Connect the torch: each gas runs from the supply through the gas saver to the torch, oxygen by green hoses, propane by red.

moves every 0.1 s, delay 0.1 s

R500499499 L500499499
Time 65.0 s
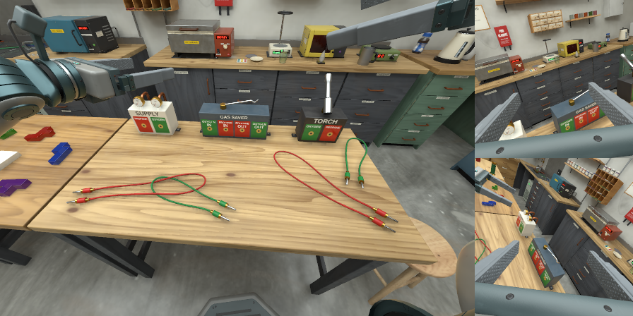C545 R548511344437535569561468572128e642554305 L445538370544517588589504455128e348568281

B498505494
B492517479
B486532461
B482542449
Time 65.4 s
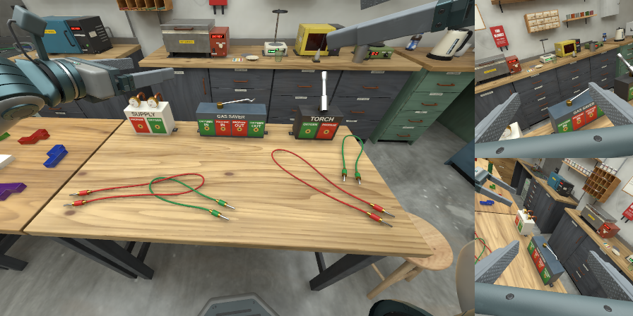C545 R548511344436535569561469573128e640553304 L445538370544517588589504455128e346568279

B482543447
B485535456
B491521474
hold
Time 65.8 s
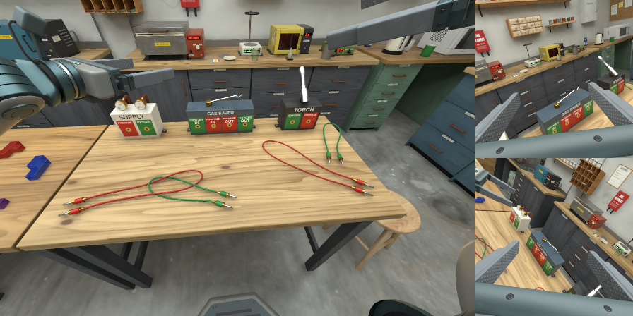C545 R548510344437535569561468572128e643554306 L445538371544516588589504455128e350568283

hold
R504500499
hold
hold
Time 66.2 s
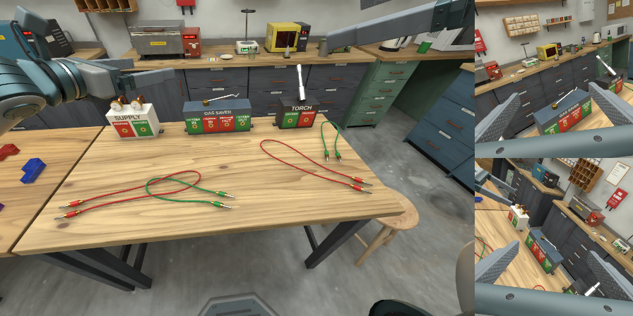C545 R548511344437535569561469572128e641554304 L445538370544517588589504455128e347568281

hold
hold
hold
hold
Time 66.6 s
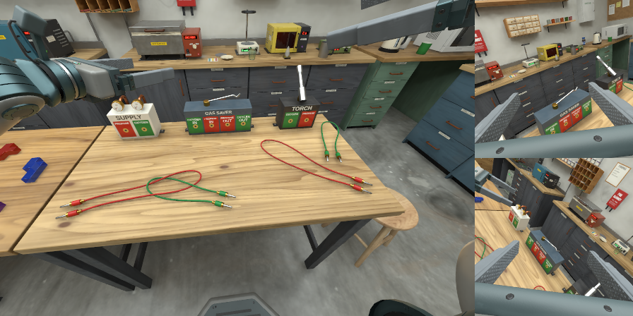C545 R548511344437535569561468572128e642554305 L445538370544517588589504455128e348568281

hold
hold
R504511504500493496494
R510525511500486492484
R517542519499477488500
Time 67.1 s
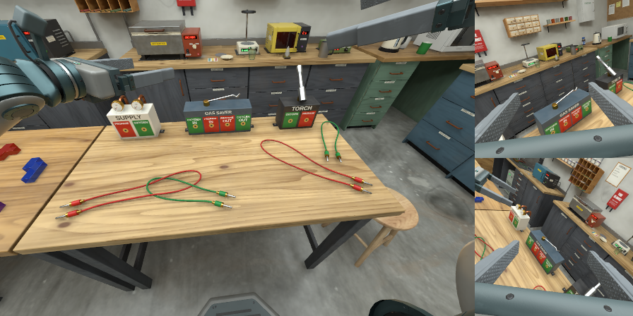C545 R549512345435536567558467574112e643557304 L445538370544517588589504455128e348568281

R522552524499472486490
R525558526499469484500
R526560526499467483490
R526561526500467482500
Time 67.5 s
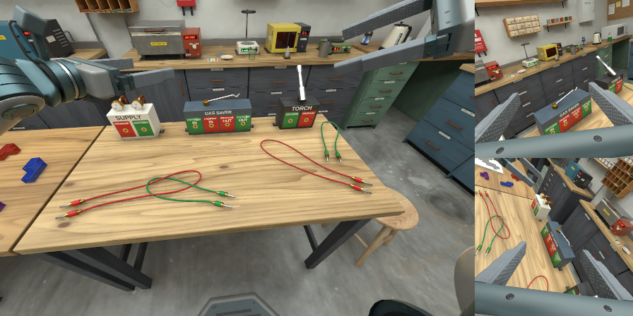C545 R555529353425549544527462588092e643570301 L445538370544517588589504455128e348568281

R526561525500467482490e485513515
R527561525500467482500e489498514
R529561526499467482490e492483514
R531560526499467482500e492475515
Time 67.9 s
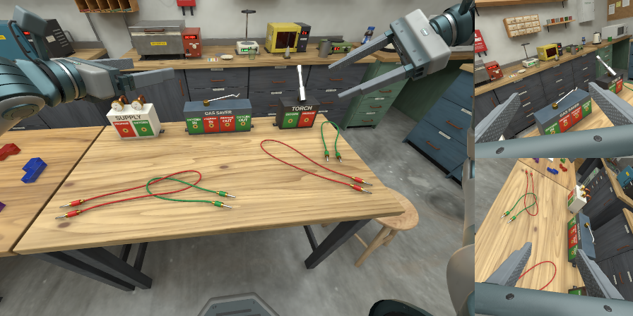C545 R564550361424564514485461591072e640572305 L445538370544517588589504455128e348568281

R532560527500467482490e487470521
R533560527500467481500e481470525
R533559528500468481490e476467529
R531555526500470482500e475465528
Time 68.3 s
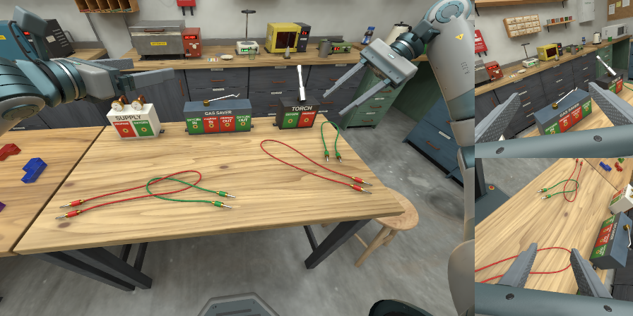C545 R573567369435576490450468580062e637565310 L445538370544517588589504455128e348568281

R530550524500472484500e475463526
R530548524501473484490e470461526 Le500499500
R532549526501472483500e462465529
R534552527501471483493e454471533
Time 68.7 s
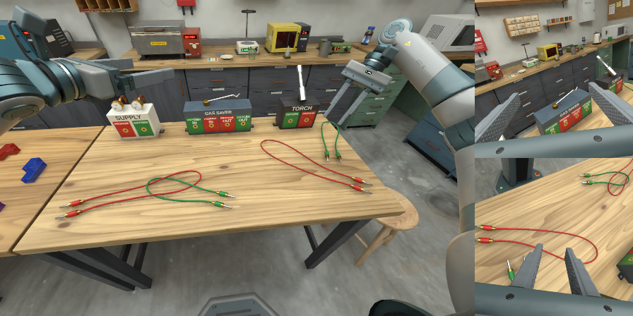C545 R584587379459585468419482556042e626551320 L445538370544517588589504455128e348568280

R533554527501472483500e450480533
R528551524501475485500e452490529
R520544516502483489500e466501522
R512533509502490493500e480507512
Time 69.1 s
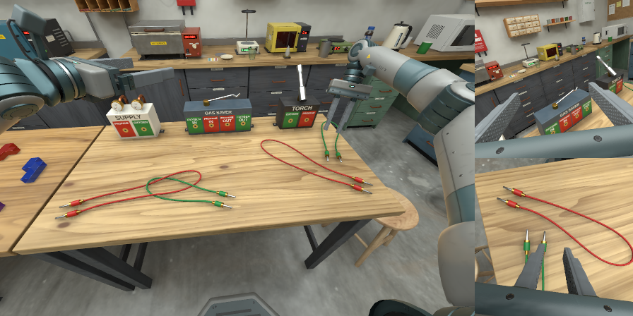C545 R593603386481590459405495532035e615546328 L445538370544517588589504455128e348567280

R506520503
hold
hold
hold
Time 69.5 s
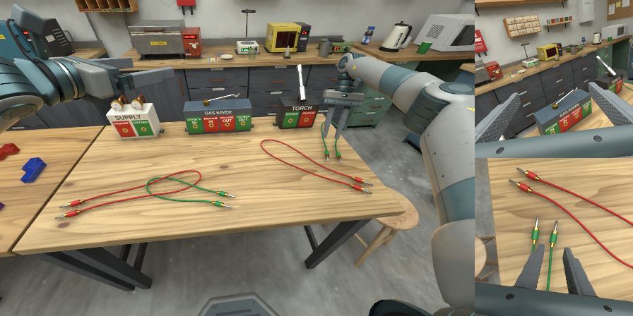C545 R596612388490591459403500523035e611548331 L445538370544517588589504455128e348567280

hold
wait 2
R499498498
hold
R499498498
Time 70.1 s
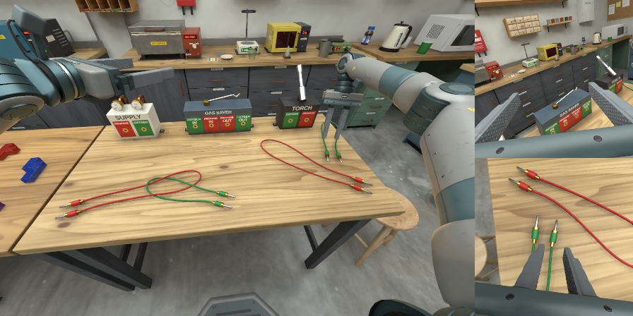C545 R596611388491591460403500523035e611548330 L445538370544517588589504455128e348567280

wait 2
R499506491500501500500
R498515484500502500500
R498523476500504500500
R498527474500504500500
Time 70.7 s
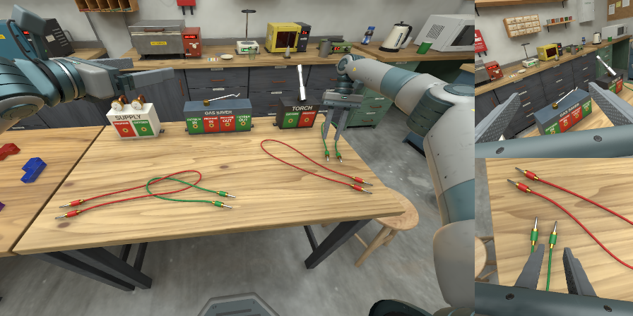C545 R596614386490591460403500524035e617550327 L445538370544517588589504455128e348567280

R498527478500504501500
R498526484
R499523491
R499518496
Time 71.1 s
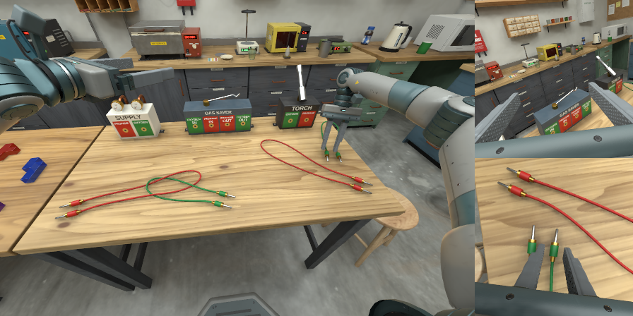C545 R595623380488591460404500528035e623554323 L445538370544517588589504455128e348567280

R499511498
hold
hold
R500503499500500500500
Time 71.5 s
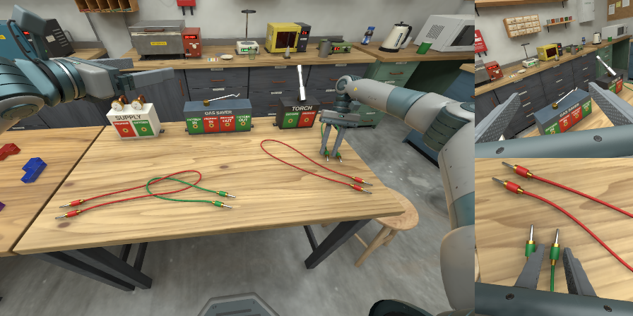C545 R595626379488591460404500528035e623555323 L445538370544517588589504455128e348567281

hold
hold
R500503499500500500465
hold
hold
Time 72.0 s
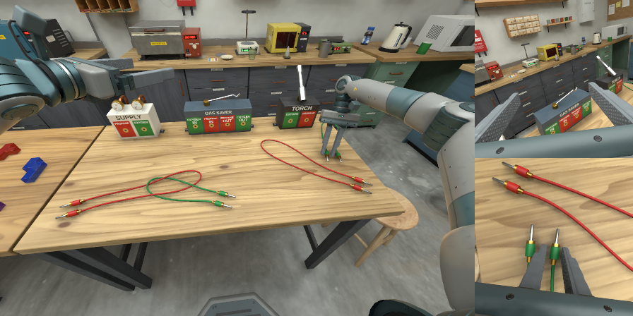C545 R595626379488591460404500528015e623555324 L445538370544517588589504455128e348567281

hold
R499495498
R499480498
R497464500500505500500
R493450502500514500500
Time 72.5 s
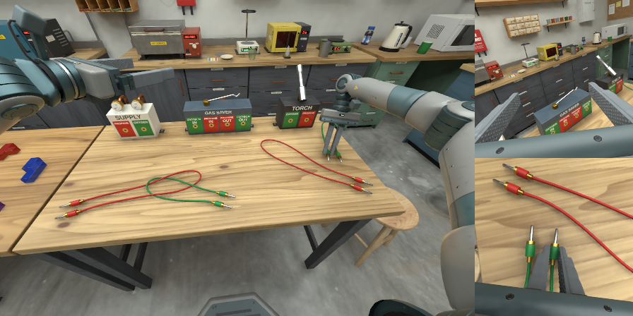C545 R595622379488591460404500529015e623553323 L445538370544517588589504455128e348567280

R489455504500524500500e502479498
R486470507500531500500e505488495
R484485509500536500500e508494493
R483494510500538501500
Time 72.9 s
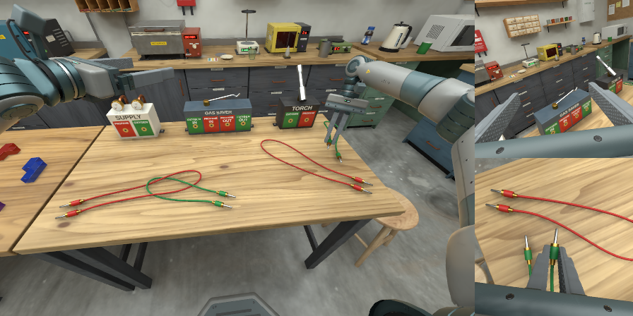C545 R592611381479591465415500552015e625548322 L445538370544517588589504455128e348567281

R483497510500538501500
R484497510500538501500
R484498511500538500500
R484498511500539500500
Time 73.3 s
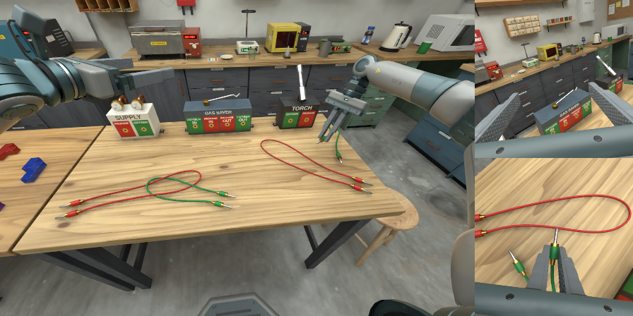C545 R586610385465591479449500586015e630549317 L445538370544517588589504455128e348567280

R485498511500539500500
R485497512501539501500
R486497512501538501500e514495486
R486497512500538501500e512495487
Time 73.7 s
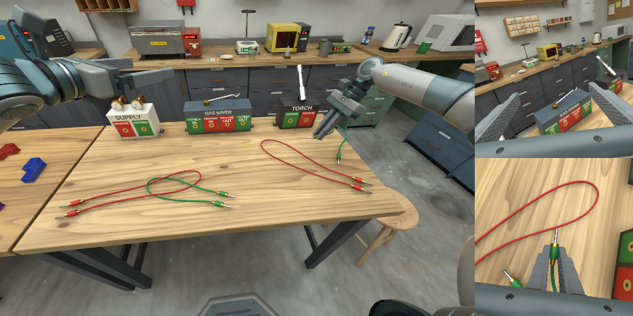C545 R581610389459591494485500599015e635549313 L445538370544517588589504455128e348567280

R487498511500538500500
R487498511500539500500
R487497511500539500500
R488498511500539500500
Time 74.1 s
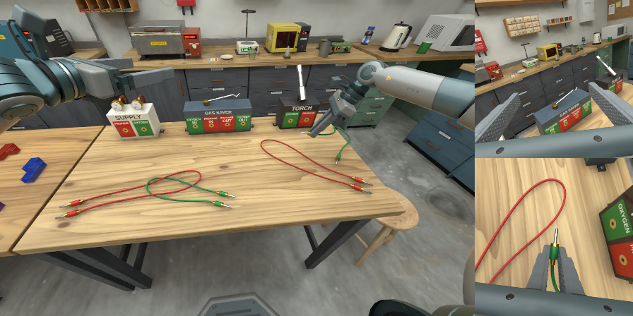C545 R577610393461591511528500596015e639547308 L445538370544517588589504455128e348567280

R489498511500539501500
R489497511501538501500
R489497511501538500500e495488504
R489497510500538500500
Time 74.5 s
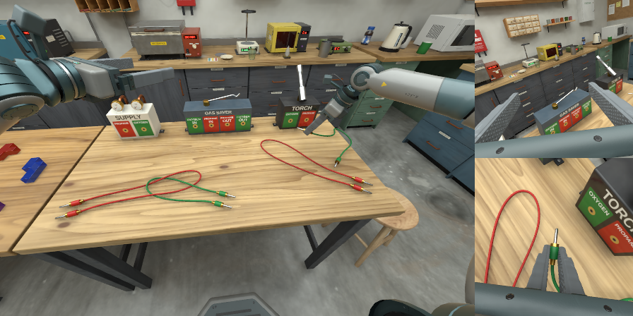C545 R573610398470591529569500572015e640544307 L445538370544517588589504455128e348567281

R490497510500539500500
R490498509500539500500
R490501512501538500500
R491507515500536500500
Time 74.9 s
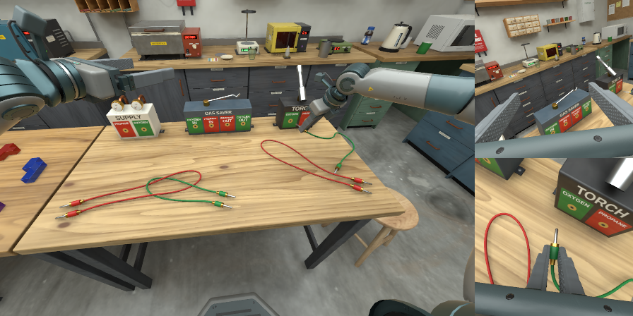C545 R570609401485591539593500536015e636540311 L445538370544517588589504455128e348567281

R492513519500530500500
R494518520500520500500
R497518517
R499511510
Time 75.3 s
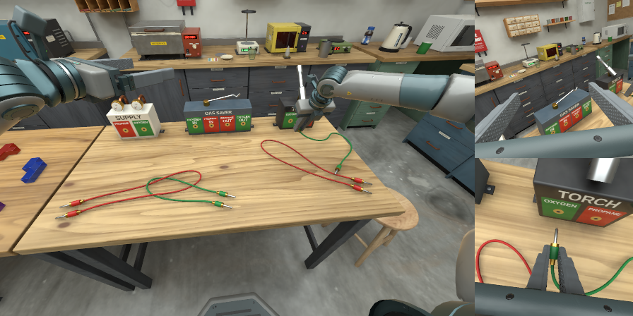C545 R568615408496591541599500510015e628541318 L445538370544517588589504455128e348567280

hold
hold
R500499499
hold
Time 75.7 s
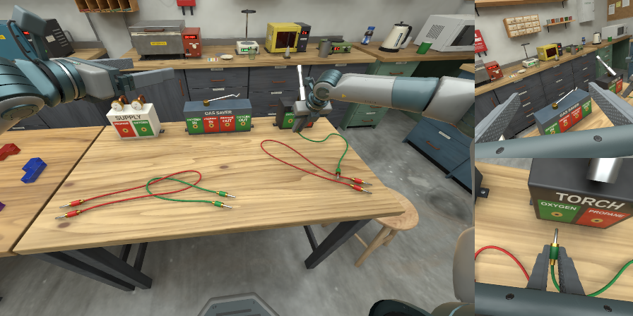C545 R568616409496591541600500510015e627542319 L445538370544517588589504455128e348567280

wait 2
R499499506e492497506
R497499513
R496499518499500500500
R496499518
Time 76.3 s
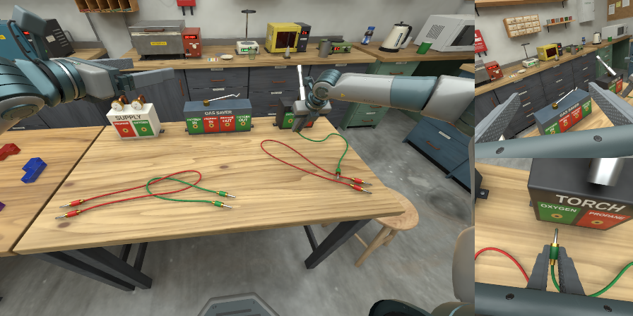C545 R568616412496591541600500510015e625541321 L445538370544517588589504455128e348567281

R498499515
R499499512
R499498507
hold
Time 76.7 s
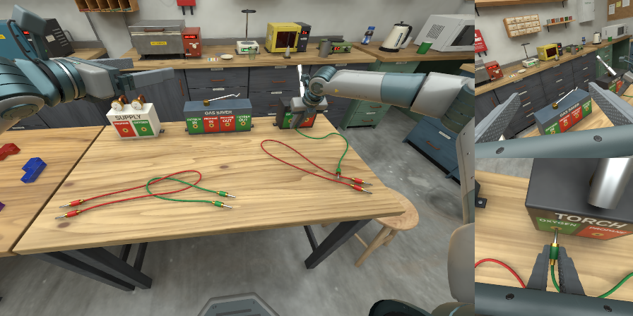C545 R566616417496592540599500510015e622542323 L445538370544517588589504455128e348567280

hold
hold
hold
R500499506501500500500
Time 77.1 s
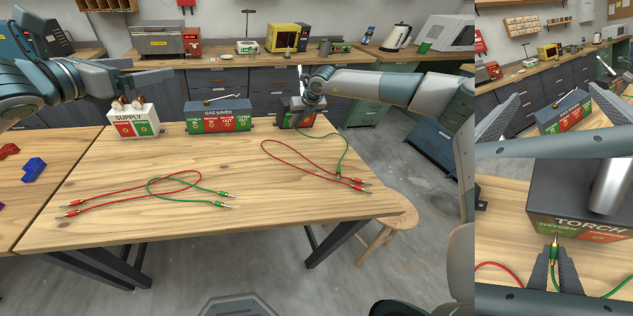C545 R566616418496591540599500510015e621542324 L445538370544517588589504455128e348567280

R499499513
R498499520502500500500
R498499524503501500500
R498499525504501500500
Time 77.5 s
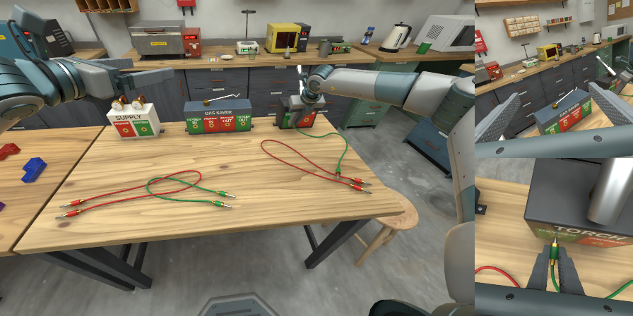C545 R566616422496592540599500510015e618543326 L445538370544517588589504455128e348567281

R499499526505500500500
R499499524
R500499520
R500499519
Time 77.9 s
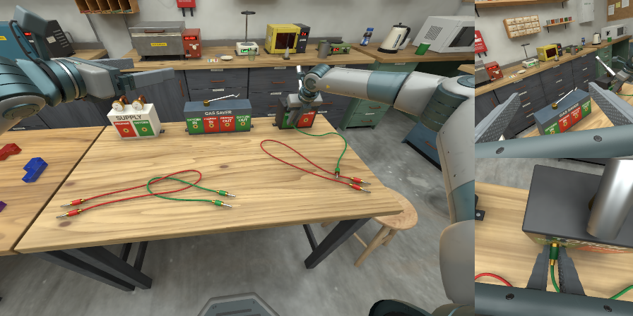C545 R565616426496592540599500510015e616544329 L445537370544517588589504455128e348568282

R500499516
R501499511505500501500
R502499505504500501500
R502499500502500501500
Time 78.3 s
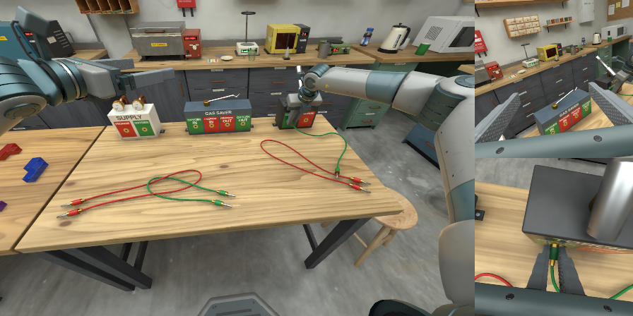C545 R566616425496592539599500510015e615544329 L445538371544517588589504455128e348568282

R502499497
R501499496501500500500
hold
R500499497501500500500
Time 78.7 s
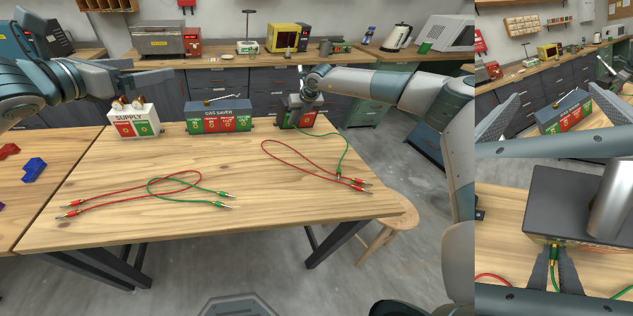C545 R566616423496592540600500510015e617543327 L445538370544517588589504455128e348567280

hold
hold
R501499497
R501498498
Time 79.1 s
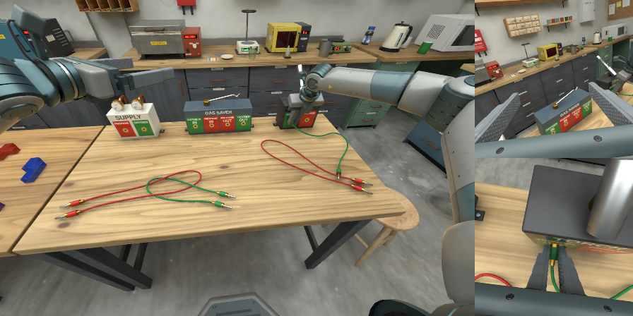C545 R566616423496591540600500510015e617543326 L445538370544517588589504455128e348567280

hold
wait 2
R501498497500500500519
hold
hold
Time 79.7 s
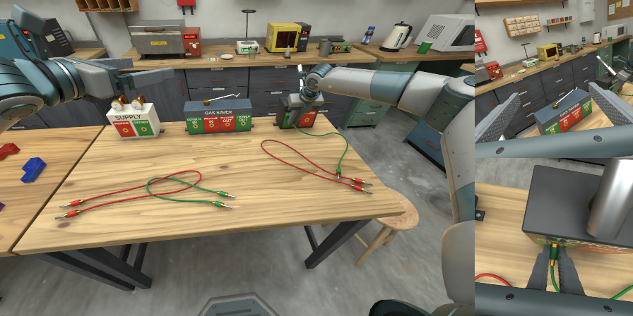C545 R566616423496592540600500510034e618543326 L445538370544517588589504455128e348567280

hold
R500495497
R501483490500499500500
R504471482500495500500
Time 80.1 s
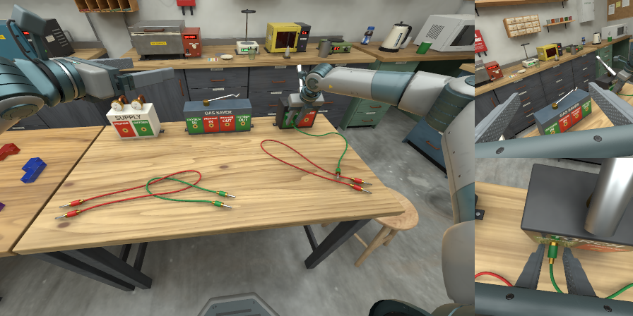C545 R566616423496592540599500510034e617543326 L445538370544517588589504455128e348567280

R508466474500486500500
R512470471500476500500
R513482472500469500500
R513492476500465500500
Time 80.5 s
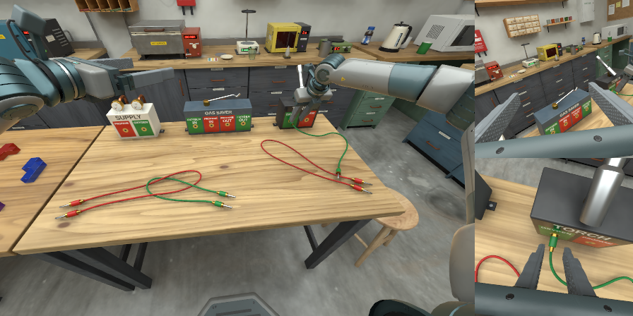C545 R569606415490591539596500527034e627540319 L445538370544517588589504455128e348567280

R514499478500463500500
R514500478500462500500
R514501477500462500500
R514501477500462500500
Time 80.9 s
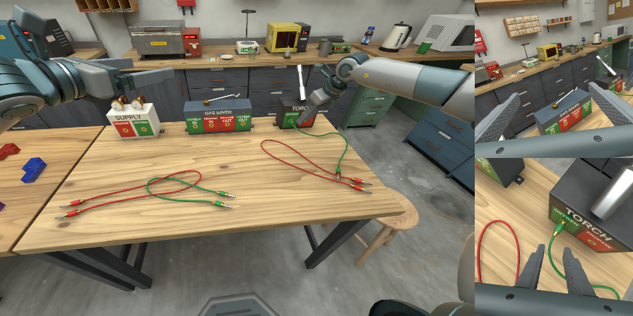C545 R573605408475592532578500563034e634543312 L445538370544517588589504455128e348567280

R515501477500462500500e507508494
R515501477500462500500e503506498
R515500476500462501500
R516501476500462500500
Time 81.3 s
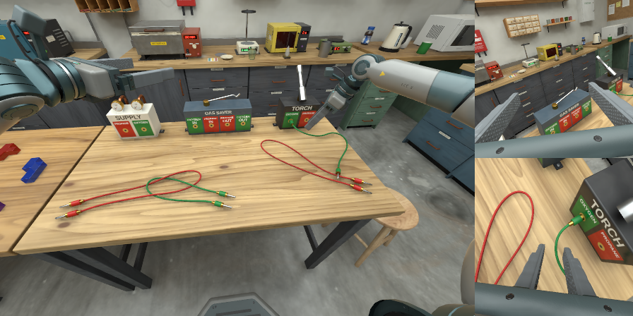C545 R578606401464592518545500589034e637546310 L445538370544517588589504455128e348567281

R517501475500462500500
R517501476500462500500
R517501476500462500500
R517501476500462500500
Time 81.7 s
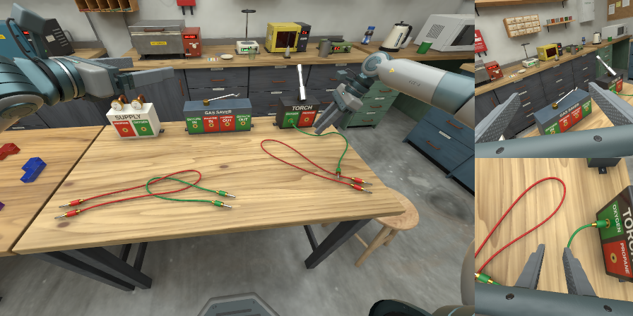C545 R583606393459591502504500600034e636548311 L445537370544517588589504455128e348567281

R518501475500462500500
R518501476499462500500
R519501476499462499500e488497511
R519501476500462499500
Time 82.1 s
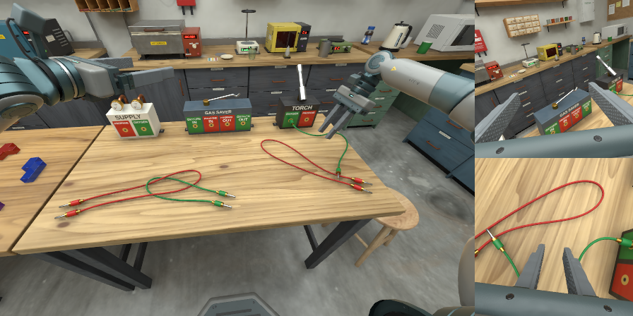C545 R589607386462591485462500592034e634548313 L445537370544517588589504455128e348567281

R520501476500462499500
R521501477500462500500
R521501477500462500500
R521503478500462500500
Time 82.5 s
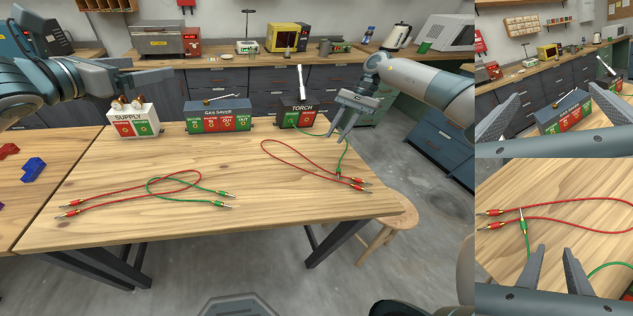C545 R596607378472591471427500568034e633548314 L445537370544517588589504455128e348567281

R521505479500463500500
R519511481499467499500
R513518486499477499500
R507521491500487500500
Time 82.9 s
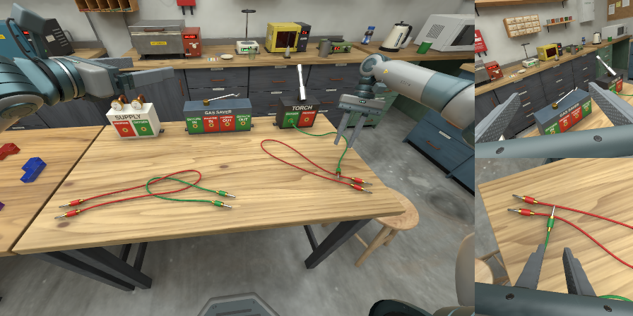C545 R602610372486591462406500534034e633549314 L445537370544517588589504455128e348567281

R503516496500494500500
hold
hold
hold
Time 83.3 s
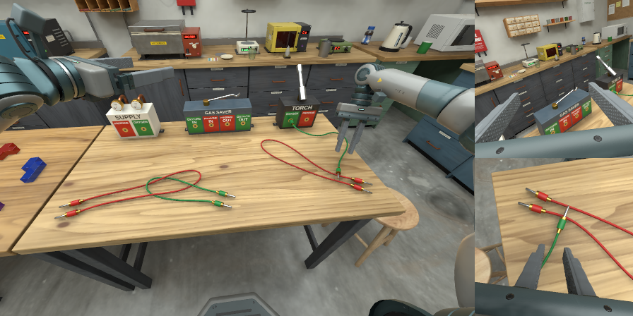C545 R603615370489591461404500526034e633551314 L445537370544517588589504455128e348567281

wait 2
R499499499
R499499500
hold
R499499500
hold
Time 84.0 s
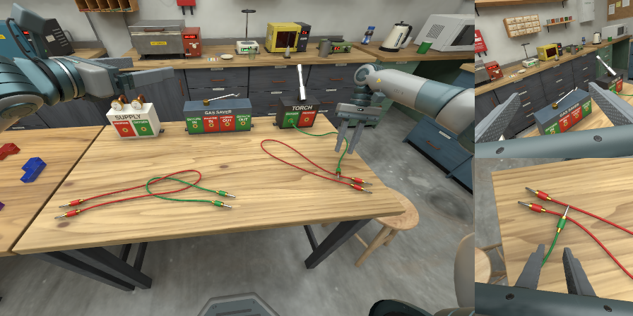C545 R603615371489591461404500526034e633551315 L445537370544517588589504455128e348567281

hold
R495500488500504500500
R491501477500509500500
R487503466501513500500e524499476
R485504462501515500500e527502471
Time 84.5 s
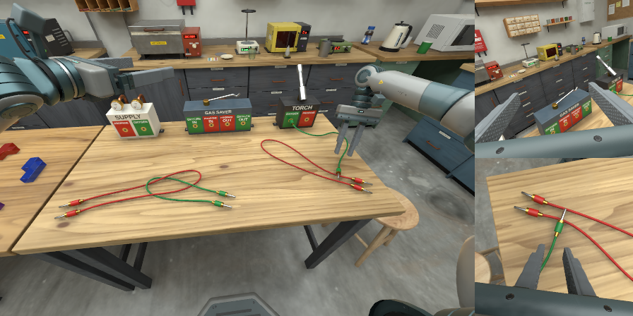C545 R602616367488591461405500531034e635551312 L445537370544517588589504455128e348567280

R485508464500514500500e523502473
R486513469500512501500
R491517480500508501500
R495519489
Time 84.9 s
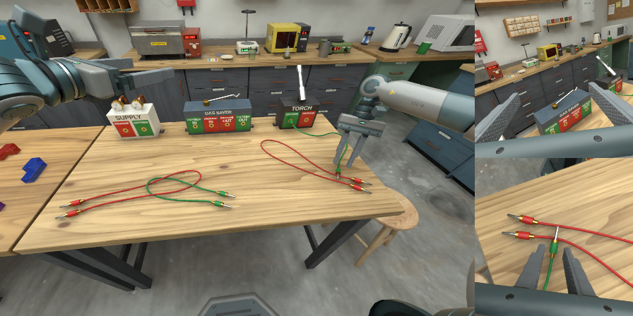C545 R597619356482592464411500545034e643552303 L445538370544517588589504455128e348567281

R498519496
R499517498
R500511499
hold
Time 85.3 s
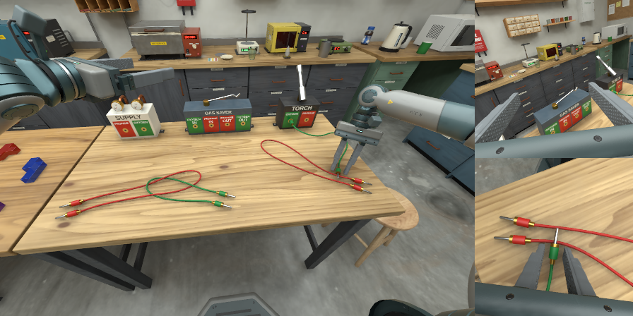C545 R596626355481592465412500547034e645555301 L445538370544517588589504455128e348567281

hold
hold
R499500499500500500466
hold
hold
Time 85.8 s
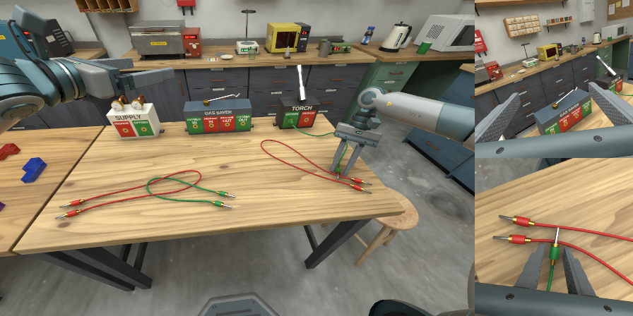C545 R596626355481592465412500547016e645555301 L445538370544517588589504455128e348567281

hold
R499491499
R499477499500501500500
R493461502500506500500
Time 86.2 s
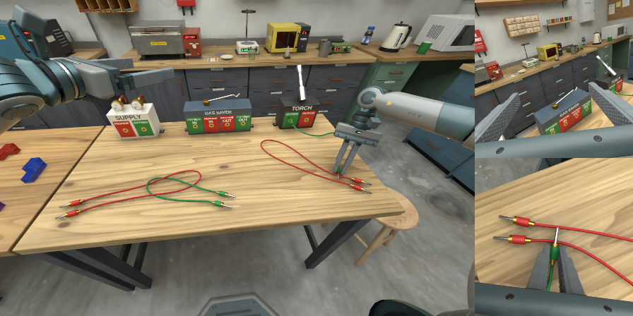C545 R596624355481592465412500547015e645554301 L445538370544517588589504455128e348567280

R482452506500514500500
R470457512500523500500
R460471516500530500500
R454486520500535500500e492493510
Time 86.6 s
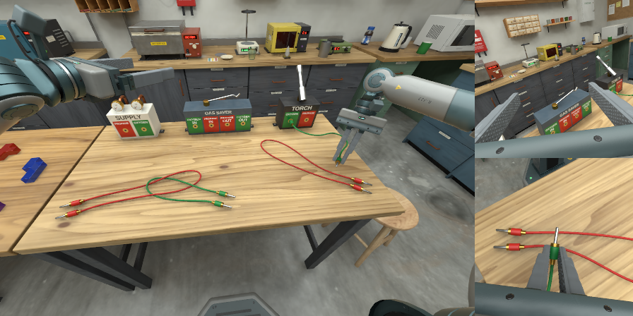C545 R588611358474592470424500565015e644550302 L445538370544517588589504455128e348567281

R452495521500538500500e494495507
R451498522500539501500
R452498522500539501500
R452498522501539501500
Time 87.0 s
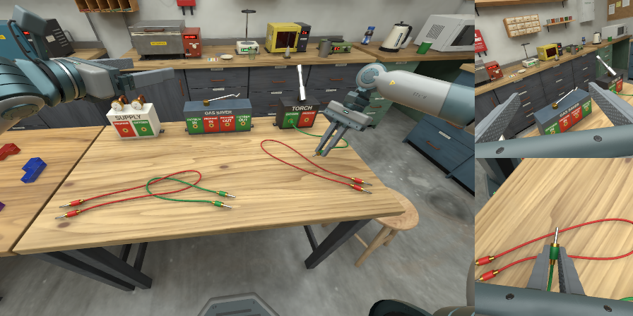C545 R573610366464592483458501591015e642549305 L445538370544517588589504455128e348567281

R452498522501539501500
R453499522501539501500
R454499522500539501500e487493514
R454499523500539501500
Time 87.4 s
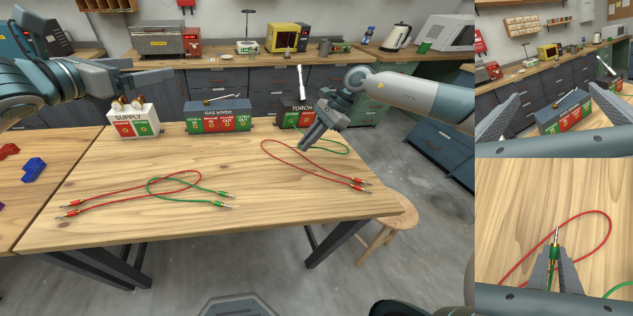C545 R558610373460592500500500600015e639548308 L445538370544517588589504455128e348567281

R455498523500539500500
R455498522501539500500
R456498522501539500500
R456499521501539501500
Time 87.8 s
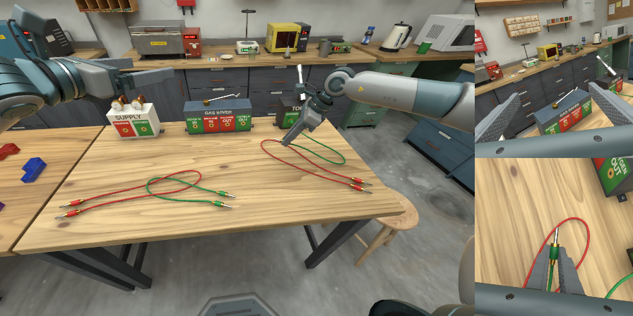C545 R543610381464592517543500590015e632544315 L445538370544517588589504455128e348567281

R457498522501539501500
R457498521500539501500
R457499521500539500500e451487533
R458499521500539500500e443486534
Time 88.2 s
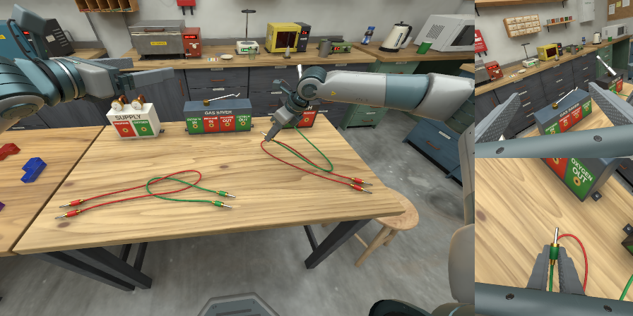C545 R531610388473592529573500568015e623542322 L445538370544517588589504455128e348567281

R458498521501539500500
R460501522501538500500
R461507525501536500500
R469514526501529500500
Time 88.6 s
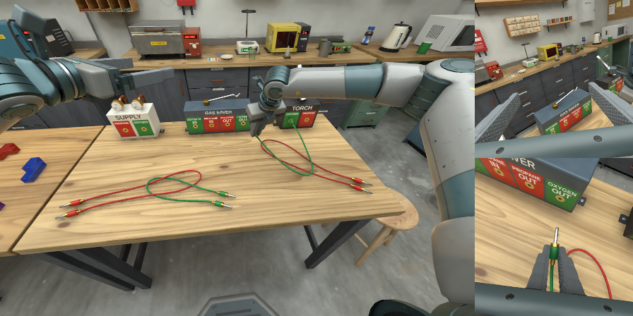C545 R516611397490592538596500526015e600538335 L445538370544517588589504455128e348567281

R479519525501519500500
R490517519
R498511511
hold
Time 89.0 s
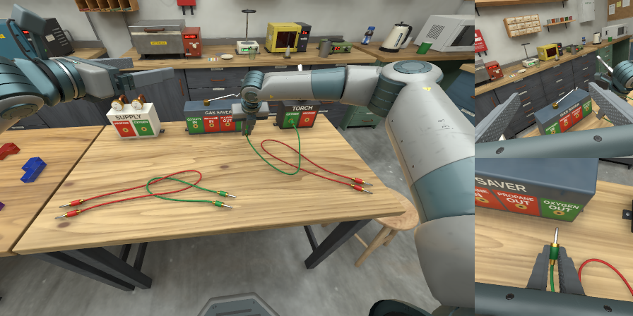C545 R511617404497592540599499510015e589541339 L445538370544517588589504455128e348567280

hold
hold
hold
hold
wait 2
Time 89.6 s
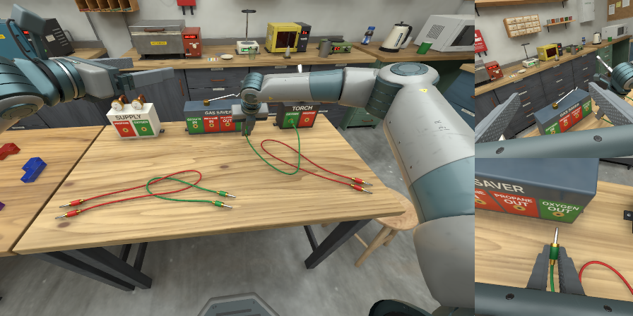C545 R511617404496592540599499510015e589541340 L445538370544517588589504455128e348567280

R502499498
hold
hold
R501499499
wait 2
R500499503497500500500
R499498506495500500500
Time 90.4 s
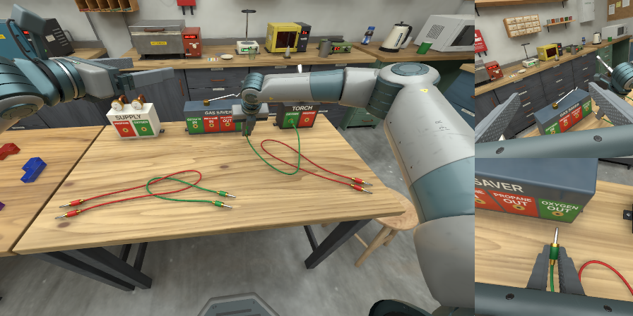C545 R511617404496592540599499510015e589541340 L445538370544517588589504455128e348567280

R499497509492500500500
R499497510492500499500
R499497511493501499500
R499498512494501499500
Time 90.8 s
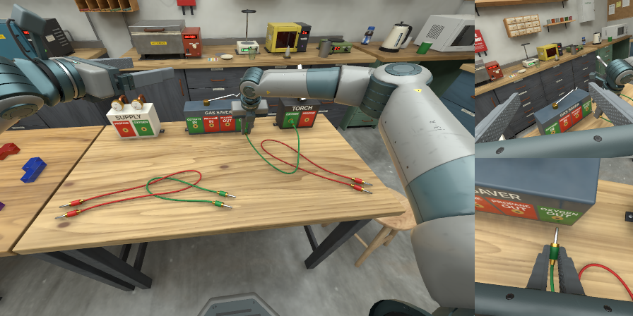C545 R511617407497595532599500510015e584542341 L445538370544517588589504455128e348567280

R498498512
R499499512
R499499515
R499499519502500501500
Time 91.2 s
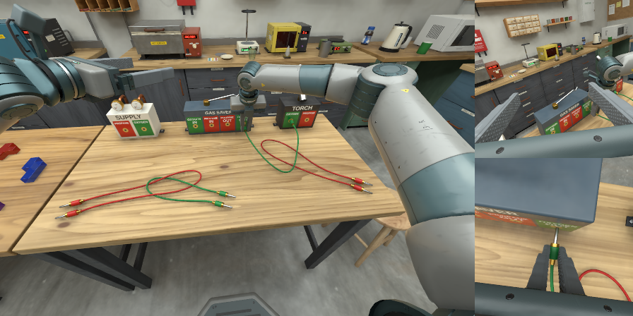C545 R510616411498596527600500510015e579543342 L445538370544517588589504455128e348567280

R499498522503500501500
R499497524505500501500
R499498526
R499498527506500500500
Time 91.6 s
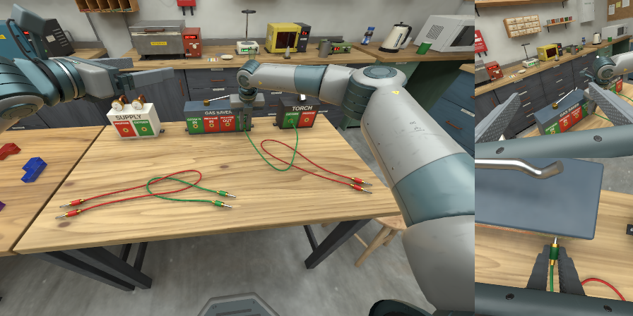C545 R509617417497596527600500510015e575544344 L445537370544517588589504455128e348567281

R500498525
R500498521
R501498520
R501499515
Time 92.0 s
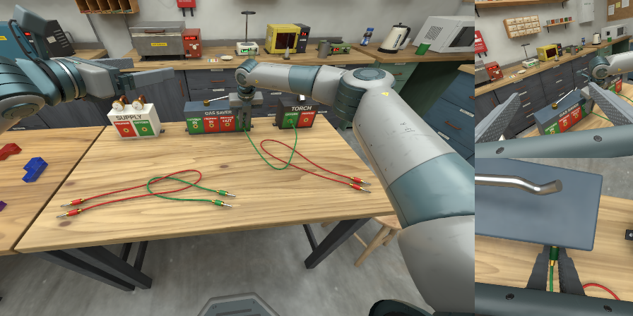C545 R509616421498596527600499510016e572545345 L445537370544517588589504455128e348567282

R502499509505500501500e505495499
R502499503503500501500
R502499498
R502499495502500501500
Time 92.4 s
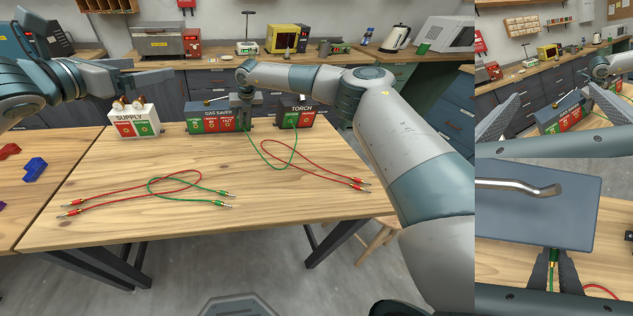C545 R509616420498596527600499510015e572544345 L445538371544517588589504455128e348567282

R502499494
hold
hold
hold
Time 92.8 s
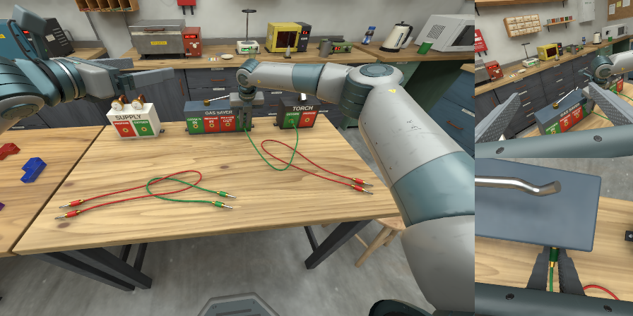C545 R509616418497596528600500509015e575543342 L445538370544517588589504455128e348567280

hold
hold
R501498498 B500500500
hold
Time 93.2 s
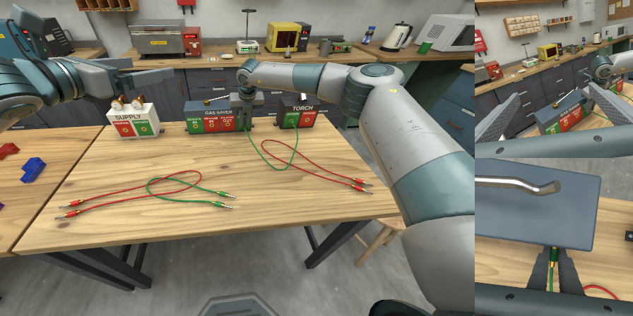C545 R509616418497596529600500509015e575543342 L445538369544517588589504455128e348567280

hold
hold
R501499499
hold
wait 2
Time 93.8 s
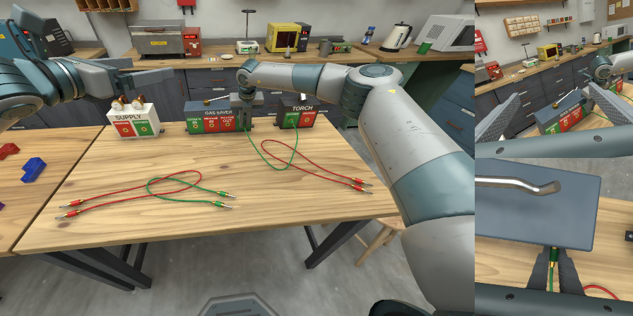C545 R509616419497596529600500510015e575543343 L445538370544517588589504455128e348567280

R501499499500500500519
hold
hold
hold
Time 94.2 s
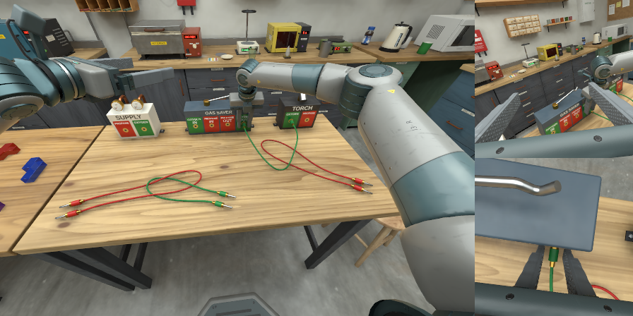C545 R509616419497596529600500510034e575543343 L445538370544517588589504455128e348567280

R502496497
R503485489499500500500
R507473480499502500500
R519466469500509500500
R532468461501518499500
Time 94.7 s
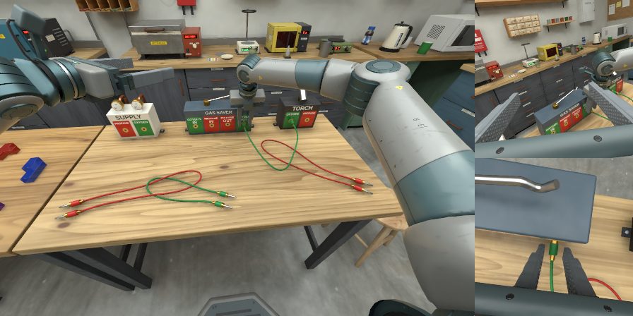C545 R510612415498596528600500508034e577541342 L445538370544517588589504455128e348567280

R545479457501527498500
R553490456501533498500
R557498456501536498500
R559501455501537498500
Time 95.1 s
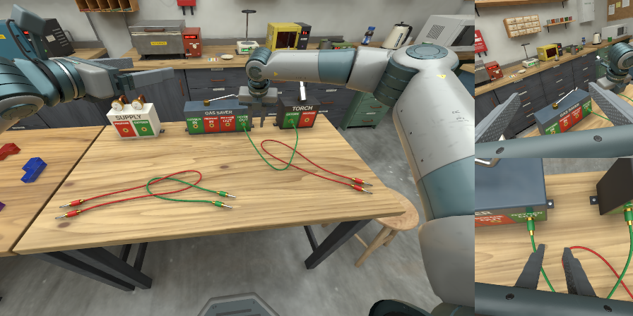C545 R526605400509595529597499474034e593532337 L445538370544517588589504455128e348567280

R559502454501537498500e535492485
R559502454501537498500e534493484
R559502454500538498500
R559502454500538498500
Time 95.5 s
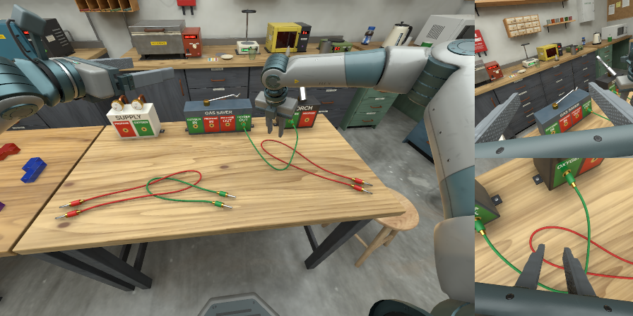C545 R542606387520595525581498442034e602530333 L445538370544517588589504455128e348567280

R559503453500538497500
R558503453501538497500
R558502453501538497500
R557502452501538497500e535502477
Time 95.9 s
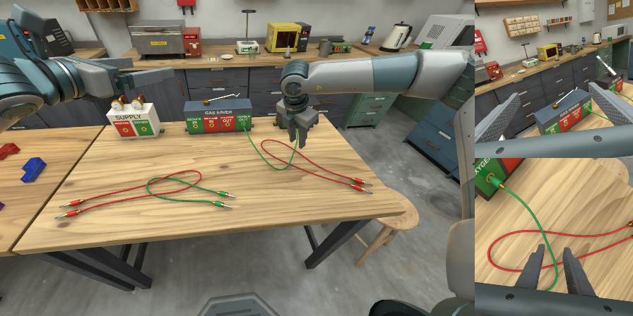C545 R560606372531594516550498414034e614530326 L445538370544517588589504455128e348567280

R557502452500538498500e537503474
R556503452501538498500e537504472
R556502452501538498500
R555503452501537497500
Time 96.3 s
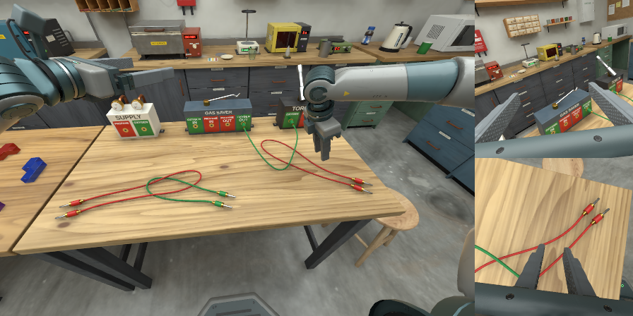C545 R580607355537593501505499400034e630531315 L445538370544517588589504455128e348567281

R552507454500535497500
R546511459500532498500
R533514470500523498500
R518516483500513499500e509500489
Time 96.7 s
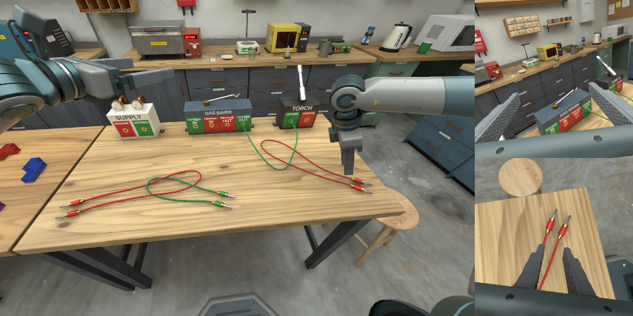C545 R596611342537592488469500405034e641536304 L445538370544517588589504455128e348567281

R507516492e494476499
R503512496500503500500e489467502
Re490472502
R501501498500501500500
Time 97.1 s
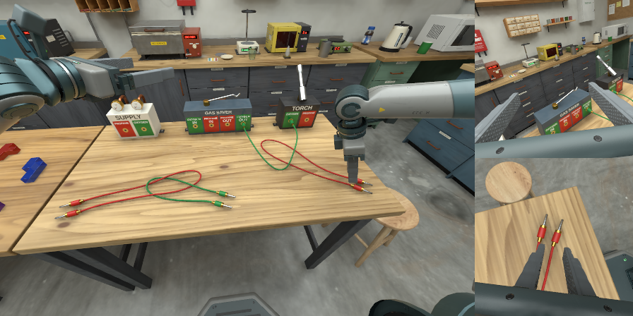C545 R598615340537592486464500407034e640530303 L445538370544517588589504455128e348567281

hold
hold
hold
R500499499
R500499499500500500496
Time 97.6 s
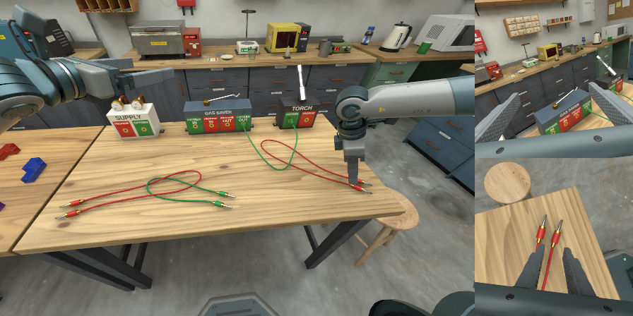C545 R598615340537592485464500407034e639527303 L445538370544517588589504455128e348567281

R506503496
R516509492500500500497
R523517489e518521485
R523523489e519527485
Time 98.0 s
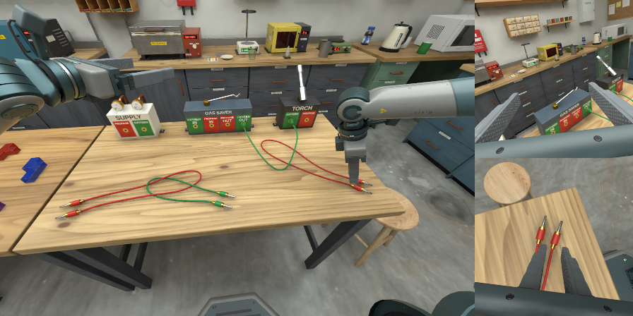C545 R601617339537592485464500407027e642529300 L445538370544517588589504455128e348567281

R518525491e513526491
R510523495e507521497
R504516497e503515500
hold
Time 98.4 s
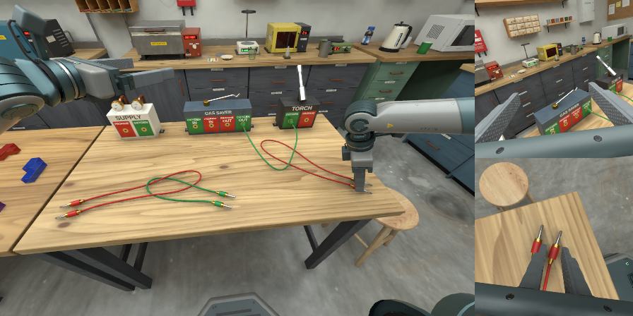C545 R606625336536592485464499407027e646537297 L445538370544517588589504455128e348567281

hold
R500500499
hold
hold
R500500499500500500473
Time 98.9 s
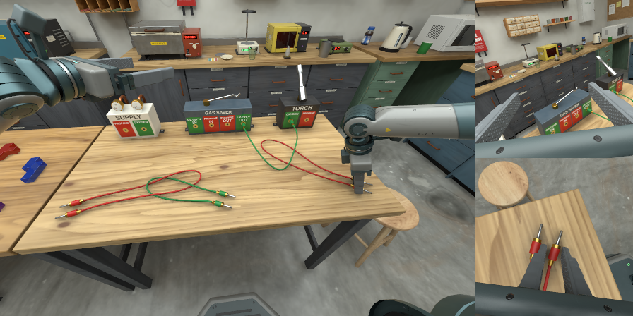C545 R606626336537592486464500407027e646538297 L445537370544517588589504455128e348567281

hold
hold
hold
R500497499
R499484499
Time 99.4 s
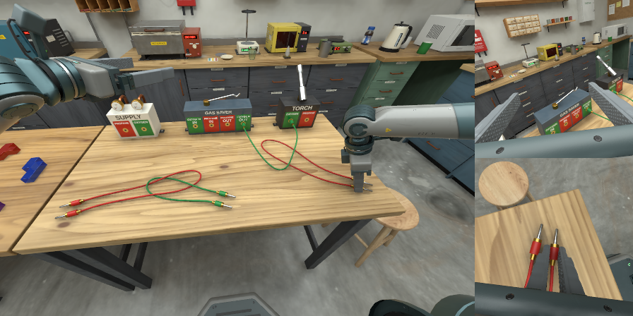C545 R606626336537592486464500407015e646538297 L445537370544517588589504455128e348567281

R496468501500498500500
R485455507501492500500
R471453514500485500500
R456464524500477500500e468473532
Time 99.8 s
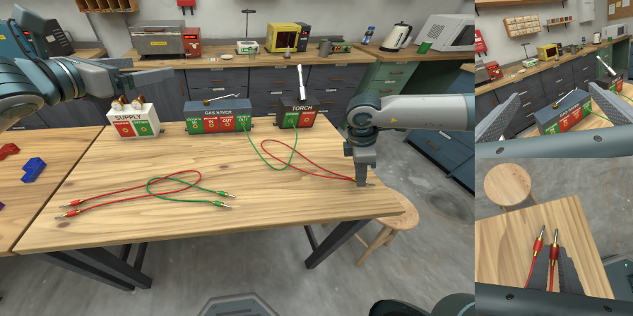C545 R602615338537592489471500404015e644533298 L445537370544517588589504455128e348567281

R445479530500471499500e458475542
R438491534500468500500e453480545
R435497534500466500500e451486544
R434498535500466501500e450490541
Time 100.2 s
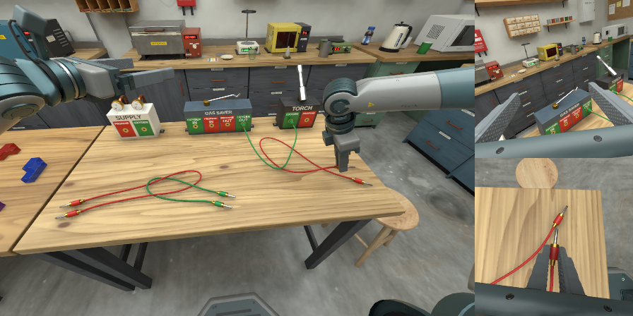C545 R584610349540592501504500400015e631526312 L445538370544517588589504455128e348567281

R433498535500465501500e451492537
R433499535501465501500e451495534
R432498535501465501500e453495530
R432499534501465501500e454497527
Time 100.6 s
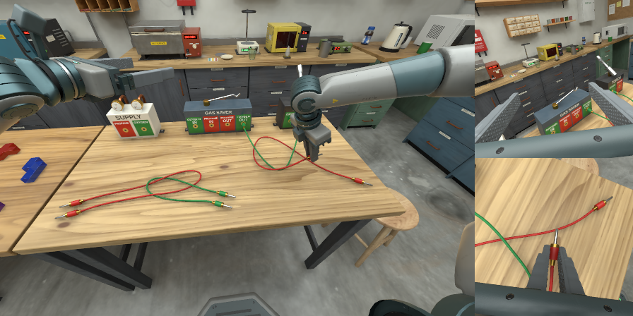C545 R562609361536592516542499409015e615523323 L445538370544517588589504455128e348567281

R432498534501465501500e454500525
R432498534500465501500e456500522
R433498534500466501500
R433498534501466501500
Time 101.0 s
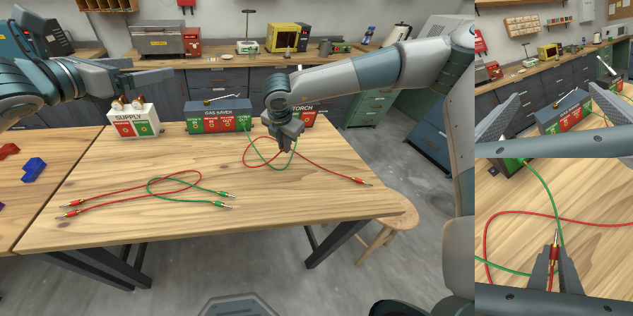C545 R540609373527592528574499432015e600522331 L445538370544517588589504455128e348567281

R432499534501465501500
R432498534501465501500
R431498533501465501500e460508514
R432498533501465501500e460509513
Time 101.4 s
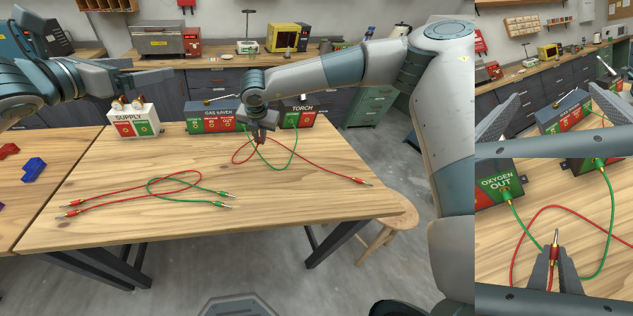C545 R518609384514592536594499465015e587524337 L445538370544517588589504455128e348567281

R433499533501466501500e461511512
R439505534501469501500e462517512
R448511535501474501500
R465517532501482501500
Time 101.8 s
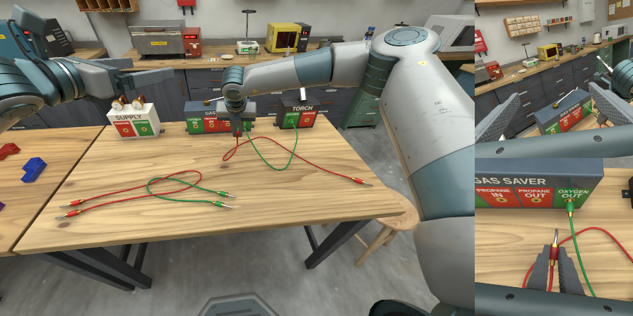C545 R499610394502592539600499497015e578527340 L445538370544517588589504455128e348567281

R481519526
R494514516
hold
hold
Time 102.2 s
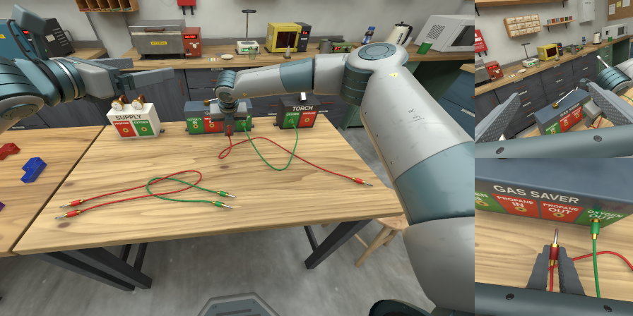C545 R492616402497592539600500509015e571533342 L445538370544517588589504455128e348567280

hold
hold
hold
hold
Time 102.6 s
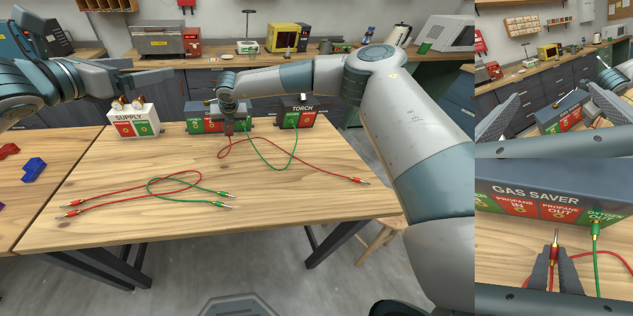C545 R492616402497592539600500509015e570534342 L445538370544517588589504455128e348567280

hold
R502499498
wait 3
R501499500
R500499506
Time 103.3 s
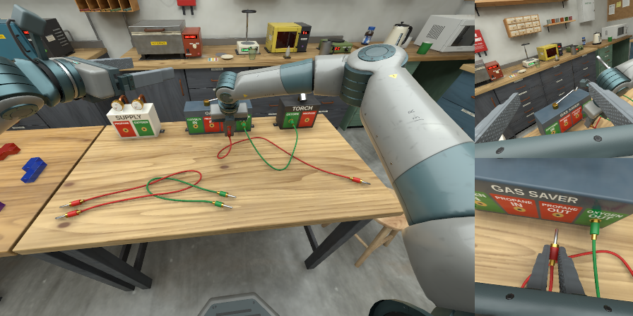C545 R492616402497592539600500509015e571534342 L445538370544517588589504455128e348567280

R500499513501500500500
R499499517
R499499518
R499499515
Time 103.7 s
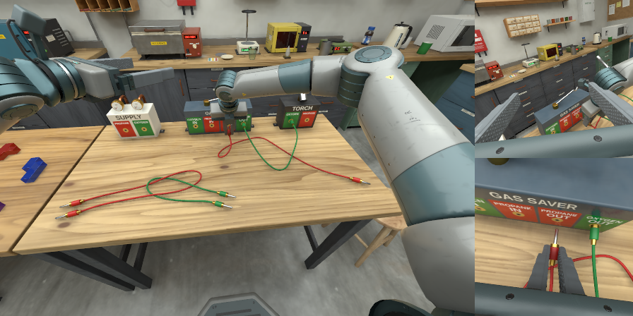C545 R492616406497592540600500509015e569535343 L445538370544517588589504455128e348567280

R500499513501500501500
R499499514
R500499518502500500500
R500499522503500500500
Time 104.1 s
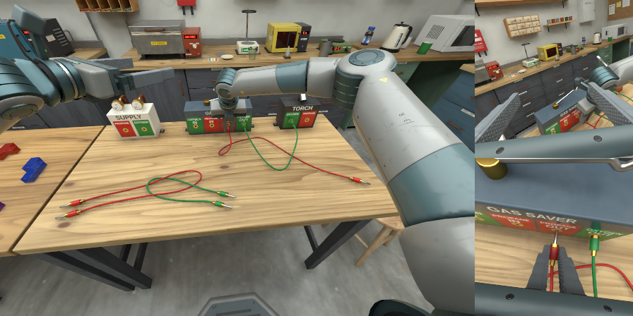C545 R491616411496592540600500509015e566537343 L445538370544517588589504455128e348567281

R500499524504500500500
R500499525505500501500
R500498527
R500498525
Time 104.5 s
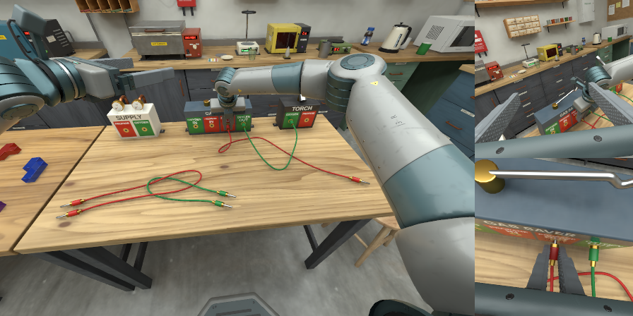C545 R491616417496591540600500510015e563539345 L445537370544517588589504455128e348567282

R501498522
R501499520
R501499517
R502499512505500501500
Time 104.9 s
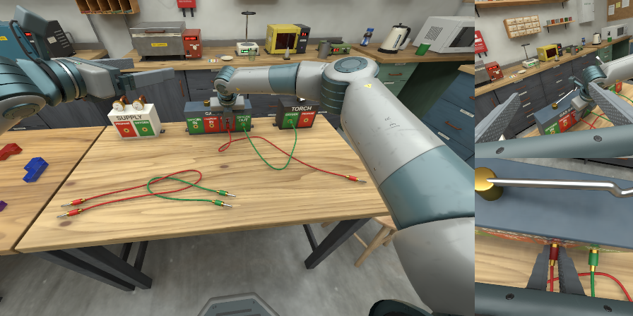C545 R490616419496592539600500510015e561540346 L445537371544517588589504455128e348568283

R503499506504500501500
R503499502503500501500
R503499499502500500500
R503499498
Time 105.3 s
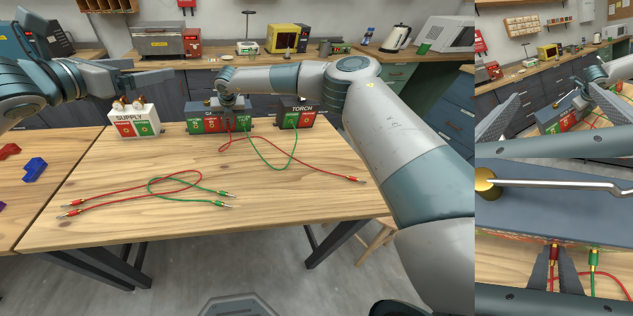C545 R491616417496592539600500509015e563539344 L445538371544517588589504455128e348567281

hold
R502499499
hold
hold
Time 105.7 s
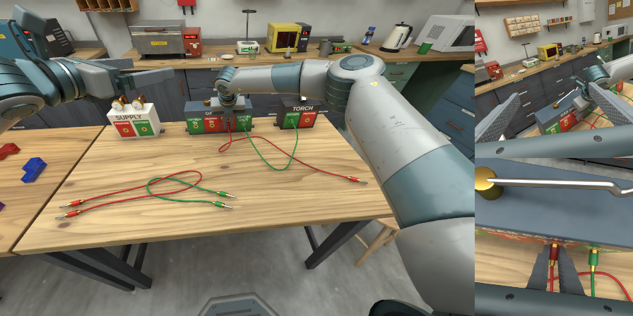C545 R491616416496592540600500510015e564538343 L445538370544517588589504455128e348567280

hold
R502499499501500500519
hold
hold
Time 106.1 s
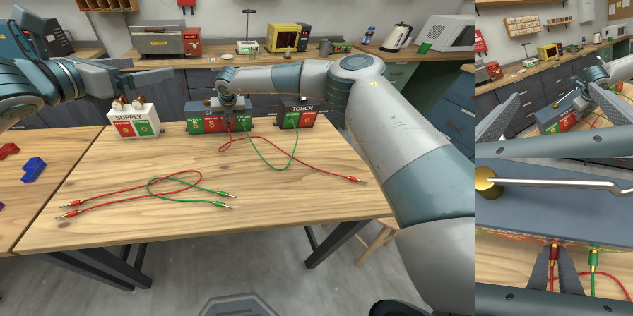C545 R491616416496592540600500510030e564538343 L446538370544517588589504455128e348567280

hold
R502491495500501500500
R503478488e504484497
R513468479500506500500
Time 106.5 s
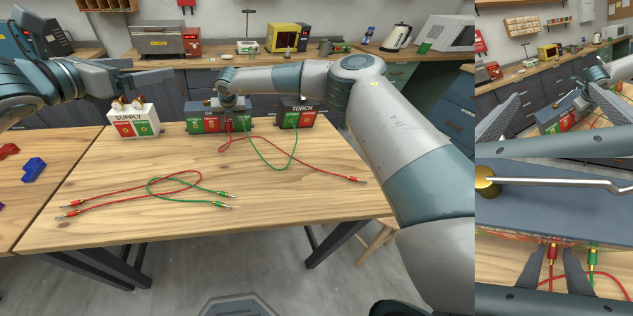C545 R491615416497591540600500509034e565537343 L445538370544517588589504455128e348567280

R529465470500514500500
R547473465500523500500
R560485463500530501500
R568495463499535500500
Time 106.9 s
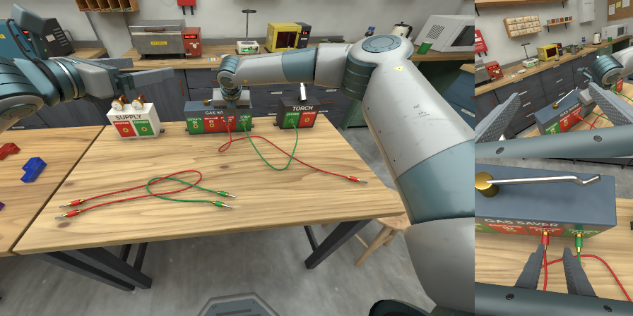C545 R500605407503591541600500493034e575527340 L445538370544517588589504455128e348567281

R571500463499537500500e537489490
R571502463499538500500e535490489
R572502462499538500500e536492488
R572503461499538500500e536495488
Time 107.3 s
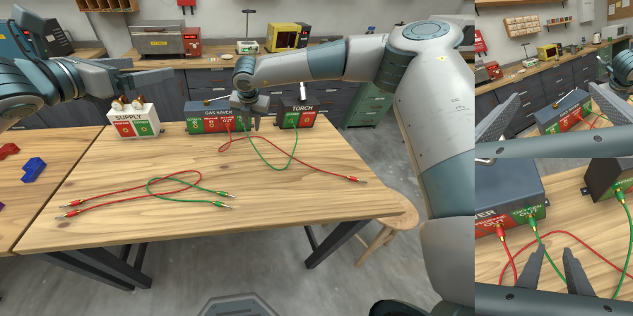C545 R522605395518591537589501454034e588523336 L445538370544517588589504455128e348567280

R572503461499538500500
R571503460499538499500
R571503460499538499500
R570502460499538499500
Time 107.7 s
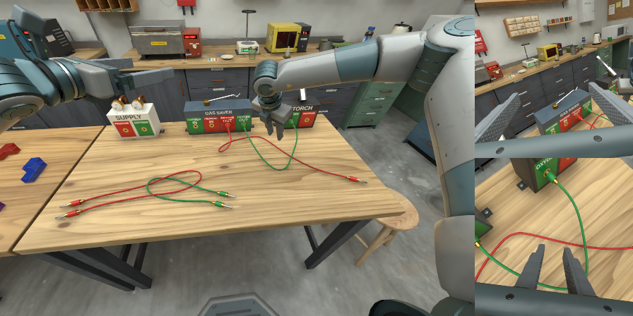C545 R545606383531592526563501422034e601522331 L445538370544517588589504455128e348567280

R570502460499538500500e542502479
R569502460499538500500
R569503460499538500500
R568503459499538500500
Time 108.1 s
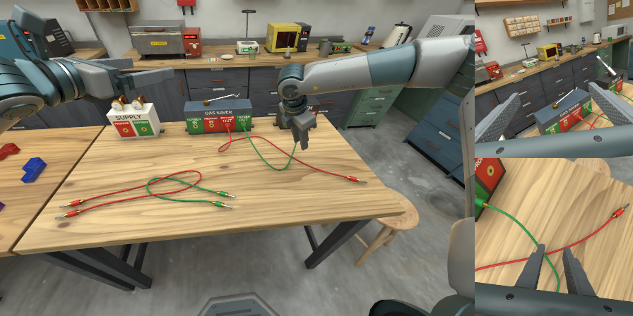C545 R567607370538592511525501403034e616523323 L445538370544517588589504455128e348567280

R567503459499538499500
R565504460499537499500e545511467
R562507462499535499500e542511466
R551513468499529500500
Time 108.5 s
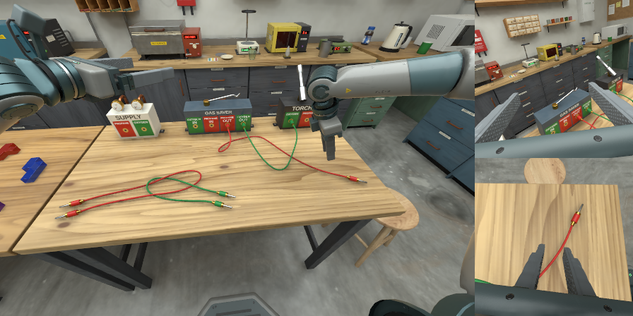C545 R588608357539592494483500401034e631526312 L445538370544517588589504455128e348567281

R534521478500520500500
R518521488
R507515495500504499500
hold
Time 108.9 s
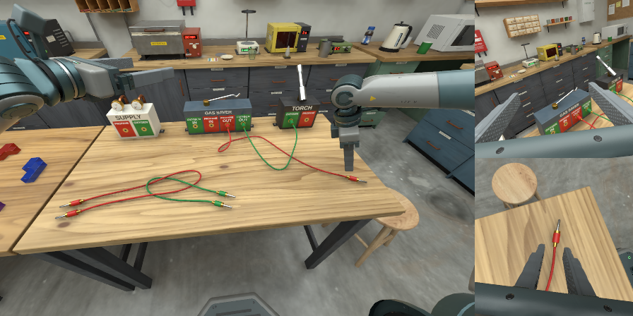C545 R599614350536592485462500408034e637531307 L445537370544517588589504455128e348567281

hold
hold
hold
hold
hold
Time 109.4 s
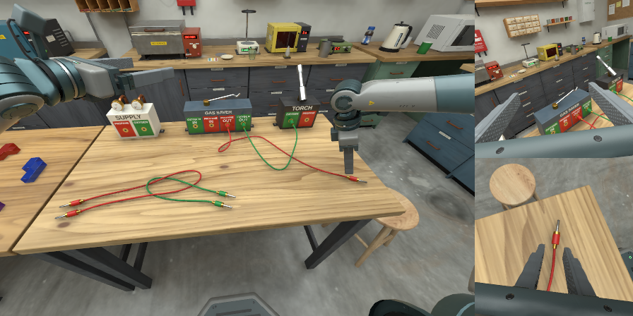C545 R599615350537592485461500408034e637531307 L445538370544517588589504455128e348567281

R499499499
hold
R499499499
R499499499
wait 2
R509505494500501500500
R519512490
R524521488
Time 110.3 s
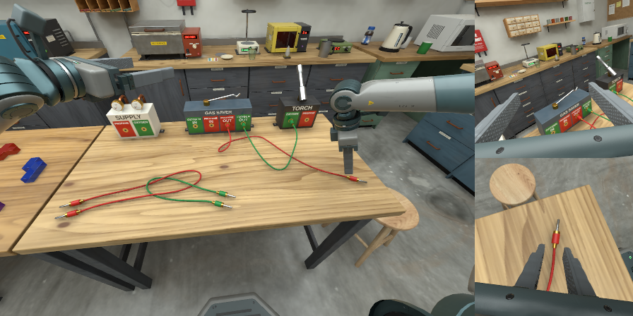C545 R600616349537592484461500408034e639532305 L445538370544517588589504455128e348567281

R522525489500501500500
R514524492
R506520496
R501513498
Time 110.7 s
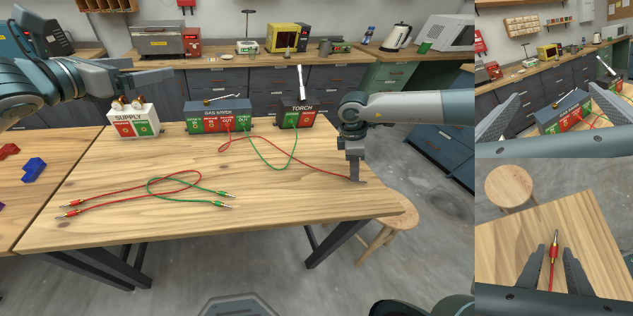C545 R606624346537592484460500408034e642536303 L445537370544517588589504455128e348567281

R500506499
hold
hold
R500500499500500500466
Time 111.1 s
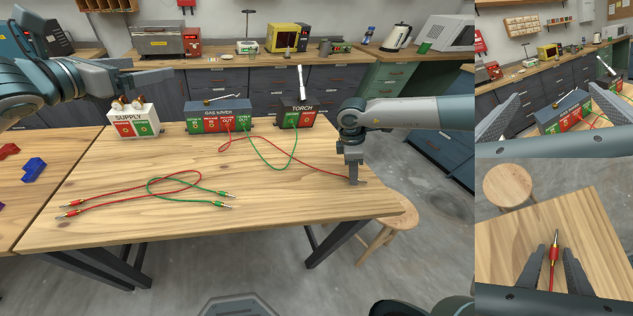C545 R607626346537592484460500408034e642537303 L445538370544517588589504455128e348567281

hold
hold
hold
R500492499e499494500
R500477499e500488497
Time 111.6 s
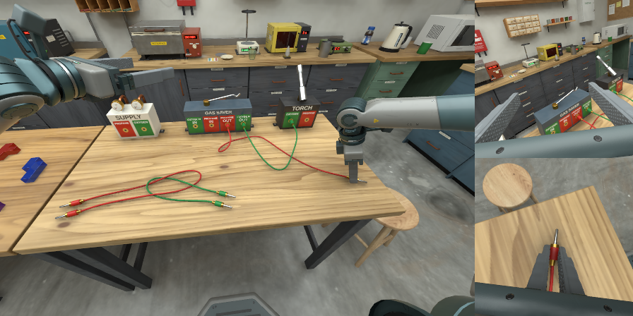C545 R607626346537592484460500408015e642537303 L445538370544517588589504455128e348567281

R499462505500495500500e500483496
R497452513500487500500e497479498
R494456522500477500500
R492470531500469500500
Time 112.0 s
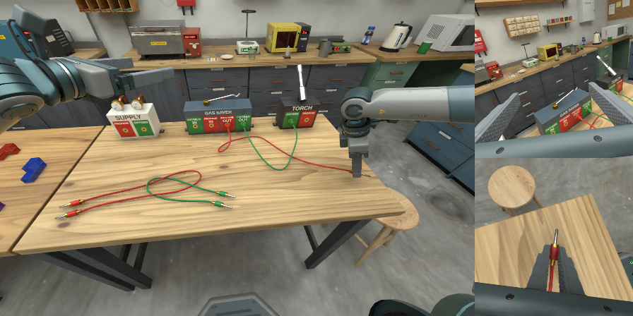C545 R606615349538592487467500405015e642531302 L445538370544517588589504455128e348567281

R490485536500465500500
R490494538500463500500
R489497538501462500500e492497508
R489498538501462500500e494498506
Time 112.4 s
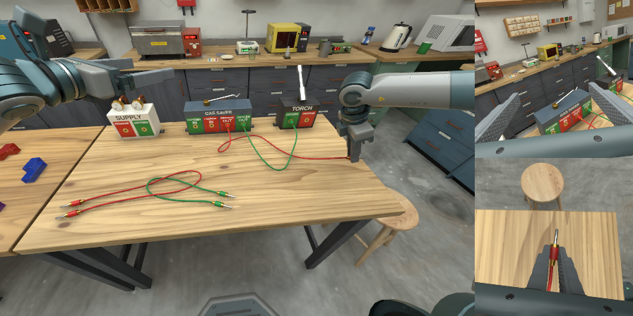C545 R604610360540592501506499400015e639529304 L445538370544517588589504455128e348567281

R488498538501462500500e496498504
R488498538501462500500e497500503
R487498538501461500500
R487498538501461500500
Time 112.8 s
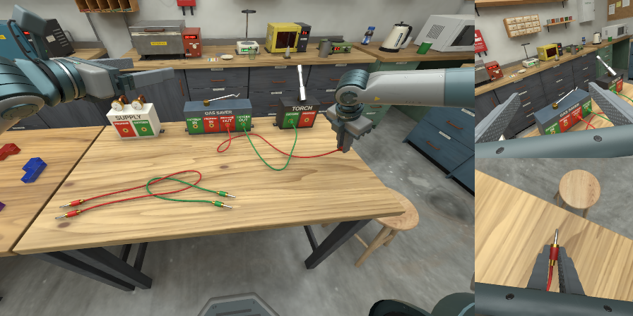C545 R600610373535592518547499412015e638529305 L445538370544517588589504455128e348567281

R487498537501461500500
R487498537501462500500
R486498536500462500500e500504502
R485498536500462500500e499504503
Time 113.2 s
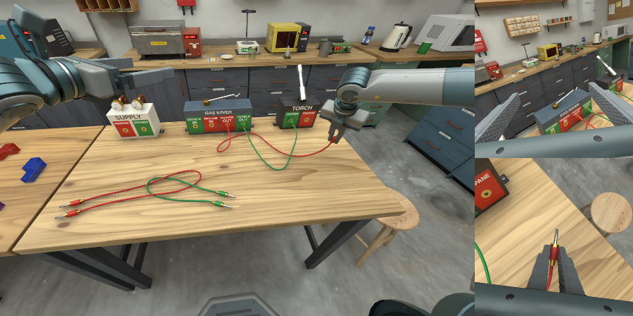C545 R596609386524592532580500440015e638530305 L445537370544517588589504455128e348567281

R485497536501462501500e498502503
R485497535501462501500e497505505
R486501536501463500500
R486506539501465500500
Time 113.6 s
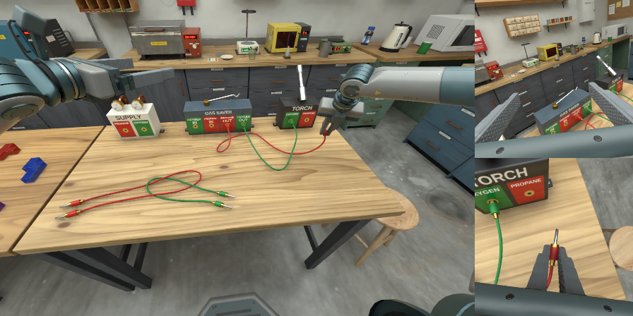C545 R592609396511592538596500473015e638531306 L445538370544517588589504455128e348567281

R488514537501472500500
R491518533501482500500
R495517523501491500500
R498511512
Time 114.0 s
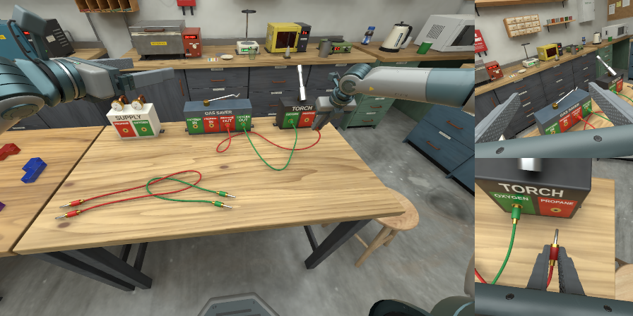C545 R587614409497592539600500507015e633536312 L445538370544517588589504455128e348567280

hold
hold
hold
hold
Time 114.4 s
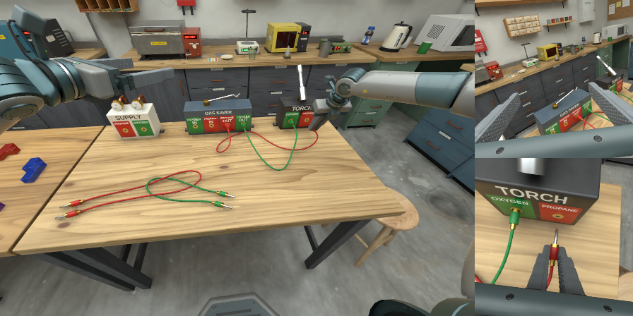C545 R587616412496592540600500509015e633537313 L445538370544517588589504455128e348567281

R499499506
R498499512
R497499516501500500500
R497499516
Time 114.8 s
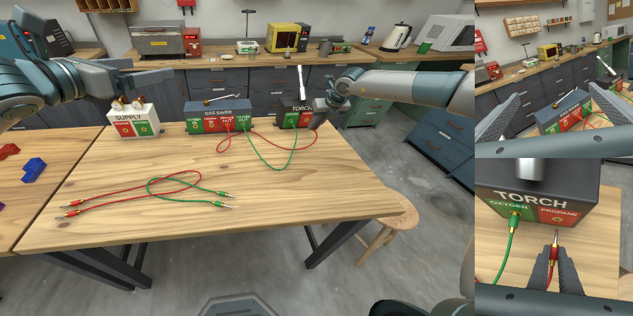C545 R587616415496592540600500509015e631537315 L445538370544517588589504455128e348567280

R498499514
R499498512
R499499514
R499499518502500500500e484501514
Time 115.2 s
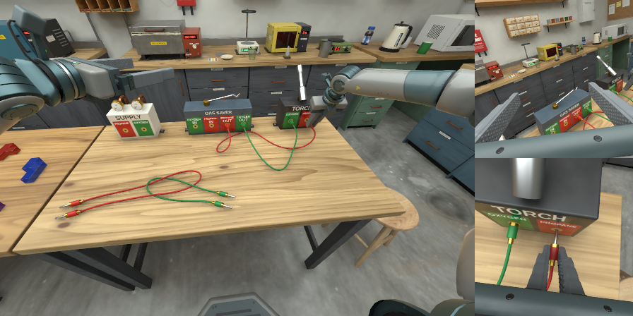C545 R586616419496591540600500509015e628538318 L445538370544517588589504455128e348567281

R499499521
R499499523503500500500
R498499524504500500500
R499499525505501500500
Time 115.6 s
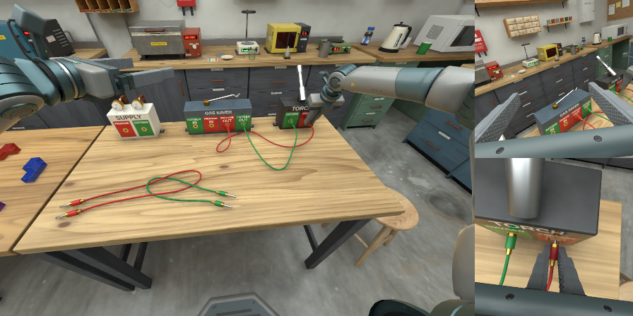C545 R586616426496591541600500510015e623538322 L445537370544517588589504455128e348567281

R499499522505501500500
R500499520
R500499519
R501499516505500500500
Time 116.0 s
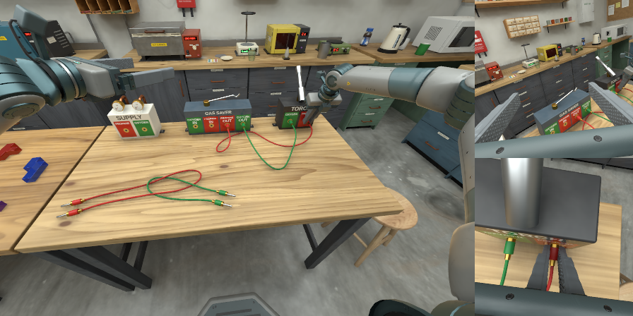C545 R585616428496592540600500509015e621539326 L445537371544517588589504455128e348568283

R501499510504500500500
R501499504503500500500
R501499500502500500500
R501499497
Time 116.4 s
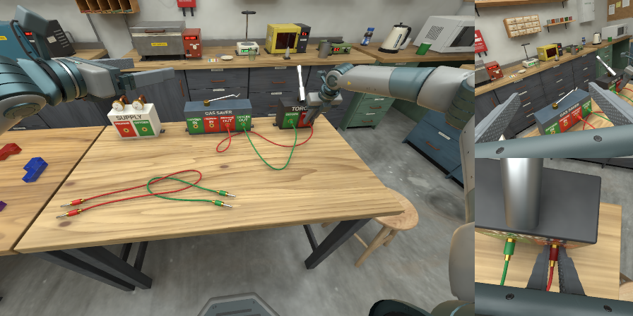C545 R586616426496592540600500509015e622539323 L445538371544517588589504455128e348567282

R501499496501500500500
hold
hold
hold
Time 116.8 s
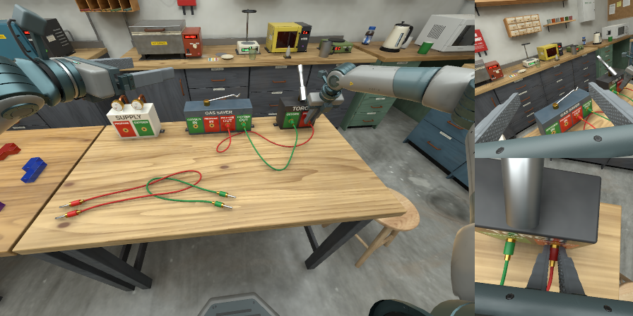C545 R586616425497591540600500509015e623538321 L445538370544517588589504455128e348567280

hold
hold
hold
L500496499501500499500
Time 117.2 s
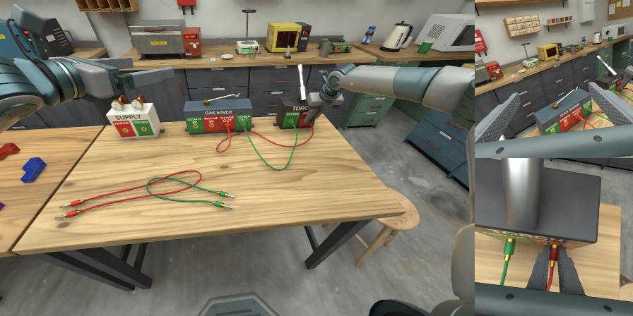C545 R586616425496591541600500509015e624538321 L445538370544517588589504455128e348567280

L500491500502500497500
L500485501504500495500e500501500
L500479501506500492500e500500499
L500472501508500489500e498499497
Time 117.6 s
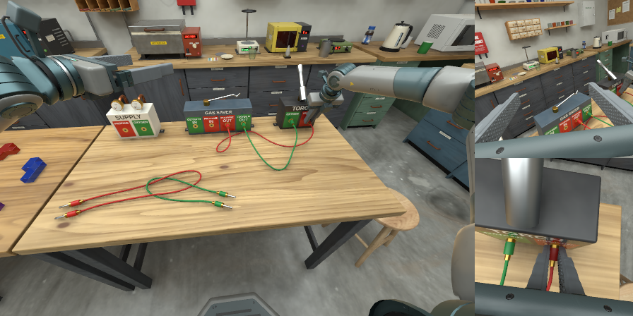C545 R586616425496591541600500509015e624538321 L445534370545512589589501455128e348567280

L500466500510501487500e499499497
L500460498512502486500e499500497
L501455495514504484500e497501495
L502451492515506483500e497500495
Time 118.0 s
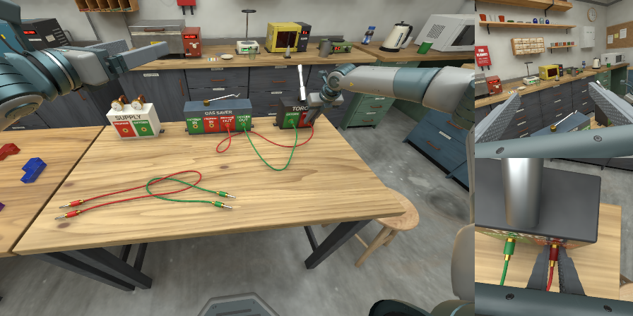C545 R586616425496591541600500509015e624538321 L445523371546494588588493453128e347567278

L504449487516509483500e496501494
L507449481516512484500e496501494
L510451474517514485500e496502494
L513455468516517487500e497500494
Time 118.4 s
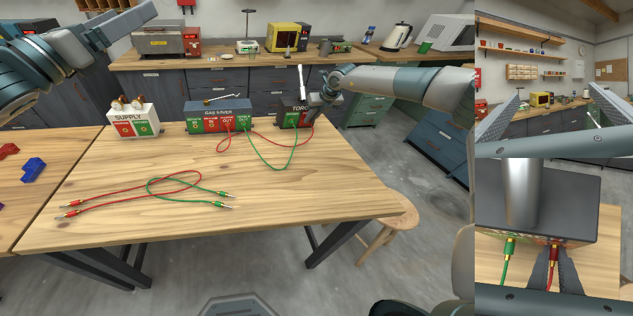C545 R586616425496591541600500509015e624538321 L447508367552473581581486443128e346566277

L516462462515520491500e498501494
L520472458513523495500e497501493
L524483455511525499500e496502493
L527497453508526504500e497499493
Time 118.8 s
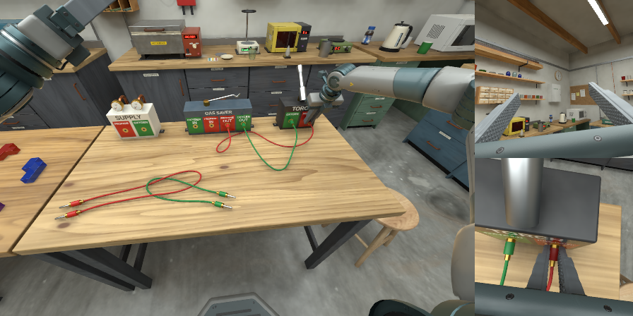C545 R586616425496591541600500509015e624538321 L453496354567455559562490422128e344565273

L528511454505526509500e496500492
L528526457501525514500e496499492
L526542463496523519500e496499492
L521557470491519524500e496498491
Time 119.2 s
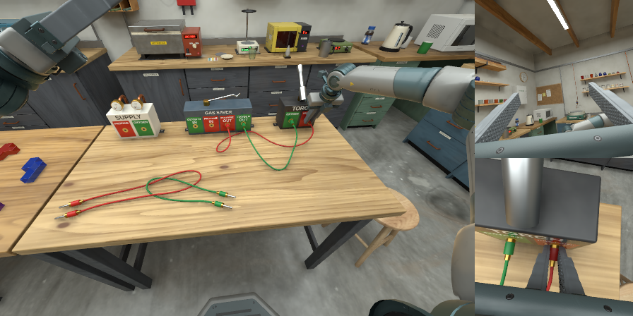C545 R586616425496591541600500509015e624538321 L461500341583460539541498409128e343564271

L514570479486515528500e496500492
L504580488483510531500e496500492
L493587497479504533500e497498493
L481590504477498534500e496496491
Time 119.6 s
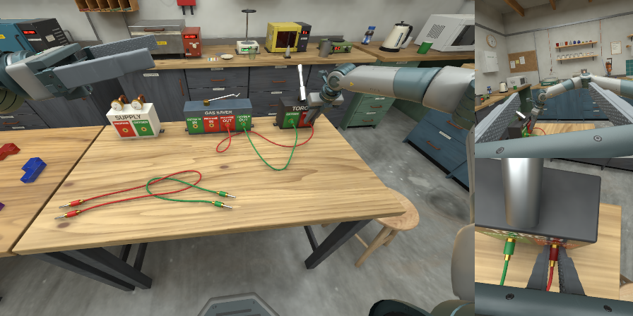C545 R586616425496591541600500509015e624538321 L464526335596497527526493404128e341564267

L469591511475492534500e497496493
L457589516475486534500e496497492
L445584519475481532500e498496494
L435576521476476531500e498497495
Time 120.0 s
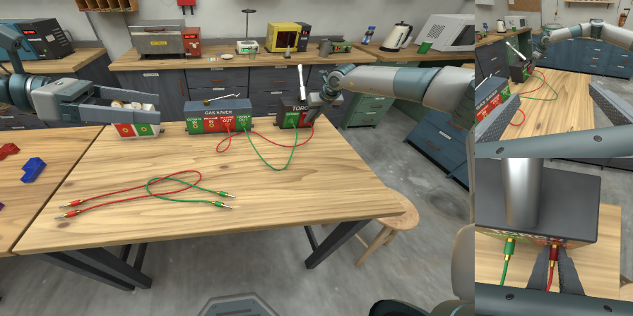C545 R586616425496591541600500509015e624538321 L452556340586540532543480412128e339563263

L428568520477472528500e499498496
L424559519480469526500e498499495
L421549516482468524500e499499497
L422539512485468522500e498498496
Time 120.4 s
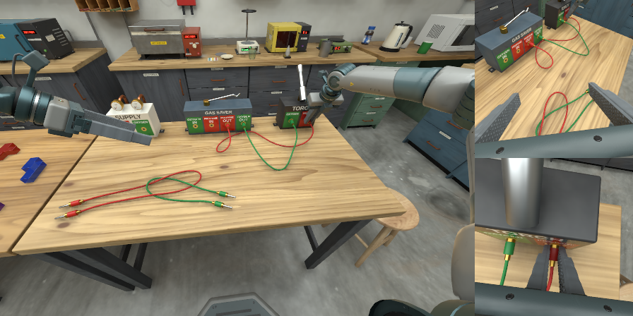C545 R586616425496591541600500509015e624538321 L428577347557571542574479436128e338562260

L424531509487468519500e499497498
L429523505490469517500e499499498
L436517503492471514500
L444511500494475512500
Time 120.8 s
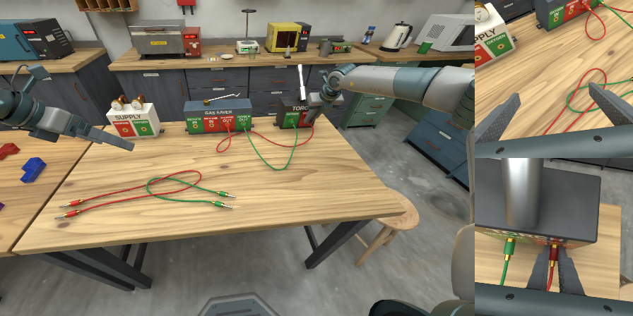C545 R586616425496591541600500509015e624538321 L404586350525585546594489468128e337561258

L453507499496478510500
L461504498497482508500
L471502497498486507500
L481500497499491505500
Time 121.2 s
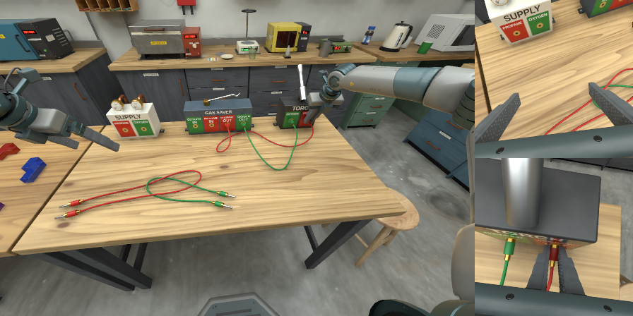C545 R586616425496591541600500509015e624538321 L390589350507588546600498490128e337560257

L490499497
L496499498
hold
hold
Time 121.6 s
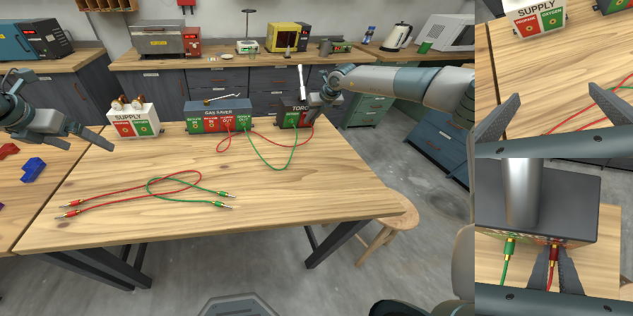C545 R586616425496591541600500509015e624538321 L388589350502589546600500494128e337560257

hold
hold
hold
L501498498
L501497497
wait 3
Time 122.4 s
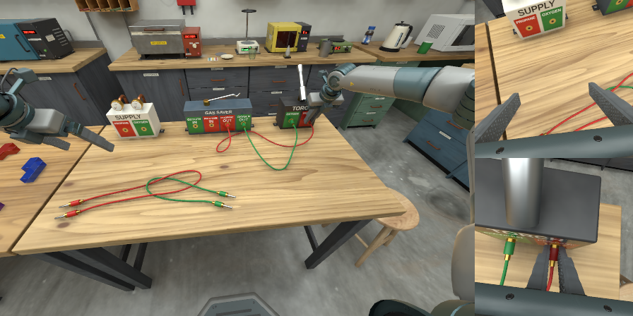C545 R586616425496591541600500509015e624538321 L388589350503589546600500494128e337560256

R500498498500500500500
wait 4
R500499499
hold
hold
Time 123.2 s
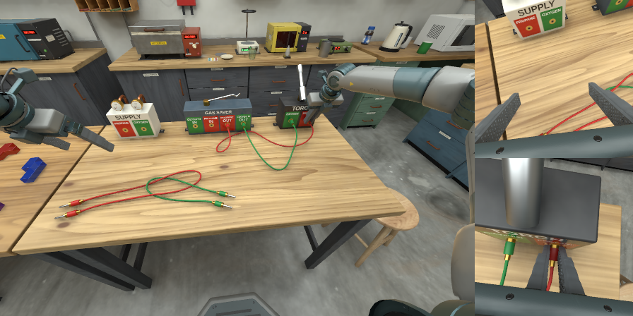C545 R586616425496591541600500509015e623538321 L388589350503589546600500494128e337560257

hold
R500499499500500500519 L499502497500492500494
R500497498 L497504494500484499484
R501487492 L495507491500475499500
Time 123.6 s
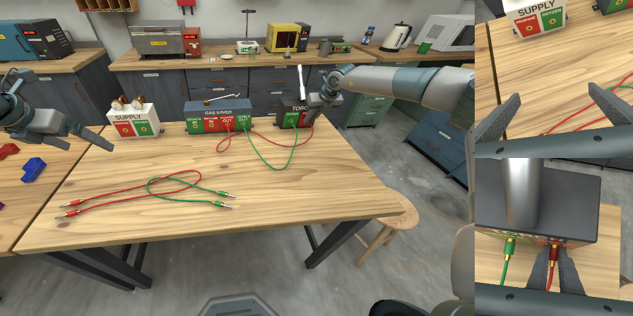C545 R586616426496591541600500509034e623538322 L387589350501589546600500498112e337560257

R503475483 L494509489499470499490
R504464471500499500500 L493511487499467499500
R503460460500498500500 L493511486499465499491
R502463450501497500500 L493511485499464499500
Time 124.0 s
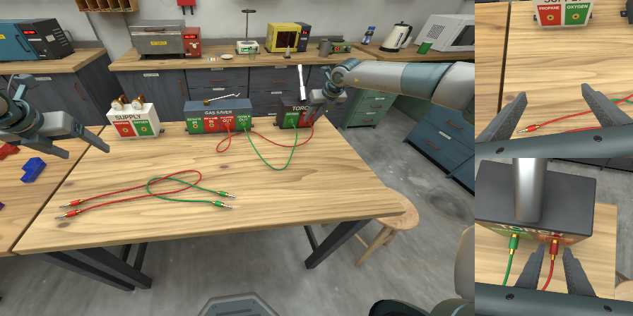C545 R586610421496591541600500509034e627535318 L386592347489589544597499526102e338561260

R501470443501496501500 L493511485499464499490e507501520
R501476438501495501500 L494511485499464499500e507494520
R501479436501494501500 L493511485499464499490e507487519
R501480435502494500500e533499456 L494511484499464499500e507484516
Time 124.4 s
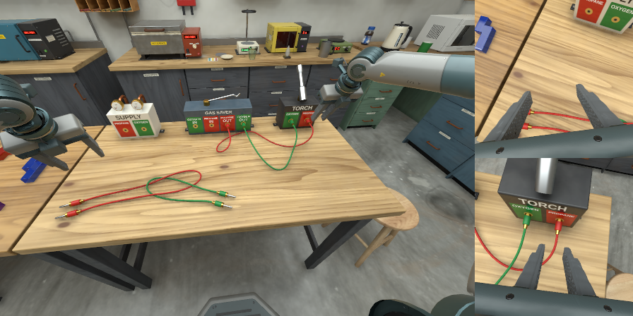C545 R586598402494590543599500514034e641531302 L383596342473590534575498566073e340561267

R500480435502494500500 L493511484499464499490e507483517
R500480437501494501500 L494511483499464499500e506481516
R500482440501495501500 L495512483499464499491e506482515
R500486450500496501500 L495512483499464499500
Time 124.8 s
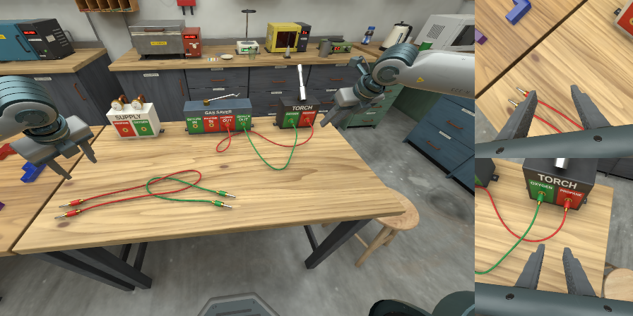C545 R586592382491589545598500520034e651532287 L381600337463591520543498590054e342554271

R500489462500496500500 L495511484499463499490
R499494477e506503488 L496512483499464499500e505479510
R500497488e503504494 L496513484499464499491e504473509
L497515484499465499500e504472506
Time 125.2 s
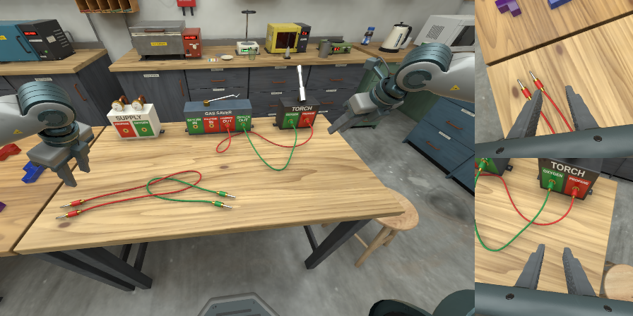C545 R586589371489589545597500524034e655534281 L379605332459591502504499600035e344550275

L497519484500467499500e503479503
L499524488500476499500e504487505
L499525492500485499500e502491502
L499518496e503495504
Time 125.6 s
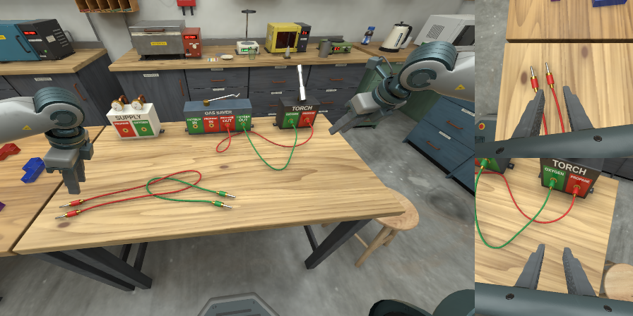C545 R586589370489589545597500524034e655534281 L378611328462592488470500595035e344544276

hold
L500503498
hold
L500500499
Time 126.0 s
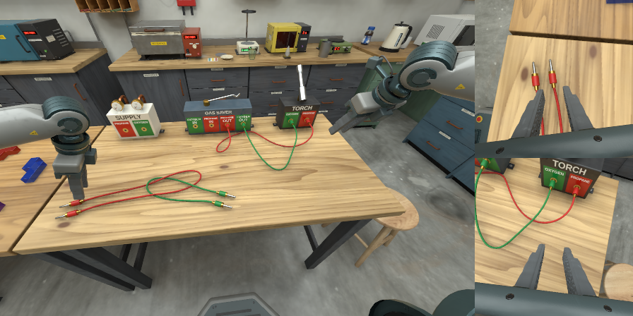C545 R586589370489589544597500524034e655534281 L378615327463592487466500594035e344544276

hold
hold
hold
L500500500
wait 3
L489506495500499500500
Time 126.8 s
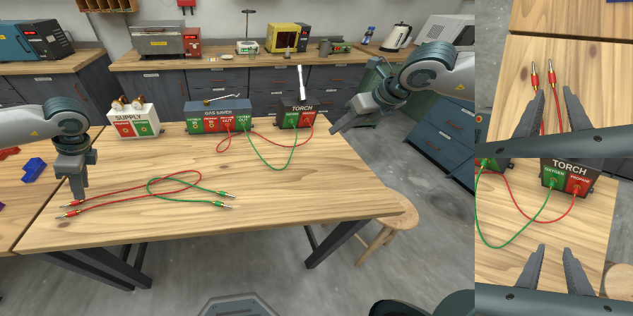C545 R586589370489589544597500524034e655534281 L378615328463592487466500594035e344544276

L479512491
L473520489
L475524489500499500500
L484525493
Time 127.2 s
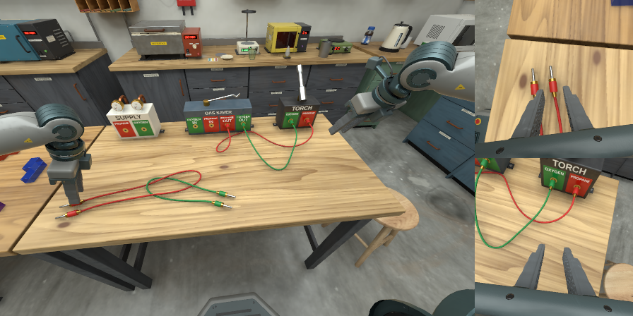C545 R586589370489589544597500524034e655534281 L371621325463592486465500594035e342547270

L492521496
L498514499
hold
L500502499
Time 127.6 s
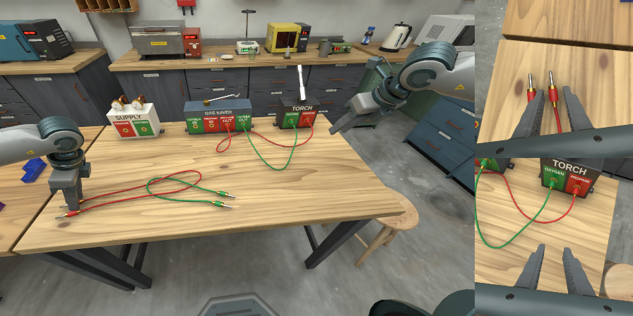C545 R586589370489589544597500524034e655534281 L369626324463592486465500594035e341549269

R499499499
L500501499500500500500
hold
L500501499500500500465
hold
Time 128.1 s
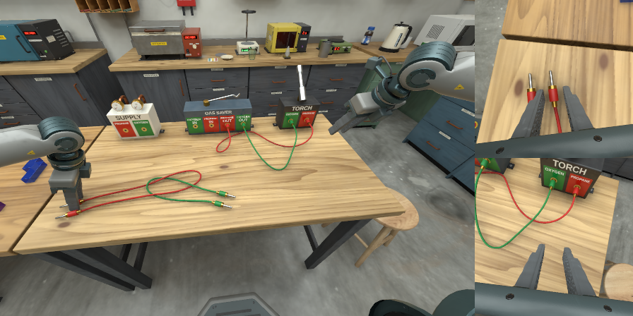C545 R586589370489589544597500524034e655534281 L369626324463592486465500594033e341549269

hold
hold
L500493499
L500479499
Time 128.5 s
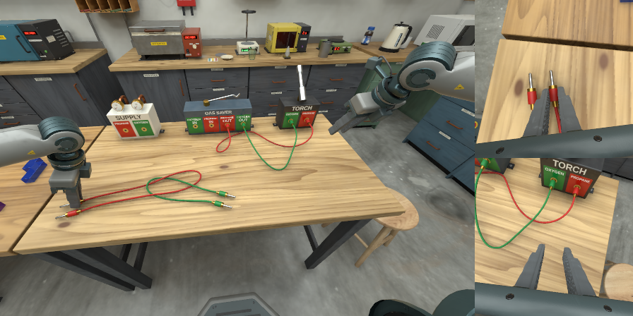C545 R586589370489589544597500524034e655534281 L369626324463592486465500594015e341549269

L500463505500505500500
L501452514500513500500e503478503
L502456526500523500500e505480508
L503470535500530500500e507485512
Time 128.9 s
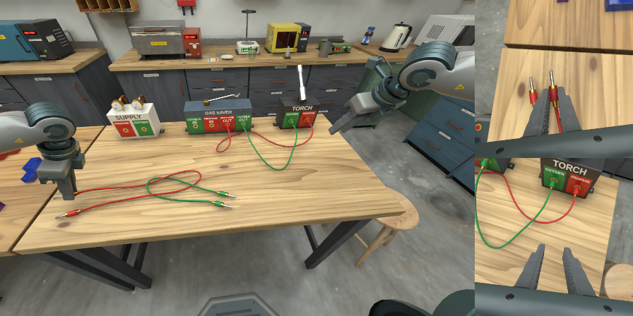C545 R586589370489589545597500524034e655534281 L370613328462592490476500597015e341544269

L503484541500535501500e506492512
L503494544501537501500e505496510
L504497545501538500500
L505498545501538500500
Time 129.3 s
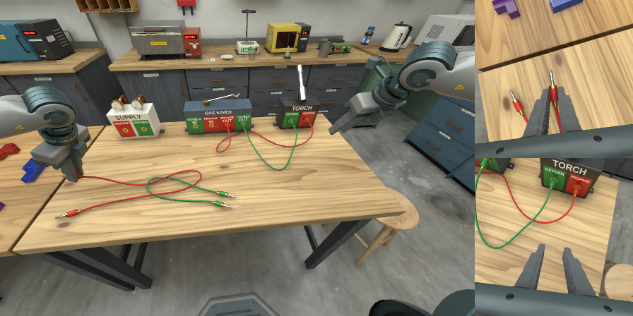C545 R586589370489589544597500524034e655534281 L371610342461592506516501599015e343542273

L506497545501538500500
L506498545501538500500
L506498544501538500500
L507498544501538500500e502499504
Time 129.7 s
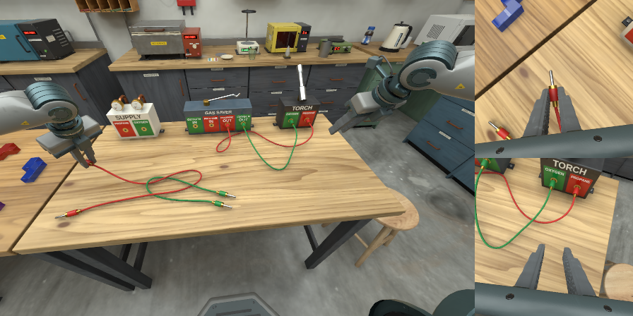C545 R586589370489589544597500524034e655534281 L373609357467592521555501583015e344542275

L507498543501538500500
L508497543501538500500
L508497543501538500500
L508498543501538500500
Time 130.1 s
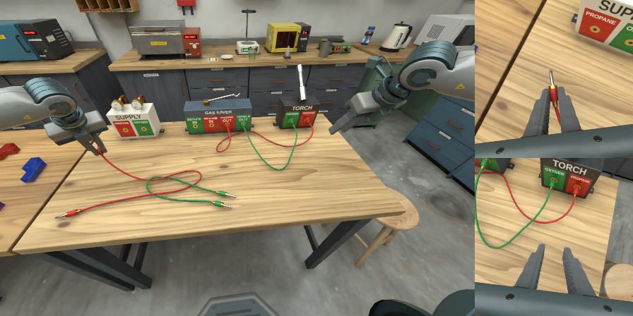C545 R586589370489589544597500524034e655534281 L376609372479592533585500553015e345542276

L507501543501537500500
L506507545501534500500
L504513542501527500500
L502518535501517500500e513509523
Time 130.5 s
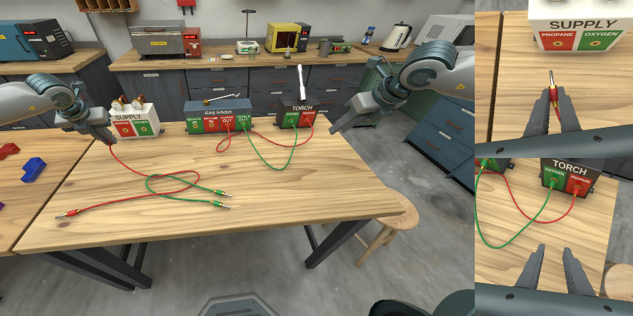C545 R586589370489589545597500524034e655534281 L378611386493592539599500517015e348544282

L501517524e511505518
L500511512e507502511
Le504503507
hold
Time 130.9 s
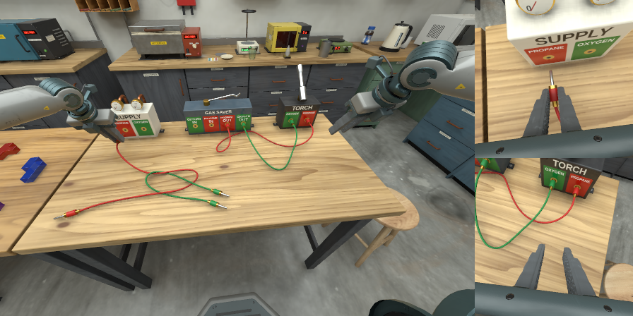C545 R586589370489589544597500524034e655534280 L378615392496592540600500510015e350545285

hold
hold
L499500506
L498499513
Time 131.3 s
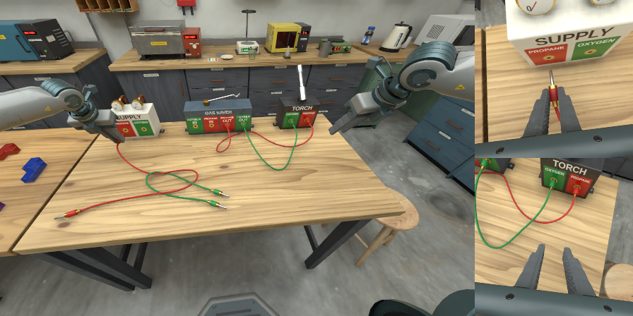C545 R586589370489589544597500524034e655534281 L378616393496592540600500510015e350546286

L498499517500501500500
L498499517
L498499514
L499499511
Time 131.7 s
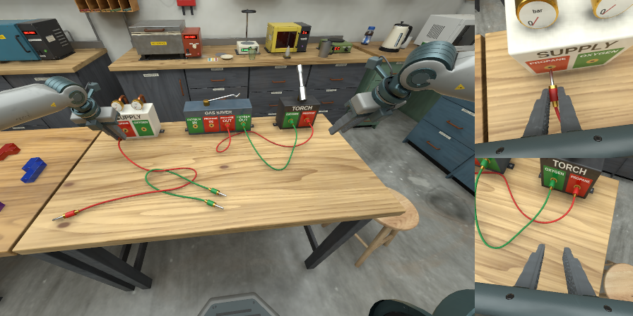C545 R586589370489589544597500524034e655534281 L377616398497592540600500509015e354547290

L499498507
hold
hold
L500499499
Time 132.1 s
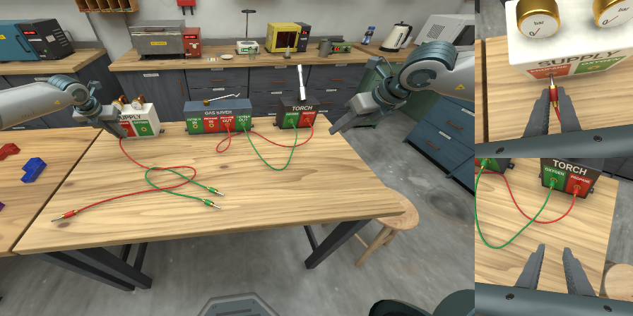C545 R586589370489589544597500524034e655534281 L377616400496592540600500509015e355547292

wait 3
L499499506
L498499513501500500500
L498499520502500500500
L497499523503500500500
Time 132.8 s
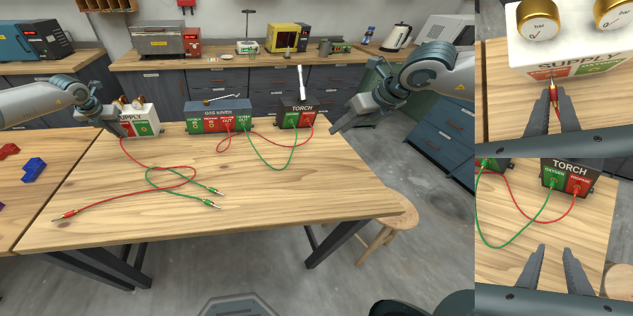C545 R586589370489589545597500524034e655534281 L377616403497592540600500509015e356547294

L497499524504500501500
L496499526505499501500
L496499523
L497499521
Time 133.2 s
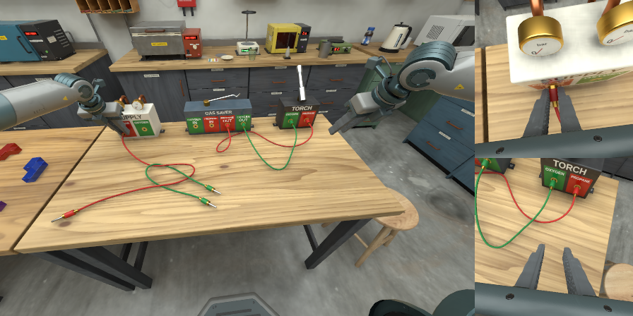C545 R586589371489589545597500524034e654534282 L376616408497592540600500509015e359548299

L496499519
R499501503500500500500 L496499516
L497499510505500501500
L498499504503500500500
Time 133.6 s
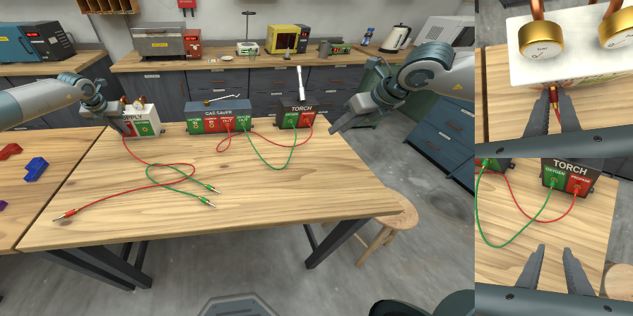C545 R586589371489589545597500524034e654534283 L376616409497592539600500509015e360548301

R499500501 L499499500502500500500
L500499497
L501499496
L501499497501500500500
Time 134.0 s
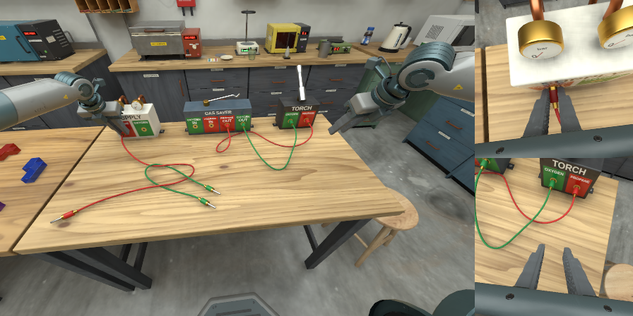C545 R586589370489589545597500524034e655534281 L376616407496592539600500509015e359548297

hold
hold
hold
L500498498 B500500500
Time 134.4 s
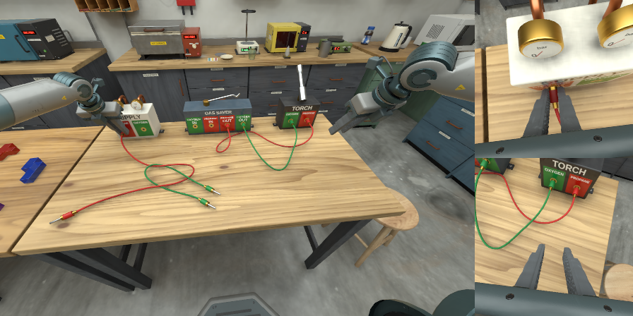C545 R586589370489589545597500524034e655534280 L376616406496592540600500509015e359548296

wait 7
L500499499500500500519
hold
hold
hold
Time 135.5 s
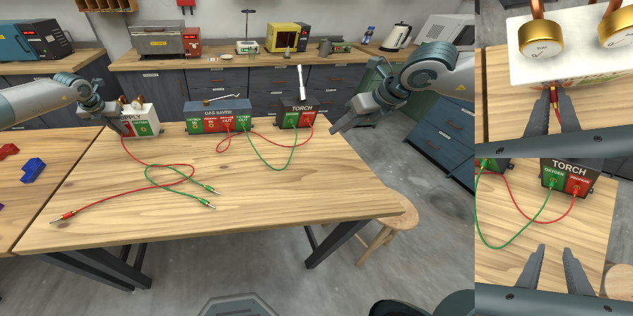C545 R586589370489589545597500524034e655534280 L376616406496592540600500509015e359548297

hold
hold
hold
L501491494
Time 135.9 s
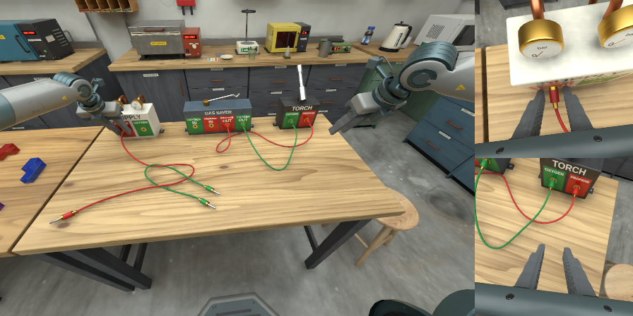C545 R586589370489589545597500524034e655534280 L376616406496592539600500509034e359548297

L502479487
L511469477500506500500
L523465469500514500500
L537472465500523500500
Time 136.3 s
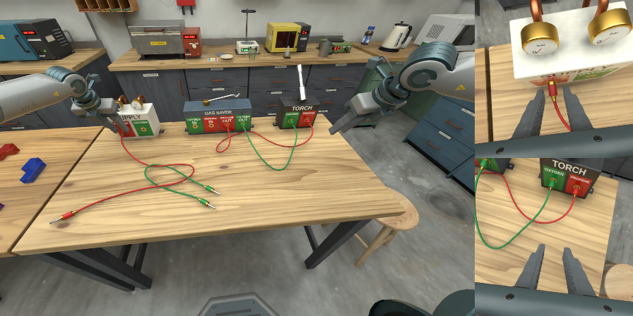C545 R586589370489589545597500524034e655534280 L379608401498592540600500504034e355544292

L546484465500530500500
L552495467500534500500
L555501467500536499500
L556502467500536499500e497502496
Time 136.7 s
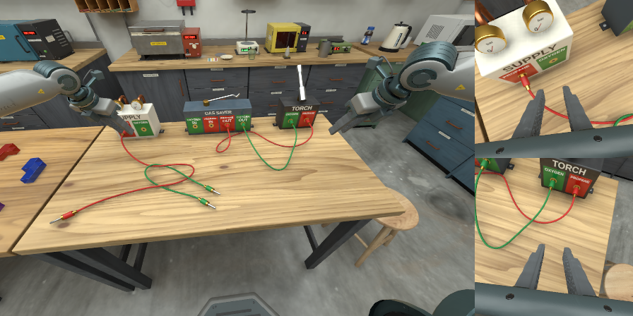C545 R586589370489589545597500524034e655534281 L392605391510592539597501474034e352544287

L557501466499536499500e499503499
L556501466499536500500e501503502
L556502466499536499500e503504505
L555503466500537499500
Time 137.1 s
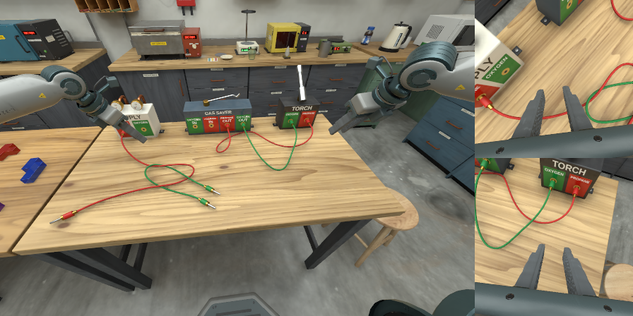C545 R586589370489589545597500524034e655534281 L413606379526592530575501434034e350545286

L555502465500537499500
L554502465500536500500
L554502464500536500500
L553502464499536500500
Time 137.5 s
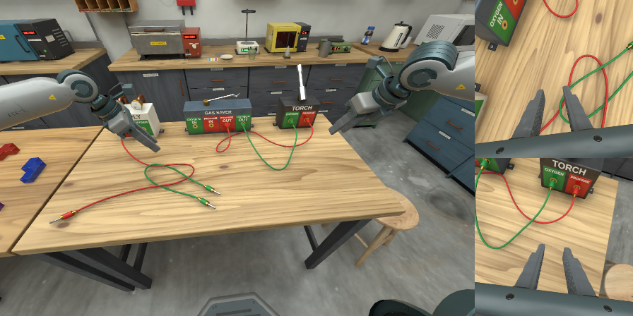C545 R586589370489589545597500524034e655534281 L430606368535592518543501410034e353546289

L553501465499536499500
L552501465499536499500
L552502464500536499500e523501527
L551502464500536500500e527501530
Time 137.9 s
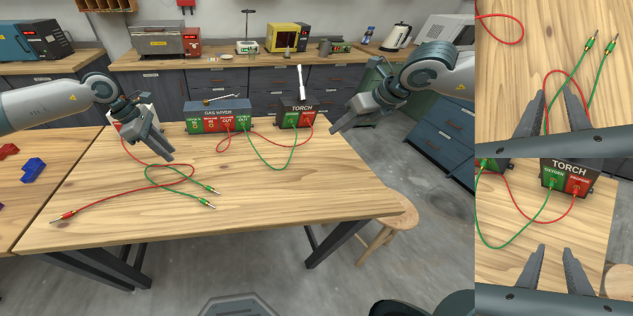C545 R586589370489589545597500524034e655534280 L447607356540592502503500400034e359548297

L550502464500536500500
L549504465500535500500
L546509466500534500500
L537515473499527500500
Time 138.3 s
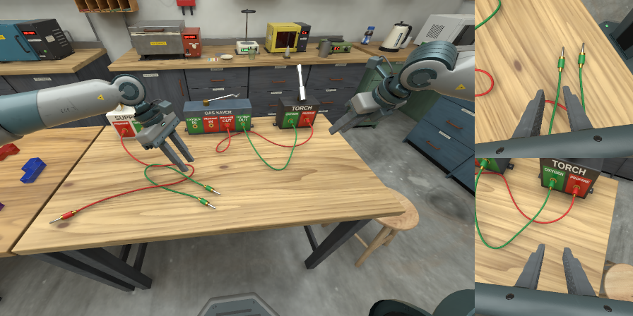C545 R586589370489589545597500524034e655534281 L463609345537592486464500407034e368549306

L524521482499517500500
L511519491500509499500
L503513495
hold
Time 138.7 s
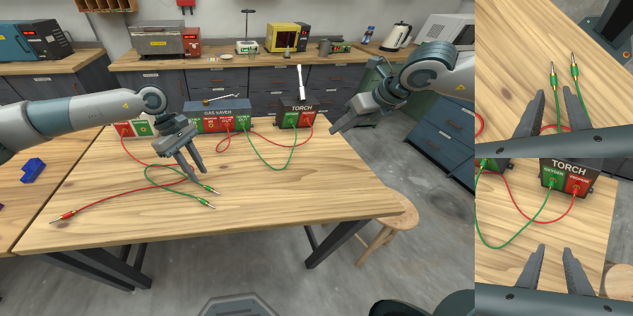C545 R586589370489589545597500524034e654534280 L470615341534592480449500414034e373553311

hold
hold
L501501499
L509506495
L517513490
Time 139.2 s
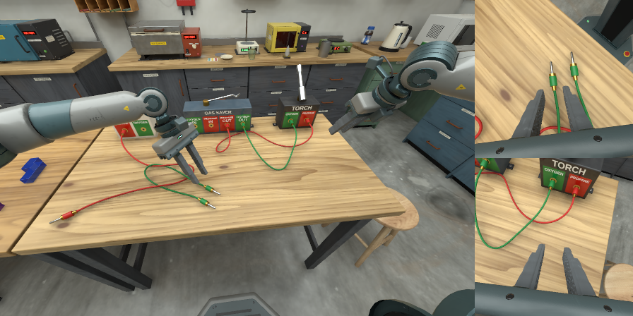C545 R586589370489589545597500524034e655534280 L470615340535592480449500414034e373553311

L521520487500501500500
L519524488e512510509
L512523492500501500500
L505520496
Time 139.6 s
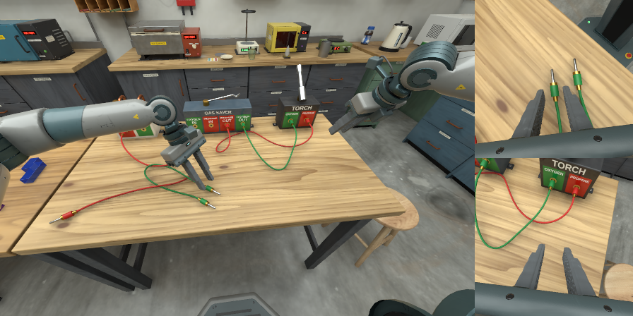C545 R586589370489589545597500524034e654534280 L476622337534592480449500414034e377556314

L501513498
hold
hold
hold
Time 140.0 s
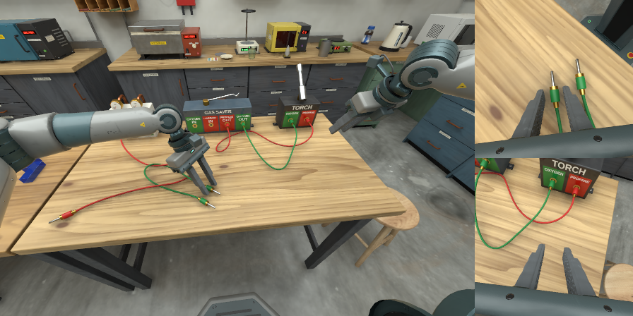C545 R586588370489589545597500524034e655534281 L477625337534592479448500414034e377557314

hold
L499501499500500500466
hold
hold
hold
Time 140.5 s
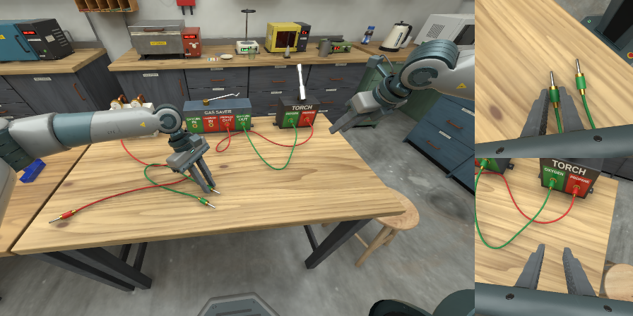C545 R586588370489589545597500524034e654534281 L477625337534592479448500414015e377557314

L499493499
L499479499
L498463503500495500500
L496452510500487500500
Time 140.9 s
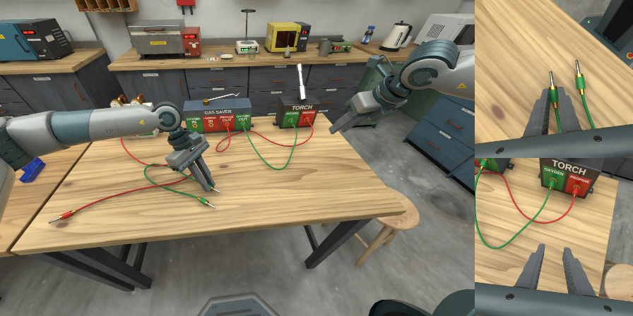C545 R586588370489589545597500524034e655534280 L477621337534592480449500414015e377555314

L494456518500479500500
L492470525500471500500
L490484530500467500500e489486491
L489493533500464499500e489491491
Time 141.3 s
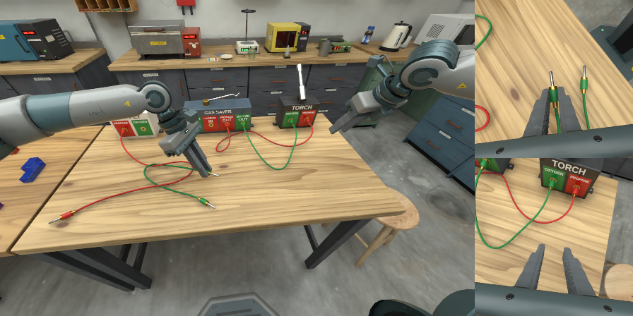C545 R586588370489589545597500524034e654534280 L475610344538592490475499403015e374548311

L488497534501463500500e492491493
L487498533501463500500e492492493
L487499533501463500500e495491495
L487498533501463500500
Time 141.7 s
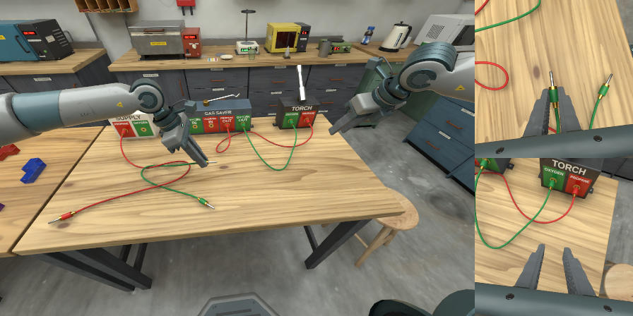C545 R586589370489589545597500524034e655534280 L471610355539592506517500401015e371546309

L487498533500463500500
L486498533500463500500
L486498533500463500500
L485498532501463500500
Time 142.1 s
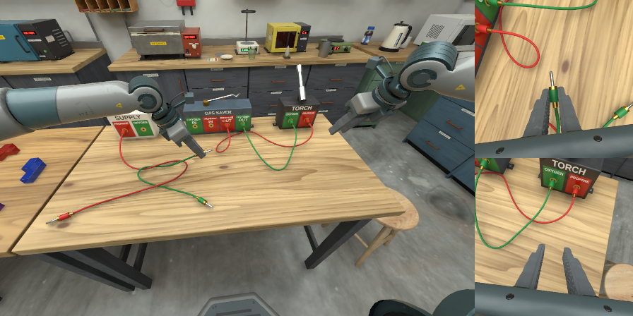C545 R586589370489589545597500524034e655534280 L468609365534592520551499414015e371543309

L485499532501463500500
L484498531501463500500
L484498531500463500500e516492511
L484498531500463500500e519492513
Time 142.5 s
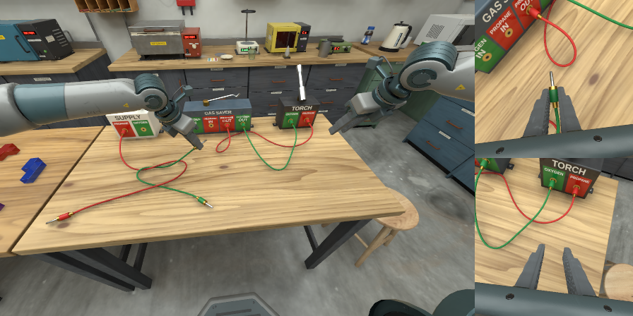C545 R586589370489589545597500524034e655534280 L463609376523592532581500442015e374542311

L484498531501463500500e521492514
L484498530501463500500
L484502531501464500500
L484508533500466500500
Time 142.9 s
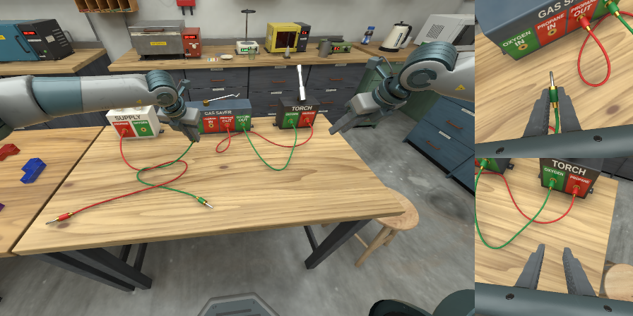C545 R586589370489589545597500524034e655534280 L458609388507592539599499485015e382539316

L486514533500473500500
L490519529500483501500
L494517521
hold
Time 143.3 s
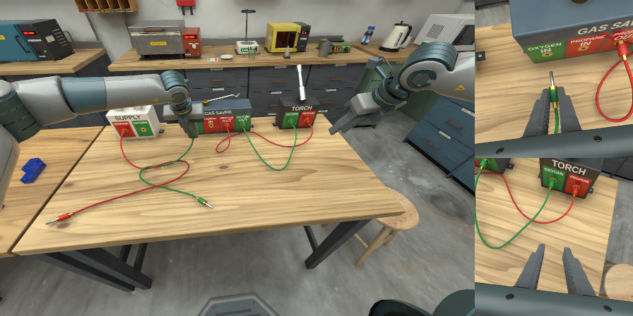C545 R586589370489589545597500524034e654534280 L454615398496592539600500509015e389542320

hold
hold
hold
hold
hold
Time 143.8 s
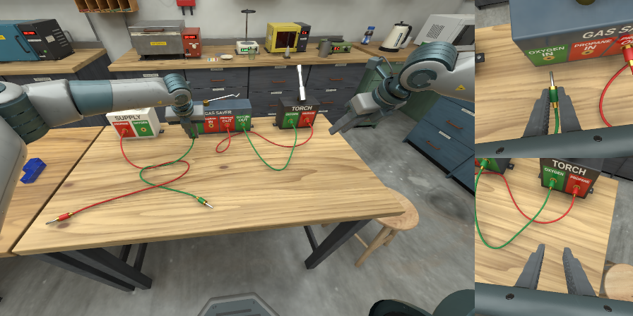C545 R586589370489589545597500524034e655534280 L454616399496592539600500509015e390543321

hold
hold
L499499498
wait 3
L498498506
L497497513
L497497517
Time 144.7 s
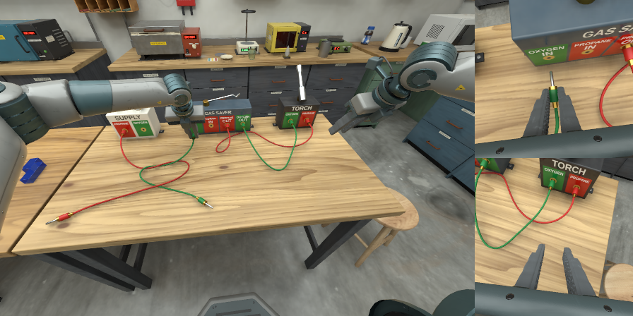C545 R586589370489589545597500524034e655534280 L454616400496592539600500509015e390543321

L497498517
L498498514
L498498513
L498498514
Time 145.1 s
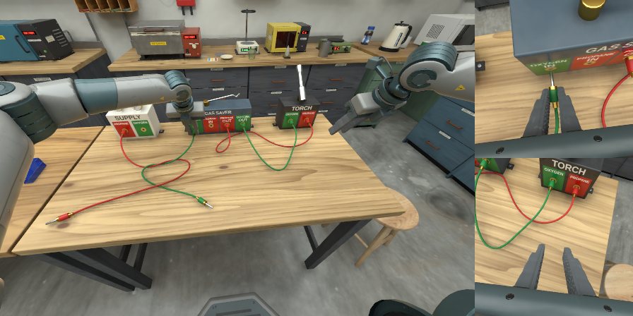C545 R586589370489589545597500524034e654534280 L453616406496592539600500509015e393544322

L497499518501500500500
L497498521503499500500
L497499524504500500500
L496498526505500500500e511503505
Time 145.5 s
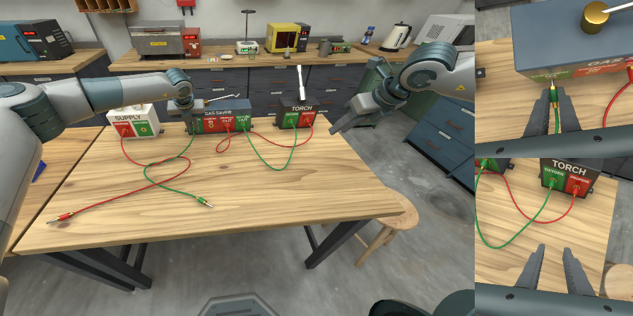C545 R586589370489589545597500524034e654534281 L453616411496592539600500509015e396545325

L495498528505500500500e512501505
L495498528
L496498524
L496497519
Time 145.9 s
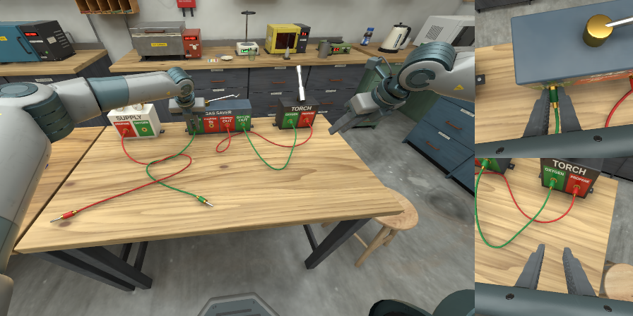C545 R586589371489589545597500524034e654534282 L453616415496592538600500509015e400545327

L496497516
L497497510505500500500
L498497505504500500500
L498497500503500500500
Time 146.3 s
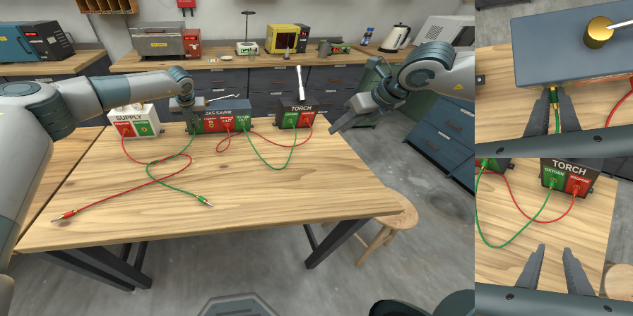C545 R586589371489589545597500524034e654534282 L453616415496593537600500509015e399545327

L499497497
L499497496502500499500
hold
L500497497
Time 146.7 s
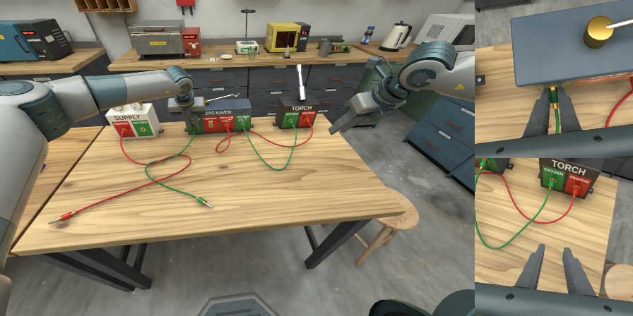C545 R586589370489589545597500524034e654534280 L453616413496592538600500509015e397544324

hold
hold
hold
L499498498 B500500500
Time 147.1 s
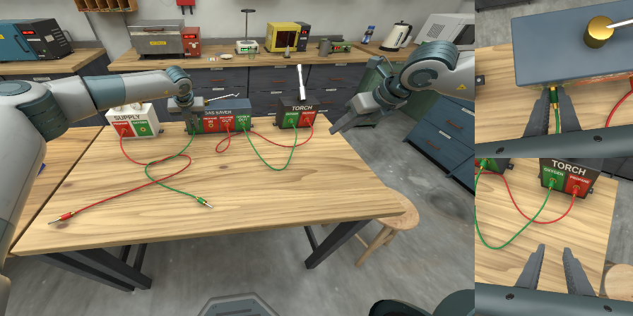C545 R586589369489589545597500524034e655534280 L453616413497592539600500509015e397544324

hold
L499498498500500500500
hold
L499499499
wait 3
L499499498500500500519
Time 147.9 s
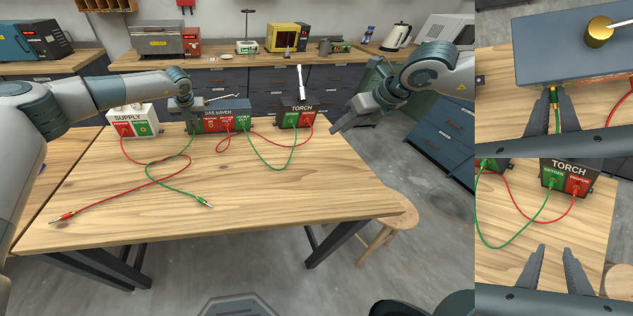C545 R586589370489589545597500524034e654534280 L453616413497592538600500509015e397544324

hold
hold
hold
L499496497
L499484491501499500500
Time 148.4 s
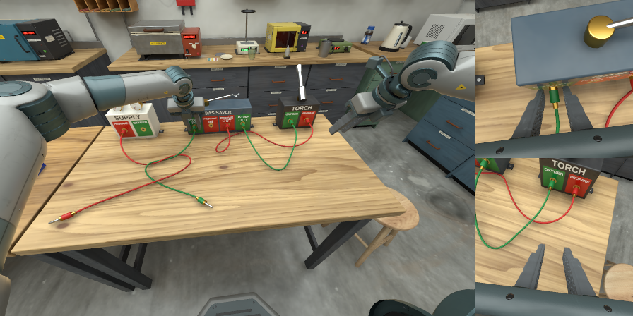C545 R586589370489589545597500524034e654534280 L453616413497592538600500509034e397544324

L497472481501497500500
L488465468501490500500
L477467456500483500500
L465479448500474500500
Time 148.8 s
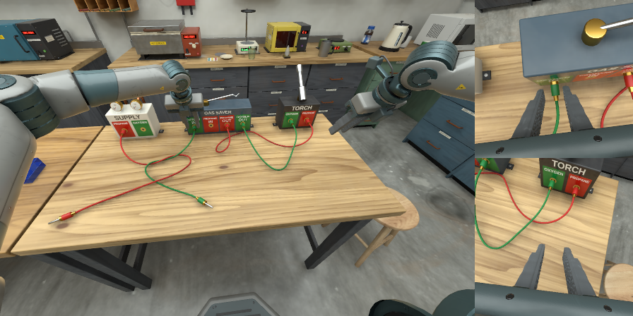C545 R586589370489589545597500524034e654534280 L451608407494592539599500515034e391538321

L456490444499468500500
L451499443499464500500
L449502442499463500500e470494479
L449503442499463500500e472494479
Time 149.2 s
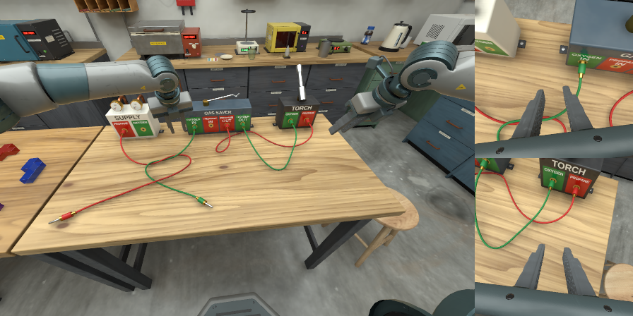C545 R586589370489589545597500524034e655534280 L437604390482592535588499547034e380534314

L449503441499463500500
L450503440499463500500
L450503440499462500500
L450503439499462500500
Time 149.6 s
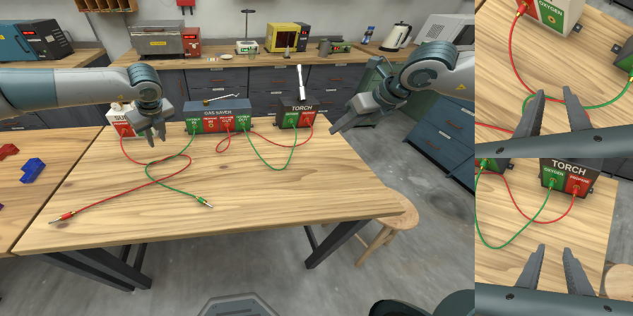C545 R586589370489589545597500524034e655534280 L421605371470592525562499579034e370533306

L451503440499462501500e471502473
L451504439499463501500e472501471
L452503439499463500500
L452503439499463500500
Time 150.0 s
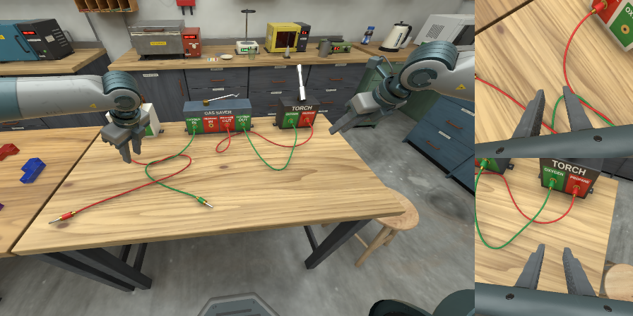C545 R586589370489589545597500524034e655534280 L406606353462592511525499597034e360534296

L453503439499462500500
L453503439499462500500e470503458
L455504440499463500500e472500456
L457508442499464500500e473502454
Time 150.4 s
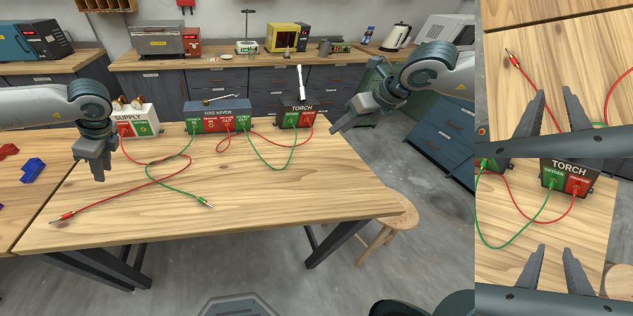C545 R586589370489589545597500524034e655534281 L392607336461592497488499599034e352535286

L462513448499468500500e476508457
L473519463499477500500
L484522478499487500500
L493517490499494500500
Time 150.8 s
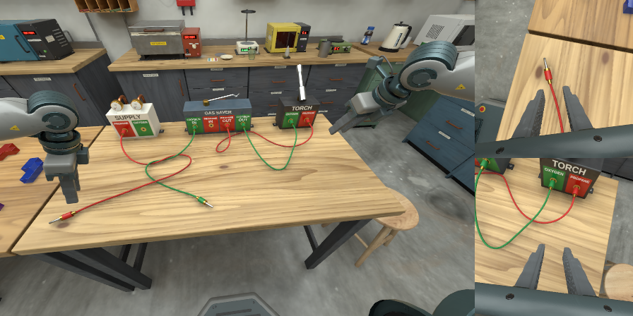C545 R586588370489589545597500524034e655534281 L379611319466592483454499589034e343537271

L498509496
hold
hold
hold
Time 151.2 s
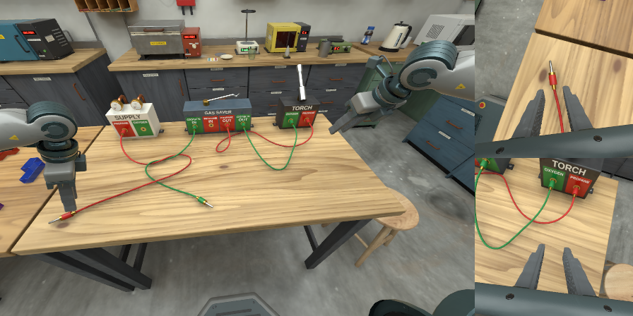C545 R586588370489589545597500524034e655534281 L377615317467592480449500586034e342539270

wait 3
L501500500
hold
hold
L500499499
hold
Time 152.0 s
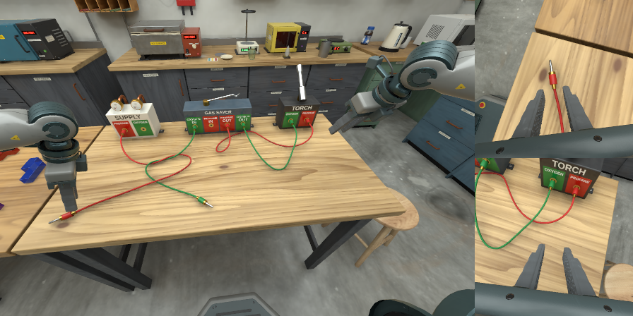C545 R586588370489589545597500524034e655534281 L378615317467592480449500586034e342539270

hold
L494503495
L485509490500499500500
L479517486
L479523485500498500500
L484524489
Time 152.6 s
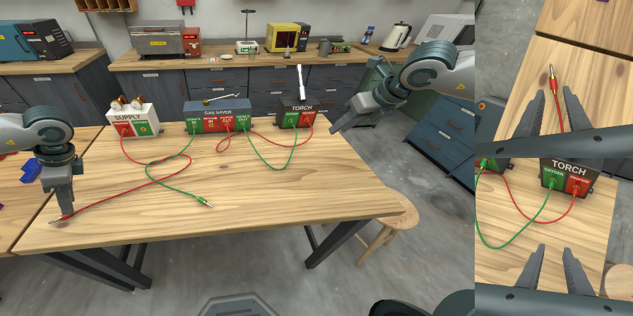C545 R586588370489589545597500524034e655534281 L373619315467592480448500586034e340542265

L491522494
L497516497
hold
hold
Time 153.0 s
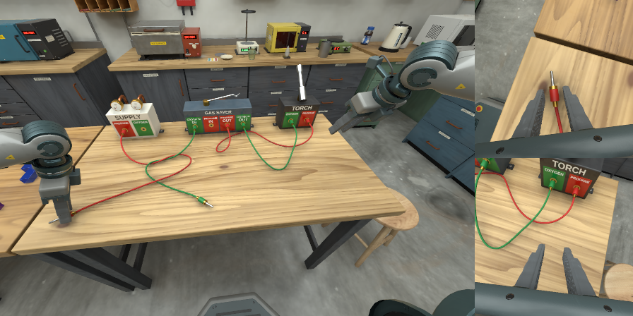C545 R586588370489589545597500524034e655534281 L370626313467592479447500585034e339545263

L500500499
hold
hold
L500500499500500500466
hold
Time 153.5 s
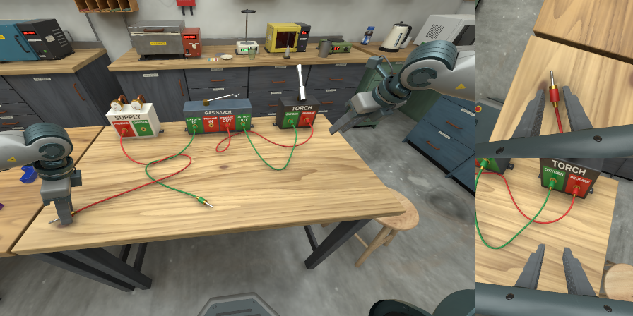C545 R586588370489589545597500524034e655534281 L370626313467592479447500585034e339545263

hold
hold
L500497499
L500483499
L503468502500502500500e501486500
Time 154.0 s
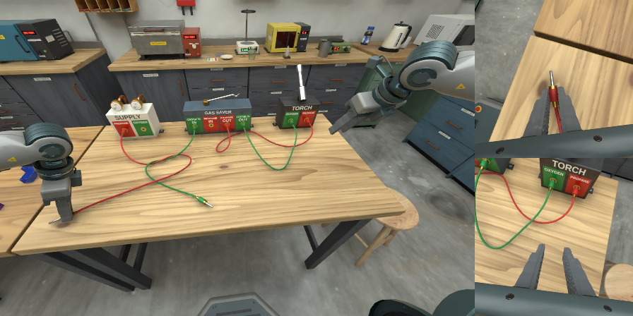C545 R586588370489589545597500524034e655534281 L370626313467592479447500585015e339545263

L513455511500508500500
L526453522500516500500
L540465533500524501500
L550479542500529501500
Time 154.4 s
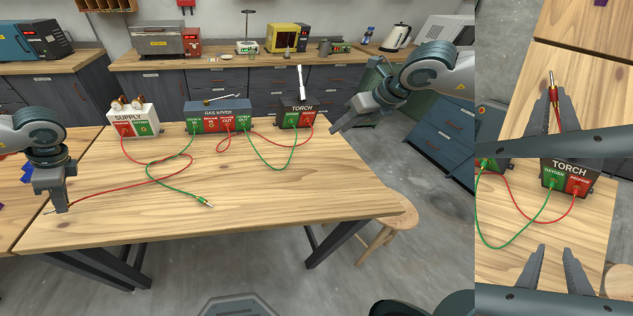C545 R586588370489589545597500524034e655534281 L375613317465592483457500590015e342538269

L555491546500532500500e533483557
L558496548500534500500e535486556
L559498549501534499500e537489553
L559498549501535499500e539491550
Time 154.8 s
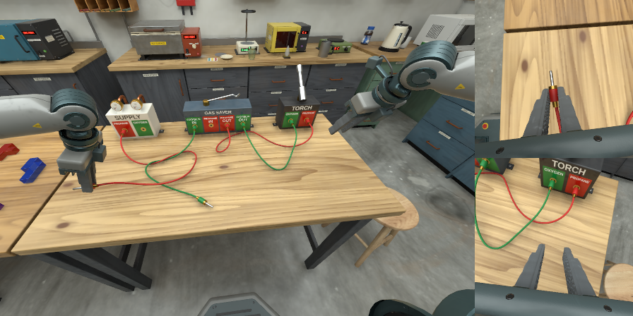C545 R586589370489589545597500524034e655534281 L390609330461592494486501599015e350534283

L559499549501534499500e539493546
L560499548501535499500e540494543
L560499548501534499500
L560498548501535499500
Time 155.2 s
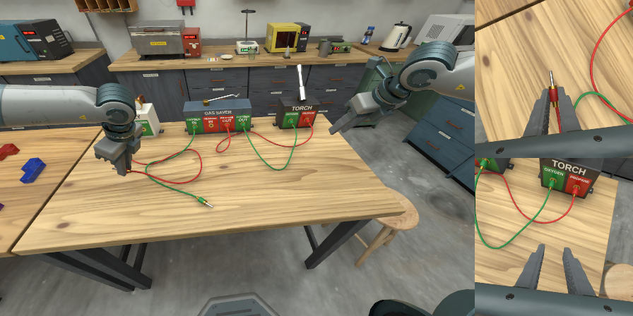C545 R586589370489589545597500524034e655534281 L410609346462592509525500597015e363531298

L560498548501534500500
L560498548501535500500
L561498548501534500500e539500529
L561498548501534499500e538501526
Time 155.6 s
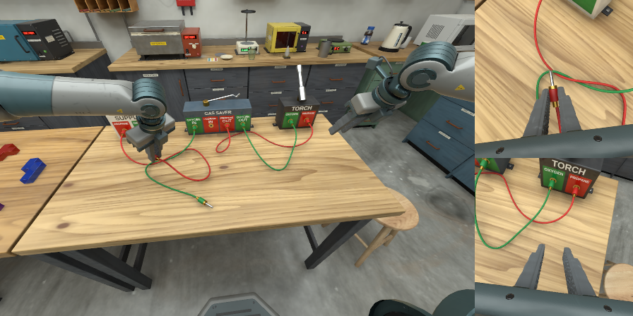C545 R586589370489589545597500524034e655534280 L432609363469592525564501577015e379531312

L561498547501534499500e537502524
L561498547501535499500e537505523
L561498547501535499500e537508522
L560500547501534499500e538510521
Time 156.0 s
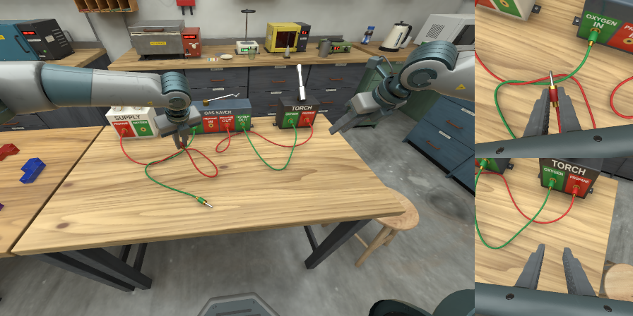C545 R586589370489589545597500524034e654534280 L452609379481592534588501547015e392531320

L554505547501531499500
L546510546501526499500
L529516539501518499500
L514518530
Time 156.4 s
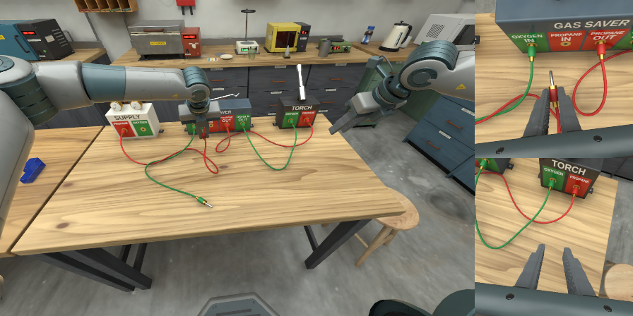C545 R586589370489589545597500524034e654534280 L470610394494592538599500515015e403536325

L503514517
L499508507501501500500
hold
hold
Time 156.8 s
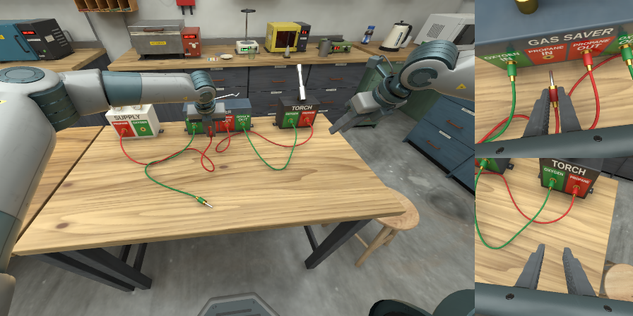C545 R586588370489589545597500524034e654534280 L473615400496592539600500510015e405539326

L499499499
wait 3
L498498499
hold
L498498499
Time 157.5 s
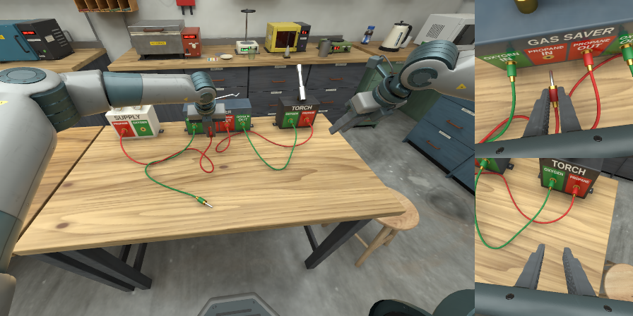C545 R586588370489589545597500524034e654534280 L473615400496592539600500509015e405539327

hold
hold
L499499506
L498500513
L498500517
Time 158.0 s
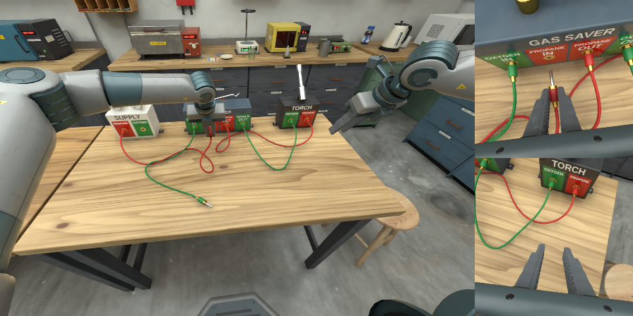C545 R586588370489589545597500524034e654534280 L472615401496592539600500509015e406539327

L498500518
L498499515
L498499513
L497499514
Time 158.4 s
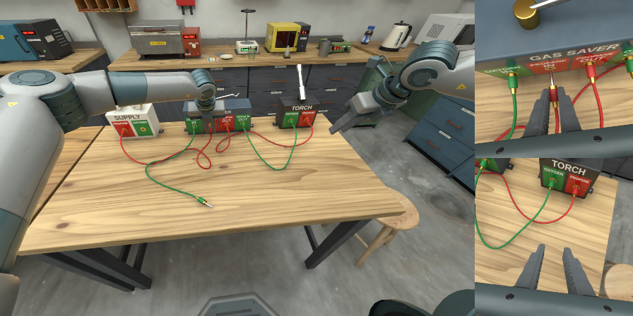C545 R586589370489589545597500524034e654534280 L472615407496592539600500509015e409541328

L497499518
L497498521502500500500
L496498524504500500500
L496499525505500500500
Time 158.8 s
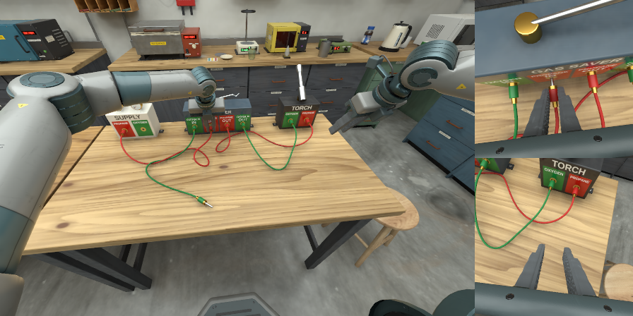C545 R586588370489589545597500524034e654534281 L471615412496592538600500509015e412542330

L495499528506500500500
L495499528
L496498522
L496498519
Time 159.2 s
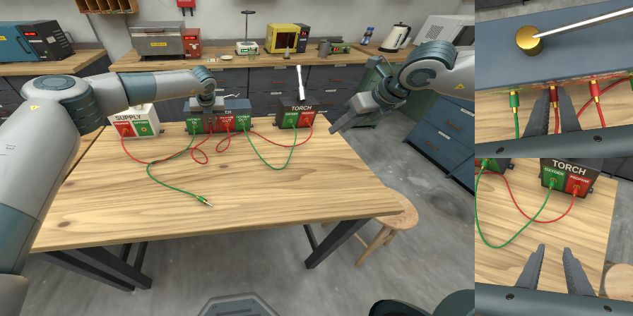C545 R586588371489589545597500524034e654534283 L471616416496592538600501509015e415544332

L496498517
L497498511505500500500
L498498506504500499500
L499498501503500499500
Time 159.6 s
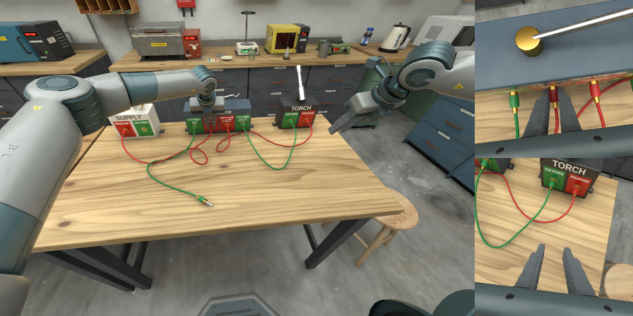C545 R586588371489589545597500524034e654534283 L471616416496593538600501509015e414544331

L499498498502500499500
L499498497
hold
L500498498
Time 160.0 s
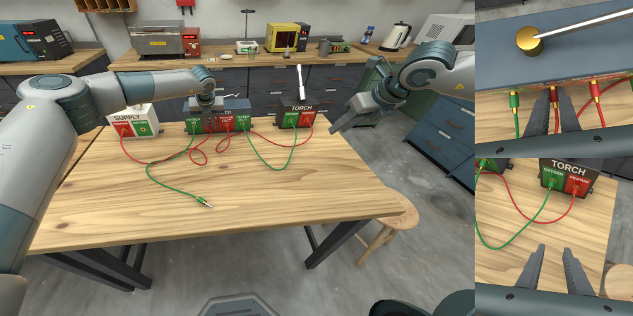C545 R586589370489589545597500524034e654534280 L471615414496592538600500509015e412543329

hold
hold
hold
L500498497500500500519
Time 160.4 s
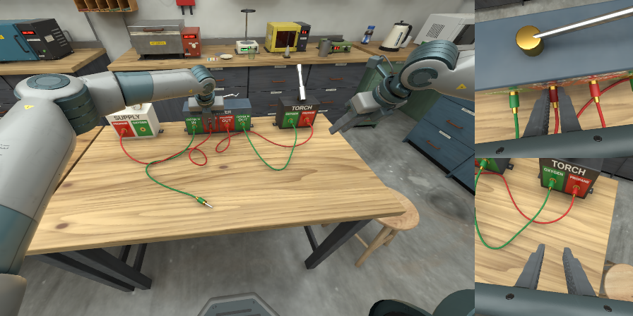C545 R586589370489589545597500524034e654534280 L471615414497592539600500509015e412543329

hold
hold
hold
L499493496
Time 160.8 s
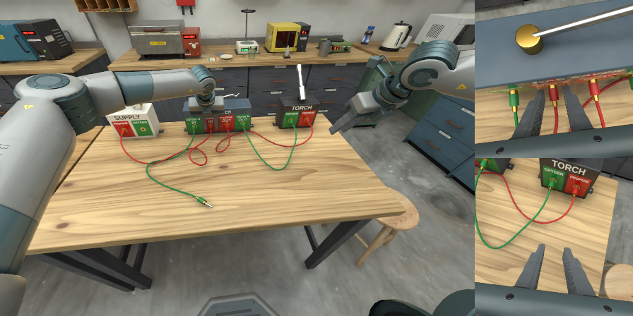C545 R586588370489589545597500524034e654534280 L471615414497592538600500509034e412543329

L500481490e498486498
L500469479501505500500
L500465467501514500500
L499471459500523500500
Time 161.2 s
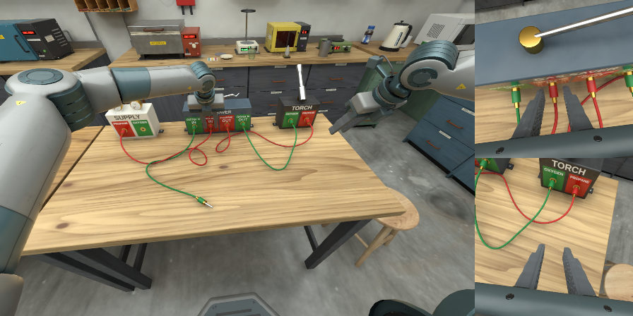C545 R586589370489589545597500524034e654534280 L471611411497592539600500508034e410539328

L498484456500530500500
L498494455499534500500
L498501455499536500500
L499502455499536500500
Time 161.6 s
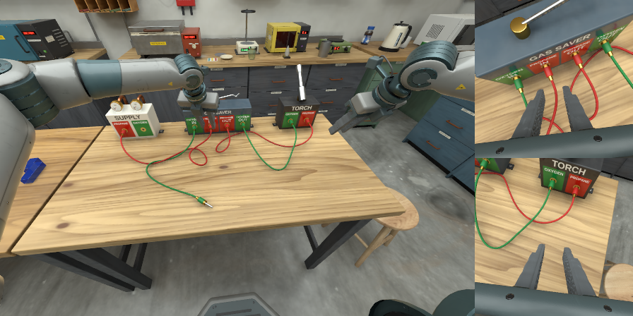C545 R586589370489589545597500524034e654534280 L471604397510592538597500474034e393535321

L498502455499537500500
L498502454500537500500
L498502454500537499500
L497502454500536499500e473508483
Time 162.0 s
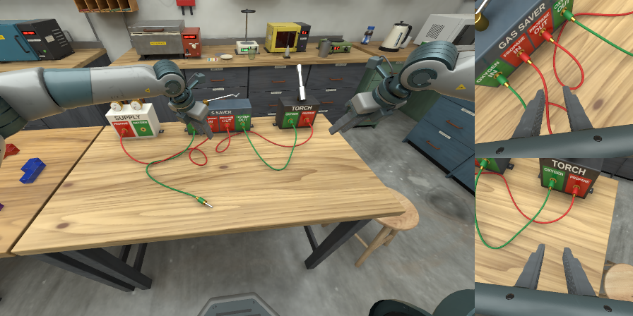C545 R586589370489589545597500524034e655534280 L471605382524592531578501438034e381539315

L497502453499536500500e477509485
L497502453499536500500e478509485
L497502453499536500500
L495503453499536500500
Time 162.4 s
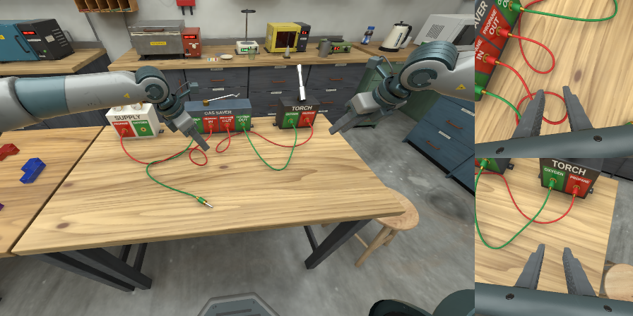C545 R586589370489589545597500524034e655534280 L470606368534592519547501412034e373541310

L495502453500537500500
L495502453500537500500
L495502453500537500500
L495502453499536500500
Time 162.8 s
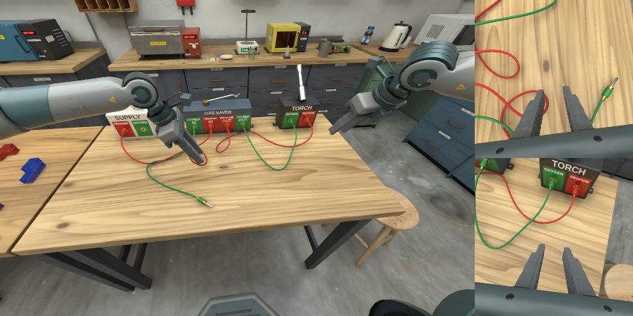C545 R586589370489589545597500524034e655534280 L468607353539592504508501400034e368545306

L494502452499536500500
L493504453499536500500e496506497
L493508455500535500500
L494515463499529500500
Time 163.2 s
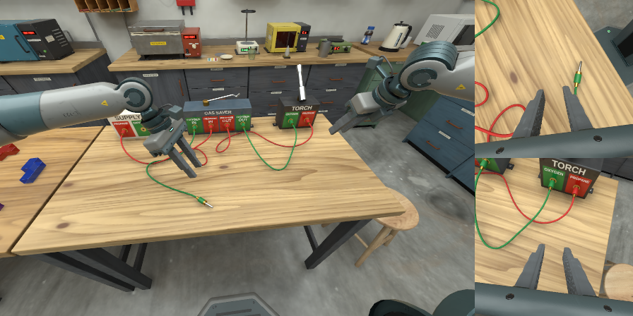C545 R586589370489589545597500524034e655534280 L466608338537592488468501405034e367547305

L496521475499519500500
L497520486499510500500
L498514494
L499506497
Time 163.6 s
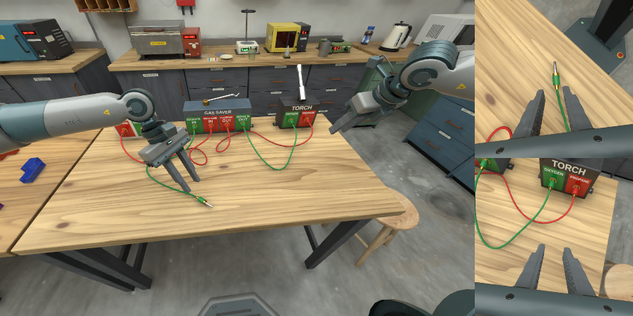C545 R586588370489589545597500524034e655534280 L465614330533592480448500415034e367551305

hold
hold
hold
hold
L508506493500501500500
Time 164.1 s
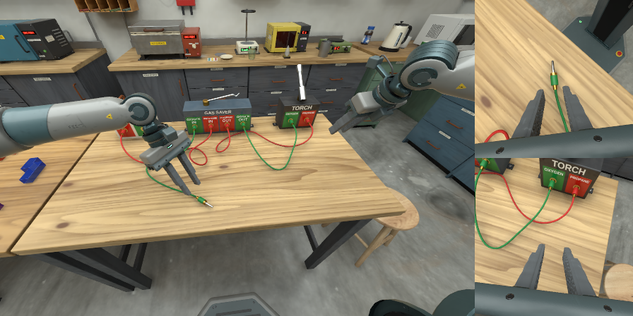C545 R586588370489589545597500524034e655534281 L465615330533592479447500415034e367551305

L516512487500502500500
L521520484500503500500
L518524487
L512524491500502500500
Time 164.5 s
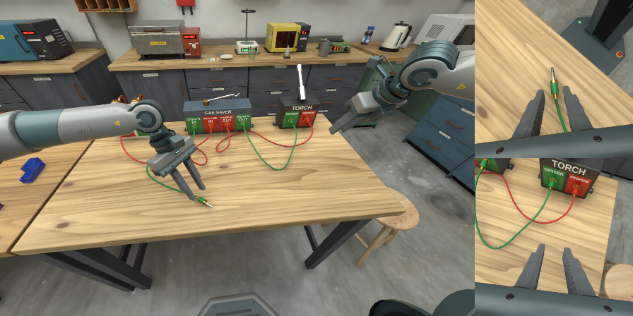C545 R586588370489589545597500524034e654534281 L471620326532592478445500416034e370554308

L505521495
L501513498
hold
hold
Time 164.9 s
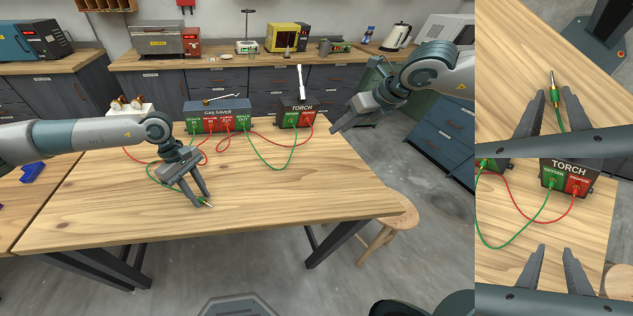C545 R586588370489589545597500524034e655534280 L472626325532592478444500417034e371558309

hold
L500500499501500500466
hold
L499500498500500500500
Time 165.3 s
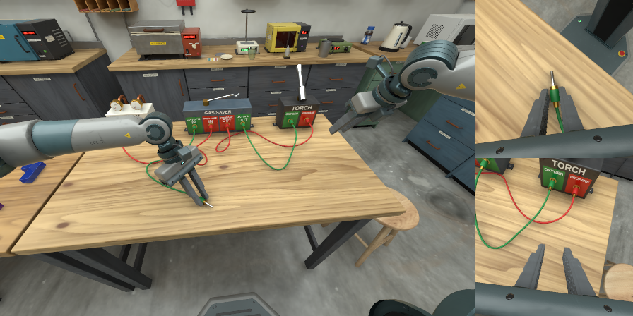C545 R586588370489589545597500524034e655534280 L472626325532592479445500417015e371558309

hold
L499492499
L499478499e499486500
Re499498502 L494462504500495500500e494476495
L486452511500487500500e486472488
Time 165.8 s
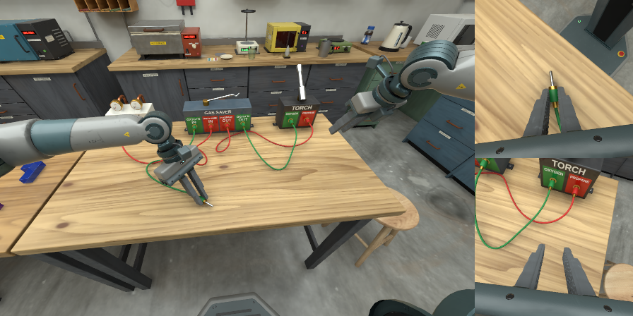C545 R586589370489589545597500524034e655534280 L472623325532592478445500417015e371554309

L476457520500478500500e477475479
L467471528500471499500
L462485533500466499500
L459494535500463500500
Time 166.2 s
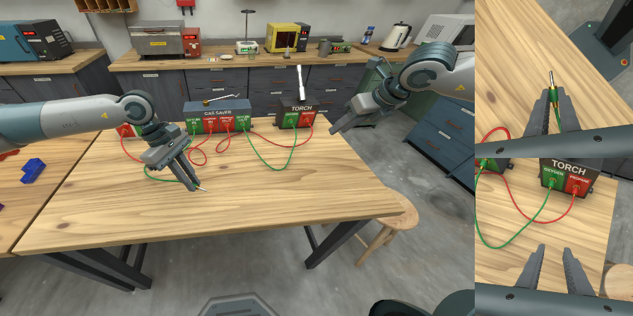C545 R586589370489589545597500524034e654534281 L464610332537592487466500406015e362548301

L458497536500462500500
L458499536500462500500
L457499536501462500500e482495476
L456499536501462500500
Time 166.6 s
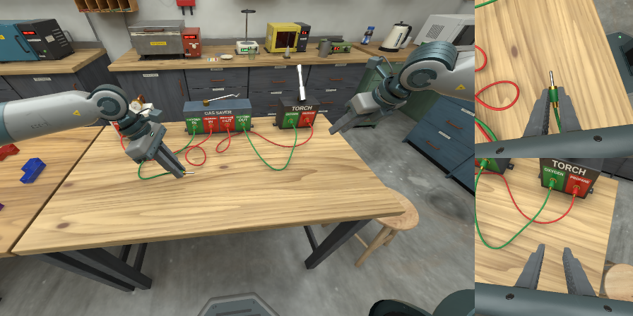C545 R586589370489589545597500524034e655534280 L453610342539592501503499400015e356548294

L456498536501463501500
L456498536500463500500
L456498536500463501500
L455498536500462500500
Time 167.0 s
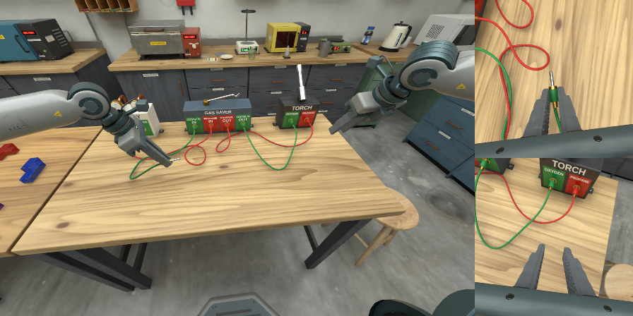C545 R586588370489589545597500524034e655534281 L437609356535592519549499413015e351546286

L455498535501462501500
L454498534501462500500
L454498534501462501500e501495501
L454499534500462500500e503495504
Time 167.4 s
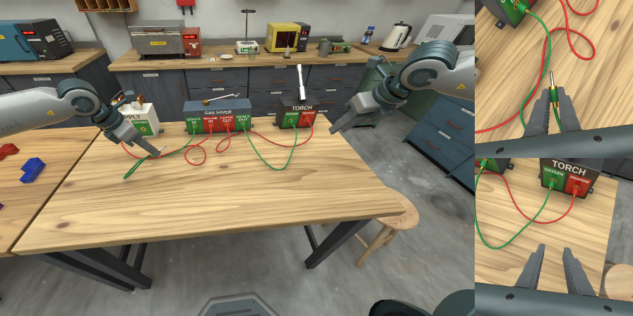C545 R586588370489589545597500524034e655534281 L423609368524592531581499441015e349546284

L454499534500462501500e505494507
L454499533500462500500
L455501534501464501500
L457507536501466501500
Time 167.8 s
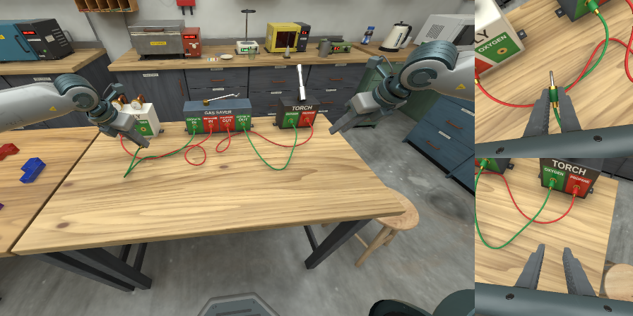C545 R586588370489589545597500524034e655534281 L408609380509592538598499480015e351544287

L466514535501474501500
L477519531500483501500
L489517521
L495511511
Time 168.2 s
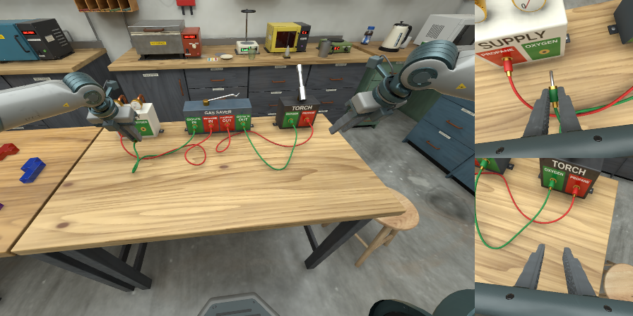C545 R586588370489589545597500524034e655534280 L398612390498592539600500507015e355545292

hold
L500500500501500500500
hold
hold
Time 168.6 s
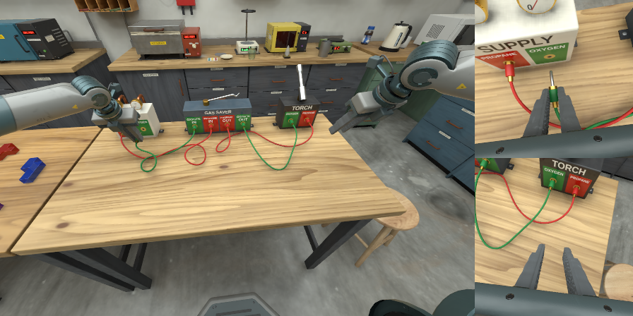C545 R586588370489589545597500524034e655534280 L397615393496592539600500510015e356547294

hold
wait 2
L499499506
L499499513499500500500
L499499518
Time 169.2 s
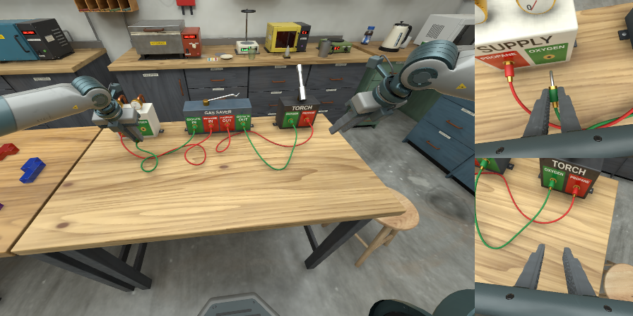C545 R586588370489589545597500524034e655534280 L397615394496592539600500510015e357547295

L499499519
L498499516
L499498514
L498498515e512499513
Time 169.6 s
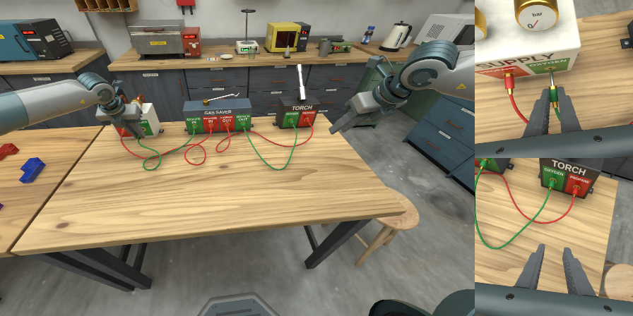C545 R586588370489589545597500524034e655534280 L397615400496593538600500510015e361547299

L498498518e513498513
L498499521502500500500
L497499524504501500500
L497499526505500500500
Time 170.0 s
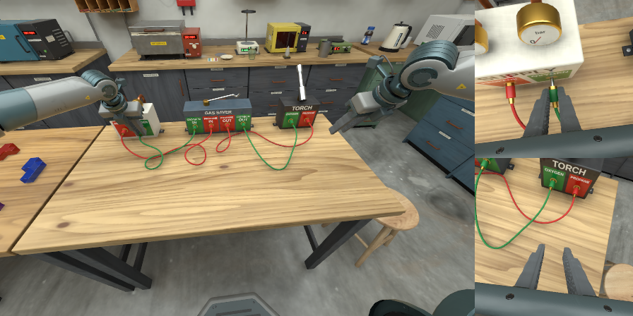C545 R586588370489589545597500524034e655534281 L396615406497593537600500510015e364547303

L496499528506500501500
L496499530
L496499526506500501500
hold
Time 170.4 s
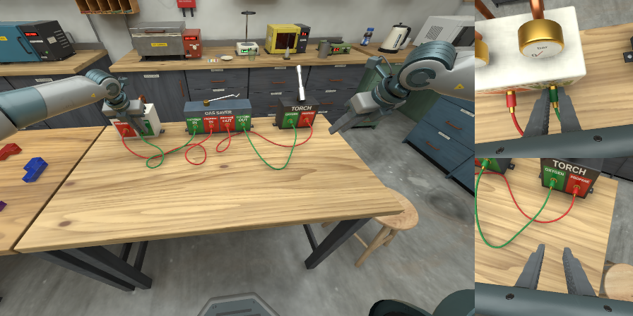C545 R586588371489589545597500524034e654534283 L396616410496593537600500509016e367548307

L498498515506500500500
L498498510505500500500
L499498504504500500500
L500498500503500500500
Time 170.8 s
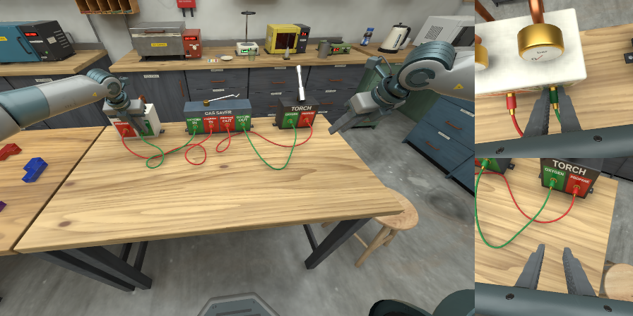C545 R586588371489589545597500524034e654534283 L396616410496593537600500509015e367548307

L501498497502500500500
L501498497
L502498497
hold
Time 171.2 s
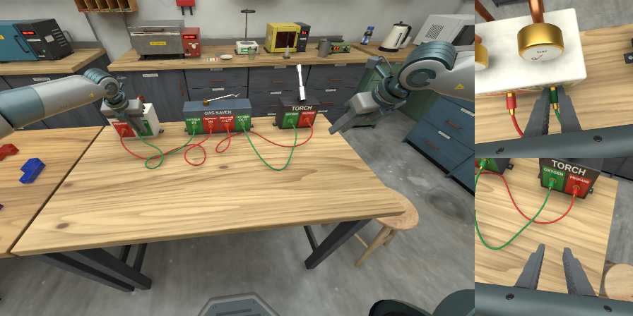C545 R586589370489589545597500524034e655534280 L396616408496593537600500509015e366547304

hold
hold
L500498498500500500500 B500500500
hold
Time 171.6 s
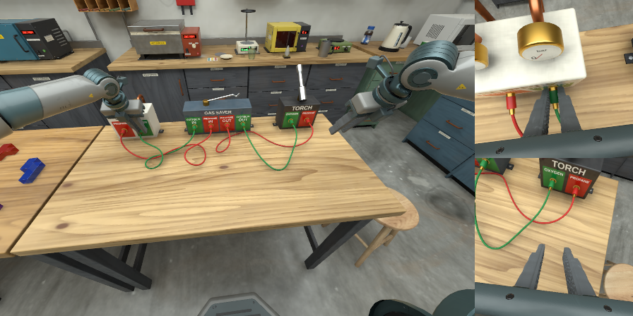C545 R586589370489589545597500524034e655534280 L396616408496593538600500510015e365547303

hold
hold
L500499499
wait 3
L500499499500500500519
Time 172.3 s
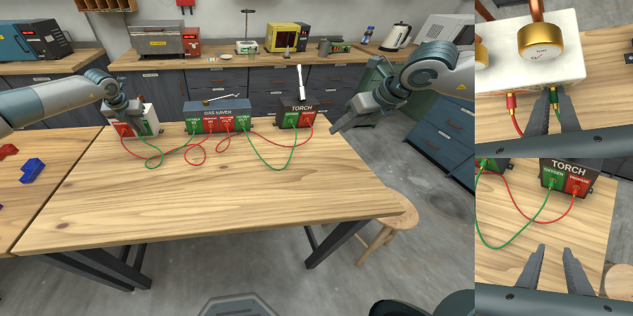C545 R586589370489589545597500524034e655534280 L396616408496593538600500510015e365547304

hold
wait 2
L500496497
L501486491
L501474483501500499500
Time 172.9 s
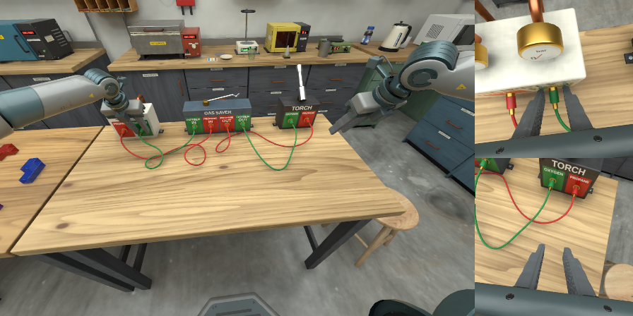C545 R586589370489589545597500524034e655534280 L396615408496593537600501510034e365547303

L502461474
L503454466
L504452459
L505455455499500500500
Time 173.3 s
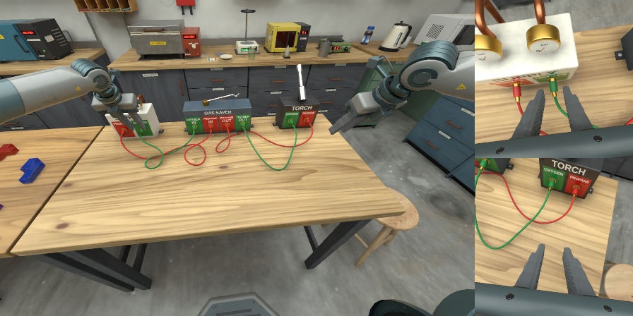C545 R586589370489589545597500524034e655534280 L397603400497592539600500510034e359541296

L505458454
L504462456
L503469462e488485479
L502477471
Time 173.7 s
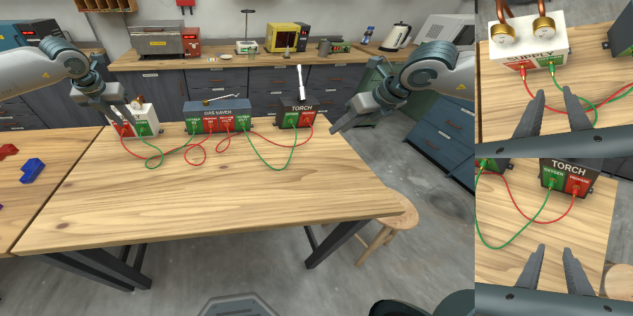C545 R586589370489589545597500524034e655534280 L398591387496592538600500510034e354537290

L501486482
hold
hold
hold
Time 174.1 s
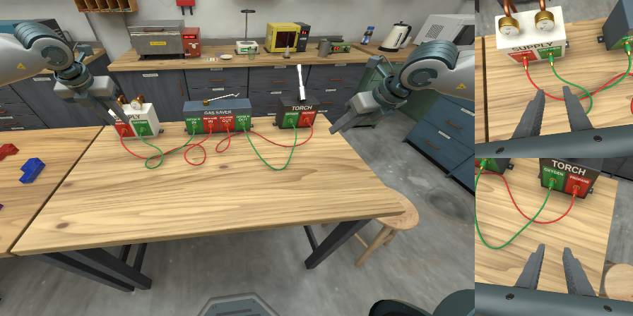C545 R586588370489589545597500524034e655534281 L399585380496592538600500510034e352533285

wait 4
L501500499
hold
hold
hold
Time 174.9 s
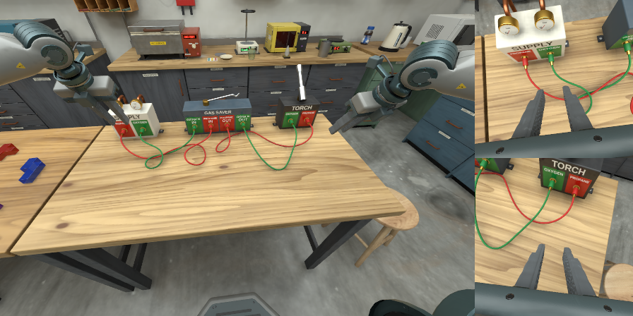C545 R586588370489589545597500524034e655534281 L399585380496593538600500510034e352533285

hold
hold
hold
hold
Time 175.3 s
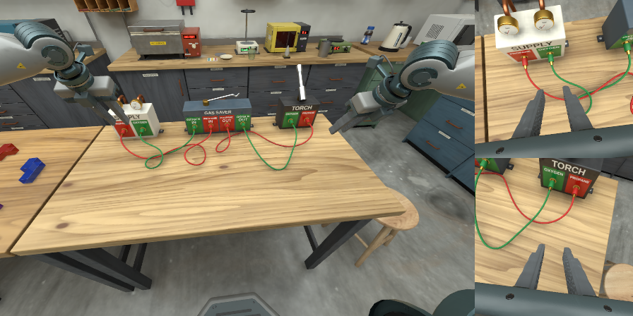C545 R586588370489589545597500524034e655534280 L399585380496593538600500510034e352533285

hold
hold
hold
hold
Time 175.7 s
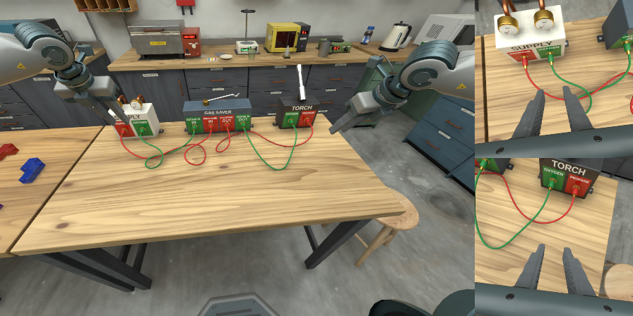C545 R586588370489589545597500524034e655534280 L399585380496593538600500510034e352533285

done
